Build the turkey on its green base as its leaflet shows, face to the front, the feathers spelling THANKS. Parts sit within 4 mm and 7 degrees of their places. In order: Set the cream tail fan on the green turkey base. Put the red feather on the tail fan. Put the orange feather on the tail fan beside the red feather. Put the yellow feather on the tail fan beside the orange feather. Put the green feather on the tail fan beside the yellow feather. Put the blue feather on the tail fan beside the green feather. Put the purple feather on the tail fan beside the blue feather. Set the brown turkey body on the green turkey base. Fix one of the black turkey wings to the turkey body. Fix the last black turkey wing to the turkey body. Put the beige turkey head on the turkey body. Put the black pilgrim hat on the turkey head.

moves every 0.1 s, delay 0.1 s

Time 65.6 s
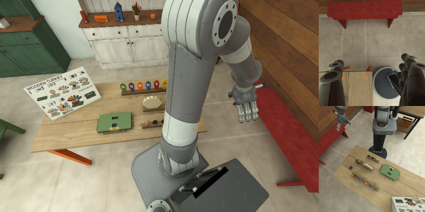C556 R615649358543590506507503400152t500408676i530590678m500590678r470590678e516526316 E468556

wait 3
R499501501499498500500
R498501502498497501500
R497501502498497501500
R496502502498496501500
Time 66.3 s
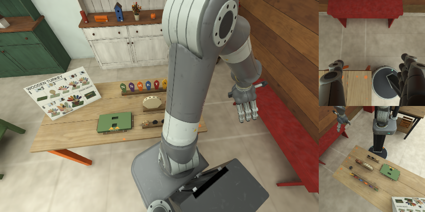C556 R614649359542590505510501400152t500408676i530590678m500590678r470590678e516527316 E468556

R495502503497494502500e499501504
R495502504496493502500
R494503505496492502500
R493504505495492502500
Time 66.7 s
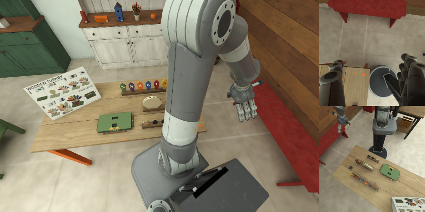C556 R612650360540592504519496402152t500408676i530590678m500590678r470590678e516527317 E468556

R492504505495491503500e499503506
R490504507495489504500e499503506
R489505508495488504500e500502505
R489505507494488504500e501502505
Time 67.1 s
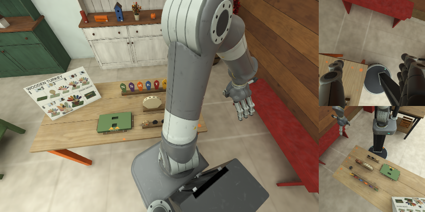C556 R608652363535594503535490407152t500408676i530590678m500590678r470590678e516528319 E468556

R489505507494487504500e501502506
R487506509494485505500e501502506
R485507509494484505500e501503506
R485507509495484506500e501503506
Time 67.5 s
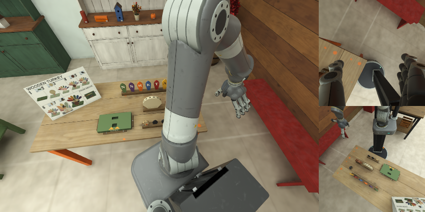C556 R602655366528596501555484418152t500408676i530590678m500590678r470590678e516529322 E468556

R484507510495483507500e502503507
R483507510495483507500e502503507
R481507511495482507500e502503507
R480507511496481507500e502503507
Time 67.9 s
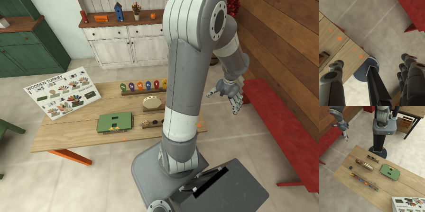C556 R594658371519598499576484437152t500408676i530590678m500590678r470590678e517530325 E468556

R479507511496480508500e503503507
R478508512496480509500e503504508
R477508512497480509500e503504508
R476507512499479509500e503504507
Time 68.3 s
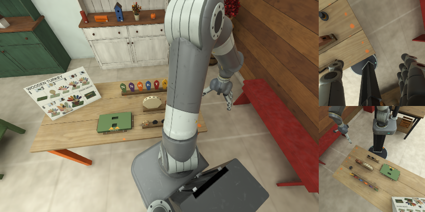C556 R584661376508600497593491464152t500408676i530590678m500590678r470590678e517532329 E468556

R476506512499478510500e503504507
R475506512499478510500e504505508
R474506513501479511500e504504508
R473505513502479511500e504504508
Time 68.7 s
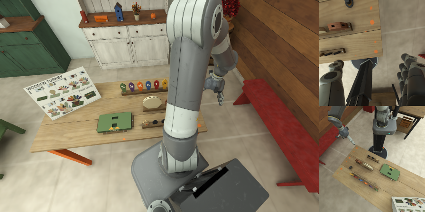C556 R573664381495600495600505498152t500408676i530590678m500590678r470590678e518534332 E468556

R474504512502478511500e505505508
R473504512503478511500e505505507
R473504512504479511500e505505507
R473502512505479511500e505505507
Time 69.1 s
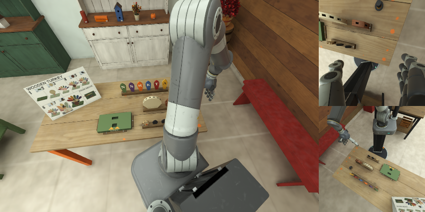C556 R560666387480598494593521531152t500408676i530590678m500590678r470590678e520536336 E468556

R473501512505480512500e505505507
R473501512506480512500e505506507
R474500512507481511500e504505507
R474499511508482511500e505504506
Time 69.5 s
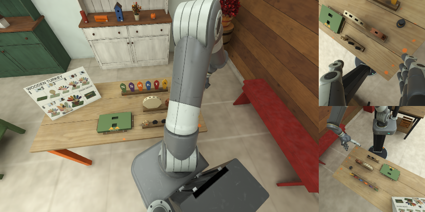C556 R548667392465594494573531561152t500408676i530590678m500590678r470590678e522538339 E468556

R474498511508482511500e505504506
R475497511509483511500e505505506
R477497510509484511500e505505506
R477496510509485511500e505505506
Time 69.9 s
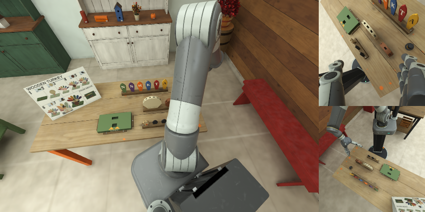C556 R536666397452588494548532582152t500408676i530590678m500590678r470590678e524540341 E468556

R478495510509486510500e505504505
R480495509509487509500e505504504
R481495508509488509500e504504504
R482495508509489509500e504504504
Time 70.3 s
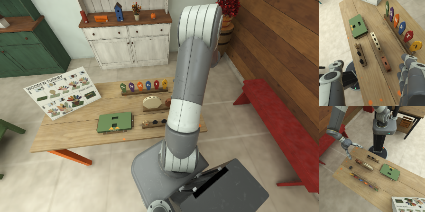C556 R526663401441580493524525594152t500408676i530590678m500590678r470590678e525542344 E468556

R483495508509490509500e504504504
R484494507509491508500e504503504
R486494506508492507500e503502503
R488494506508493507500e503503503
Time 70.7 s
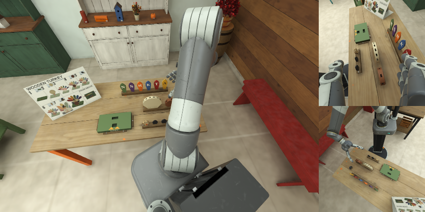C556 R518661404432573494506514599152t500408676i530590678m500590678r470590678e527544346 E468556

R489495506507494506500
R490496505506495505500
R491496503505495505500
R493496503505496504500
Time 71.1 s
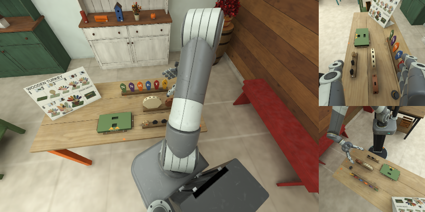C556 R513659407427568495496504600152t500408676i530590678m500590678r470590678e528545347 E468556

R495497503504497503500
R496497502503498503500
R497498501502499502500e498501502
R498499501501499501500
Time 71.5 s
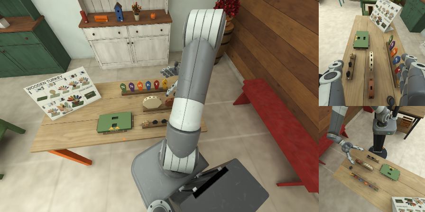C556 R511657408424565495491497600152t500408676i530590678m500590678r470590678e530545347 E468556

hold
hold
hold
hold
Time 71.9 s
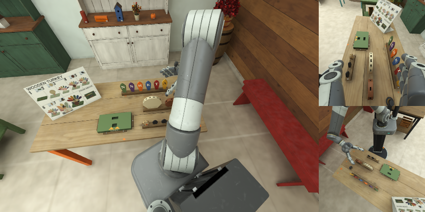C556 R511657408424564495490497600152t500408676i530590678m500590678r470590678e529546348 E468556

R499502500t500503500i500497500m500497500r500497500
R499505500t500511500i500488500m500489500r500489500
R499508500t500511500m500488500r500488500
R500510500t500510499i500490499m500489499r500490499
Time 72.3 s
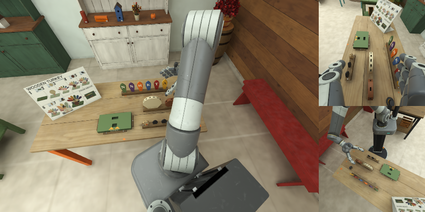C556 R510659408424564495491497600144t500415677i530582679m500582679r470582679e529546348 E468556

R499512500t500508499i500490499m500490499r500490499
R499514500t500507500i500489500m500489500r500489500
R498517500t500506500i500488500m500488500r500488500
R498520500t500507500i500487500m500488500r500488500
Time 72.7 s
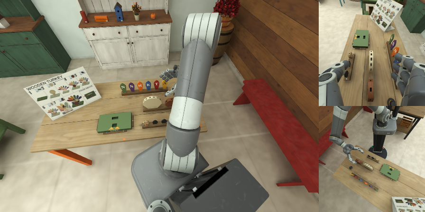C556 R510666408424564495491497600118t500425676i530567678m500567678r470567678e530550352 E468556

R497521500t500508499i500488500m500488500r500488500
R497523500t500508499i500488500m500488500r500488500
R496523500t500509499i500488500m500488500r500488500
R495523500t500510500i500488500m500488500r500488500
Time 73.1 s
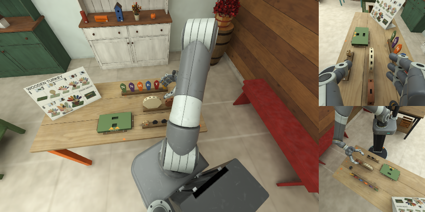C556 R509674408423564494490497600097t500433676i530554678m500554678r470554678e530554356 E468556

R494522500501500500500t500511500i500488500m500488500r500488500
R493522499t500511500i500488500m500488500r500488500
R492522499t500511500i500488500m500488500r500488500
R490521499t500512500i500495500m500495500r500495500
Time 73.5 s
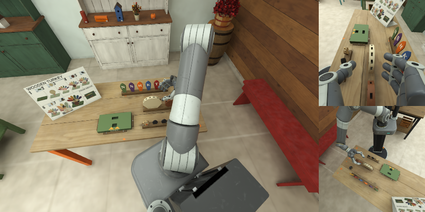C556 R506685408423564495490497599071t500445676i530539678m500539678r470539678e531560360 E468556

R487519499t500512500i500495500m500495500r500495500
R486518499t500512500
R485516499t500512500
R483515499t500506499i500496499m500496499r500496499e489508506
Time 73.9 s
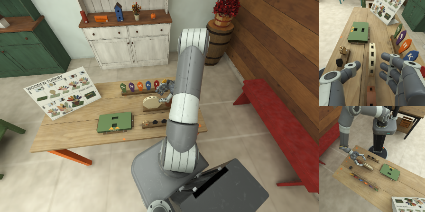C556 R500693408423564495490497599052t500458676i530533678m500533678r470533678e529565364 E468556

R483514499t500502500i500499500m500499500r500499500
R484512499t500504500i500498500m500498500r500498500
R486511499t500511498i500495499m500495499r500495499
R488511499t500501500i500501500m500501500r500500501
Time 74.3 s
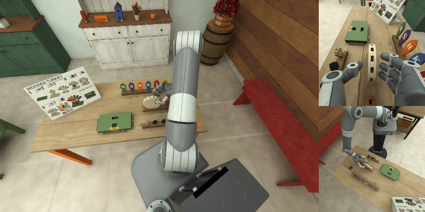C556 R493699407423564495490497599043t500464676i530531678m500531678r470531678e525568367 E468556

R489509499t500499500r500502500
R490507499t500497501i500504501
R493506499r500502500
R495505500
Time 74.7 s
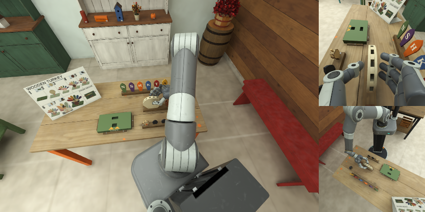C556 R488703407423564495490496599043t500466675i530532678m500532678r470532678e523571368 E468556

R495504500
R495504500
hold
hold
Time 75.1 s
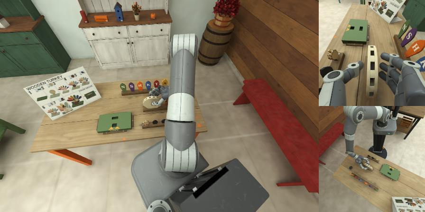C556 R486705407423564495490497599043t500465676i530532678m500532678r470532678e522572369 E468556

hold
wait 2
R499500499t500505500i500495500m500496500r500495500
hold
R499500499i500495500m500496500r500495500
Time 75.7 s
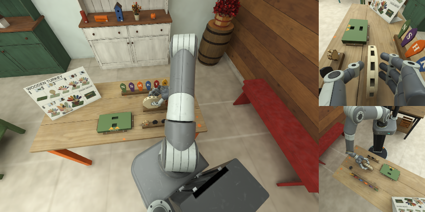C556 R486705407423564495490496599040t500467676i530530678m500530678r470530678e522572369 E468556

Rt500504500i500495500m500496500r500495500
Rt500504500i500495500m500496500r500495500
Rt500504500i500495500m500496500r500495500
Rt500504500i500495500m500496500r500495500
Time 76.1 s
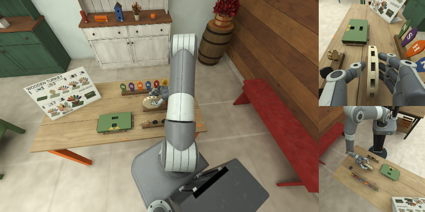C556 R486705406423564495490496599030t500472676i530524678m500525678r470524678e522572369 E468556

Rt500504500i500495500m500496500r500495500
Rt500504500i500495500m500496500r500495500
Rt500504500i500495500m500496500r500495500
Rt500499500i500495500m500496500r500499500
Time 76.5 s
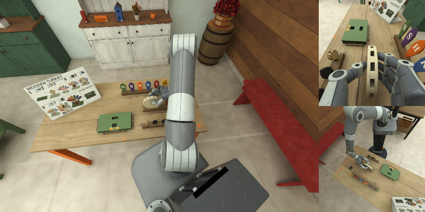C556 R486705406423564495490496599021t500476676i530519678m500521678r470519678e522572369 E468556

Ri500500499m500496500r500501499
Rm500496501r500501500
Rm500496500
Rt500511496i500493498m500496498r500494498
Rt500521492i500488497m500491496r500488496
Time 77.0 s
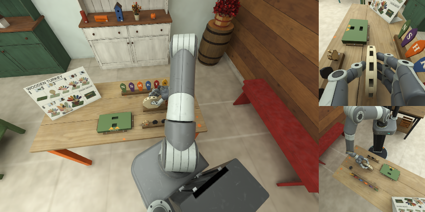C556 R486705406423564495490496599020t500474676i530518678m500517679r470520678e522572369 E468556

Rt500529487i500484495m500486494r500485494
R500498500m500486494
R500492500m500485494r500485495
R500484500i500484494
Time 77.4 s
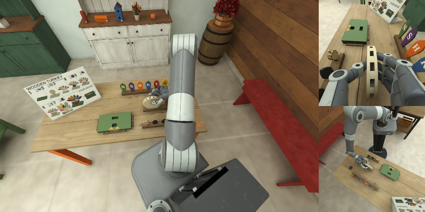C556 R486705406423564495490496599016t500477675i530516678m500517678r470517677e522572369 E468556

R498478499
R495475498
R484478495
R472483492
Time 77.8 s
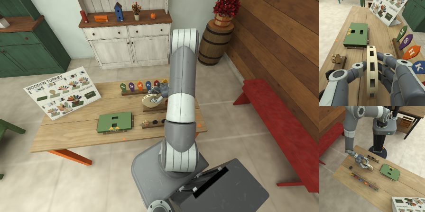C556 R485696406423564495491496599016t500477675i530516678m500517678r470517678e521565365 E468556

R462487488
R455489485e474486489
R453492483
R453494483
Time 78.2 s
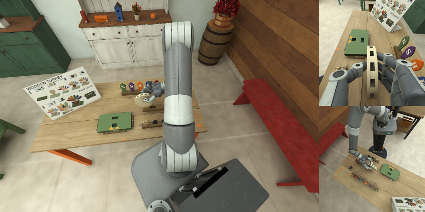C556 R469690401423564495490496599016t500477675i530516678m500517678r470517678e512558360 E468556

R453496482
R454497482
R454498482
R453499482
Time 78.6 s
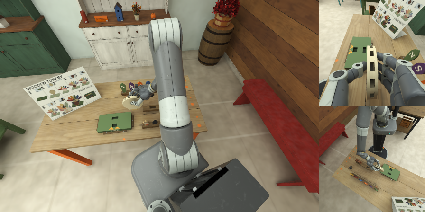C556 R448688393423564495490497599016t500477675i530516678m500517678r470517678e502554355 E468556

R453501481
R454502482
R456505483
R459507485
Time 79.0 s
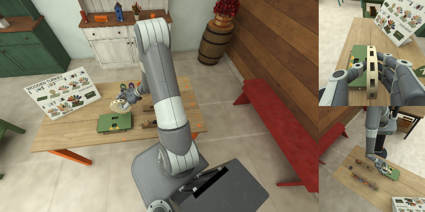C556 R427689385423564495490497599016t500477675i530516678m500517678r470517678e492553352 E468556

R466510489
R475512492
R487513495
R496511498
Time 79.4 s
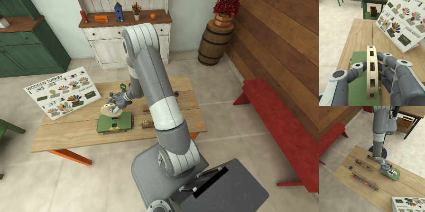C556 R412693379424564495490497599016t500477675i530516678m500517678r470517678e484557352 E468556

R500507500t500526488m500485493
R500503501
hold
hold
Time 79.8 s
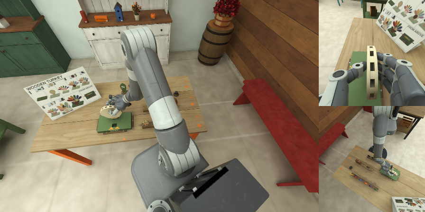C556 R410697379423564495490497599016t500477675i530516678m500516678r470517678e482560353 E468556

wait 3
R500500500500501500500
R500502500499503500500
R500504500
R500505500
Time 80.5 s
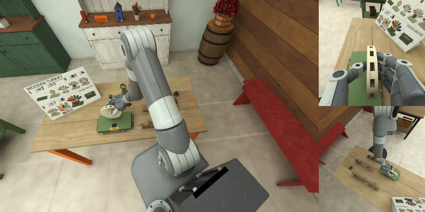C556 R410698379423564496492497600016t500477675i530516678m500516678r470517678e482560354 E468556

R500505500
R500504500
R500504500
R501505500
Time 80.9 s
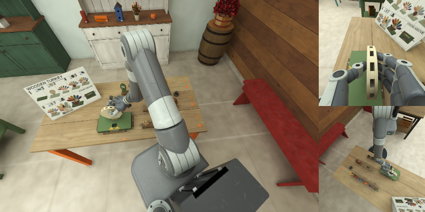C556 R410700379423564496493497600016t500477675i530516678m500516678r470517678e481562355 E468556

R501506500t500525489i500483493
R501505500
R500505500
R500505500
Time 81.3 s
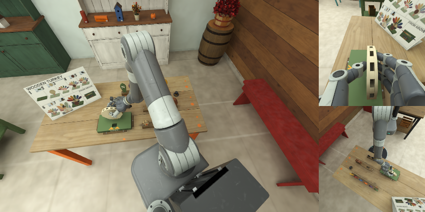C556 R410703379423564496493497600016t500477675i530515678m500516678r470517678e481564356 E468556

R500504500
R501502500
hold
hold
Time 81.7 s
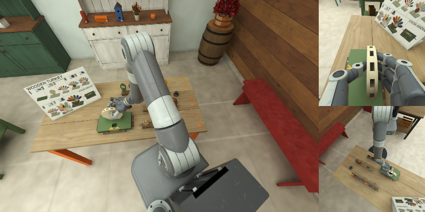C556 R410704379423564496493497600017t500477675i530516678m500517678r470517678e481566357 E468556

Rt500518493i500488495m500489495r500490496
Rt500505498i500496499m500497499r500497499
Rt500499500i500501500m500501500r500501500
Rt500498500i500502500m500502500r500502500
Rt500497500i500503500m500503500r500503500
Rt500496500i500505500m500505500r500505500
Rt500490500i500513500m500511500r500511500
R501499500t500493500i500511500m500510500
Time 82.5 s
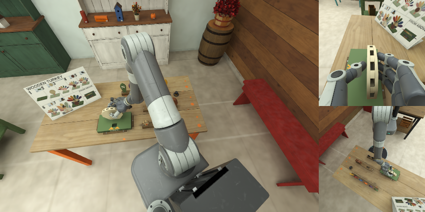C556 R410704379423564496493497600026t500472675i530521678m500521678r470522678e481566357 E468556

R506494500t500497500
R514488500
R524481501
R531474502t500503501i500496500m500496500r500496500
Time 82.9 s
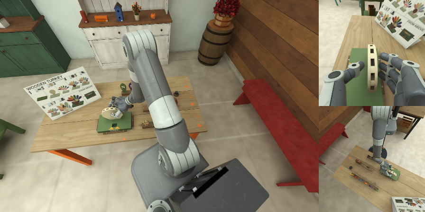C556 R415701379423564497493497600039t500467675i530530678m500530678r470530678e483563356 E468556

R537472504500500501500t500504501m500495500r500495500
R541473508t500504500i500495500r500495500
R544478516t500505500i500496500m500496500r500496500
R544483523t500506498r500497499
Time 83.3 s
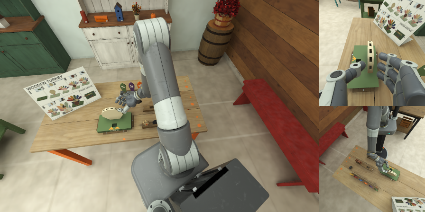C556 R432689382423564498494496600031t500471676i530526678m500525678r470526678e493553352 E468556

R543488529t500503500r500499500
R542491533t500505499i500498500m500498500r500497500
R540493535500499501500t500499500i500501500m500501500r500501500
R539494537t500499500i500501500m500501500r500500501
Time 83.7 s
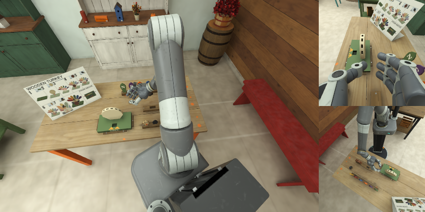C556 R451683395423563497493497600024t500476675i530523678m500523678r470523678e504551353 E468556

R537496538t500498501i500501500m500501500r500501500
R536498540e513516515
R535501541e513519517
R534502541501500501500e515522518
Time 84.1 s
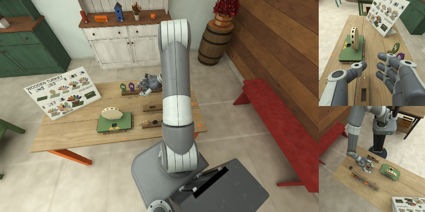C556 R467682413422563496493497600027t500474676i530524678m500524678r470524678e511556359 E468556

R533504541
R533506542
R532508542
R532510542
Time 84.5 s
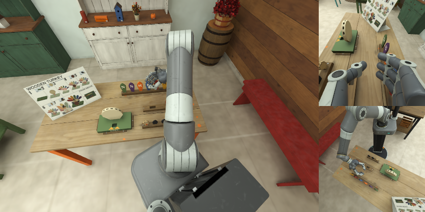C556 R482684432422562496492496600027t500474676i530524678m500524678r470524678e518568367 E468556

R531514541501501501500
R531517539
R530521535
R528523531
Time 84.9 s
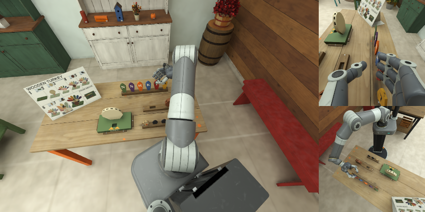C556 R496691450421562496492496600027t500474676i530524678m500524678r470524678e527586375 E468556

R523524522
R516523514
R503519507
R491517502
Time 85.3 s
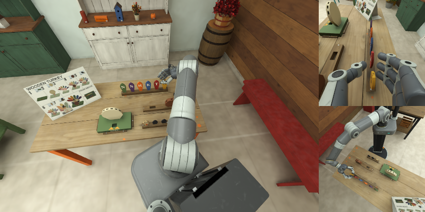C556 R504701458421562496492496600027t500474676i530524678m500524678r470524678e534607379 E468556

R481518500
R477518499501500500500
R480516499
R485511500
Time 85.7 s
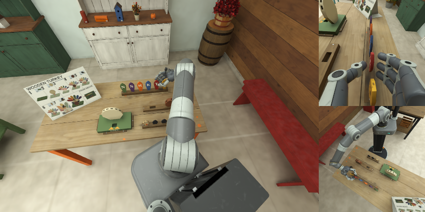C556 R497709458421561497492495600027t500474676i530524678m500524678r470524678e531612380 E468556

R492505500
hold
hold
hold
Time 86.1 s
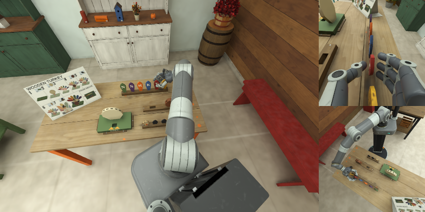C556 R494711458421562497492495600027t500474676i530524678m500524678r470524678e529614380 E468556

hold
R499500499t500505500i500496500m500496500r500496500
R499500499500501501500m500495500
Rt500505500i500495500r500495500
Rt500505500i500495500m500495500r500495500
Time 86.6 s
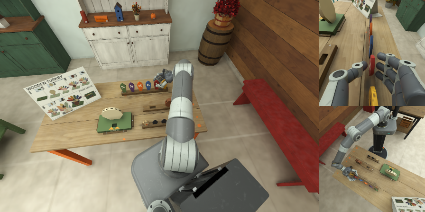C556 R493711458421561498493495600021t500477676i530521678m500521678r470521678e530613380 E468556

Rt500505500i500495500m500495500r500495500
Rt500505500i500495500m500495500r500495500
R500500500t500505500i500495500m500495500r500495500
Rt500505500i500495500m500495500r500495500
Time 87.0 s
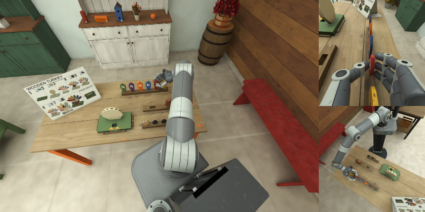C556 R493711458421561498493495600010t500482676i530516678m500515678r470516678e530613380 E468556

Rt500505500i500495500m500495500r500495500
Rt500502500i500499500m500499500r500499500
Rt500512494i500495497m500495497r500495497
Rt500522488i500490495m500489495r500490495
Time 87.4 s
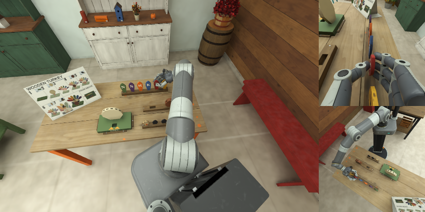C556 R493711458421561498493495600005t500484677i530513679m500512679r470512679e530613380 E468556

Rt500529484i500485493m500485493r500485493
R500498500t500527485
R500491500e495494501
R499483499
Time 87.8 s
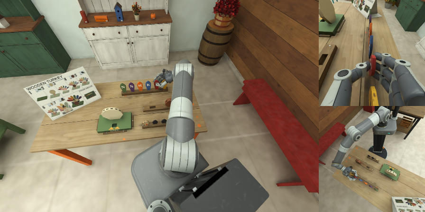C556 R493711458421561498493495600002t500487675i530512677m500512678r470512678e530613380 E468556

R497474498500500499500
R494468495500499497500
R483468489500499495500
R470473482500500493500
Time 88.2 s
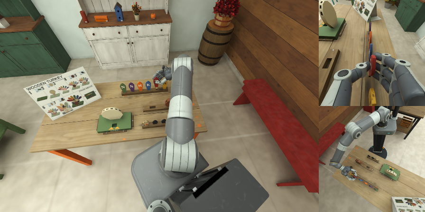C556 R492700457422562498493495600002t500487675i530512677m500512678r470512678e526602379 E468556

R460478477501500491500
R457481475501499490500
R455483474501499489500
R454485475501499489500
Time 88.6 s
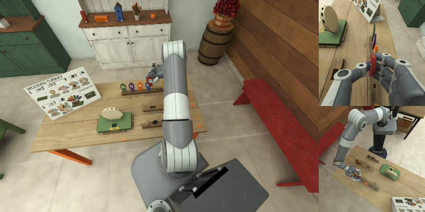C556 R477690448430571499493494600002t500487675i530512677m500512678r470512678e512579373 E468556

R453486475501499489500e455469474
R453487475501500488500
R452488475501500488500
R453488474501499488500
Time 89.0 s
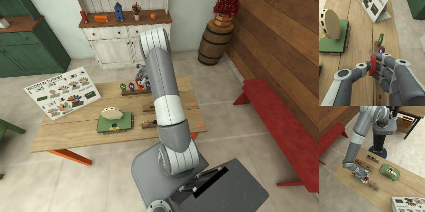C556 R456684436443582501492493599002t500487675i530512677m500512678r470512678e493563360 E468556

R453489475501499488500
R452490475501500488500
R451491474501500487500
R451491475502500487500e457499464
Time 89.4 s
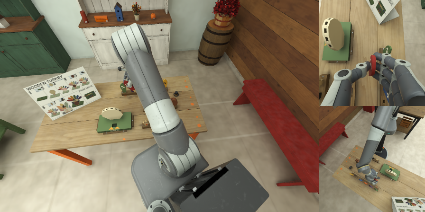C556 R436680425459591502490493599002t500487675i530512677m500512678r470512678e476556346 E468556

R452492474502500488500e458503465
R452494473501499488500
R452495474501499488500
R453496473501500488500
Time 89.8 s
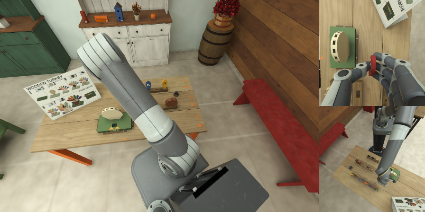C556 R415676413476597505488492599002t500487675i530512677m500512678r470512678e459556331 E468556

R453497472502500488500
R453498472502500489500
R454501471501500489500
R455504470501500489500e471531479
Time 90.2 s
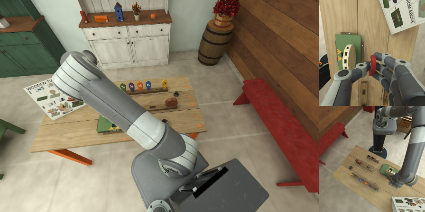C556 R394675400494600507487492599002t500487675i530512677m500512678r470512678e444564318 E468556

R456507468501500490500e474533480
R459509467501499492500e477534484
R464514467501499494500e482531486
R471518468501500496500
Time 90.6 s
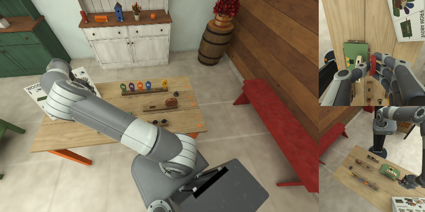C556 R376677386509599509486492599002t500487675i530512677m500512678r470512678e433579310 E468556

R482520473
R493520480
R503516489
R508509497
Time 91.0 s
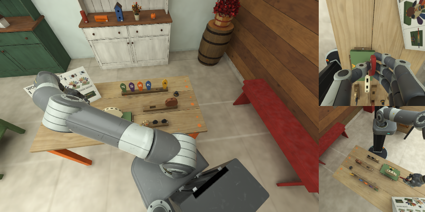C556 R367686374513599510485492599002t500487675i530512677m500512678r470512678e428586305 E468556

R507504500
R504502501
hold
hold
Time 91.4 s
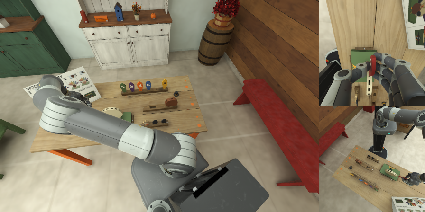C556 R369689373512599510485492599002t500487675i530512677m500512678r470512678e428585303 E468556

hold
R501499500
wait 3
R501500499501500500500
R503501498503499500500
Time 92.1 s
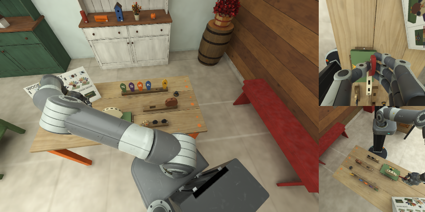C556 R370689373512599510485492599002t500487675i530512677m500512678r470512678e428585303 E468556

R504502498503499500500
R504502499
R505502500
R505503501
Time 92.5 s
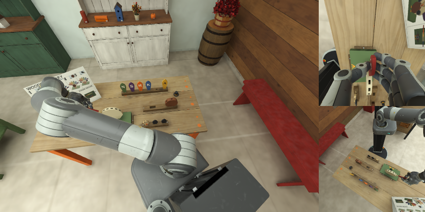C556 R371689373512598513484489598002t500487675i530512677m500512678r470512678e428583300 E468556

R505503500
R505502501
R505502501
R506503501
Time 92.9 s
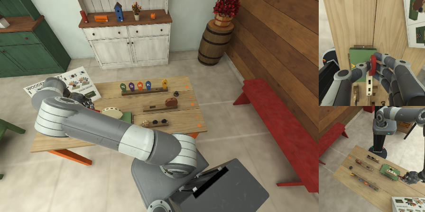C556 R373691373512598513484489598002t500487675i530512677m500512678r470512678e428582300 E468556

R505503500
R504502500
R505502501
R505502501
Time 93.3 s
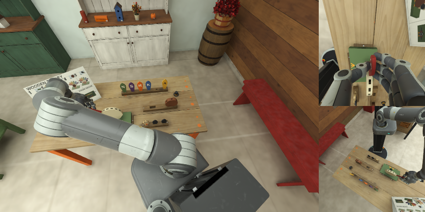C556 R375692373512598513484489598002t500487675i530512677m500512678r470512678e429582300 E468556

R504501501
R502501500
Rt500525486m500484493r500484493
hold
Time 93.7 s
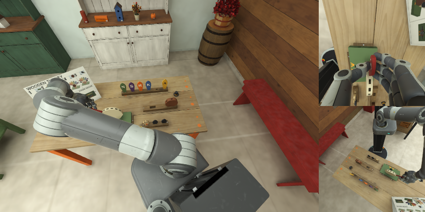C556 R376692373512598513484489598002t500487675i530512677m500512678r470512678e429581300 E468556

Rt500523488i500487495m500486494r500486494
Rt500511496i500494498m500494498r500494498
Rt500499500i500501500m500501500r500501500
R501500501t500498500i500502500m500502500r500502500
Rt500497500i500503500m500503500r500503500
Rt500497500i500503500m500503500r500504500
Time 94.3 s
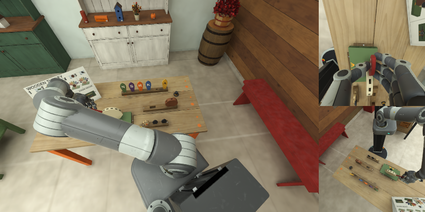C556 R376692373512598513484489598006t500485676i530514678m500514678r470513678e429581300 E468556

Rt500491500i500509500m500509500r500509500
Rt500491500
hold
R495497499
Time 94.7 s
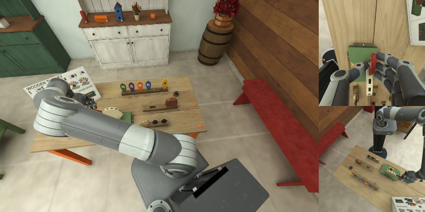C556 R376692374512598513484489598022t500477676i530522678m500522678r470522678e429581300 E468556

R489493498
R483490498r500501500
R480488498
R488485500500500502500
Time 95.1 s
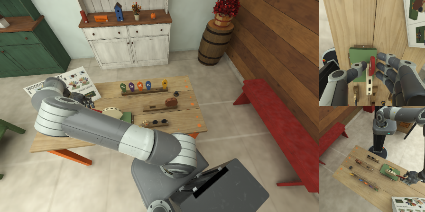C556 R372690373512598513484489598025t500474676i530523678m500523678r470523678e428583300 E468556

R502481504500500504500
R516476511499500506500
R526473519498500507500
R533476527498500509500
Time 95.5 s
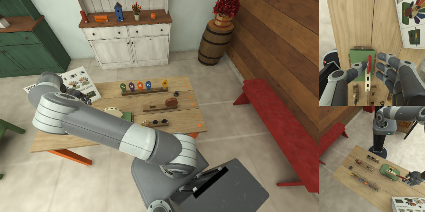C556 R372682375507599513485488598025t500474676i530523678m500523678r470524678e431576301 E468556

R536480532498500510500e525466516
R538485535498500510500
R539489536498500511500
R540494537498500512500
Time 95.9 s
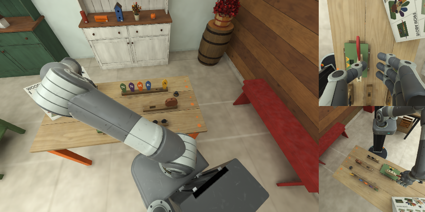C556 R386673389492599510486489598025t500474676i530523678m500523678r470524678e442562308 E468556

R541496537498500512500
R541500537498500512500
R540503536498500512500
R541506536498500513500e532498537
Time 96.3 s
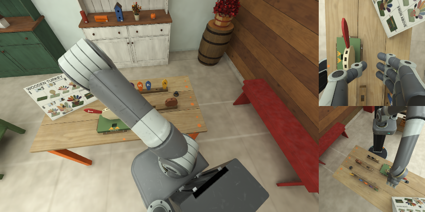C556 R404671405475596507488490599025t500474676i530523678m500523678r470524678e457553324 E468556

R541508536498500513500
R541511535498500513500
R541512534498500513500
R542514533498500513500
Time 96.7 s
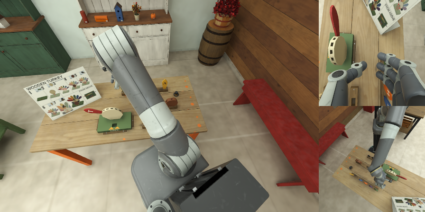C556 R421675421457590504490491599025t500474676i530523678m500523678r470524678e471554341 E468556

R542516531498500513500
R542518530498500512500
R542520530498500512500
R542523528498500512500e535537535
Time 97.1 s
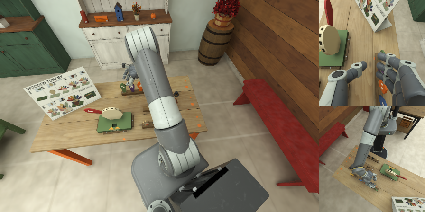C556 R439681435441581501491492599025t500474676i530523678m500523678r470524678e487563358 E468556

R542524526498500512500
R540525524498500511500
R538525521499500510500
R532524517499500508500
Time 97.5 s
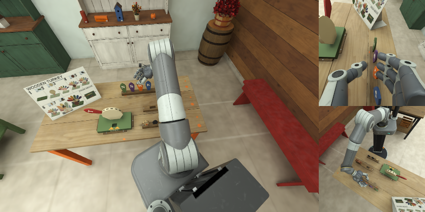C556 R457691447428569498491494599025t500474676i530523678m500523678r470524678e503581372 E468556

R524521513499501506500
R510519508500501504500
R496518503500500502500
R483519500500500501500
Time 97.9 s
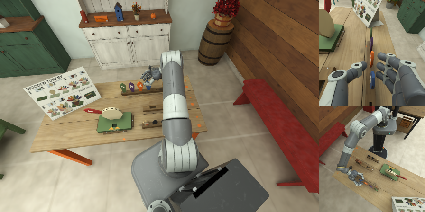C556 R467701453422562497492495600025t500474676i530523678m500523678r470524678e513596378 E468556

R476520499
R478517499
R484512500
R491506500
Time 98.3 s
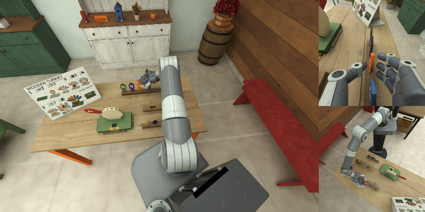C556 R459709453421561496491495600025t500474676i530523678m500523678r470524678e510604380 E468556

hold
hold
hold
hold
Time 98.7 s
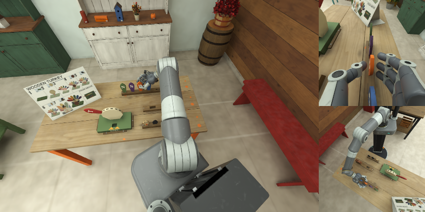C556 R456711453421561497492495600025t500474676i530523678m500523678r470524678e509605380 E468556

R499501499500501500500t500505500i500496500m500495500r500495500
R499502498
Ri500496500m500495500
Rt500505500i500496500m500495500r500495500
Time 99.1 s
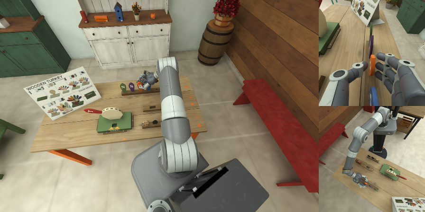C556 R456711453421561497493495600018t500478676i530520678m500519678r470520678e509604380 E468556

Rt500505500i500496500m500495500r500495500
Ri500496500m500495500r500495500
Rt500505500i500496500m500495500r500495500
Rt500504500i500496500m500495500r500495500
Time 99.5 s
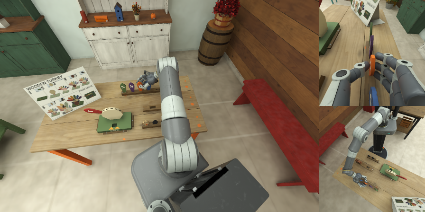C556 R456711453421561497493495600008t500483676i530516678m500514678r470514678e509604380 E468556

Rt500502500i500496500m500498500r500495500
Rt500499500i500495500m500500499r500499500
Rt500502500i500500499m500498500
Rt500513495i500496498m500493498r500494498
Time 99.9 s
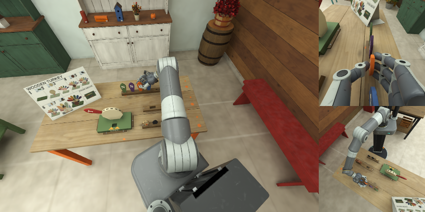C556 R456711453421561497493495600006t500483676i530512678m500512678r470512678e509604380 E468556

Rt500523489i500491496m500488495r500488495
R500498500t500529484i500486494m500484493r500484493
R500491500m500484493
R499482499i500486494m500483493
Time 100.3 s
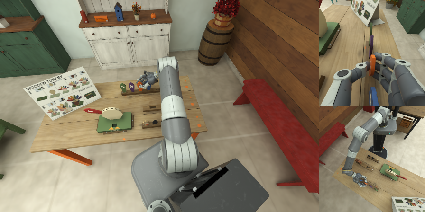C556 R456710453421561497493495600002t500486675i530512677m500511678r470511678e509604380 E468556

R498473497r500484493
R495469494500500498500e489469492
R486469484500500496500
R475473474500500494500
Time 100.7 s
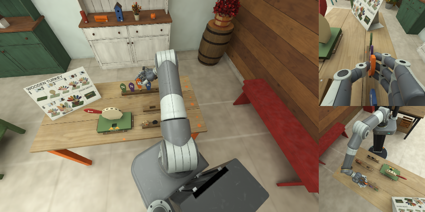C556 R454699451422563498493495600002t500486675i530512677m500511678r470511678e507594377 E468556

R468477467500499493500
R464479465501499492500
R462481466501500491500
R460481467500500491500
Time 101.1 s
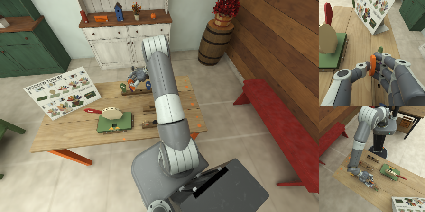C556 R440689436429571499493494600001t500486675i530512677m500511678r470511678e496573367 E468556

R458482468500499491500
R457483468501499490500
R458483468501499490500e465478463
R458483468501500490500
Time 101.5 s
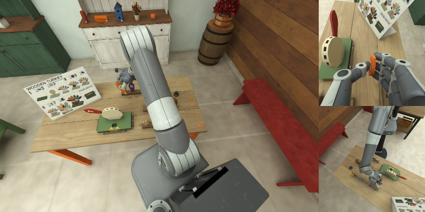C556 R422681422440580500492494599001t500486675i530512677m500511678r470511678e482560353 E468556

R458485467501500490500
R459486467501500490500
R460487465501500491500
R460489462501499491500
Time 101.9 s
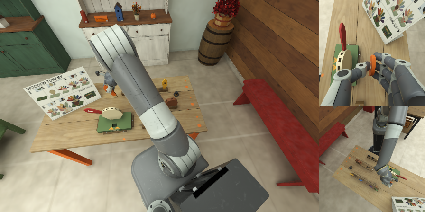C556 R404675407452588502491493599001t500486675i530512677m500511678r470511678e469553336 E468556

R463491460501499491500
R465493459501500491500
R469497459501500492500e476500463
R474500461501500493500
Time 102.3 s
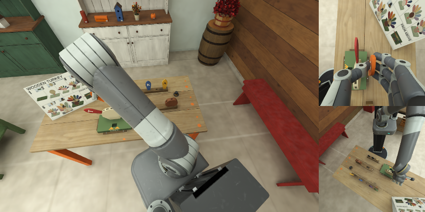C556 R389671389464593503489493599001t500486675i530512677m500511678r470511678e458550320 E468556

R482503468501500495500
R489505476501500496500
R497507486
R502508495
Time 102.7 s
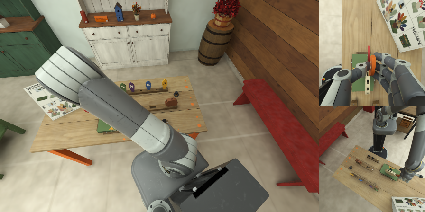C556 R382673376471596504489492599001t500486675i530512677m500511678r470511678e451551308 E468556

R504506499t500526486m500483492
hold
hold
R500500499
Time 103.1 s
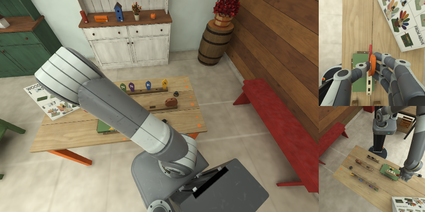C556 R383675375471596504489492599001t500486675i530512677m500511678r470510678e451551308 E468556

hold
hold
hold
R500500500501499500500
R502502500502499500500
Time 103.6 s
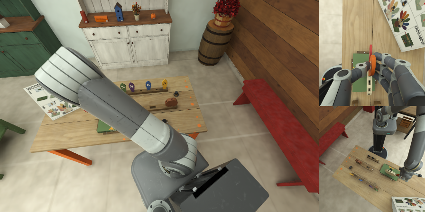C556 R383675375471596504489492599001t500486675i530512677m500511678r470510678e451551308 E468556

R503503499502499500500
R503504499
R503505500
R504505501
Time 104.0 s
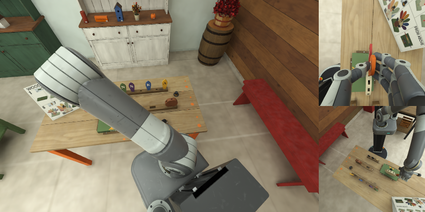C556 R384676375471596506488490599001t500486675i530512677m500511678r470510678e451551308 E468556

R504504501
R503504500
R503504500
R504504501
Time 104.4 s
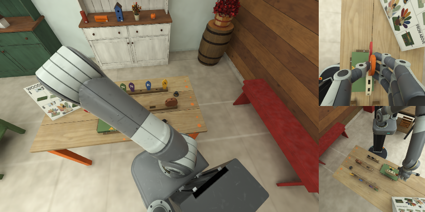C556 R385679375471596506487490599001t500486675i530512677m500511678r470510678e451551309 E468556

R504505501
R504505500
R503504500
R503503500
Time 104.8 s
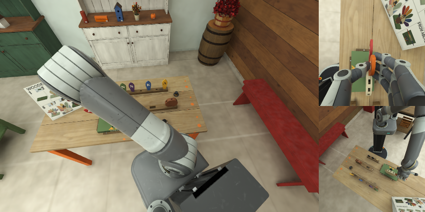C556 R387681375471596506488490599001t500486675i530512677m500511678r470510678e452551310 E468556

R502503500i500487495m500482492
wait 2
R501501500t500517492i500491497m500488495r500489496
Rt500504498i500498499m500497499r500497499
Rt500499500i500501500m500501500r500501500
Rt500498500i500503500m500502500r500502500
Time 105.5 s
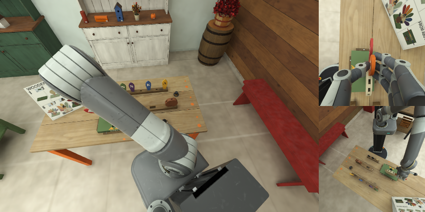C556 R387681375471596506487490599003t500485676i530512678m500511678r470511678e452551310 E468556

Rt500497500i500504500m500503500r500504500
R500500500t500495500i500505500m500507500r500507500
Rt500490500i500508500m500511500r500511500
R499498500t500492500i500507500m500509500
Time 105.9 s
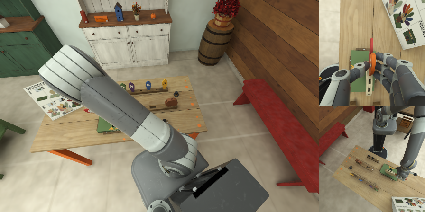C556 R388682375471596506488490599013t500481676i530517678m500517678r470517678e452551310 E468556

R496494500t500495500m500505500r500505500
R491488499
R487482498
R489479498
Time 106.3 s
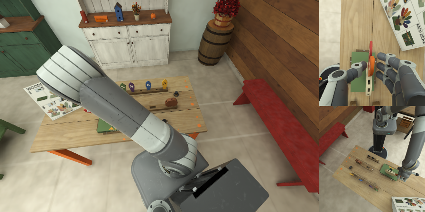C556 R385678375471596506487490599026t500474676i530523678m500524678r470523678e452551309 E468556

R500481501500500501500
R514486504500500502500
R530489509499500503500
R540491511499500504500
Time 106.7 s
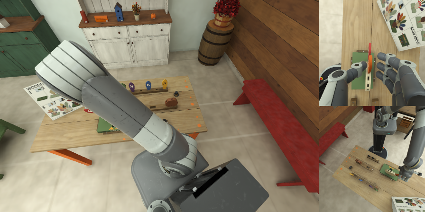C556 R389670377469595506488490599026t500474676i530523678m500524678r470523678e458545309 E468556

R547493514499500504500e529483511
R549495517499500504500e529486513
R549497519499500505500e529489517
R550499520499500505500
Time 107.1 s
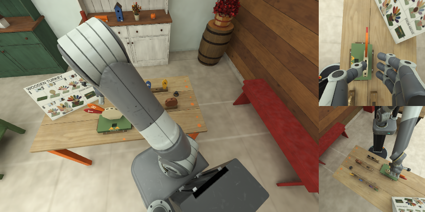C556 R407667383463593505489490599026t500474676i530523678m500524678r470523678e468539313 E468556

R550501521498500505500
R548501522498500505500
R548503524499500505500
R547504524499500505500
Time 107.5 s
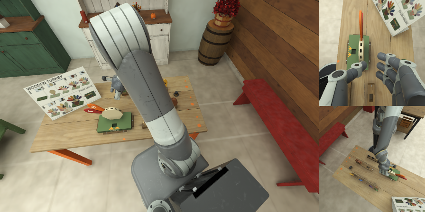C556 R429667393455589504489491599026t500474676i530523678m500524678r470523678e480537321 E468556

R547505525498500506500
R547505526499500506500
R547506527499500506500e516511527
R546507526499500506500
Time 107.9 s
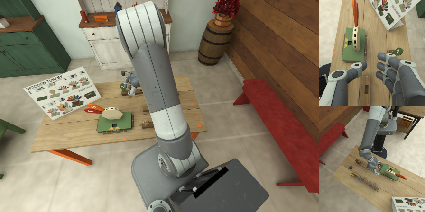C556 R450669404448585502490491599026t500474676i530523678m500524678r470523678e489539332 E468556

R545508527499500505500
R545509528499500505500
R544510528499500506500
R544511528499500506500
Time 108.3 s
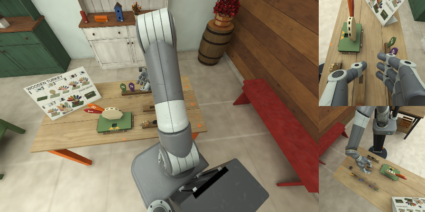C556 R470673416441580501490492599026t500474676i530523678m500524678r470523678e497546346 E468556

R543511529499501506500
R543512529499501506500
R543513529499500506500
R542514529499500506500
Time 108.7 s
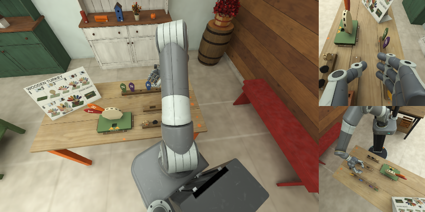C556 R489678429433575499491494599026t500474676i530523678m500524678r470523678e510558360 E468556

R541515529500501505500e529538524
R541516530500501505500e529542522
R540518530500501505500
R539520529500501505500
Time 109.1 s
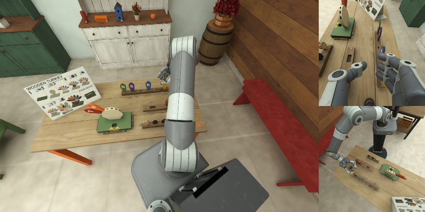C556 R507685443428569498492494599026t500474676i530523678m500524678r470523678e524575371 E468556

R534519527500501505500
R529518525500501504500
R523519521500501503500
R517519518500501503500
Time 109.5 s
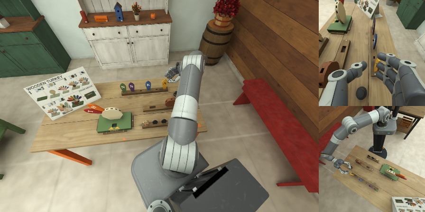C556 R521693455423564497492495600026t500474676i530523678m500524678r470523678e538599377 E468556

R511519516
R498520511501501501500
R485522506501501501500
R477521502
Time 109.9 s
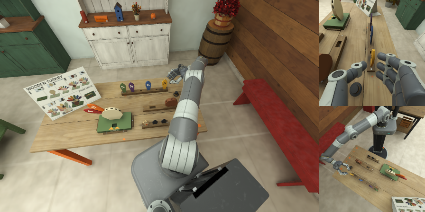C556 R523702460421562497492495600026t500474676i530523678m500524678r470523678e544621377 E468556

R475520500
R483512500500500500500
R495504500500500500500
hold
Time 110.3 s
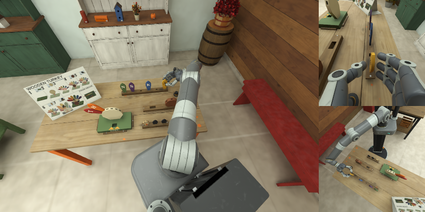C556 R515709460421561497493495600026t500474676i530523678m500524678r470523678e541624378 E468556

hold
R494504500
R489508500
R492506500
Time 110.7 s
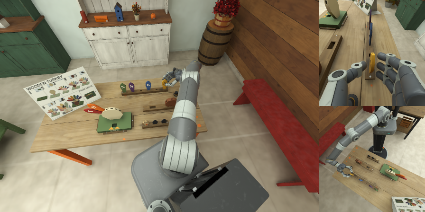C556 R514710460421561497493495600026t500474676i530523678m500524678r470523678e540624378 E468556

hold
R500500500
R500500500
hold
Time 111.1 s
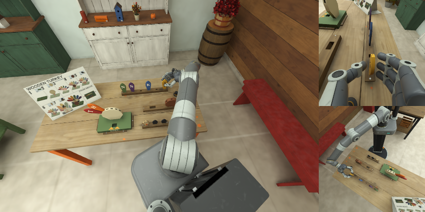C556 R512711460421561497493495600026t500474676i530523678m500524678r470523678e539625378 E468556

hold
R500499500t500504500i500497500m500495500r500495500
R499499500t500505500i500496500m500494500
Ri500496500m500494500r500494500
Rt500505500i500496500m500494499r500494499
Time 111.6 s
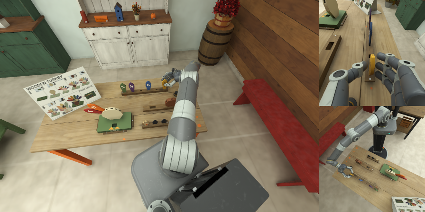C556 R512711460421561497493495600018t500478676i530520678m500519678r470519678e539624378 E468556

Rt500505500i500496500m500494500r500494500
Rt500505500i500496500m500495500r500495500
Rt500505500i500496500m500495500r500495500
Rt500505500i500496500m500494500r500495500
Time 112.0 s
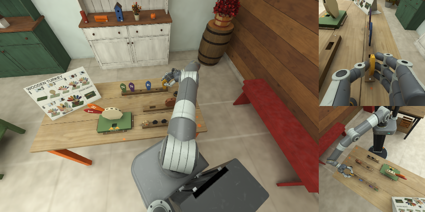C556 R512711460421561497493495600006t500483676i530515678m500513678r470512678e539624378 E468556

Rt500499500i500496500m500499500r500495500
Rt500499500i500495500r500500499
Rt500503499i500500499m500497499r500499499
Rt500514494i500497498m500492497r500494497
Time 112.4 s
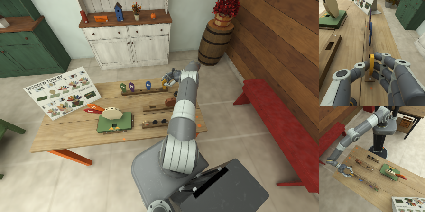C556 R512711461421561497493495600006t500482676i530512678m500512679r470511678e539624378 E468556

Rt500524489i500492496m500487495r500488495
R499498500t500530484i500486494m500483492r500484493
R499491500t500528485
R499483499m500482492r500484493
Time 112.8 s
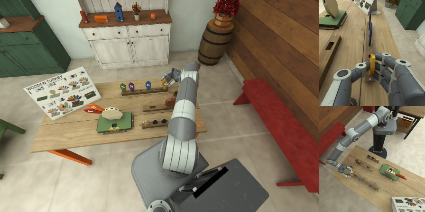C556 R512710460421561497493495600002t500486675i530512677m500511678r470510678e539624378 E468556

R498475498
R495469496
R485471489e483455499
R475476481499499499500
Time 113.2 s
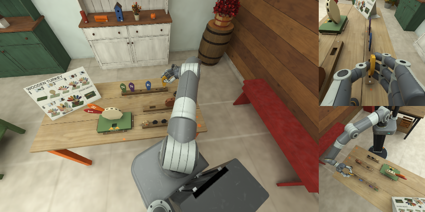C556 R510699459421561498493495600002t500486675i530512677m500511678r470510678e537611379 E468556

R467480475499499498500
R462481471500500498500
R459483470500500498500
R459484470500499497500
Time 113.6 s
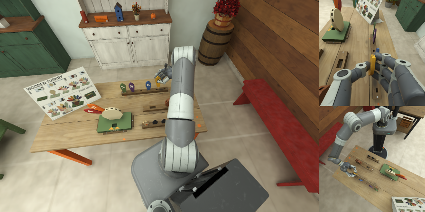C556 R495690448422563499494494600001t500486675i530512677m500511678r470510678e526588376 E468556

R459485471500499497500
R459485471500499498500e470467483
R458485471499499498500e470470481
R458485472499499497500
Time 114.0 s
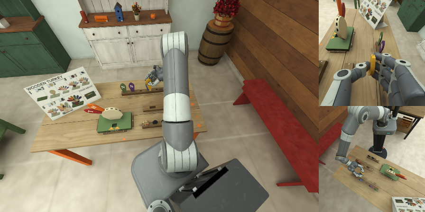C556 R477684434425566499493494600001t500486675i530512677m500511678r470510678e513570368 E468556

R458485471500499497500
R458485471
R458485471500500498500
R458486472500500497500
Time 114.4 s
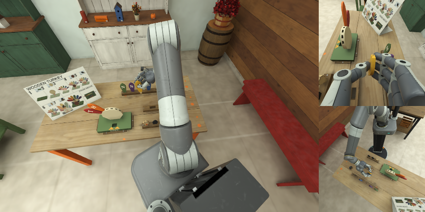C556 R456676419428569499493494600001t500486675i530512677m500511678r470510678e500554355 E468556

R458486471500499497500
R458486471500499498500
R458486471500500498500
R459487470500500497500e481484472
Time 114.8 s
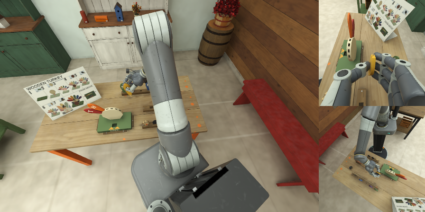C556 R440671408430572499492494600001t500486675i530512677m500511678r470510678e494547347 E468556

R458488470e481486473
R458489470500500498500
R459491470500500498500
R459492469500499498500
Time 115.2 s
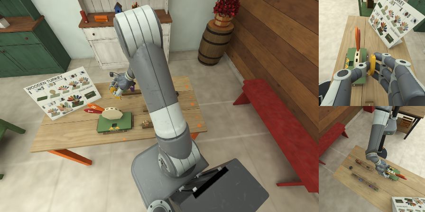C556 R421666395433574499492494600001t500486675i530512677m500511678r470510678e487541334 E468556

R461494469500500498500
R465497471500500498500
R472501476
R478503482
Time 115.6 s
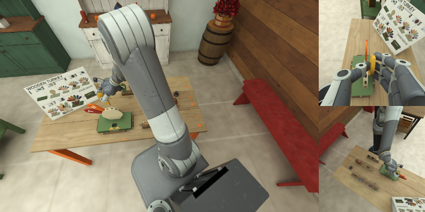C556 R405664381435576499491494599001t500486675i530512677m500511678r470510678e482538326 E468556

R488506490501500500500
R497508496
R501507499500500500500
R501504500
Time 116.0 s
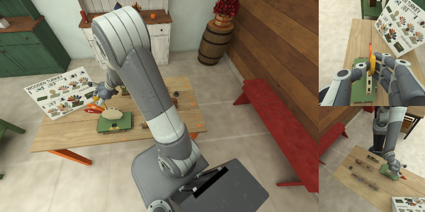C556 R401667377435576499491494599001t500486675i530512677m500511678r470510678e479538324 E468556

hold
hold
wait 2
Rt500526486m500481491
hold
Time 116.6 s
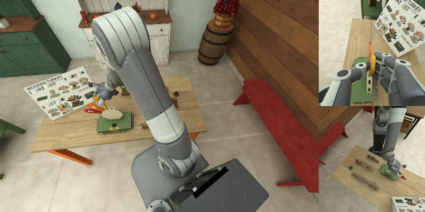C556 R401668377435576499492494599001t500486675i530512677m500511678r470510678e479539325 E468556

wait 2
R501502500502498499500
R501504500503497499500
R501505500
R502505500
R502505501
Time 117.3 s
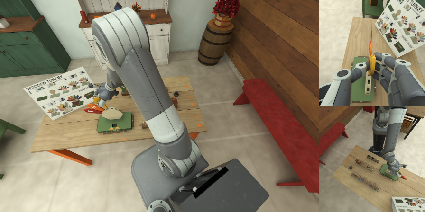C556 R401670377436577499489491599001t500486675i530512677m500511678r470510678e479539325 E468556

R501505501
R501505500
R502505500
R502505500
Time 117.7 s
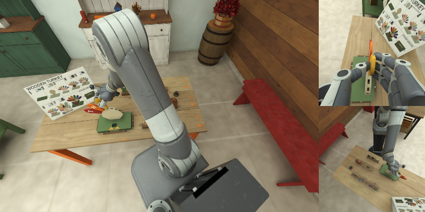C556 R402672377436577499489491599001t500486675i530512677m500511678r470510678e478540327 E468556

R501505500
R501506500
R501506500
R501505500
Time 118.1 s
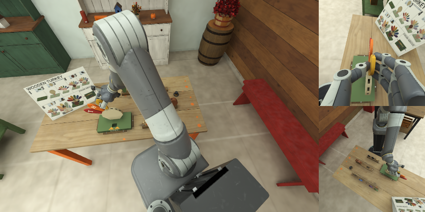C556 R402674377436577499489491599001t500486675i530512677m500511678r470510678e477541328 E468556

R501503500
hold
hold
Rt500518492i500491497m500487495r500490496
R500501500t500504498i500498499m500497499r500498499
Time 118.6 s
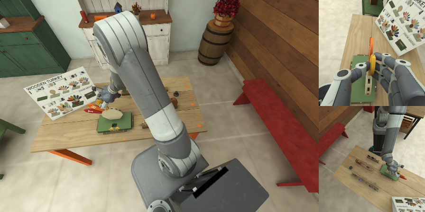C556 R402675378436577500489491599002t500485675i530512677m500511678r470510678e477542329 E468556

Rt500499500i500501500m500501500r500501500
Rt500498500i500502500m500502500r500502500
Rt500497500i500503500m500503500r500503500
Rt500495500i500505500m500507500r500507500
Rt500490500i500510500m500511499r500511500
R500498500t500493500i500507500
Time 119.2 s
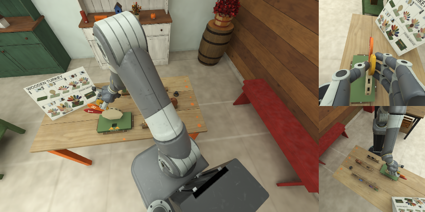C556 R402676377436577499489491599010t500482676i530516678m500515679r470514678e477542329 E468556

R499492500m500505500
R497484500
R495473499t500499500
R494466501i500501500
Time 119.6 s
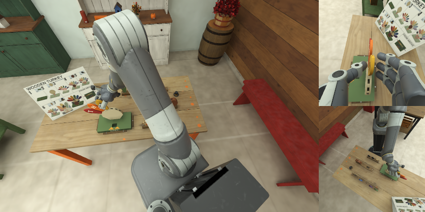C556 R402672377436577500489491599025t500475676i530523678m500523678r470523678e478540327 E468556

R499467509
R505474517500500501500
R512486530499500502500
R518498540499500503500
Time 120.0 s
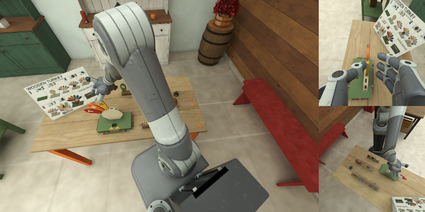C556 R401658381436576500489491599026t500474676i530523678m500523678r470523678e482536322 E468556

R521508546499500503500
R521513547499501504500
R520517547499501504500e499525536
R520520546499500504500e500528537
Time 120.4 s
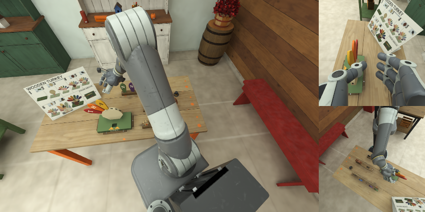C556 R409660400432574499490492599026t500474676i530524678m500523678r470523678e483542334 E468556

R519522545499501505500e503531538
R519524545499501505500
R518526543499501504500
R517528541500501504500
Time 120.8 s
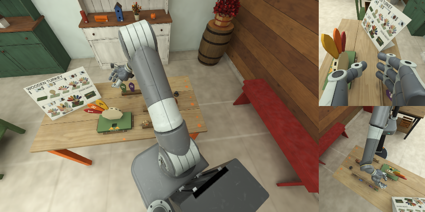C556 R418670421428569497490494599026t500474676i530524678m500523678r470523678e484556351 E468556

R517531540500501505500
R517534537500501504500
R516537533500501504500
R515538528500502504500
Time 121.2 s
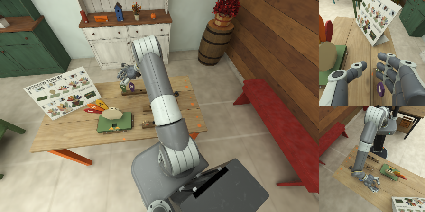C556 R425684438424565497491495599026t500474676i530524678m500523678r470523678e488575366 E468556

R513536519500502503500
R508531511500501502500
R498524505
R489520501
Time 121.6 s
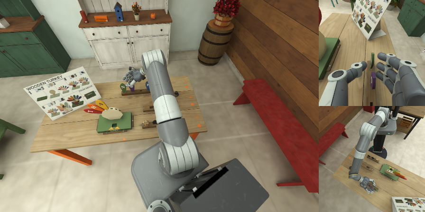C556 R430699448421561496492496600026t500474676i530524678m500523678r470523678e493594375 E468556

R481519500
R477519499
R479515499
R485510500
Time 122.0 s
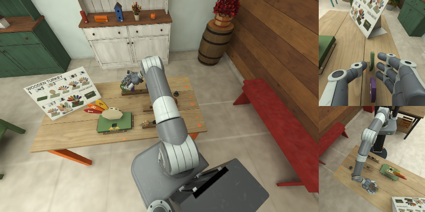C556 R423708448421561496492496600026t500474676i530524678m500523678r470523678e490602376 E468556

R493505500
hold
hold
hold
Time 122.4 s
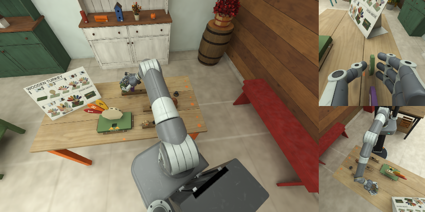C556 R419711448421561497493495600026t500474676i530524678m500523678r470523678e488605376 E468556

hold
Rt500505500i500496500m500495500r500495500
hold
Rt500505500m500494500r500495500
Rt500505500i500496500m500494500r500495500
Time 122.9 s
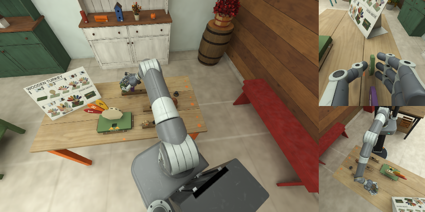C556 R419711448421561497493495600020t500477676i530521678m500520678r470520678e488605376 E468556

Rt500505500i500496501m500494500r500495500
Rt500505500m500494500r500495500
Rt500505500i500495500m500494500r500495500
Rt500505500i500494500m500494500r500495500
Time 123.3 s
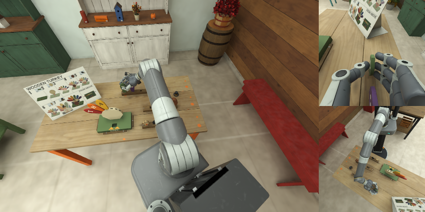C556 R419711448421561497493495600008t500483676i530517678m500513678r470514678e488605376 E468556

Rt500499500i500494500m500499500r500495500
Ri500494500m500500499r500499500
Rt500507498i500497499m500494498r500497499
Rt500519492i500494497m500489496r500492496
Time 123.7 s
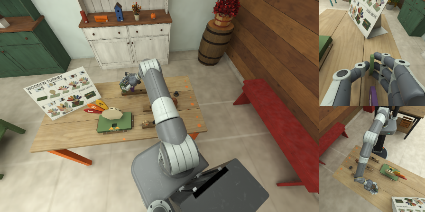C556 R419711448421561497493495600006t500482677i530511679m500512679r470511679e488605376 E468556

Rt500529486i500490495m500484494r500486494
Rt500530484i500487493m500483492r500484493
R500495500i500486493m500482492
R500487500
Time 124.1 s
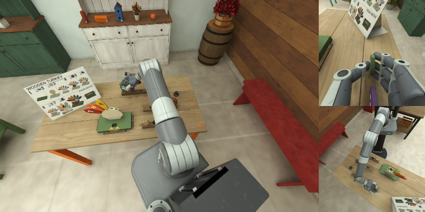C556 R419711448421561497493495600002t500485676i530511678m500510679r470510678e488605376 E468556

R500477498e496480495
R500469496
R500466487
R500466473
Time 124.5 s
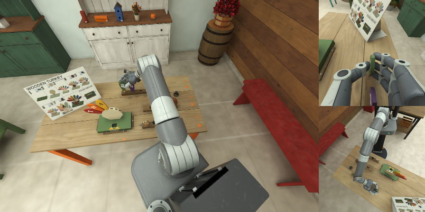C556 R419702447421561497493495600001t500486676i530511678m500510678r470510678e487597374 E468556

R500468461
R500471456
R500473453499499503500
R500475452498499507500e510465483
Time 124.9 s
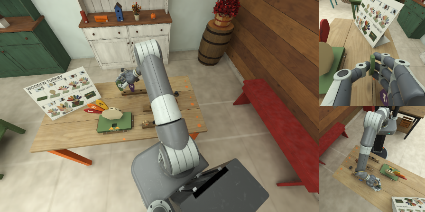C556 R420688432421561498494494600001t500486676i530511678m500510678r470510678e488575366 E468556

R502476453498499510500e513472486
R501476453498499511500
R501476452498499510500
R501477451498499508500
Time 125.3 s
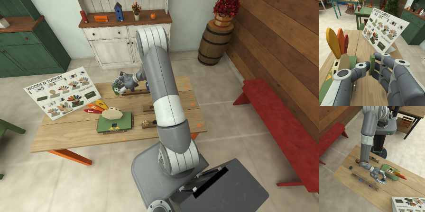C556 R420677411414550497494495600001t500486676i530511678m500510678r470510678e494560358 E468556

R500481453
R499485455499499502500
R499490461
R500495469
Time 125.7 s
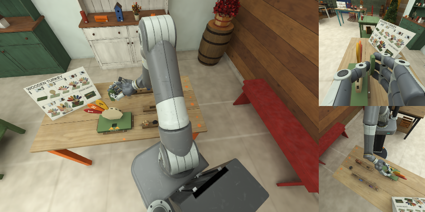C556 R420667388410544497495496600001t500486676i530511678m500510678r470510678e498548348 E468556

R499500480
R498506490
R498507497
R499505500
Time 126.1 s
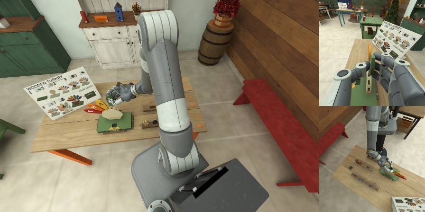C556 R420668380410544496494497600001t500486676i530511678m500510678r470510678e498547347 E468556

R500502500
hold
hold
hold
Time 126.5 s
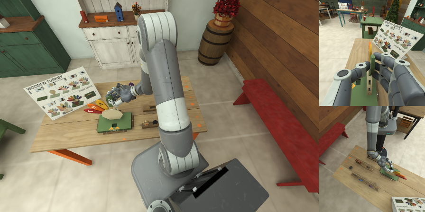C556 R420669380410544496494497600001t500486676i530511678m500510678r470510678e497548348 E468556

hold
Rt500528485i500487494m500481491
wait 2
R500500500501501500500
R500501500502501499500
R499503499
R499504499
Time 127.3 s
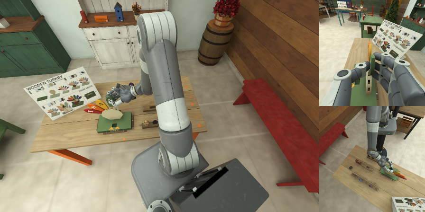C556 R420669380410544497495495600001t500486676i530511678m500510678r470510678e497547347 E468556

R499505500
R499505500
R499505500
R499506500
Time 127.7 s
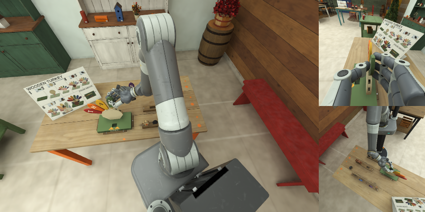C556 R419672380411545497495495600001t500486676i530511678m500510678r470510678e496549349 E468556

R499506500
R499505500
R499505500
R499505500
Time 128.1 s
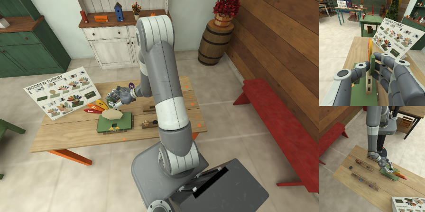C556 R419674380410545497495495600001t500486676i530511678m500510678r470510678e496551350 E468556

R499505500
R499505499
R499504499
hold
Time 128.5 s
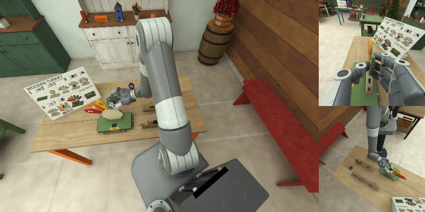C556 R418676380410544497495495600001t500486676i530511678m500510678r470510678e495552352 E468556

hold
R500501500t500519492i500492497m500487495r500489496
Rt500504498i500498499m500497499r500497499
Rt500499500i500501500m500501500r500501500
Rt500498500i500502500m500502500r500502500
Rt500497500i500503500m500503500r500503500
Rt500495500i500505500m500507500r500507500
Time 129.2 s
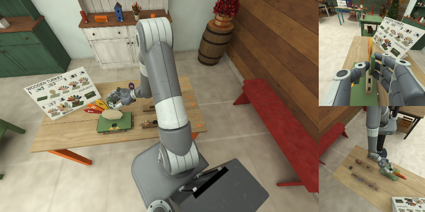C556 R418676380410545497495495600006t500483676i530513678m500513679r470512679e495552352 E468556

Rt500489499i500510500m500512499r500512499
R500498500t500493500m500509500r500509500
R501492500m500505500r500506500
R504484500r500502500
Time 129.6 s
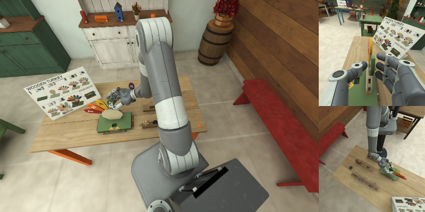C556 R418676380411545497495495600024t500475676i530522678m500523678r470522678e495552352 E468556

R506476500
R509472501500500499500
R519477505500500498500
R529486509500500497500
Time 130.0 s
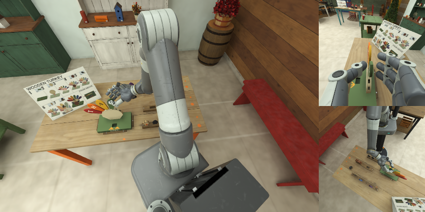C556 R422665380411546498495495600025t500474676i530523678m500523678r470524678e498545345 E468556

R537496517500499496500
R542503525500499495500
R542508530500499494500
R540511533500499494500
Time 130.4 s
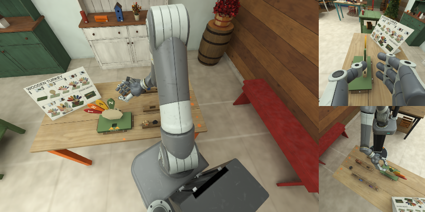C556 R439664389414552498494495600025t500474676i530523678m500523678r470524678e504542343 E468556

R538513535501500494500
R536515536501500493500
R534517537500500493500
R532517539500500494500
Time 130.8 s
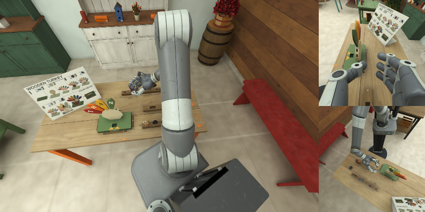C556 R456671405420560497493495600025t500474676i530523678m500523678r470524678e508547349 E468556

R530518539501500494500
R529520540501500495500
R527521540501500497500e504530524
R527522541501501498500
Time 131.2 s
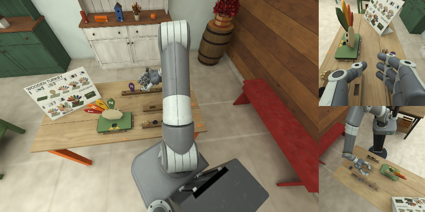C556 R469679423425566497492495600025t500474676i530523678m500523678r470524678e511557360 E468556

R525523541
R524524540
R522526540
R519526539
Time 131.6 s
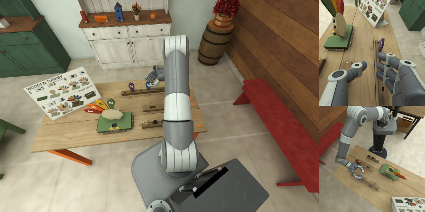C556 R480690441425567497492495600025t500474676i530523678m500523678r470524678e515574371 E468556

R514524533
R510521526
R499519517
R490518509
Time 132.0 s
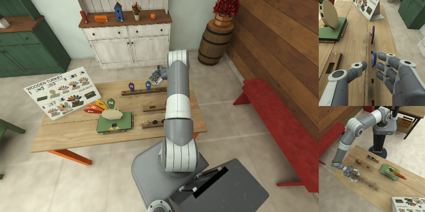C556 R485701455425567497492495600025t500474676i530523678m500523678r470524678e520597379 E468556

R481519503
R477519500
R480517499
R486512500
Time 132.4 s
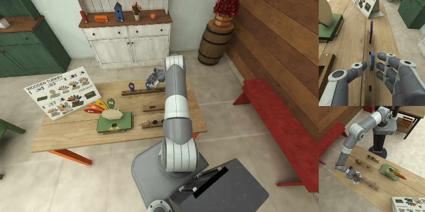C556 R477709455425566497492495600025t500474676i530523678m500523678r470524678e518602380 E468556

R493506500
hold
hold
hold
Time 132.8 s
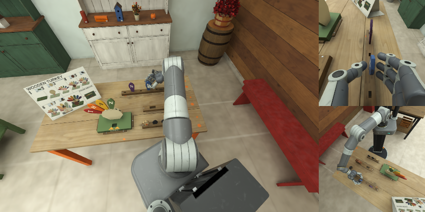C556 R475711455425567498492494600025t500474676i530523678m500523678r470524678e516604380 E468556

hold
R499499500t500501500i500499500m500499500
Rt500507498i500497499m500496499r500497499
R499499500t500504500i500497500m500496500r500497500
Rt500505500i500495500m500495500r500495500
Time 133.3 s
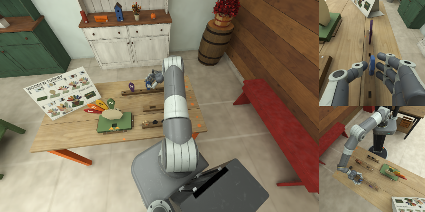C556 R475711455425567498492494600020t500477675i530522678m500521678r470522678e516604380 E468556

Rt500504500m500495500
Rt500504500i500495500m500495500r500495500
Rt500504500i500495500m500495500r500495500
Rt500504500i500495500m500495500r500495500
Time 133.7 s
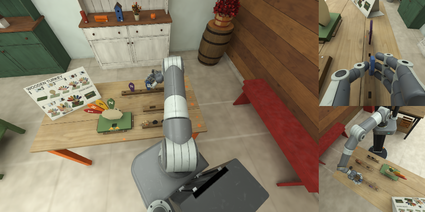C556 R474711455425567498492494600010t500482675i530517678m500515678r470517678e516604380 E468556

Rt500504500i500495500m500495500r500495500
Rt500504500i500495500m500494500r500495500
Rt500499500i500495500m500500499r500495500
Rt500506498i500497499m500496498r500497499
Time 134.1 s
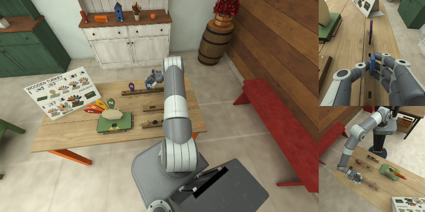C556 R474711456425567498492494600005t500484676i530512678m500512679r470512678e516604380 E468556

R500500499t500517492i500493496m500491495r500493496
Rt500527486i500488494m500486494r500488494
R500500500499500500500t500528485i500486494m500484494r500486494
R500498500
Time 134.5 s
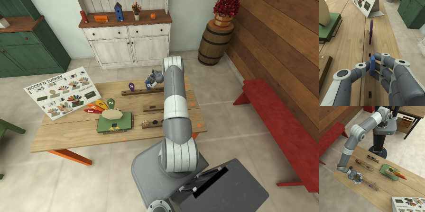C556 R474711455425567498492495600002t500486675i530511678m500511678r470511677e516603380 E468556

R500492500
R500483500i500487494
R499474498500500501500
R497469494500499502500e496476495
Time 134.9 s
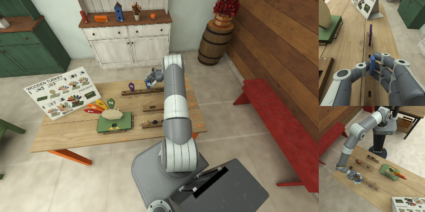C556 R474706455425566498493495600002t500486675i530511678m500511678r470511678e516601379 E468556

R493469483499499505500
R487472472499500507500
R483475464499500509500
R481479459498499510500
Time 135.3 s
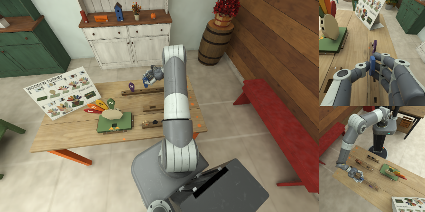C556 R470692446420560498493495600002t500486675i530511678m500511678r470511678e515587376 E468556

R480483457498499511500
R479484456498499512500
R480485455498499512500
R480486455498499512500
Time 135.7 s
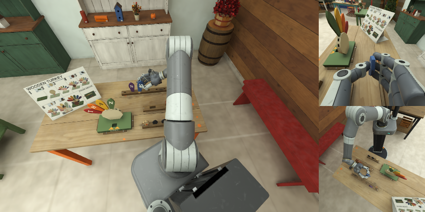C556 R461684427411546496494496600002t500486675i530511678m500511678r470511678e518574371 E468556

R480487455498499512500e507490494
R479487454498499512500e507493496
R478489454498500512500e508496497
R478490455498500512500e508500499
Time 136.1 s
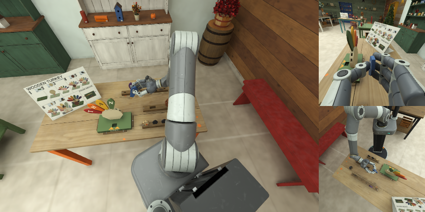C556 R452678407405530496494497600002t500486675i530511678m500511678r470511678e522569367 E468556

R478492457498499511500e506504502
R478494460499499510500
R479499466499499508500
R482502474499499506500
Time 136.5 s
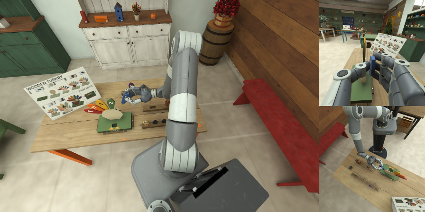C556 R441675386401514495495498600002t500486675i530511678m500511678r470511678e524570368 E468556

R487505485
R491507494499500502500
R495505498
R498503500
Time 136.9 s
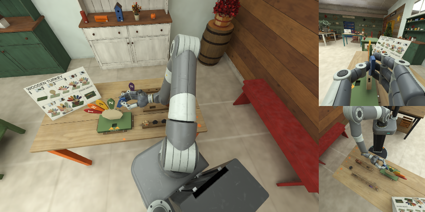C556 R437677382401510495495499600002t500486675i530511678m500511678r470511678e524574370 E468556

hold
hold
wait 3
R499500499500501500500
R498500499500503499500
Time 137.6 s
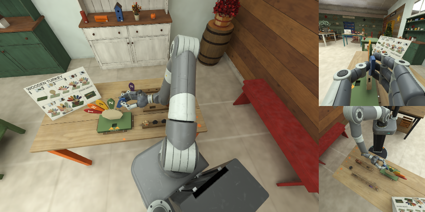C556 R437678382401510495495499600002t500486675i530511678m500511678r470511678e524575370 E468556

R497501499500503499500
R496503499
R496505499
R497505500
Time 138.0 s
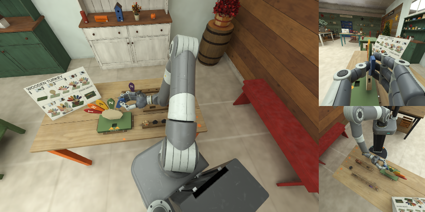C556 R435678382401511498498499600002t500486675i530511678m500511678r470511678e523574371 E468556

R497504499
R497504499
R497505499
R497505500
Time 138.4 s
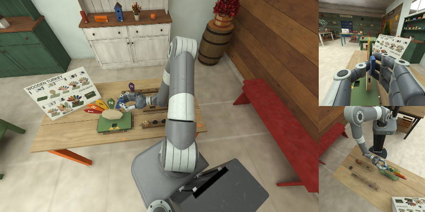C556 R434681382401511498498499600002t500486675i530511678m500511678r470511678e522576372 E468556

R497504500
R497504499
R497504499
R497504500
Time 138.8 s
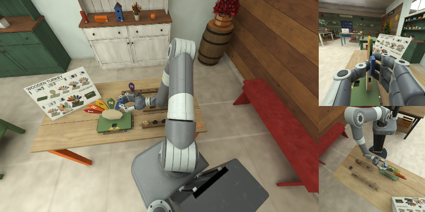C556 R433683381401511498498499600002t500486675i530511678m500511678r470511678e521579373 E468556

R497503500
hold
hold
R499501499t500518492i500491496m500490496r500491496
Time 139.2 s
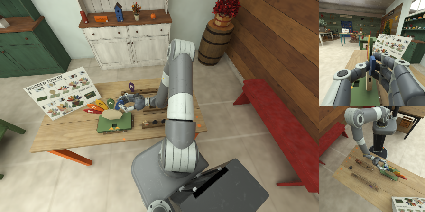C556 R432683382401511498498499600002t500486675i530511678m500511678r470511678e521580373 E468556

Rt500504498i500498499m500498499r500498499
R499500500t500499500i500501500m500501500r500501500
Rt500498500i500502500m500502500r500502500
Rt500497500i500503500m500503500r500503500
Rt500495500i500506500m500507500r500506500
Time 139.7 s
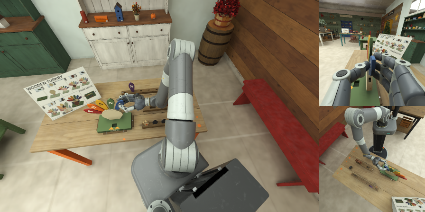C556 R432683381401511498498499600006t500483675i530513678m500513678r470513678e521579373 E468556

Rt500489500i500510500m500511500r500510500
R501499500t500493500m500509500
R505494500m500505500
R509487501
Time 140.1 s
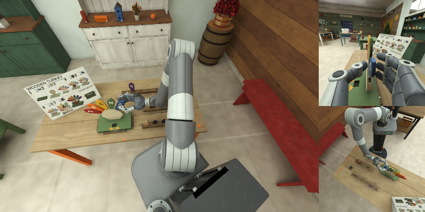C556 R432683381401511498498499600024t500475676i530522678m500523678r470522678e521579373 E468556

R516479503500500499500
R521472506500500497500
R522472514501499494500
R521478525501499490500
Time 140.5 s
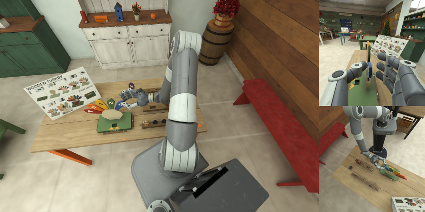C556 R440673384401515498498499600025t500475676i530523678m500523678r470523678e524569368 E468556

R517488537501499487500
R514497545502499485500
R511505549502499484500
R509510549502500483500
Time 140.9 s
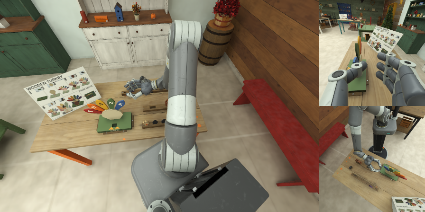C556 R447669401406535497496497600025t500475676i530523678m500523678r470523678e519557360 E468556

R506515548502500483500
R504518547503500482500
R503521546503500482500
R501522545503500482500
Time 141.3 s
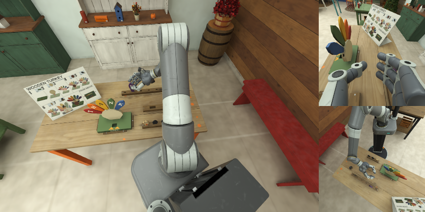C556 R450677422418558497494495600025t500475676i530523678m500523678r470523678e510559361 E468556

R498525544503500482500
R495526543503500483500e467528511
R492529540502501485500
R488531534502501486500
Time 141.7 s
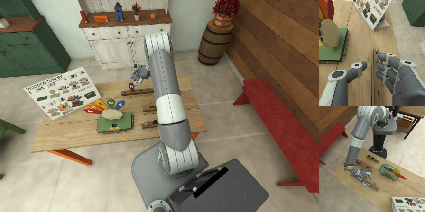C556 R450687442435576499491494599025t500475675i530523678m500523678r470523678e498570366 E468556

R484533522502500489500
R481533511502500493500
R481532504
R483529500
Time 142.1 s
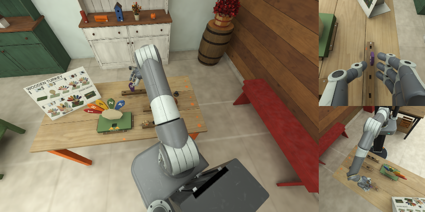C556 R442701450446584500490494599025t500475675i530523678m500523678r470524678e487585370 E468556

R486523499
R490516499
R495509499
hold
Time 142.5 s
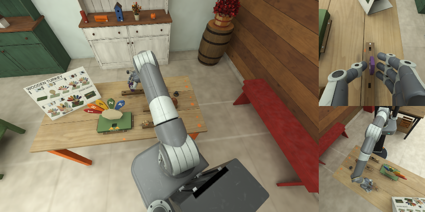C556 R437710450447585500490494599025t500475675i530523678m500523678r470524678e484592372 E468556

hold
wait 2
Rt500504500i500495500m500494500r500495500
hold
Rt500504500i500495500r500495500
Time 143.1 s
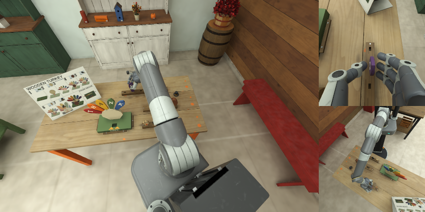C556 R437711450446584501491493599024t500475675i530522678m500522678r470523678e484593372 E468556

Rt500504500i500495500m500494499r500495500
Rt500504500i500495500m500494499r500495500
Rt500504500i500495500m500495500r500495500
Rt500504500i500495500m500496500r500495500
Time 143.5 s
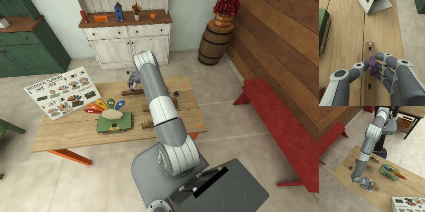C556 R437711450446584501491493599011t500480675i530516678m500515678r470516678e484593372 E468556

Rt500504500i500495500m500496500r500495500
Rt500504500i500495500m500495500r500495500
Rt500499500i500498500m500501500r500498500
Rt500510496i500495498m500495498r500495498
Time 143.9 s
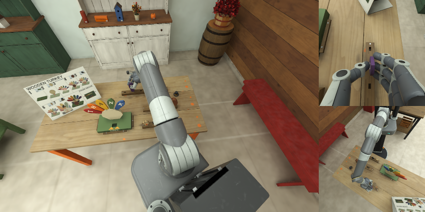C556 R437710450446584501491493599005t500483676i530511678m500511678r470511678e484593372 E468556

Rt500521490i500490495m500490495r500490495
Rt500529485i500486493m500485493r500486493
hold
R500495500i500486494m500485494r500485494
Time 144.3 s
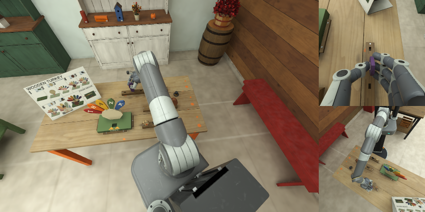C556 R437711450446584501491493599002t500485675i530510678m500510678r470510678e484593372 E468556

R500488500r500485493
R500479499
R501471497500500502500
R504467490499500507500e510473493
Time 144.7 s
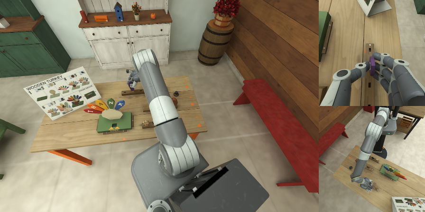C556 R437706450446584501491493599002t500485675i530510678m500510678r470510678e484589370 E468556

R508468480498500512500
R511473471498500515500
R514478465498499517500
R515483462497499518500
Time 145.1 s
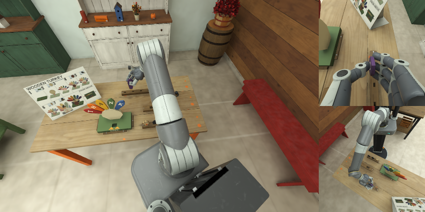C556 R440692442434575500493493599002t500485675i530510678m500510678r470510678e493575368 E468556

R515488463497499518500
R515492463497499518500
R515495463496499518500
R514498462497499519500
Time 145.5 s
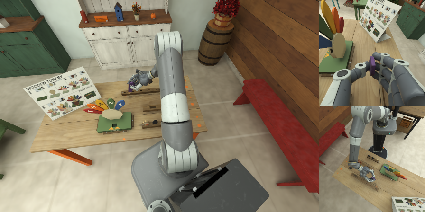C556 R446686425417555498494495600002t500485675i530510678m500510678r470510678e509569367 E468556

R513502462497499519500
R512504461497499518500e534521509
R510505460497499518500e534526509
R507507458497499518500e534533510
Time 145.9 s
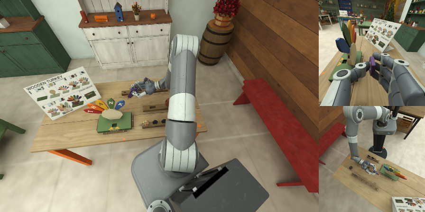C556 R452685409405531496494497600002t500485675i530510678m500510678r470510678e525574370 E468556

R505508457497499518500
R500509461498500516500
R494510468498500513500
R490510477499499509500
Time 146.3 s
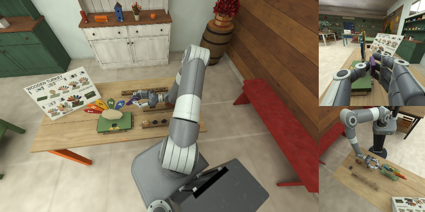C556 R454688391400506495495499600002t500485675i530510678m500510678r470510678e539588374 E468556

R489509488499499505500
R492506496
R495503499500499501500
hold
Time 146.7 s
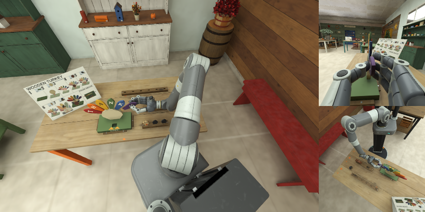C556 R450691384400497495495500600002t500485675i530510678m500510678r470510678e541598376 E468556

hold
R500500500
hold
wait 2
R499500499499502500500
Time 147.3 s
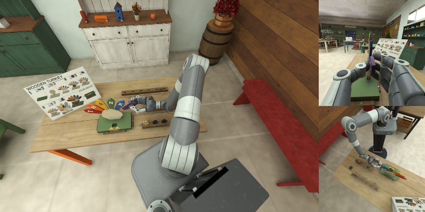C556 R449691384400496494494500600002t500485675i530510678m500510678r470510678e541599376 E468556

R497501499498504499500
R496502498497503499500
R495502498
R495502500500501500500
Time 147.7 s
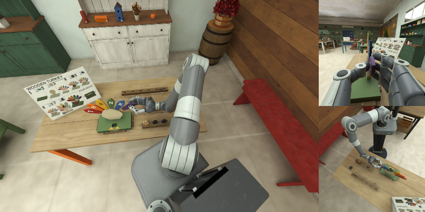C556 R448692384400497498498503600002t500485675i530510678m500510678r470510678e541598376 E468556

R495502500
R495503499
R495503499
R496502500
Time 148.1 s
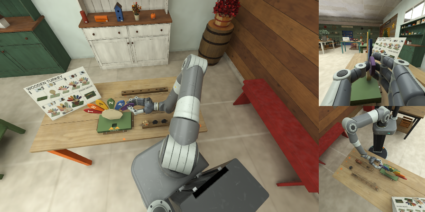C556 R445693383400497498498503600002t500485675i530510678m500510678r470510678e540600377 E468556

R496502500
R495503499
R495503499
R495503499
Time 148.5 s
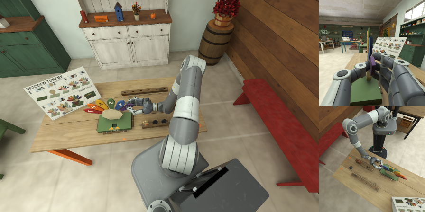C556 R443695383400497498498503600002t500485675i530510678m500510678r470510678e539601377 E468556

R495502499
R497501499
R498501500
hold
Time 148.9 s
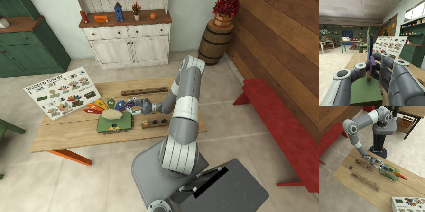C556 R442695383400497498498503600002t500485675i530510678m500510678r470510678e537602378 E468556

hold
R499500499t500522489i500488494m500487494r500487494
Rt500510496i500495498m500494498r500495498
R499500500t500499500i500501500m500501500r500501500
Rt500498500i500502500m500502500r500502500
Rt500497500i500503500m500503500r500503500
Rt500497500i500504500m500504500r500504500
Rt500490500i500511500m500511500r500511500
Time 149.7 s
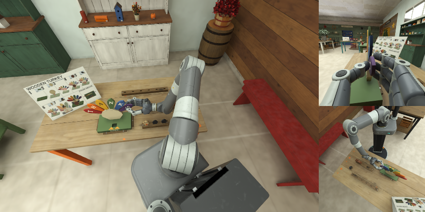C556 R442695383400497498498503600007t500483675i530512678m500513678r470513678e538602378 E468556

R501499500t500492500
R506496501t500495500
R513493501
R521488502
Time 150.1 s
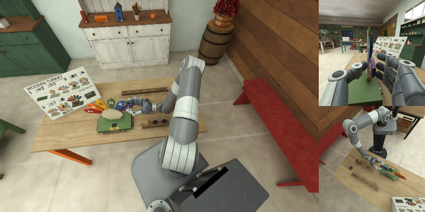C556 R443695383400497499498503600024t500475675i530522678m500523678r470523678e538601377 E468556

R527483503
R523478503
R516476502e505477492
R508479501
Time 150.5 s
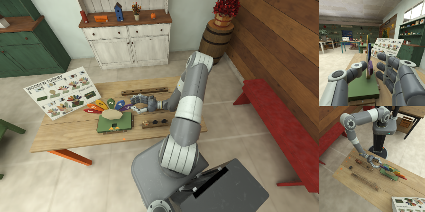C556 R453687384400497499499503600026t500475675i530523678m500524678r470523678e544593374 E468556

R503485501
R501492500
hold
hold
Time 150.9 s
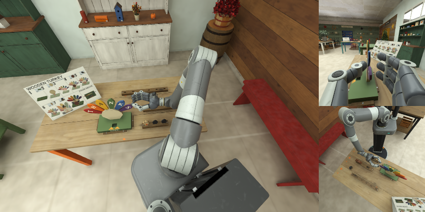C556 R455681385400498499499503600026t500475675i530523678m500524678r470523678e544586372 E468556

hold
E507500
E528498
E558496
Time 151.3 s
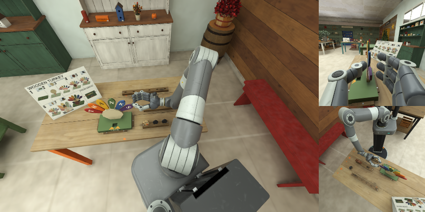C556 R458680385400497500500503600026t500475675i530523678m500524678r470523678e547587371 E469556

E591494
E618493
E637492
E644491
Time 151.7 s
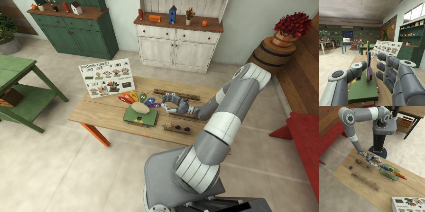C554 R519681390408497539539503592026t500475675i530523678m500524678r470523678e595587342 E492555

E640491
E623492
E596494
E561496
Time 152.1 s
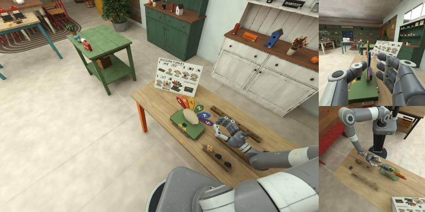C552 R602681353446497584584503554026t500475675i530523678m500524678r470523678e638588270 E526553

hold
hold
hold
hold
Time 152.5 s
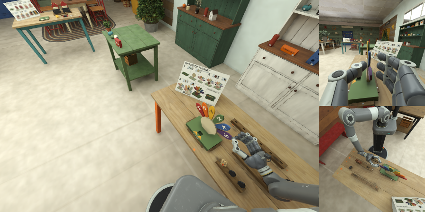C552 R618681335460497591591503541026t500475675i530523678m500524678r470523678e641588248 E535552

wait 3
B500500495
B500500482
B500500467
R502500499 B500500453
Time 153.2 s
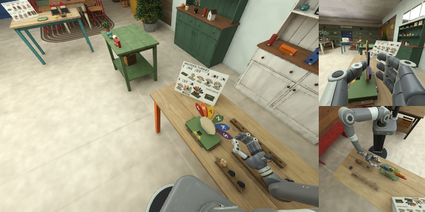C552 R618681335460497591591503541026t500475675i530523678m500524678r470523678e641588248 E535552

B500500442
B500500435
R500500499 B500500432
B500500431
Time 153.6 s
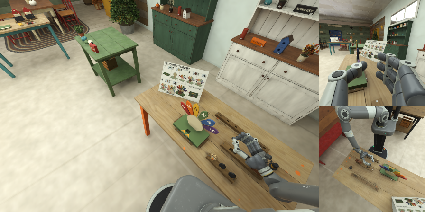C552 R619682335460497591591503541026t500475675i530523678m500524678r470523678e641588248 E535552

B500500435
B500500444
B500500455
R499500501 B500500468
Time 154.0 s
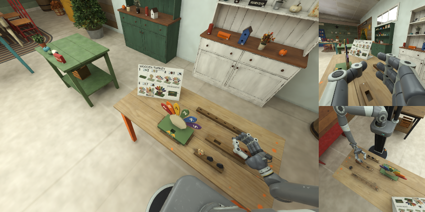C552 R619682335459497591591503541026t500475675i530523678m500524678r470523678e641588248 E535552

B500500484
R499500501 B498500493
B492500489
R499499500 B484500478
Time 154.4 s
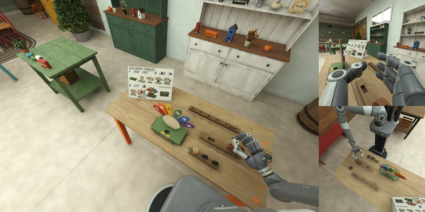C552 R618682335459497591591503541026t500475675i530523678m500524678r470523678e641588248 E535552

B476501466
R500499498 B468501455
B462502447
B457502438
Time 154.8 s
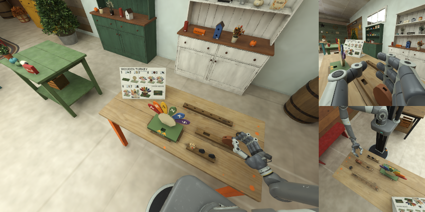C552 R618682335459497591591503541026t500475675i530523678m500524678r470523678e641588248 E535552

R500500498 B453503433
R500500499 B450503428
B448504426
B447504424
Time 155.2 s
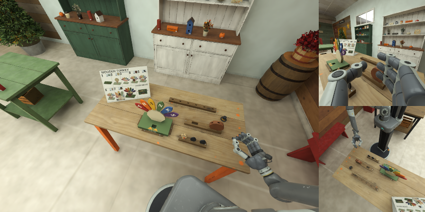C552 R619682335459497591591503541026t500475675i530523678m500524678r470523678e641588248 E535552

B448504426
B450503430
B453503434
B457503439
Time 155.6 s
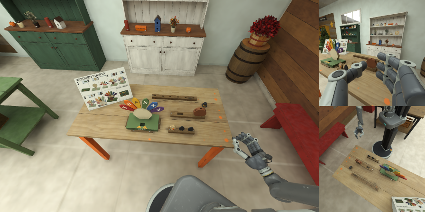C552 R619682335459497591591503541026t500475675i530523678m500524678r470523678e641588248 E535552

B463502447
B469502457
R499500502 B476501466
B484501478
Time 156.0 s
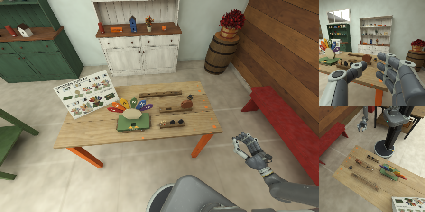C552 R619681335460497591591503541026t500475675i530523678m500524678r470523678e641588248 E535552

R499500502 B492501489
hold
hold
hold
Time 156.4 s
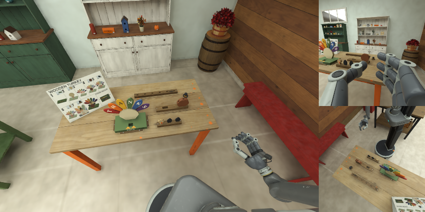C552 R618681335460497591591503540026t500475675i530523678m500524678r470523678e641588248 E535552

hold
B500500500
R500504500e500504500
R500511500e500511500
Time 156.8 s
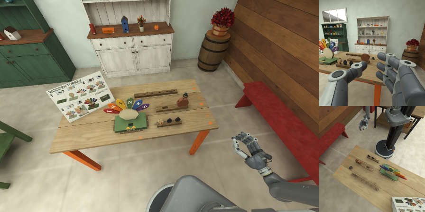C552 R618681335460497591591503541026t500475675i530523678m500524678r470523678e641588248 E535552

R500517500e500518500
R500522500e501522500
R500525500e502525500
R500523500e501523500
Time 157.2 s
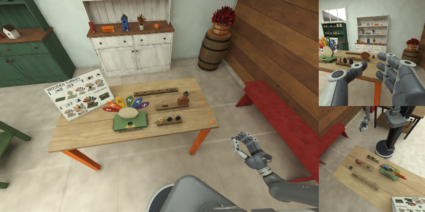C552 R618682335460497591591503541026t500475675i530523678m500524678r470523678e642589248 E535552

R500520500e500520500
R500519500e500518500
R500517500e500517500
R500516500e499516500
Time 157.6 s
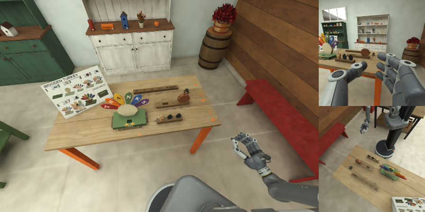C552 R618684335460497591591503541026t500475675i530523678m500524678r470523678e642591248 E535552

R500518500e499518500
R500521500e500521500
R500521500e500521500
R500520500e500520500
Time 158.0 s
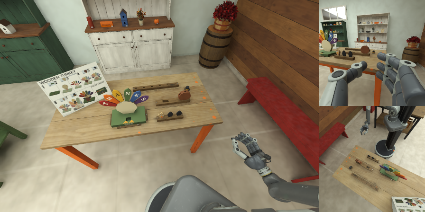C552 R618683335460497591591503541026t500475675i530523678m500524678r470523678e642589248 E535552

R500516500e499516500
R500511500e498511500
hold
hold
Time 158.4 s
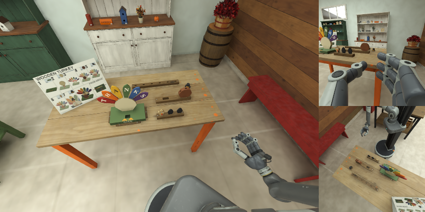C552 R618682335460497591591503541026t500475675i530523678m500524678r470523678e641588248 E535552

hold
hold
hold
hold
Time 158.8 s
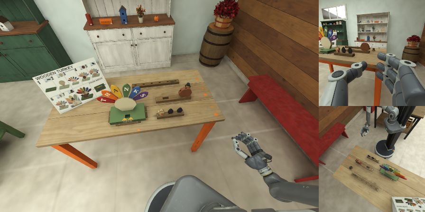C552 R618682335460497591591503541026t500475675i530523678m500524678r470523678e641588248 E535552

R499500501
R498500503
R497500506499499499500e499499502
R497501510498498498500e499498502
R496501513498498498500e499498504
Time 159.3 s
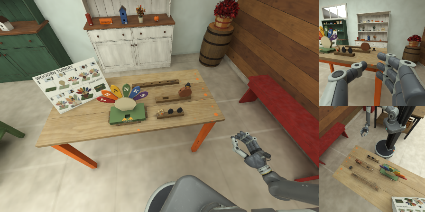C552 R617681337458498591591502542026t500475675i530523678m500524678r470523678e641587249 E535552

R495501515498498498500e499498505
R493500518497498498500e498497506
R492500521496498497500e497495507
R492500523496497496500e497495508
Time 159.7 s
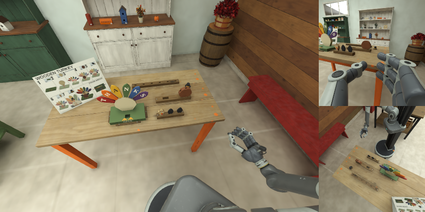C552 R615682345455503589590501545026t500475675i530523678m500524678r470523678e641587251 E535552

R492499525496497496500e497495508
R491499528495498496500e496494509
R489498530494498496500e496494509
R488497532494498496500e495492511
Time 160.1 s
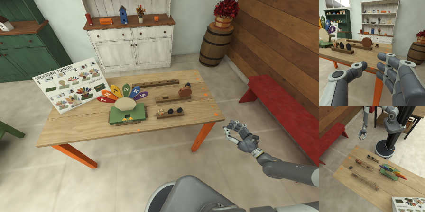C552 R610682357452511587587499549026t500475675i530523678m500524678r470523678e639585255 E535552

R489496533494499496500e495492512
R488495534494500495500e494492511
R487493535493500495500e494491510
R487491535493501496500e493491511
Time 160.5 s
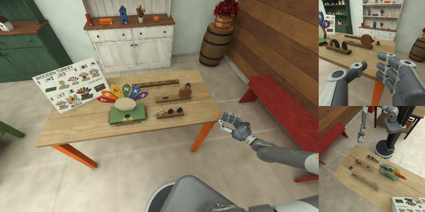C552 R605680372451522584586498550026t500475675i530523678m500524678r470523678e637582260 E535552

R486489536493501496500e493490512
R485488536492502496500e493491511
R484486535493503495500e492490511
R483484533493503496500e491490511
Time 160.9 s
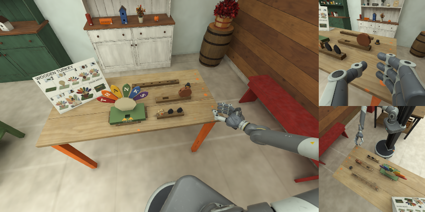C552 R598676388454534582587498549026t500475675i530523678m500524678r470524678e634579265 E535552

R483481531493504496500e492490509
R482479530493505496500e491490510
R481478528493505497500e491491510
R480477526493505498500e492492510
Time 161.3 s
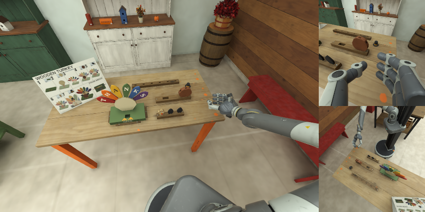C552 R589666403462547580590499544026t500475675i530523678m500524678r470524678e629573271 E535552

R480476523494505498500e492492509
R480475520494505498500e492493508
R479474517494506498500e492493507
R480472516495506498500e492493507
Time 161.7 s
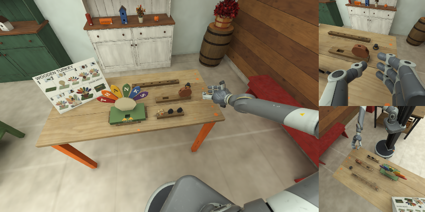C552 R581658411469554578593500537026t500475675i530523678m500524678r470524678e626570275 E535552

R478474512495505498500e492494507
R480474509495505498500e492493507
R480474507496505499500e491492507
R480475505496505499500e491492506
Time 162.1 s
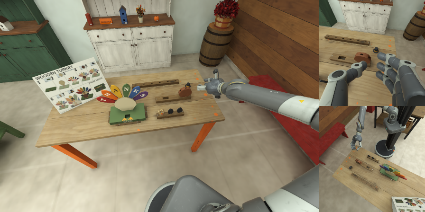C552 R572646416476561576595500530026t500475675i530523678m500524678r470524678e622567278 E535552

R481477502496505499500e491493506
R482478501497504499500e492494505
R483479500497504499500e493495505
R485481499497504499500e494495504
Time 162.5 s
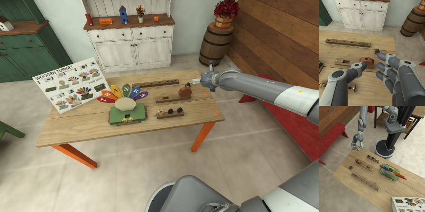C552 R564636417483565574597500523026t500475675i530523678m500524678r470524678e619564280 E535552

R486483498498503499500e494495504
R487485497498502499500e495496503
R490486497498502499500e496497502
R492489498499502499500e496498502
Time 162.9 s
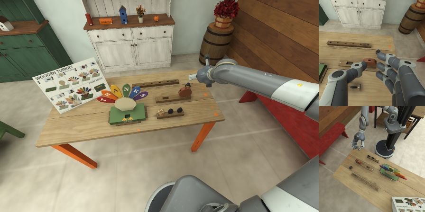C552 R558629415487568572598500518026t500475675i530523678m500524678r470524678e616562282 E535552

R493491498499502500500e497498502
R495493498e498498501
R497495499e499499501
R499498500500500499500e499500501
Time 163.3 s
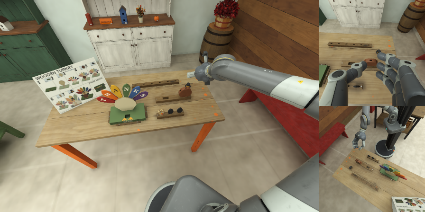C552 R555625414489569571599500516026t500475675i530523678m500524678r470524678e615561282 E535552

R499500500e500500501
hold
hold
hold
Rt500497502i500504501m500502501r500504501
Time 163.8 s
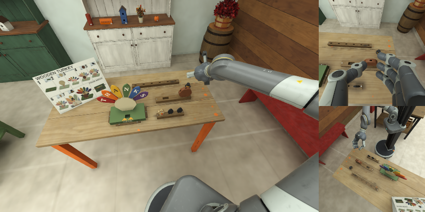C552 R555625414489569571599499516026t500475675i530523678m500524678r470524678e615561283 E535552

Rt500482506i500524506m500517505r500524506
Rt500459507i500562501m500541506r500561501
Rt500444501i500586483m500556500r500586483
Rt500449495i500573474m500549494r500573474
Rt500469494
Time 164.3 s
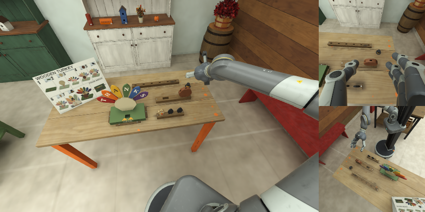C552 R555625414489569571599499516098t500440683i530582681m500562685r470581681e615561283 E535552

Rt500483494i500517487m500512496r500516488
Rr500506495
Rt500496498
R500503501t500506499m500492500
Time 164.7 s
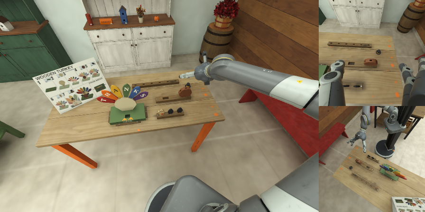C552 R555625414489569571599499516152t500409676i530624657m500590678r470624658e615561283 E535552

R500510502t500511500m500488500
R499520505t500511500m500489500
R499530507t500509499m500491499
R499539509t500507500m500496500e502518516
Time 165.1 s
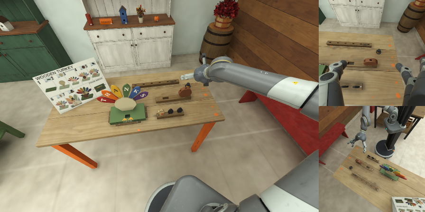C552 R555630416489569571599499516137t500418676i530624657m500578678r470625657e615563285 E535552

R499545510t500502500m500499500e504524520
R499548511t500503502i500498502m500488502r500497502e504526521
R499548512t500498499i500501500m500498500r500500499e503529522
R498548513t500501500i500501500m500497500r500501499e502533522
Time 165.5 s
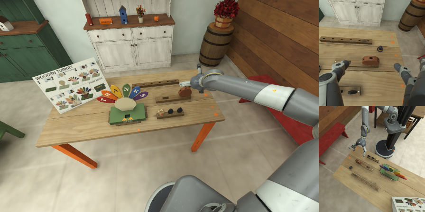C552 R554649420489569571599499516126t500423677i530624657m500572679r470624658e616572293 E535552

R498548514t500512501i500495504m500485501r500497503e501535522
R498547515t500502500i500499501m500499500r500501500e500536521
R498544517t500500499i500502498m500506499e497536521
R498539519i500505496e495534519
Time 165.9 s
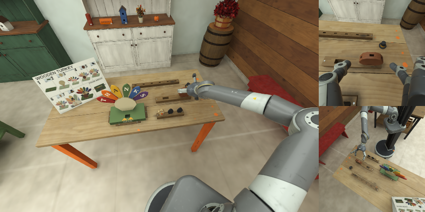C552 R553670426489569571599499516109t500429677i530619662m500561680r470623659e616587303 E535552

R498531520500501501500i500504497e492529518
R498522519i500502498
R498514514
R499508509i500501499m500501500
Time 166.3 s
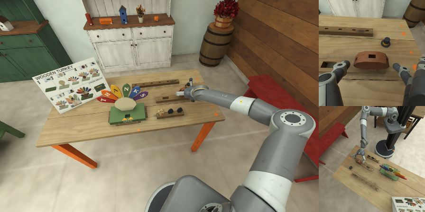C552 R552685435489570571599500516123t500426676i530624658m500572678r470625657e612599311 E535552

hold
Ri500503497
hold
hold
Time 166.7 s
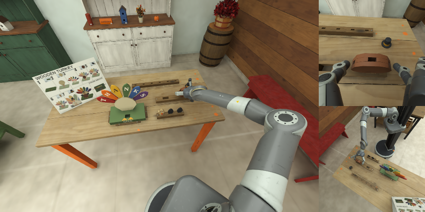C552 R551687437489569571599500516123t500426676i530623659m500572678r470625657e611602313 E535552

hold
R500499501501500499500t500505500i500502498m500496500
R499498501t500509500m500491500
R499499500t500511500m500488500
Rt500509500m500488500
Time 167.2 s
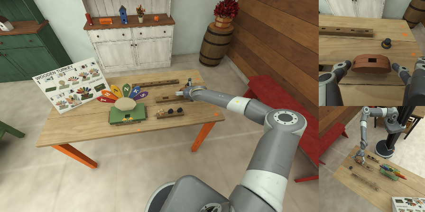C552 R551686438490569572599499516112t500431676i530622660m500566678r470625657e611602313 E535552

Rt500506500m500495500
Rt500497500m500499500
Rt500505501i500501499m500482500r500498502
Rt500518501i500498502m500464496r500495505
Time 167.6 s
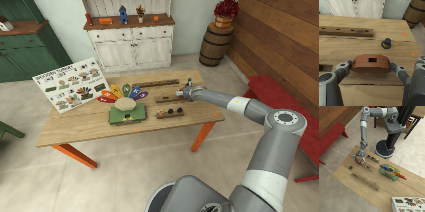C552 R551686438490569572599499516103t500434676i530621660m500560678r470625657e611601313 E535552

Rt500530499i500494505m500452491r500491507
R499499500t500528499i500492506m500459492r500491507
R499491500t500528498i500492506m500459492r500492506
R499483499t500524499i500493505m500464494r500492505
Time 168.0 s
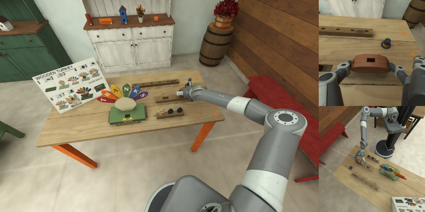C552 R551686437490569572599499516097t500435676i530614666m500556678r470615665e611601313 E535552

R497478497t500521499i500493505m500468495r500492505e500486496
R494477495t500518500m500472497r500492505e500486496
R484480488t500516500i500497502m500475498r500492505e498485497
R473484480t500514500i500500499m500478498r500492505e496485498
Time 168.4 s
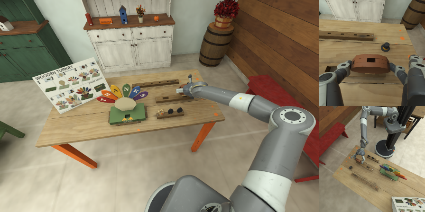C552 R549677436490569572599499515098t500435676i530607671m500556678r470606671e611596311 E535552

R464488474t500513500i500501499m500479498r500493503e494486500
R459488471i500499500r500496502e491486502
R456490470t500513500i500494503m500480498r500497501e488487504
R455492470r500497501e486488506
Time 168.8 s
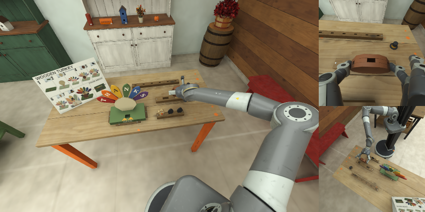C552 R533671424490569572599499515098t500435676i530606671m500556678r470598675e608589311 E535552

R455493471i500494503e482488509
R454493471i500495503e479488510
R453494472e475490512
R453495473t500515500i500497501m500476498e473491513
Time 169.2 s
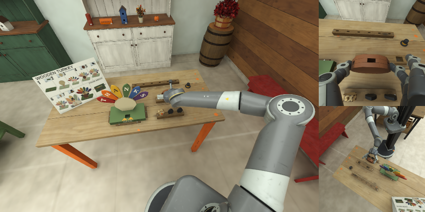C552 R513668410490569572599499515098t500435676i530599675m500557678r470595676e601584314 E535552

R453496474t500523500i500500499m500465495r500502499e470492514
R452497474t500533498i500500499m500451489e467493514
R451499476499500500500t500534497i500499500m500450488r500501500e463496515
R450500478t500534497m500449488r500499500e461498515
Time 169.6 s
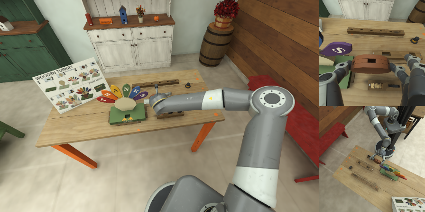C552 R492667399490569572599499515097t500436676i530597675m500556678r470596675e587581320 E535552

R450501480i500498501m500450488e458498514
R449502481r500499501e456500513
R448503483e454504512
R448506486e454508511
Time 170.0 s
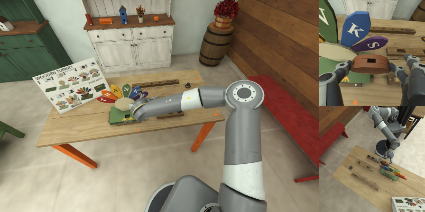C552 R469668389490569571599499515097t500436676i530595676m500556678r470595676e569580326 E535552

R449509489e454511509
R452511491e456514507
R460514493
R469515496
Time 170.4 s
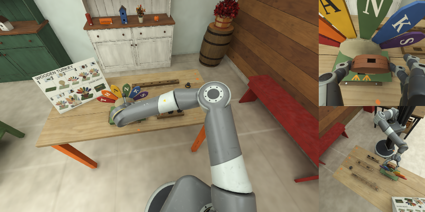C552 R447672385490569571599498515097t500436676i530595676m500556678r470595677e548585330 E535552

R482514498
R493512499500499501500
R499507500
R500503500
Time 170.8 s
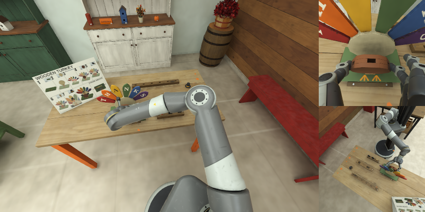C552 R440678384489569571599499516097t500436676i530595676m500556678r470595677e538591331 E535552

hold
hold
hold
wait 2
R501500500
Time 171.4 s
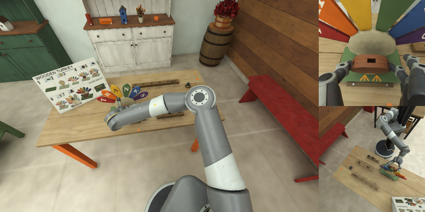C552 R440679384489569571599499516097t500436676i530595676m500556678r470595677e538591331 E535552

R502502501
R502503501
R501504500500501499500
R501505499e499506502
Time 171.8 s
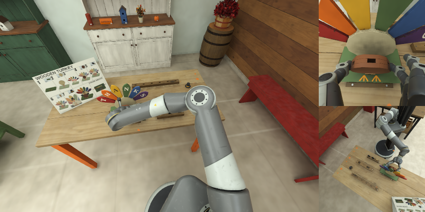C552 R441680384490569571599498515097t500436676i530595676m500556678r470595677e538591331 E535552

R500505499500500500500e501507502
R501505500
R500505500
R500505499
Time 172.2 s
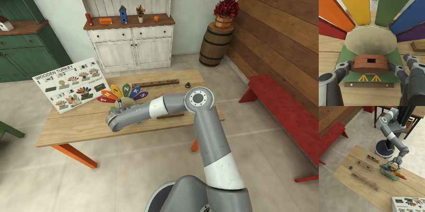C552 R441682384490570571599499515097t500436676i530595676m500556678r470595677e538593332 E535552

R500505499
R500505500
R500505500
R501505500
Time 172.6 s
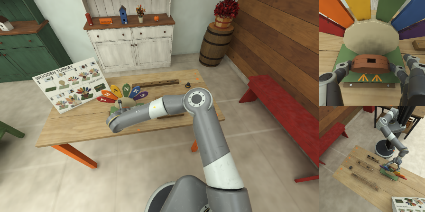C552 R441685384490570571599498515097t500436676i530595676m500556678r470595677e537595332 E535552

R501503500
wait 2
Rt500525499m500461494r500499500
Rt500515502i500499501m500470499r500498500
Rt500492505i500497502m500500506r500497501
Rt500478502i500496502m500526503r500497501
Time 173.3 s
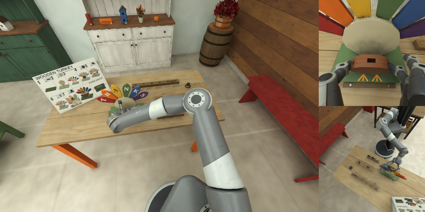C552 R441685385490569571599499515098t500435676i530595676m500556678r470594677e537595333 E535552

R500503500t500477499m500534498
hold
Rt500493498m500513496
Rt500494498
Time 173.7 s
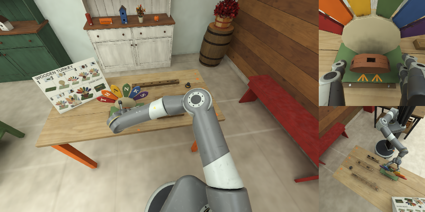C552 R441686384490570571599498515150t500413678i530591678m500586680r470591678e537596332 E535552

hold
R500497497t500505499i500492500m500493500r500491501
R501492492t500511500i500487500m500488500r500487501
R503487487t500511500i500489500m500489500r500488500
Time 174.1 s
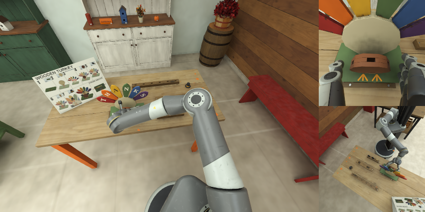C552 R441686384490570571599498515152t500410677i530589678m500588679r470588678e537595332 E535552

R506483482t500509499i500489499m500490499r500490499
R513482480t500507499i500489499m500490499r500490499e513483496
R525485482498500500500t500506500i500489500m500489500r500489500e524483496
R537490487497500500500t500507499i500488500m500488500r500488500e535482495
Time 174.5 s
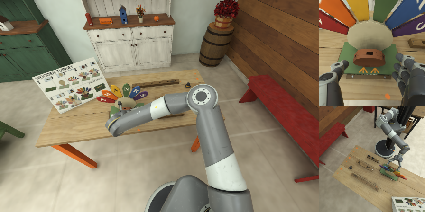C552 R444679377490569571599499516126t500423676i530572678m500572678r470572678e541588331 E535552

R545492492496500501500t500507499i500487500m500488500r500488500e543482493
R549495496494501501500t500508499i500488500m500488500r500488500e549486492
R550496500493501500500t500509500i500488500m500488500r500488500e552491490
R550497503493500500500t500510500i500488500m500488500r500488500
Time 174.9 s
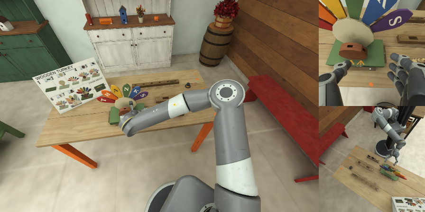C552 R463676373489573567599501515104t500431676i530557678m500558678r470558678e559581328 E535552

R550497505493500501500t500510500i500488500m500488500r500488500
R550497507493500501500t500511500i500488500m500488500r500488500e551496481
R550497509493500501500t500511500i500488500m500488500r500488500e548501480
R549497510493500501500t500511500i500495500m500495500r500495500e546501478
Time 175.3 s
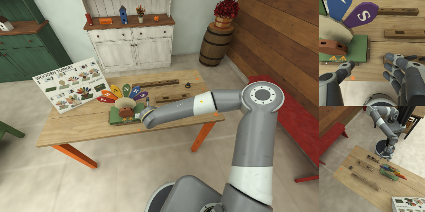C552 R485674375488580559599503515079t500441676i530543678m500543678r470543678e582578321 E535552

R549498510493500501500t500512500i500495500m500495500r500495500e542501476
R549499511493500501500t500512500i500497500m500496500r500496500e539504476
R548499512494500501500t500512500i500497500e536507477
R548500512495500500500t500502500e532508478
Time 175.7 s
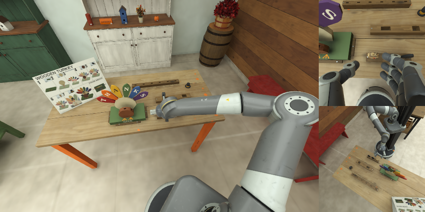C552 R509673380486586550599507515055t500456676i530535678m500535678r470535678e606580308 E535552

R548502512497501500500t500510498i500493499m500493499r500494499e530510478
R546504513498501500500t500505500i500499500m500499500r500499500e527512480
R543508513t500509498i500497499m500497499r500497499e523513483
R535513513t500501500i500503500m500503500r500503500e518515488
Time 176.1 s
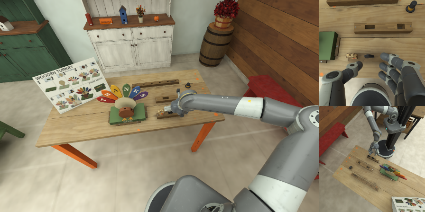C552 R527674385487588546599508514044t500463675i530531678m500531678r470531678e616584301 E535552

R523518512500500500500
R512519511t500498501
R504516509
R499510506
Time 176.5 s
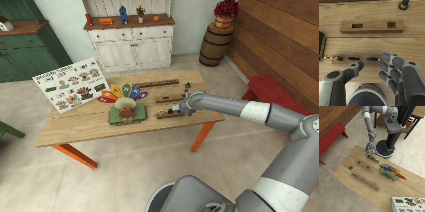C552 R538681390486588545599508514045t500465675i530533677m500533678r470533678e621591299 E535552

R499504502
hold
hold
R500500500
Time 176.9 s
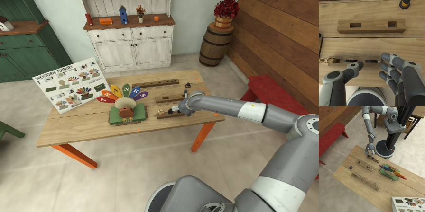C552 R538684392487588545599508514046t500464676i530533677m500533678r470534678e620592301 E535552

hold
hold
R499505504
R498511507500499500500e498512507
R498513508e499514507
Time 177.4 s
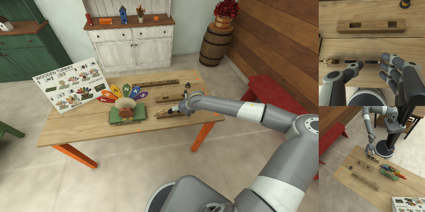C552 R538686393486588545599508514046t500464676i530533677m500533678r470534678e620593301 E535552

R499511506
R499506503
hold
hold
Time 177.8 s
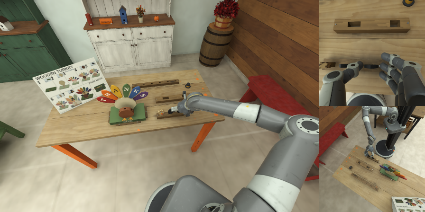C552 R537690395486588545599508515046t500464676i530533677m500533678r470534678e619598304 E535552

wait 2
Rt500504500i500496500m500496500r500496500
hold
Rt500504500m500496500r500496500
Rt500504500i500496500m500496500r500496500
Rt500499500m500501500r500496500
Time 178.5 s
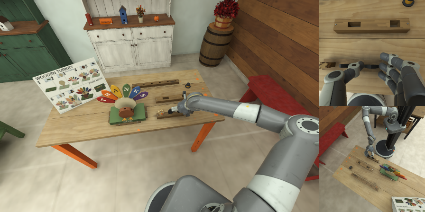C552 R537690395486588545599508515040t500467676i530530677m500530678r470530678e619598304 E535552

Ri500496500m500501500r500496500
Rt500499500i500496500r500496500
Rr500496500
Ri500496500r500496500
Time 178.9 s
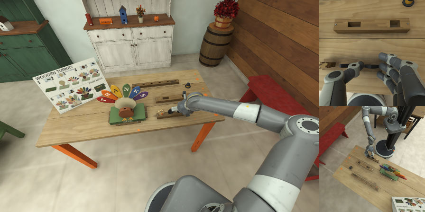C552 R537690395486588545599508515041t500467676i530526677m500531678r470525678e619598304 E535552

Rr500496500
Ri500496500r500496500
Rr500496500
Ri500496500r500496500
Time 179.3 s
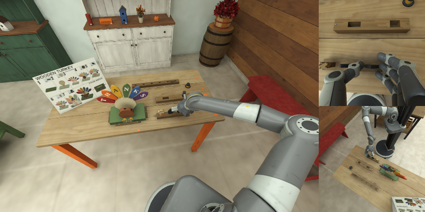C552 R537690395486588545599508515041t500467676i530522677m500531678r470521678e619598304 E535552

Rr500496500
Ri500496500r500496500
Rr500496500
Ri500496500r500496500
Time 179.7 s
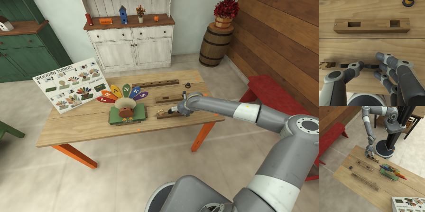C552 R537690395486588545599508515041t500467676i530518677m500531678r470516678e619598304 E535552

Rr500496500
Ri500496500r500496500
Rr500496500
Ri500496500r500496500
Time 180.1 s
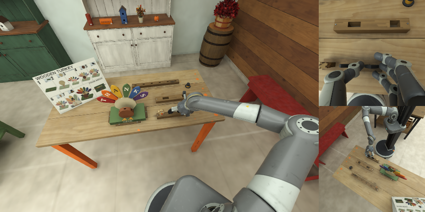C552 R537690395486588545599508515041t500467676i530514677m500531678r470511678e619598304 E535552

Rr500496500
Ri500496500
Ri500496500
Rt500502500i500501500m500499500
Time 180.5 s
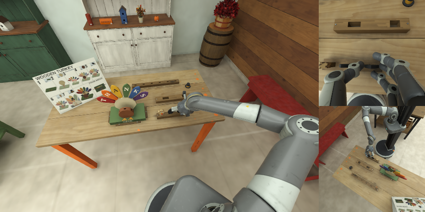C552 R537690395486588545599508515041t500467676i530510678m500531678r470507678e619598304 E535552

Rt500506499i500500499m500497500r500498500
Rt500505500i500498500m500495500r500500501
Rt500501500i500501501m500499500
Rt500503499i500499500m500497499r500499499
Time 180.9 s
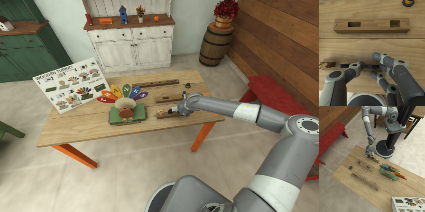C552 R537690395486588545599508515038t500469676i530508677m500530678r470506678e619598304 E535552

Rt500507498i500498499m500495499r500496498
R500496500t500508497i500497498m500495498
R501489500t500509498i500496499m500493499r500496499
R500479500500500501500t500507498m500492498
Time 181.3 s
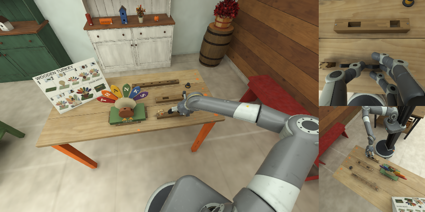C552 R537689395486588545599508515037t500471675i530507677m500531678r470504677e619597304 E535552

R498471499499500502500t500506499e502486492
R492465500499500506500t500506499m500490498e504491491
R481464500498500512500i500499500r500499500e505498493
R472466500497500516500e504504497
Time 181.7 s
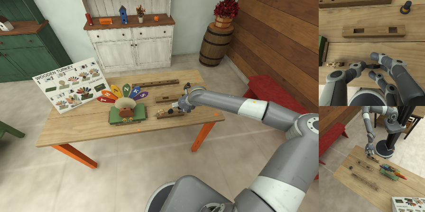C552 R536677395482588545598512515036t500472675i530504676m500532679r470501676e620591301 E535552

R466473499497500517500m500489497e503511501
R462480498498499517500e502518505
R460486498498499518500e501522507
R460493498497500518500e500527509
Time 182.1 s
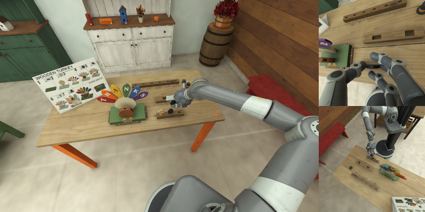C552 R518663394458581541591539514036t500472675i530503676m500531679r470500676e621598302 E535552

R460497498497500518500
R460501497498500518500
R460504497498500518500
R459507496498500518500e496542509
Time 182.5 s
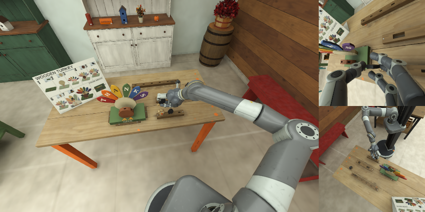C552 R502662393441571537579560512036t500472675i530503676m500531679r470500676e620607305 E535552

R459510496498500518500
R458512496498500518500
R458515496498500517500
R461515496498500515500
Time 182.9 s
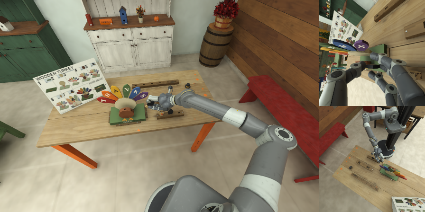C552 R483667391423554535560579509036t500472675i530503676m500531679r470500676e616626310 E535552

R466513496498500512500e485539506
R474511497499500509500e488529504
R483509498500500505500e491517503
R491505498
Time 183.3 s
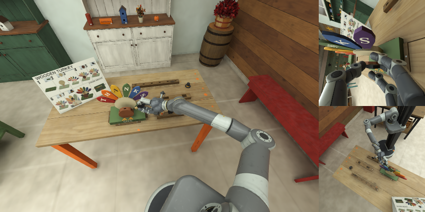C552 R468671390415541533545589506036t500472675i530503676m500531679r470500676e610640313 E535552

R496503498500500501500
R498501499
hold
hold
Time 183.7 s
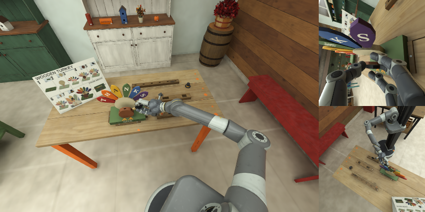C552 R465672389414539533543590506036t500472675i530503676m500531679r470500676e608643313 E535552

hold
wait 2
R499499500500500498500
R497499499499500496500
R494498499499501495500
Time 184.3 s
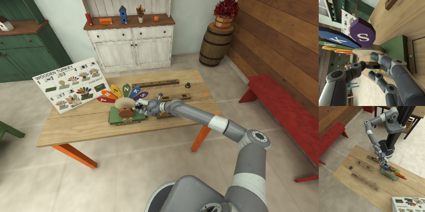C552 R465672389414540533544590506036t500472675i530503676m500531679r470500676e608642314 E535552

R494499499500501496500
R495501499
R496503499
R496503499
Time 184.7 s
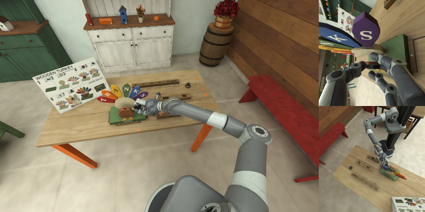C552 R463672389417544533548587505036t500472675i530503676m500531679r470500676e606636317 E535552

R495503499
R495502499
R496502499
R496503499
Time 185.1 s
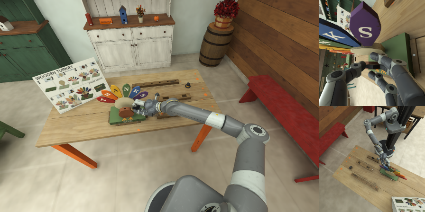C552 R461674388417544533548587505036t500472675i530503676m500531679r470500676e605636318 E535552

R495503499
R495503499
R495502499
R495502499
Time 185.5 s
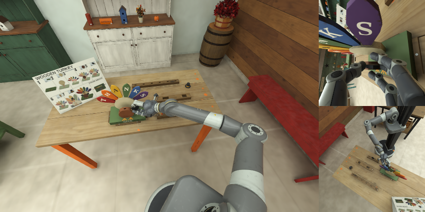C552 R459675388417544533548587505036t500472675i530503676m500531679r470500676e603637318 E535552

R496502499
hold
hold
Rt500504500m500494499
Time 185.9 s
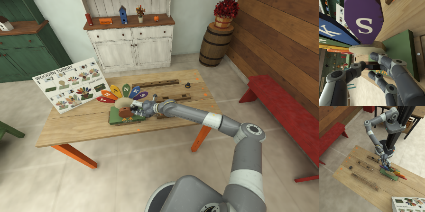C552 R457676388417544533548587505036t500472675i530503676m500531678r470500676e602637319 E535552

R500501499t500501500m500499500
Rt500499500i500502500m500501500r500502500
Rt500498500i500503500m500503500r500503500
Rt500496500i500505500m500503500r500505500
Rt500492500i500511501m500507500r500511501
Rt500487500i500519501m500512500r500520501
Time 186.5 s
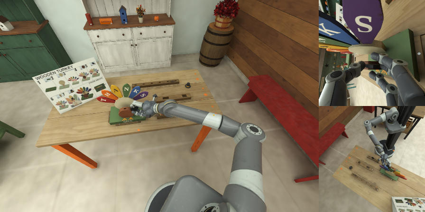C552 R457676387417544533548587505043t500468676i530507676m500535679r470504676e602637319 E535552

R501499500t500491500i500525502m500508500r500527502
R505497498t500497500i500520501m500502499r500523501
R510495496t500502500m500497500
R515491494t500503500i500506500m500495500r500507500
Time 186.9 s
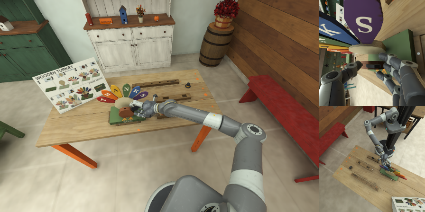C552 R458675387417544533548587505061t500459676i530530678m500543678r470529678e603637318 E535552

R518487492m500494500e516494489
R516480491m500495500e515490490
R511475491e512485493
R505475491
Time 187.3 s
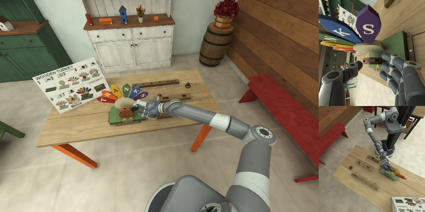C552 R465669384417544533548587505052t500462676i530535678m500537678r470535678e610633314 E535552

R502477493
R500482495
R499487497
R499493499
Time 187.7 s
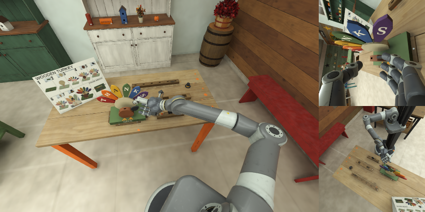C552 R467660381417544533549587505051t500462676i530535678m500536678r470535678e612626313 E535552

R500497500
hold
R500500500
Rr500501500
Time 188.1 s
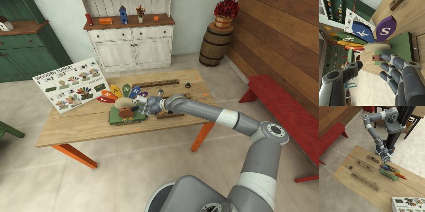C552 R467658381417544533549587505051t500462676i530535678m500536678r470535678e612624313 E535552

Rt500492503i500512502m500508502r500512502
Rt500474505i500537503m500525504r500537503
Rt500457503i500561495m500538503r500561495
Rt500455497i500569481m500544497r500569481
Rt500469495i500544483m500531495r500544483
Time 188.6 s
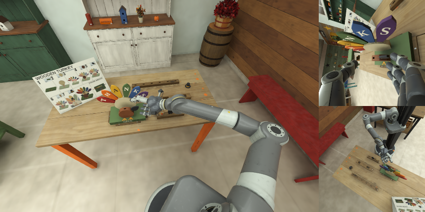C552 R466658381417544533548587505096t500440681i530572682m500559683r470571681e612624313 E535552

Ri500522487m500517496r500522487
Rt500491497i500513489r500514489
Rt500495499i500510492r500510492
R501500500t500502499m500496500
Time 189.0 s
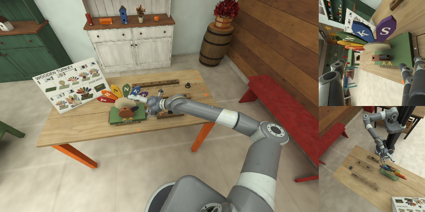C552 R467658381417544533548587505152t500410677i530618662m500590678r470618662e612624313 E535552

R504498500500500499500t500512500m500488500
R508495500501500498500m500488500
R513492499502501496500t500509499m500489499e507490494
R517490499502501494500t500508499m500489499
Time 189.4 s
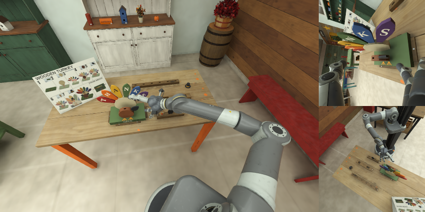C552 R468657381417545534550587505138t500418677i530625657m500580679r470625657e614623312 E535552

R523490499503501492500t500507500m500489500
R528491499504501491500t500507499m500488500
R530494499504501490500t500507499m500487500e511475486
R532498500504502489500t500507500m500488500e512477484
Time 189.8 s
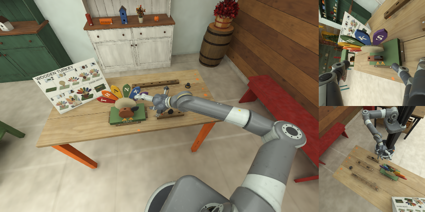C552 R479654380424552538559580509116t500426676i530625657m500566678r470625657e618614308 E535552

R531503500504502488500t500508500m500488500e510478485
R529506500505502488500t500509500m500488500e509480486
R527509500505502489500t500509500m500488500e506482488
R527512501504502489500t500510500m500488500e505483489
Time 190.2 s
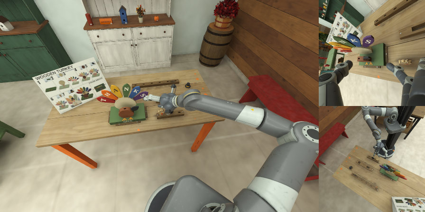C552 R492654381435562544572568512093t500435676i530625657m500551678r470625657e623604301 E535552

R526514501504502488500t500510500m500488500e503487492
R525515501505502488500t500510500m500490500
R523517501504502488500t500509500m500495500
R523519501504502489500t500511500m500496500
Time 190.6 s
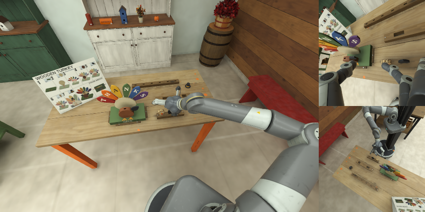C552 R505660382447568551583554515068t500445676i530625657m500537678r470625657e625599297 E535552

R523520501505502489500t500512500m500498500
R522522501505502488500t500512500e500501500
R520523502504502488500t500501500m500498500e501505502
R518524503504502490500t500502499i500498501m500494499r500498502
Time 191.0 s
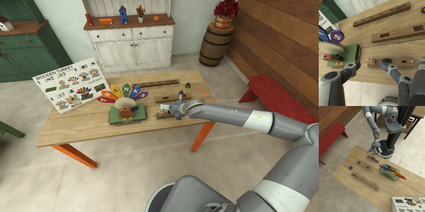C552 R515669382461572557592537516052t500458676i530625657m500533678r470625657e626597295 E535552

R515523504503502491500t500504500i500499500m500500501r500499500
R511521504503502492500i500501499m500502500
R506518507502501494500t500505500r500501499
R501514508501501497500m500501500r500503497e496512509
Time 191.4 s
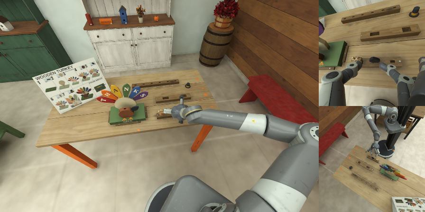C552 R522679384473574562596523515047t500461676i530624657m500532678r470621660e625600298 E535552

R499510507501501498500t500502500r500503497
R498507505r500505496
R499503503r500503497
R500501501
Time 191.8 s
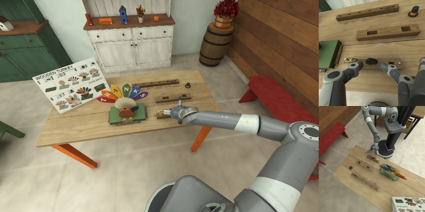C552 R522684387475574563597520515045t500464676i530625657m500533678r470620661e623604301 E535552

Rr500505496
Rr500503497
hold
Rr500505496
Rr500505496
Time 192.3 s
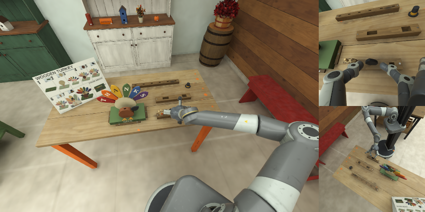C552 R522685388476573563597520514045t500464676i530625657m500533678r470619662e623604301 E535552

hold
R500500500r500503497
R498504504
R497509508500500501500
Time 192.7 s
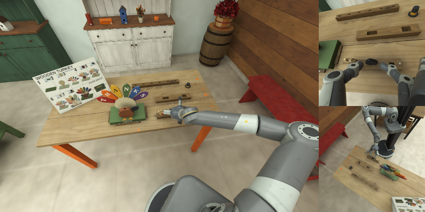C552 R522685388476573563597520514045t500464676i530625657m500533678r470624658e623604301 E535552

R497511509
R497510507
R498505504
R499501501
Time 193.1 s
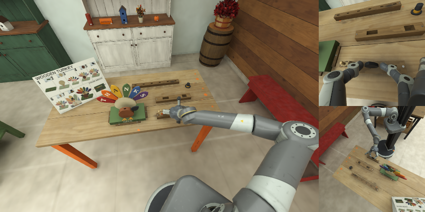C552 R521689391475573563597521514045t500464676i530625657m500533678r470625657e621608304 E535552

hold
hold
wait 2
R499500500500501500500t500504500m500496500
Rt500505500m500495500
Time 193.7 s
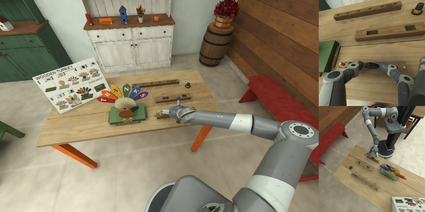C552 R520689392475573563597521514045t500464676i530625657m500533678r470625657e621608304 E535552

Rt500505500m500495500
Rt500501500m500499500
Rt500504499i500498502m500493498r500498502
Rt500509497i500493506m500485495r500493506
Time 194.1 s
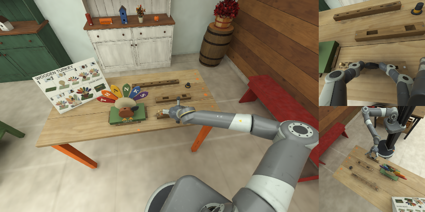C552 R520689392475573563597521514039t500468676i530625657m500530679r470625657e621608305 E535552

R500498500t500513496m500480493r500493506
R500491500i500493506r500492506
R500483499i500492506m500481494r500492506e499489498
R498472499i500492506r500492506e498480497
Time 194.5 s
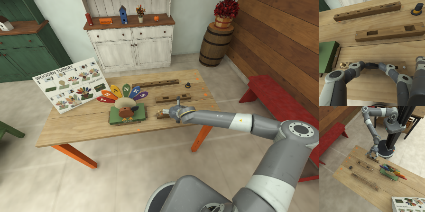C552 R520688392475573563597521514036t500469675i530618662m500528677r470618663e621606304 E535552

R494465500500500499500i500492506r500492505e494472499
R483461500501500497500i500492505r500492505e482464507
R470462498501500494500i500494504r500492505e470461516
R460467496501500490500i500497501r500492505e456459523
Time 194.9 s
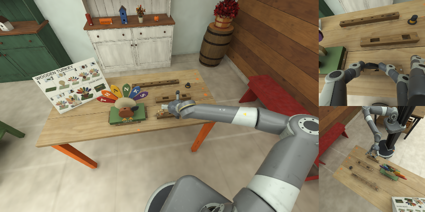C552 R516673391477573564597519514035t500469675i530609670m500528677r470608670e617595305 E535552

R455472496502500487500i500497502r500492504e443458526
R452476496502500485500e434461526
R451480495502500484500i500495502e430469524
R451484494502500483500i500499501r500496501e430481522
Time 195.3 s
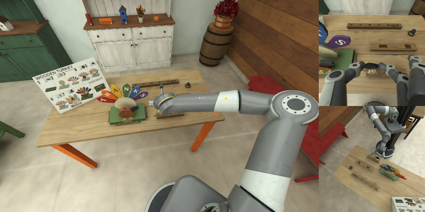C552 R498660389490574566599500514035t500469675i530604672m500528677r470598675e594577315 E535552

R452486493503500484500i500499500r500497501e430486517
R454489493503500484500i500498501e429488511
R454491494503500484500i500501499e429493507
R454495494502500485500i500499500e429500504
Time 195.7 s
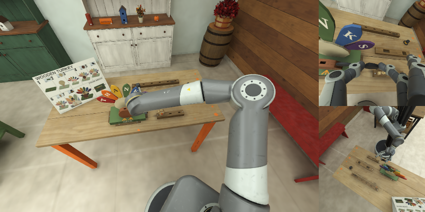C552 R477654386508572569596476514035t500469675i530601674m500528677r470595676e563570322 E535552

R454497494502500485500e430505501
R453498493503500485500i500497501e431511498
R452501493503500485500i500496502e431518495
R452505494503500485500e432524492
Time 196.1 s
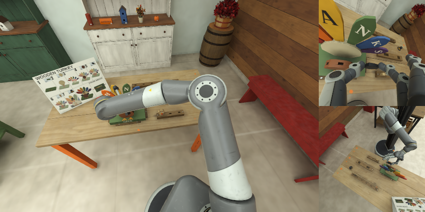C552 R457652384524565572588453513035t500469675i530600674m500528677r470595676e532572322 E535552

R451508495503500485500i500496502e432531488
R450511495503500485500e433538483
R453514495503499487500
R457516496503499489500
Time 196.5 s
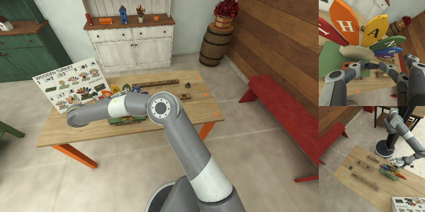C552 R435655381539555574574434510035t500469675i530596676m500528677r470595676e501586316 E535552

R462518497502499492500
R464521497
R471523499
R481523501501499501500
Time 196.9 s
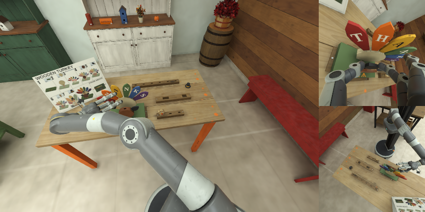C552 R418663379546548575565425509035t500469675i530595676m500528677r470595676e479605304 E535552

R493519503
R503513504
R508508504
R506504502
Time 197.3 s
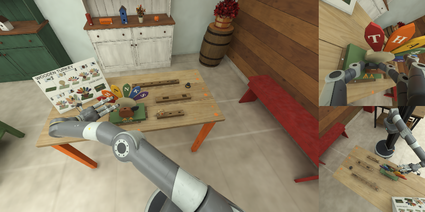C552 R413671379545548575565425509035t500469675i530595676m500528677r470595676e474614299 E535552

hold
hold
R501500501
hold
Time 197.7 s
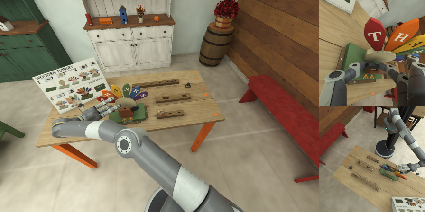C552 R414672380545548576566425509035t500469675i530595676m500528677r470595676e475613301 E535552

hold
hold
R502499500500500501500
R504499500500500502500
R506500501
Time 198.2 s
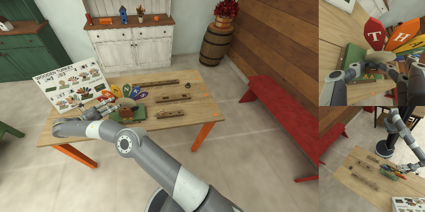C552 R415672380544548575566425509035t500469675i530595676m500528677r470595676e476613302 E535552

R505502500
R505503500
R505503501
R506502501
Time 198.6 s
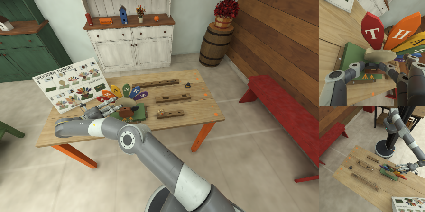C552 R417673380544549576567426509035t500469675i530595676m500528677r470595676e478610304 E535552

R505502500
R505502500
R505503501
R505503501
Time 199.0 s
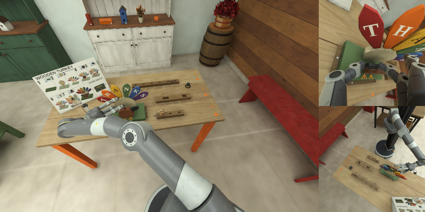C552 R419674381544549576567426509035t500469675i530595676m500528677r470595676e480609306 E535552

R505502500
R505502500
R505503501
R504503501
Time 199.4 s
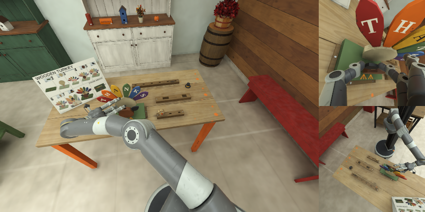C552 R421675381544549576567426509035t500469675i530595676m500528677r470595676e482608308 E535552

R503501500
hold
hold
hold
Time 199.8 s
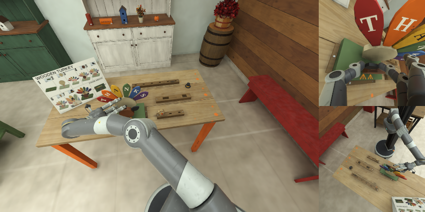C552 R422675381544549576567426509035t500469675i530595676m500528677r470595676e483608308 E535552

Rt500507498m500491498
R501501500t500500499m500499500
Rt500498500m500501500
Rt500497500m500502500
Rt500497500m500503500
Rt500495500i500508496m500506500r500509496
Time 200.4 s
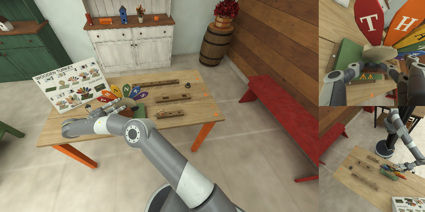C552 R422676381544549575567426509041t500466675i530595676m500530678r470595676e483608308 E535552

Rt500495500i500517491m500506500r500519490
R499499498t500497500i500518489m500504500r500520488
R497496494i500515490r500516489
R494493489t500497500i500511491m500504500r500512490e497498497
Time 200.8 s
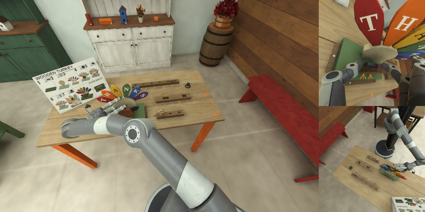C552 R422675380544549575567426509051t500462675i530613666m500536678r470615665e482608308 E535552

R494491487i500510492r500509493e498496497
R498491487i500507494e499492498
R510494488500500501500i500505496m500501500r500503498e511484507
R524497489500500503500
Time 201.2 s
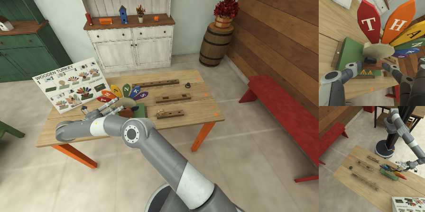C552 R421672375543549576567427509057t500459675i530623659m500539678r470624657e482605307 E535552

R535499492499500506500
R541500493499501508500
R546500494498501511500e549467521
R551501495498500513500e559467521
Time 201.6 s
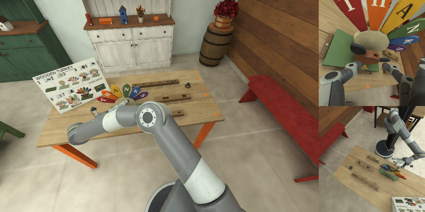C552 R436672371537553576575434510057t500459675i530625657m500539678r470625657e496592315 E535552

R556501498498500515500e563469517
R556502500498501516500e568474514
R554503503498500516500e568478509
R553504505498500515500e561471497
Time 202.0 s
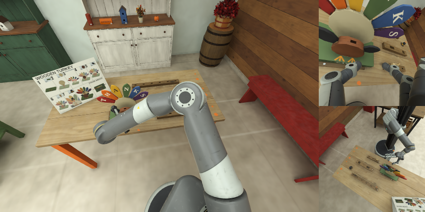C552 R460673371523562575588454512057t500459675i530625657m500539678r470625657e524579323 E535552

R553505507498500515500e552462485
R552505508498500515500e547460478
R552507510498499515500e544466477
R552510512498499515500e550481482
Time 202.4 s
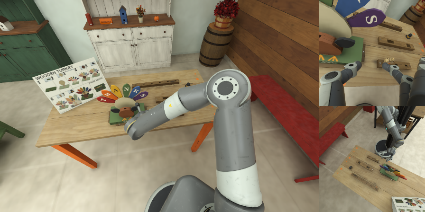C552 R482675375507568573596476513057t500459675i530625657m500539678r470625657e548564319 E535552

R548511513498499513500e554498490
R540513514499500511500e551509496
R526515516499500508500e537516503
R512518518499500505500
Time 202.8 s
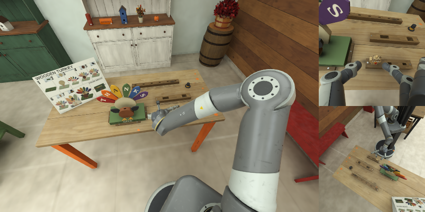C552 R501681381494569572599495514057t500459675i530625657m500539678r470625657e569560314 E535552

R503517518500500502500
R500514515
R499508510
R500504504
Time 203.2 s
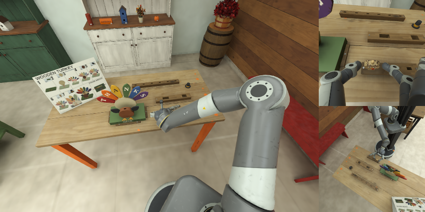C552 R502688388492570571599497514057t500459675i530625657m500539678r470625657e575569319 E535552

hold
hold
R500499499
hold
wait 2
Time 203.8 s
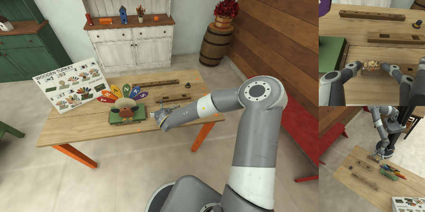C552 R502688388492569571599497514057t500459675i530625657m500539678r470625657e575570319 E535552

Rt500508500m500492500
Rt500511500m500488500
Rt500511500m500488500
Rt500502500m500497499
Rt500506499i500497502m500490497r500497502
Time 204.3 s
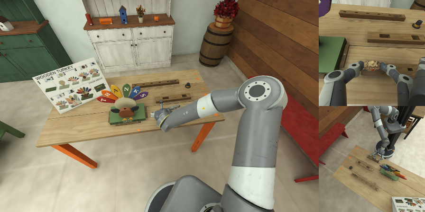C552 R502688388492569571599497514040t500467676i530625657m500530678r470625657e575570319 E535552

Rt500512497i500493506m500481494r500494505
Rt500515496i500493506m500478493r500493506
Ri500492506r500492506
R500496500t500516495i500492506m500477493r500492506
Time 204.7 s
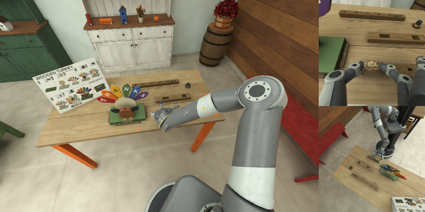C552 R502688388492569571599497514037t500468676i530618663m500529677r470619662e575570319 E535552

R500489500i500492506r500492506
R500479500i500492505r500492505
R498470499i500492505r500492505e500476483
R492464498i500494504r500493504
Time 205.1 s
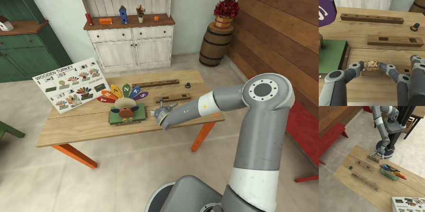C552 R502681388492569572599497514037t500469675i530608670m500529678r470608670e574565316 E535552

R482462497i500493504r500493504
R471463496i500496502r500494503
R464465496
R461469497500500500500i500498501r500496501e477487493
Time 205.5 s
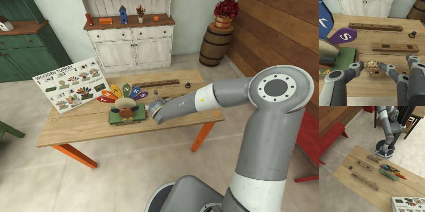C552 R493665387491569572599498514037t500469675i530601674m500529678r470600674e568553308 E535552

R458474498i500497501r500496501
R457478499
R454481498
R453485498i500497501r500499501e473506508
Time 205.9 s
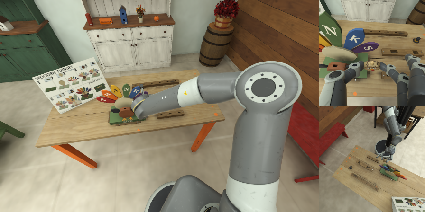C552 R474654386491569571599498514037t500469675i530598675m500529678r470595675e557549306 E535552

R452490499e472511512
R452495500500500501500e470513512
R454499499e469515511
R460504498
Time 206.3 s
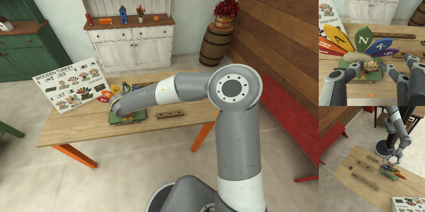C552 R453650385491570571599498514037t500469675i530595676m500529678r470595676e544553310 E535552

R469509498
R480512499
R491513499
R498509499
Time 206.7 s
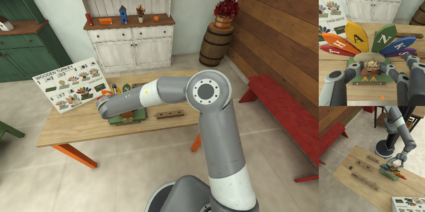C552 R441655384491570571599498514037t500469675i530595676m500529678r470595676e532560314 E535552

R501505500
R501502500
hold
hold
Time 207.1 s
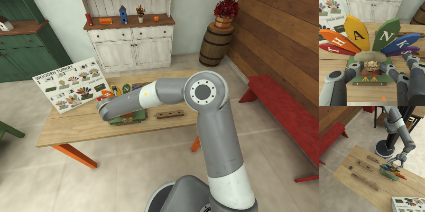C552 R440657384491569571599498514037t500469675i530595676m500529678r470595676e531561315 E535552

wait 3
R500501499
R500502499499499501500
R500503499
R500504500
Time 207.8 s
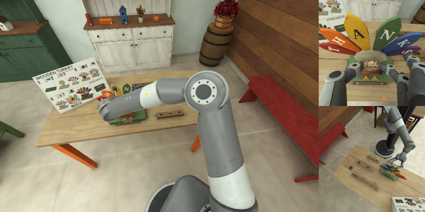C552 R440657384490570571599499515037t500469675i530595676m500529678r470595676e532561315 E535552

R499506500
R500506500
R501505500
R500505499
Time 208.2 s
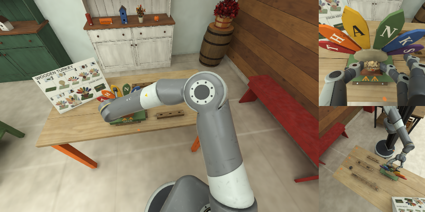C552 R440660384490570571599499515037t500469675i530595676m500529678r470595676e531563316 E535552

R500505499
R500505500
R500505500
R500505500e501505504
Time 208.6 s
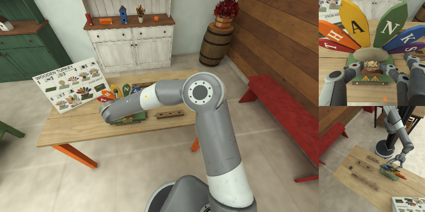C552 R440662384490570571599499515037t500469675i530595676m500529678r470595676e531564317 E535552

R500506500
R501506500
R500504499
hold
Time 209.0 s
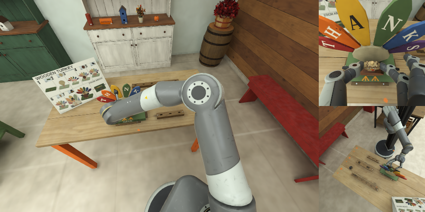C552 R440665384490570571599499515037t500469675i530595676m500529678r470595676e530566318 E535552

hold
Rt500512497m500483495
R500501499t500504499m500494499
Rt500499500m500501500
Rt500498500m500502500
Rt500497500m500503500
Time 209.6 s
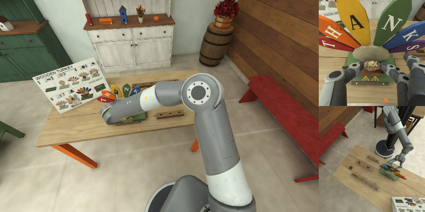C552 R440665384490570571599499515039t500468676i530595676m500530678r470595676e530565318 E535552

Rt500496500m500503500
Rt500492500i500514493m500507500r500515492
R501499499t500494500i500520489r500520489
R501495496i500522486m500504500r500519488
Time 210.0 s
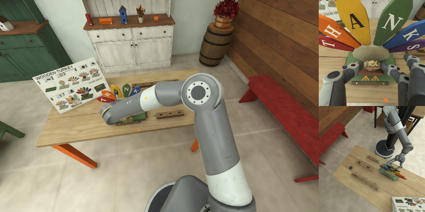C552 R440665384490570571599499515048t500463676i530598675m500534678r470598675e530566318 E535552

R501490491i500514490r500515489
R502483485i500510492r500511491
R503476481i500506495r500508494
R503466485
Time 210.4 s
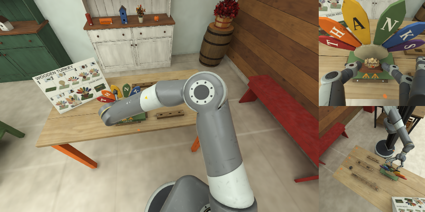C552 R441661380490570571599500515055t500460676i530621661m500538678r470620661e531561315 E535552

R502459491500500500500i500502498e511478483
R501455496r500500499e512481484
R501454501e510483485
R499455504r500501499e508485486
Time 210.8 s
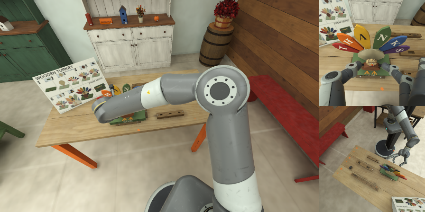C552 R442644375489570571599500515055t500460676i530624658m500538678r470624658e536551307 E535552

R499458506e506488489
R499464506e505492492
R500470505
R500479504
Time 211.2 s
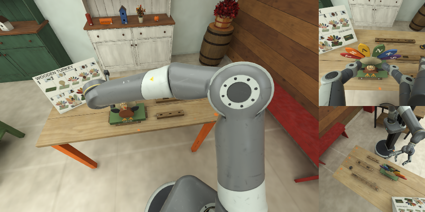C552 R441625377489570571599500515055t500460676i530624657m500538678r470625656e539546302 E535552

R499485503
R500493502
R500498501
hold
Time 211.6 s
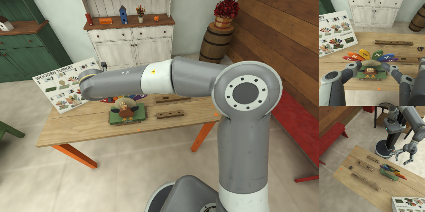C552 R441618379489570571599500515055t500460676i530624657m500538678r470625657e540545301 E535552

hold
R507503504t500503500m500497500
R515506509t500504500i500499501m500494499r500498501
R526510515t500502500i500501500m500498500r500500501
R534513518t500505500i500498501m500493499r500499501e524501502
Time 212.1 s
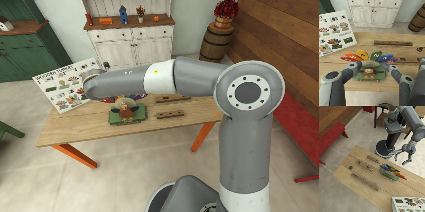C552 R444620381489570571599500515051t500461676i530624657m500536678r470624657e542545301 E535552

R540515522t500500501i500500499m500501500r500501499e528502503
R543517524i500501499e528503503
R543518524t500498500m500503501r500501499e527504504
R543518525e526506505
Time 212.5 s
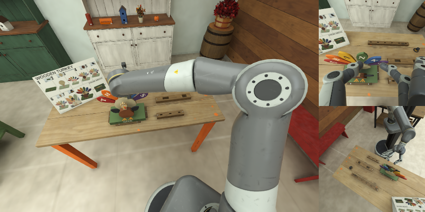C552 R461626390489570571599500515047t500463676i530620661m500534677r470624657e553545302 E535552

R542519525500500499500e525508506
R542520525e523511506
R542520525499501498500e522512507
R542520526
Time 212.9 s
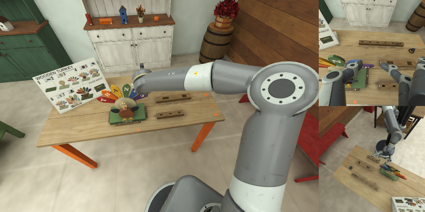C552 R479635402490570571599499515050t500462676i530623658m500535678r470625656e564549305 E535552

R542521526500500498500
R541522526500500498500
R540521526499501498500e520518509
R540521526e521520509
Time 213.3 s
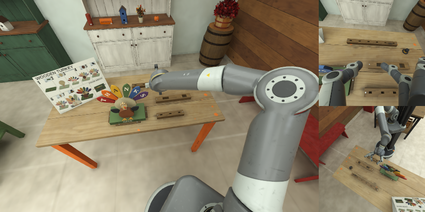C552 R498645414493571570599495515050t500462676i530623658m500535678r470625656e573555308 E535552

R541522526500501499500e519519508
R541522526500500498500e517520509
R540522526500500498500e516521509
R540523526500501498500e515522509
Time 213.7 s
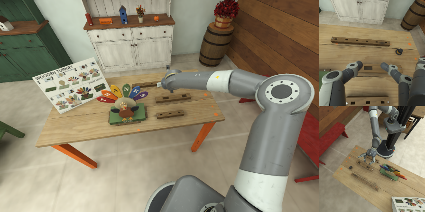C552 R516654426495572569599493514050t500462676i530623658m500535678r470625656e581564313 E535552

R540522526500501498500e514524509
R539522527500500498500
R539523527499500498500
R539523527
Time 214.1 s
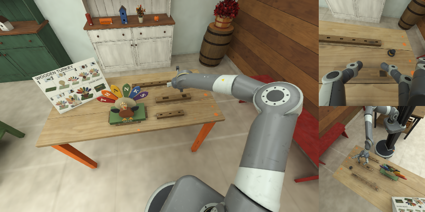C552 R533665438498573568599490514050t500462676i530623658m500535678r470625656e587575317 E535552

R539523527500501499500
R539523527e509532509
R537522527e509535509
R535522527e505535509
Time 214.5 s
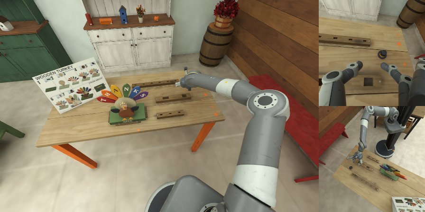C552 R551675450500574567598488514050t500462676i530623658m500535678r470625656e591588321 E535552

R529521525501500499500e500533509
R521519522
R511515517
R502511512
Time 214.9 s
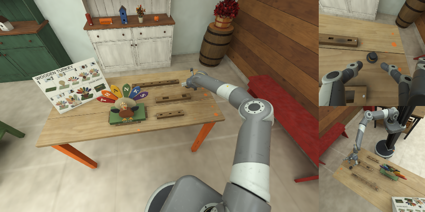C552 R564685461500574567598487514050t500462676i530623658m500535678r470625656e592603325 E535552

R498505506
hold
R500499500
hold
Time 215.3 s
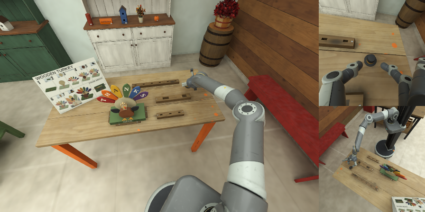C552 R565688465500574568598487514050t500462676i530623658m500535678r470625656e590608327 E535552

hold
hold
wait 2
R499504505
R498510510
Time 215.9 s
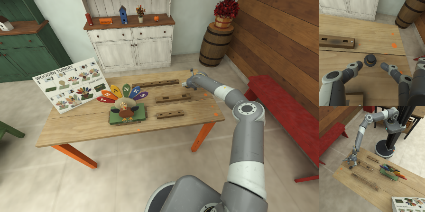C552 R564688465500574568598487513050t500462676i530623658m500535678r470625656e589608327 E535552

R498515515500501501500
R500517517
R500514514
R501511510
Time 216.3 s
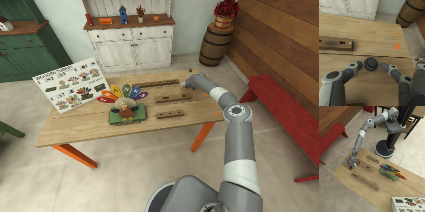C552 R564694471500574567598488513050t500462676i530623658m500535678r470625656e582617331 E535552

R501505505
hold
hold
hold
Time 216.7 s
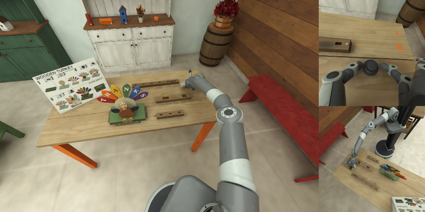C552 R564697473500574568598488513050t500462676i530623658m500535678r470625656e578622332 E535552

hold
Rt500508500i500501499m500491500
Rt500512500m500488500
Rt500512500m500487500
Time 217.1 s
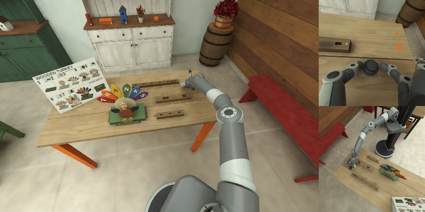C552 R564697473500574568598488513043t500465676i530623659m500531678r470625656e579622332 E535552

Rt500511500i500502498m500494500
Rt500505500m500495500
Rt500502499m500494498r500499501
Rt500506497i500499500m500485494r500496504
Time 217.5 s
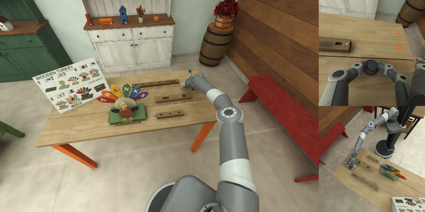C552 R564697474500574568598488513027t500474676i530622659m500524679r470625657e579622332 E535552

Rt500511495i500495504m500478491r500493506
R500495500t500513495i500493506r500493506
R500487500i500494505r500492506
R498478498i500495503r500492506
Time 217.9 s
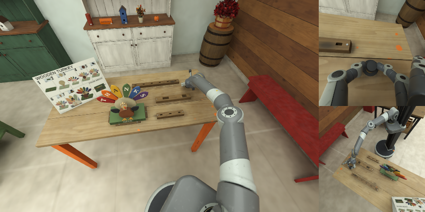C552 R564696473500574568598488513024t500474675i530614666m500521677r470618662e579621332 E535552

R494471494i500496503r500492506
R485469487i500498501r500492505
R475469478r500492505
R469471471r500492505
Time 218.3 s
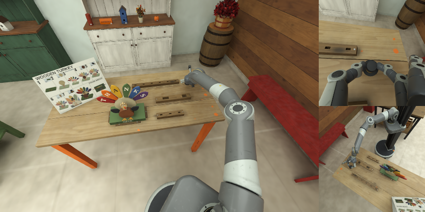C552 R559683469500573568599488512024t500474675i530608671m500521677r470608670e583611330 E535552

R466473467i500497502r500492505
R466476466i500495503
R465477466499499500500e499463488
R464478465e497467488
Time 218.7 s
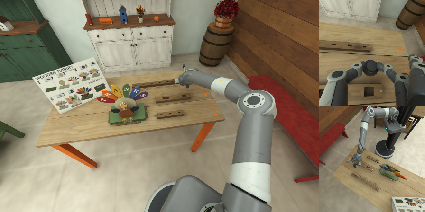C552 R545672455500573568598488512024t500474675i530605672m500521677r470600675e586590325 E535552

R464479465i500498501e493467488
R463479465e490468488
R463479465i500498501e489470488
R463480465e487472488
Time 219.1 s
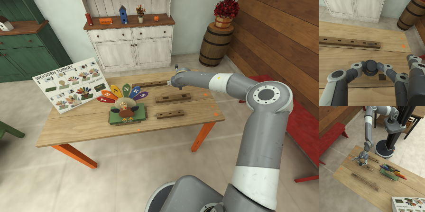C552 R529662439500573568598488513024t500474675i530602673m500521677r470599675e583575319 E535552

R463480465e485474489
R462481465i500498501e484475489
R461481465e482477489
R460482466e480479490
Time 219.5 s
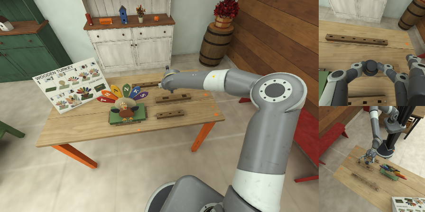C552 R513654423500573568598488513024t500474675i530601674m500521677r470599675e577562313 E535552

R459483467e478481491
R458484467e477483491
R458485468t500513496i500498500e476486492
R457487470500500499500e475488495
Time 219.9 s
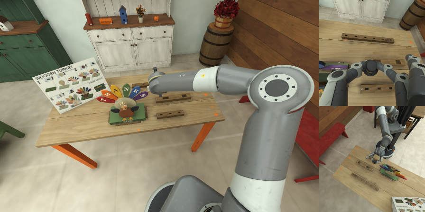C552 R496646408500573568598488513024t500474675i530600675m500521677r470599675e568553308 E535552

R455488471i500498501e473491497
R454490473i500497501
R453492474
R451495477
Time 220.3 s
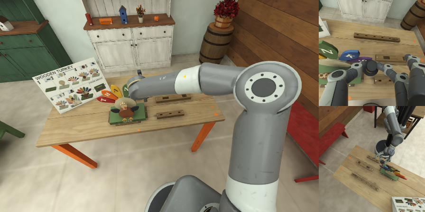C552 R476642395500573568598487513024t500474675i530596676m500521677r470599675e556549306 E535552

R450498480499499500500
R451501484e468511510
R452504486e466515511
R457508490e467516509
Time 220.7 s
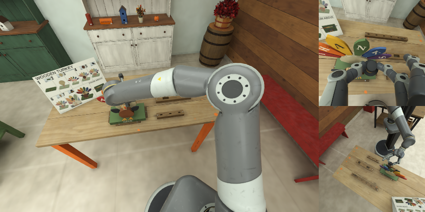C552 R454641387500574568598487514024t500474675i530595676m500521677r470599675e542551308 E535552

R465510494e472516508
R476510497
R489511498
R497509499
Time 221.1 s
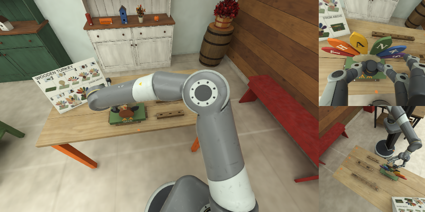C552 R440646384500574568598487514024t500474675i530595676m500521677r470599675e529558312 E535552

R500505500
R500501500
hold
hold
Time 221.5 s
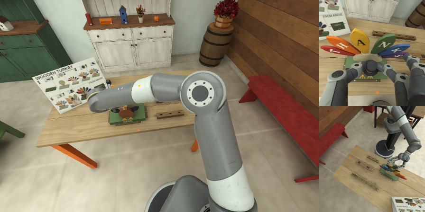C552 R440648384500574568598487514024t500474675i530595676m500521677r470599675e528559312 E535552

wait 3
R500500500501500501500
R500501500501500502500
R500502500500500502500
R501504500
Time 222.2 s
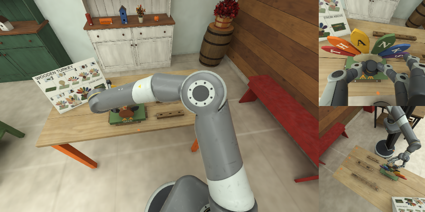C552 R440648384499573568598489514024t500474675i530595676m500521677r470599675e528559312 E535552

R501505500
R500506500
R500506500
R500505500
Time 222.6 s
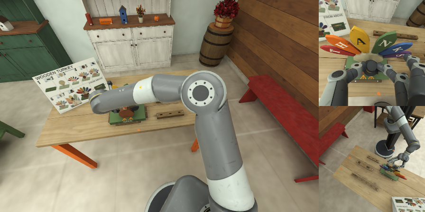C552 R440650384498573568598490514024t500474675i530595676m500521677r470599675e528560313 E535552

R500505499
R500506499
R500505500
hold
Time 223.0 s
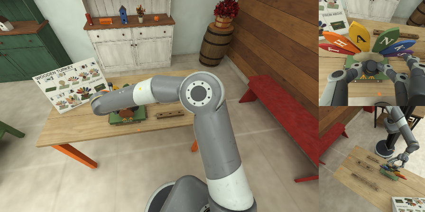C552 R440653384498573568598490514024t500474675i530595676m500521677r470599675e528561314 E535552

hold
R501501499t500507498m500490497
Rt500499500m500499500
Rt500498500m500501500
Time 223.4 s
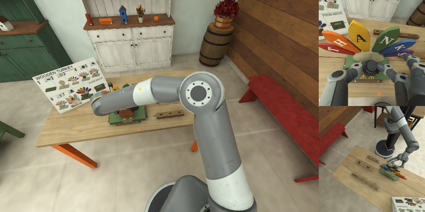C552 R440653384498573568598490514025t500474675i530595676m500522678r470599675e528561314 E535552

R500501500t500497500m500502500
Rt500497500m500503500
Rt500492500i500509496m500509500r500507496
Rt500488500i500519490m500514500r500514491
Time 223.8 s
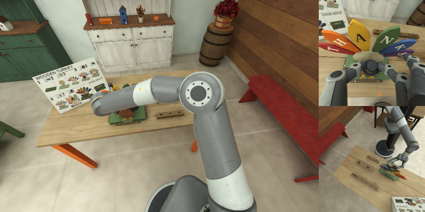C552 R440653384498573568598490514034t500469676i530597675m500527678r470600674e528561314 E535552

R500499499t500490500i500520488r500515491
R500496497i500516489r500514490
R500493494t500497500i500512491m500503500r500513490
R501488489t500490500i500509493m500510500
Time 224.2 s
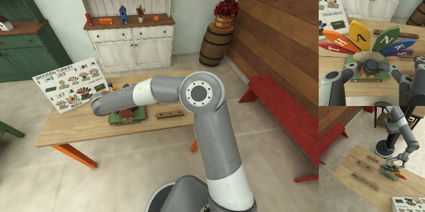C552 R440652383498573568598490514055t500460676i530617663m500538678r470616664e528560313 E535552

R501483485t500482500m500518500r500506495
R501477481t500479500m500520500e505485488
R502472480i500501499m500514500e507483486
R503471480i500501499r500501499
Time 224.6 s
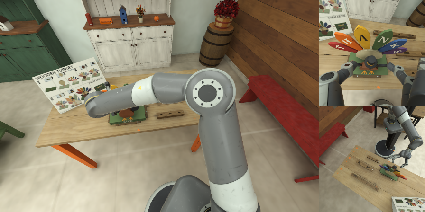C552 R440644376498573568598490514090t500443676i530624658m500556678r470624658e530555309 E535552

R503470481
R503471483
R503474486
R503478490r500502498
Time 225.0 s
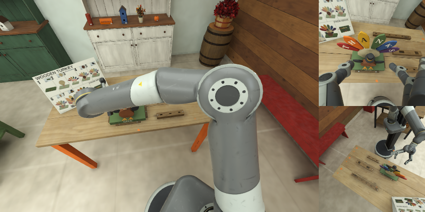C552 R442631368498573568598490514099t500438676i530625657m500560678r470623658e533546301 E535552

R501482491
R501487493
R501491496
R501495498
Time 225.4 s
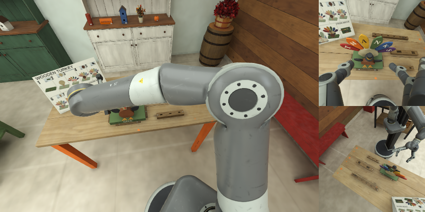C552 R442624364498573568598490514099t500438676i530625657m500560678r470623659e535541296 E535552

Re501501502
hold
hold
hold
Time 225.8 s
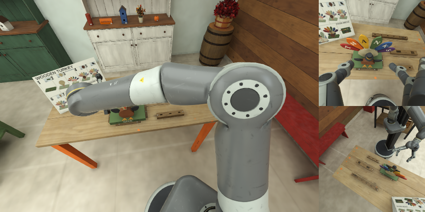C552 R443623364498573568598490514099t500438676i530625657m500560678r470623659e535541295 E535552

hold
hold
hold
hold
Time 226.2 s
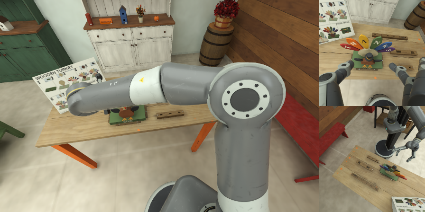C552 R442623364498573568598490514099t500438676i530625657m500560678r470623659e535541296 E535552

hold
hold
hold
hold
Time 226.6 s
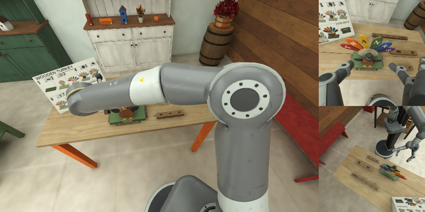C552 R442623364498573568598490514099t500438676i530625657m500560678r470623659e535541296 E535552

done
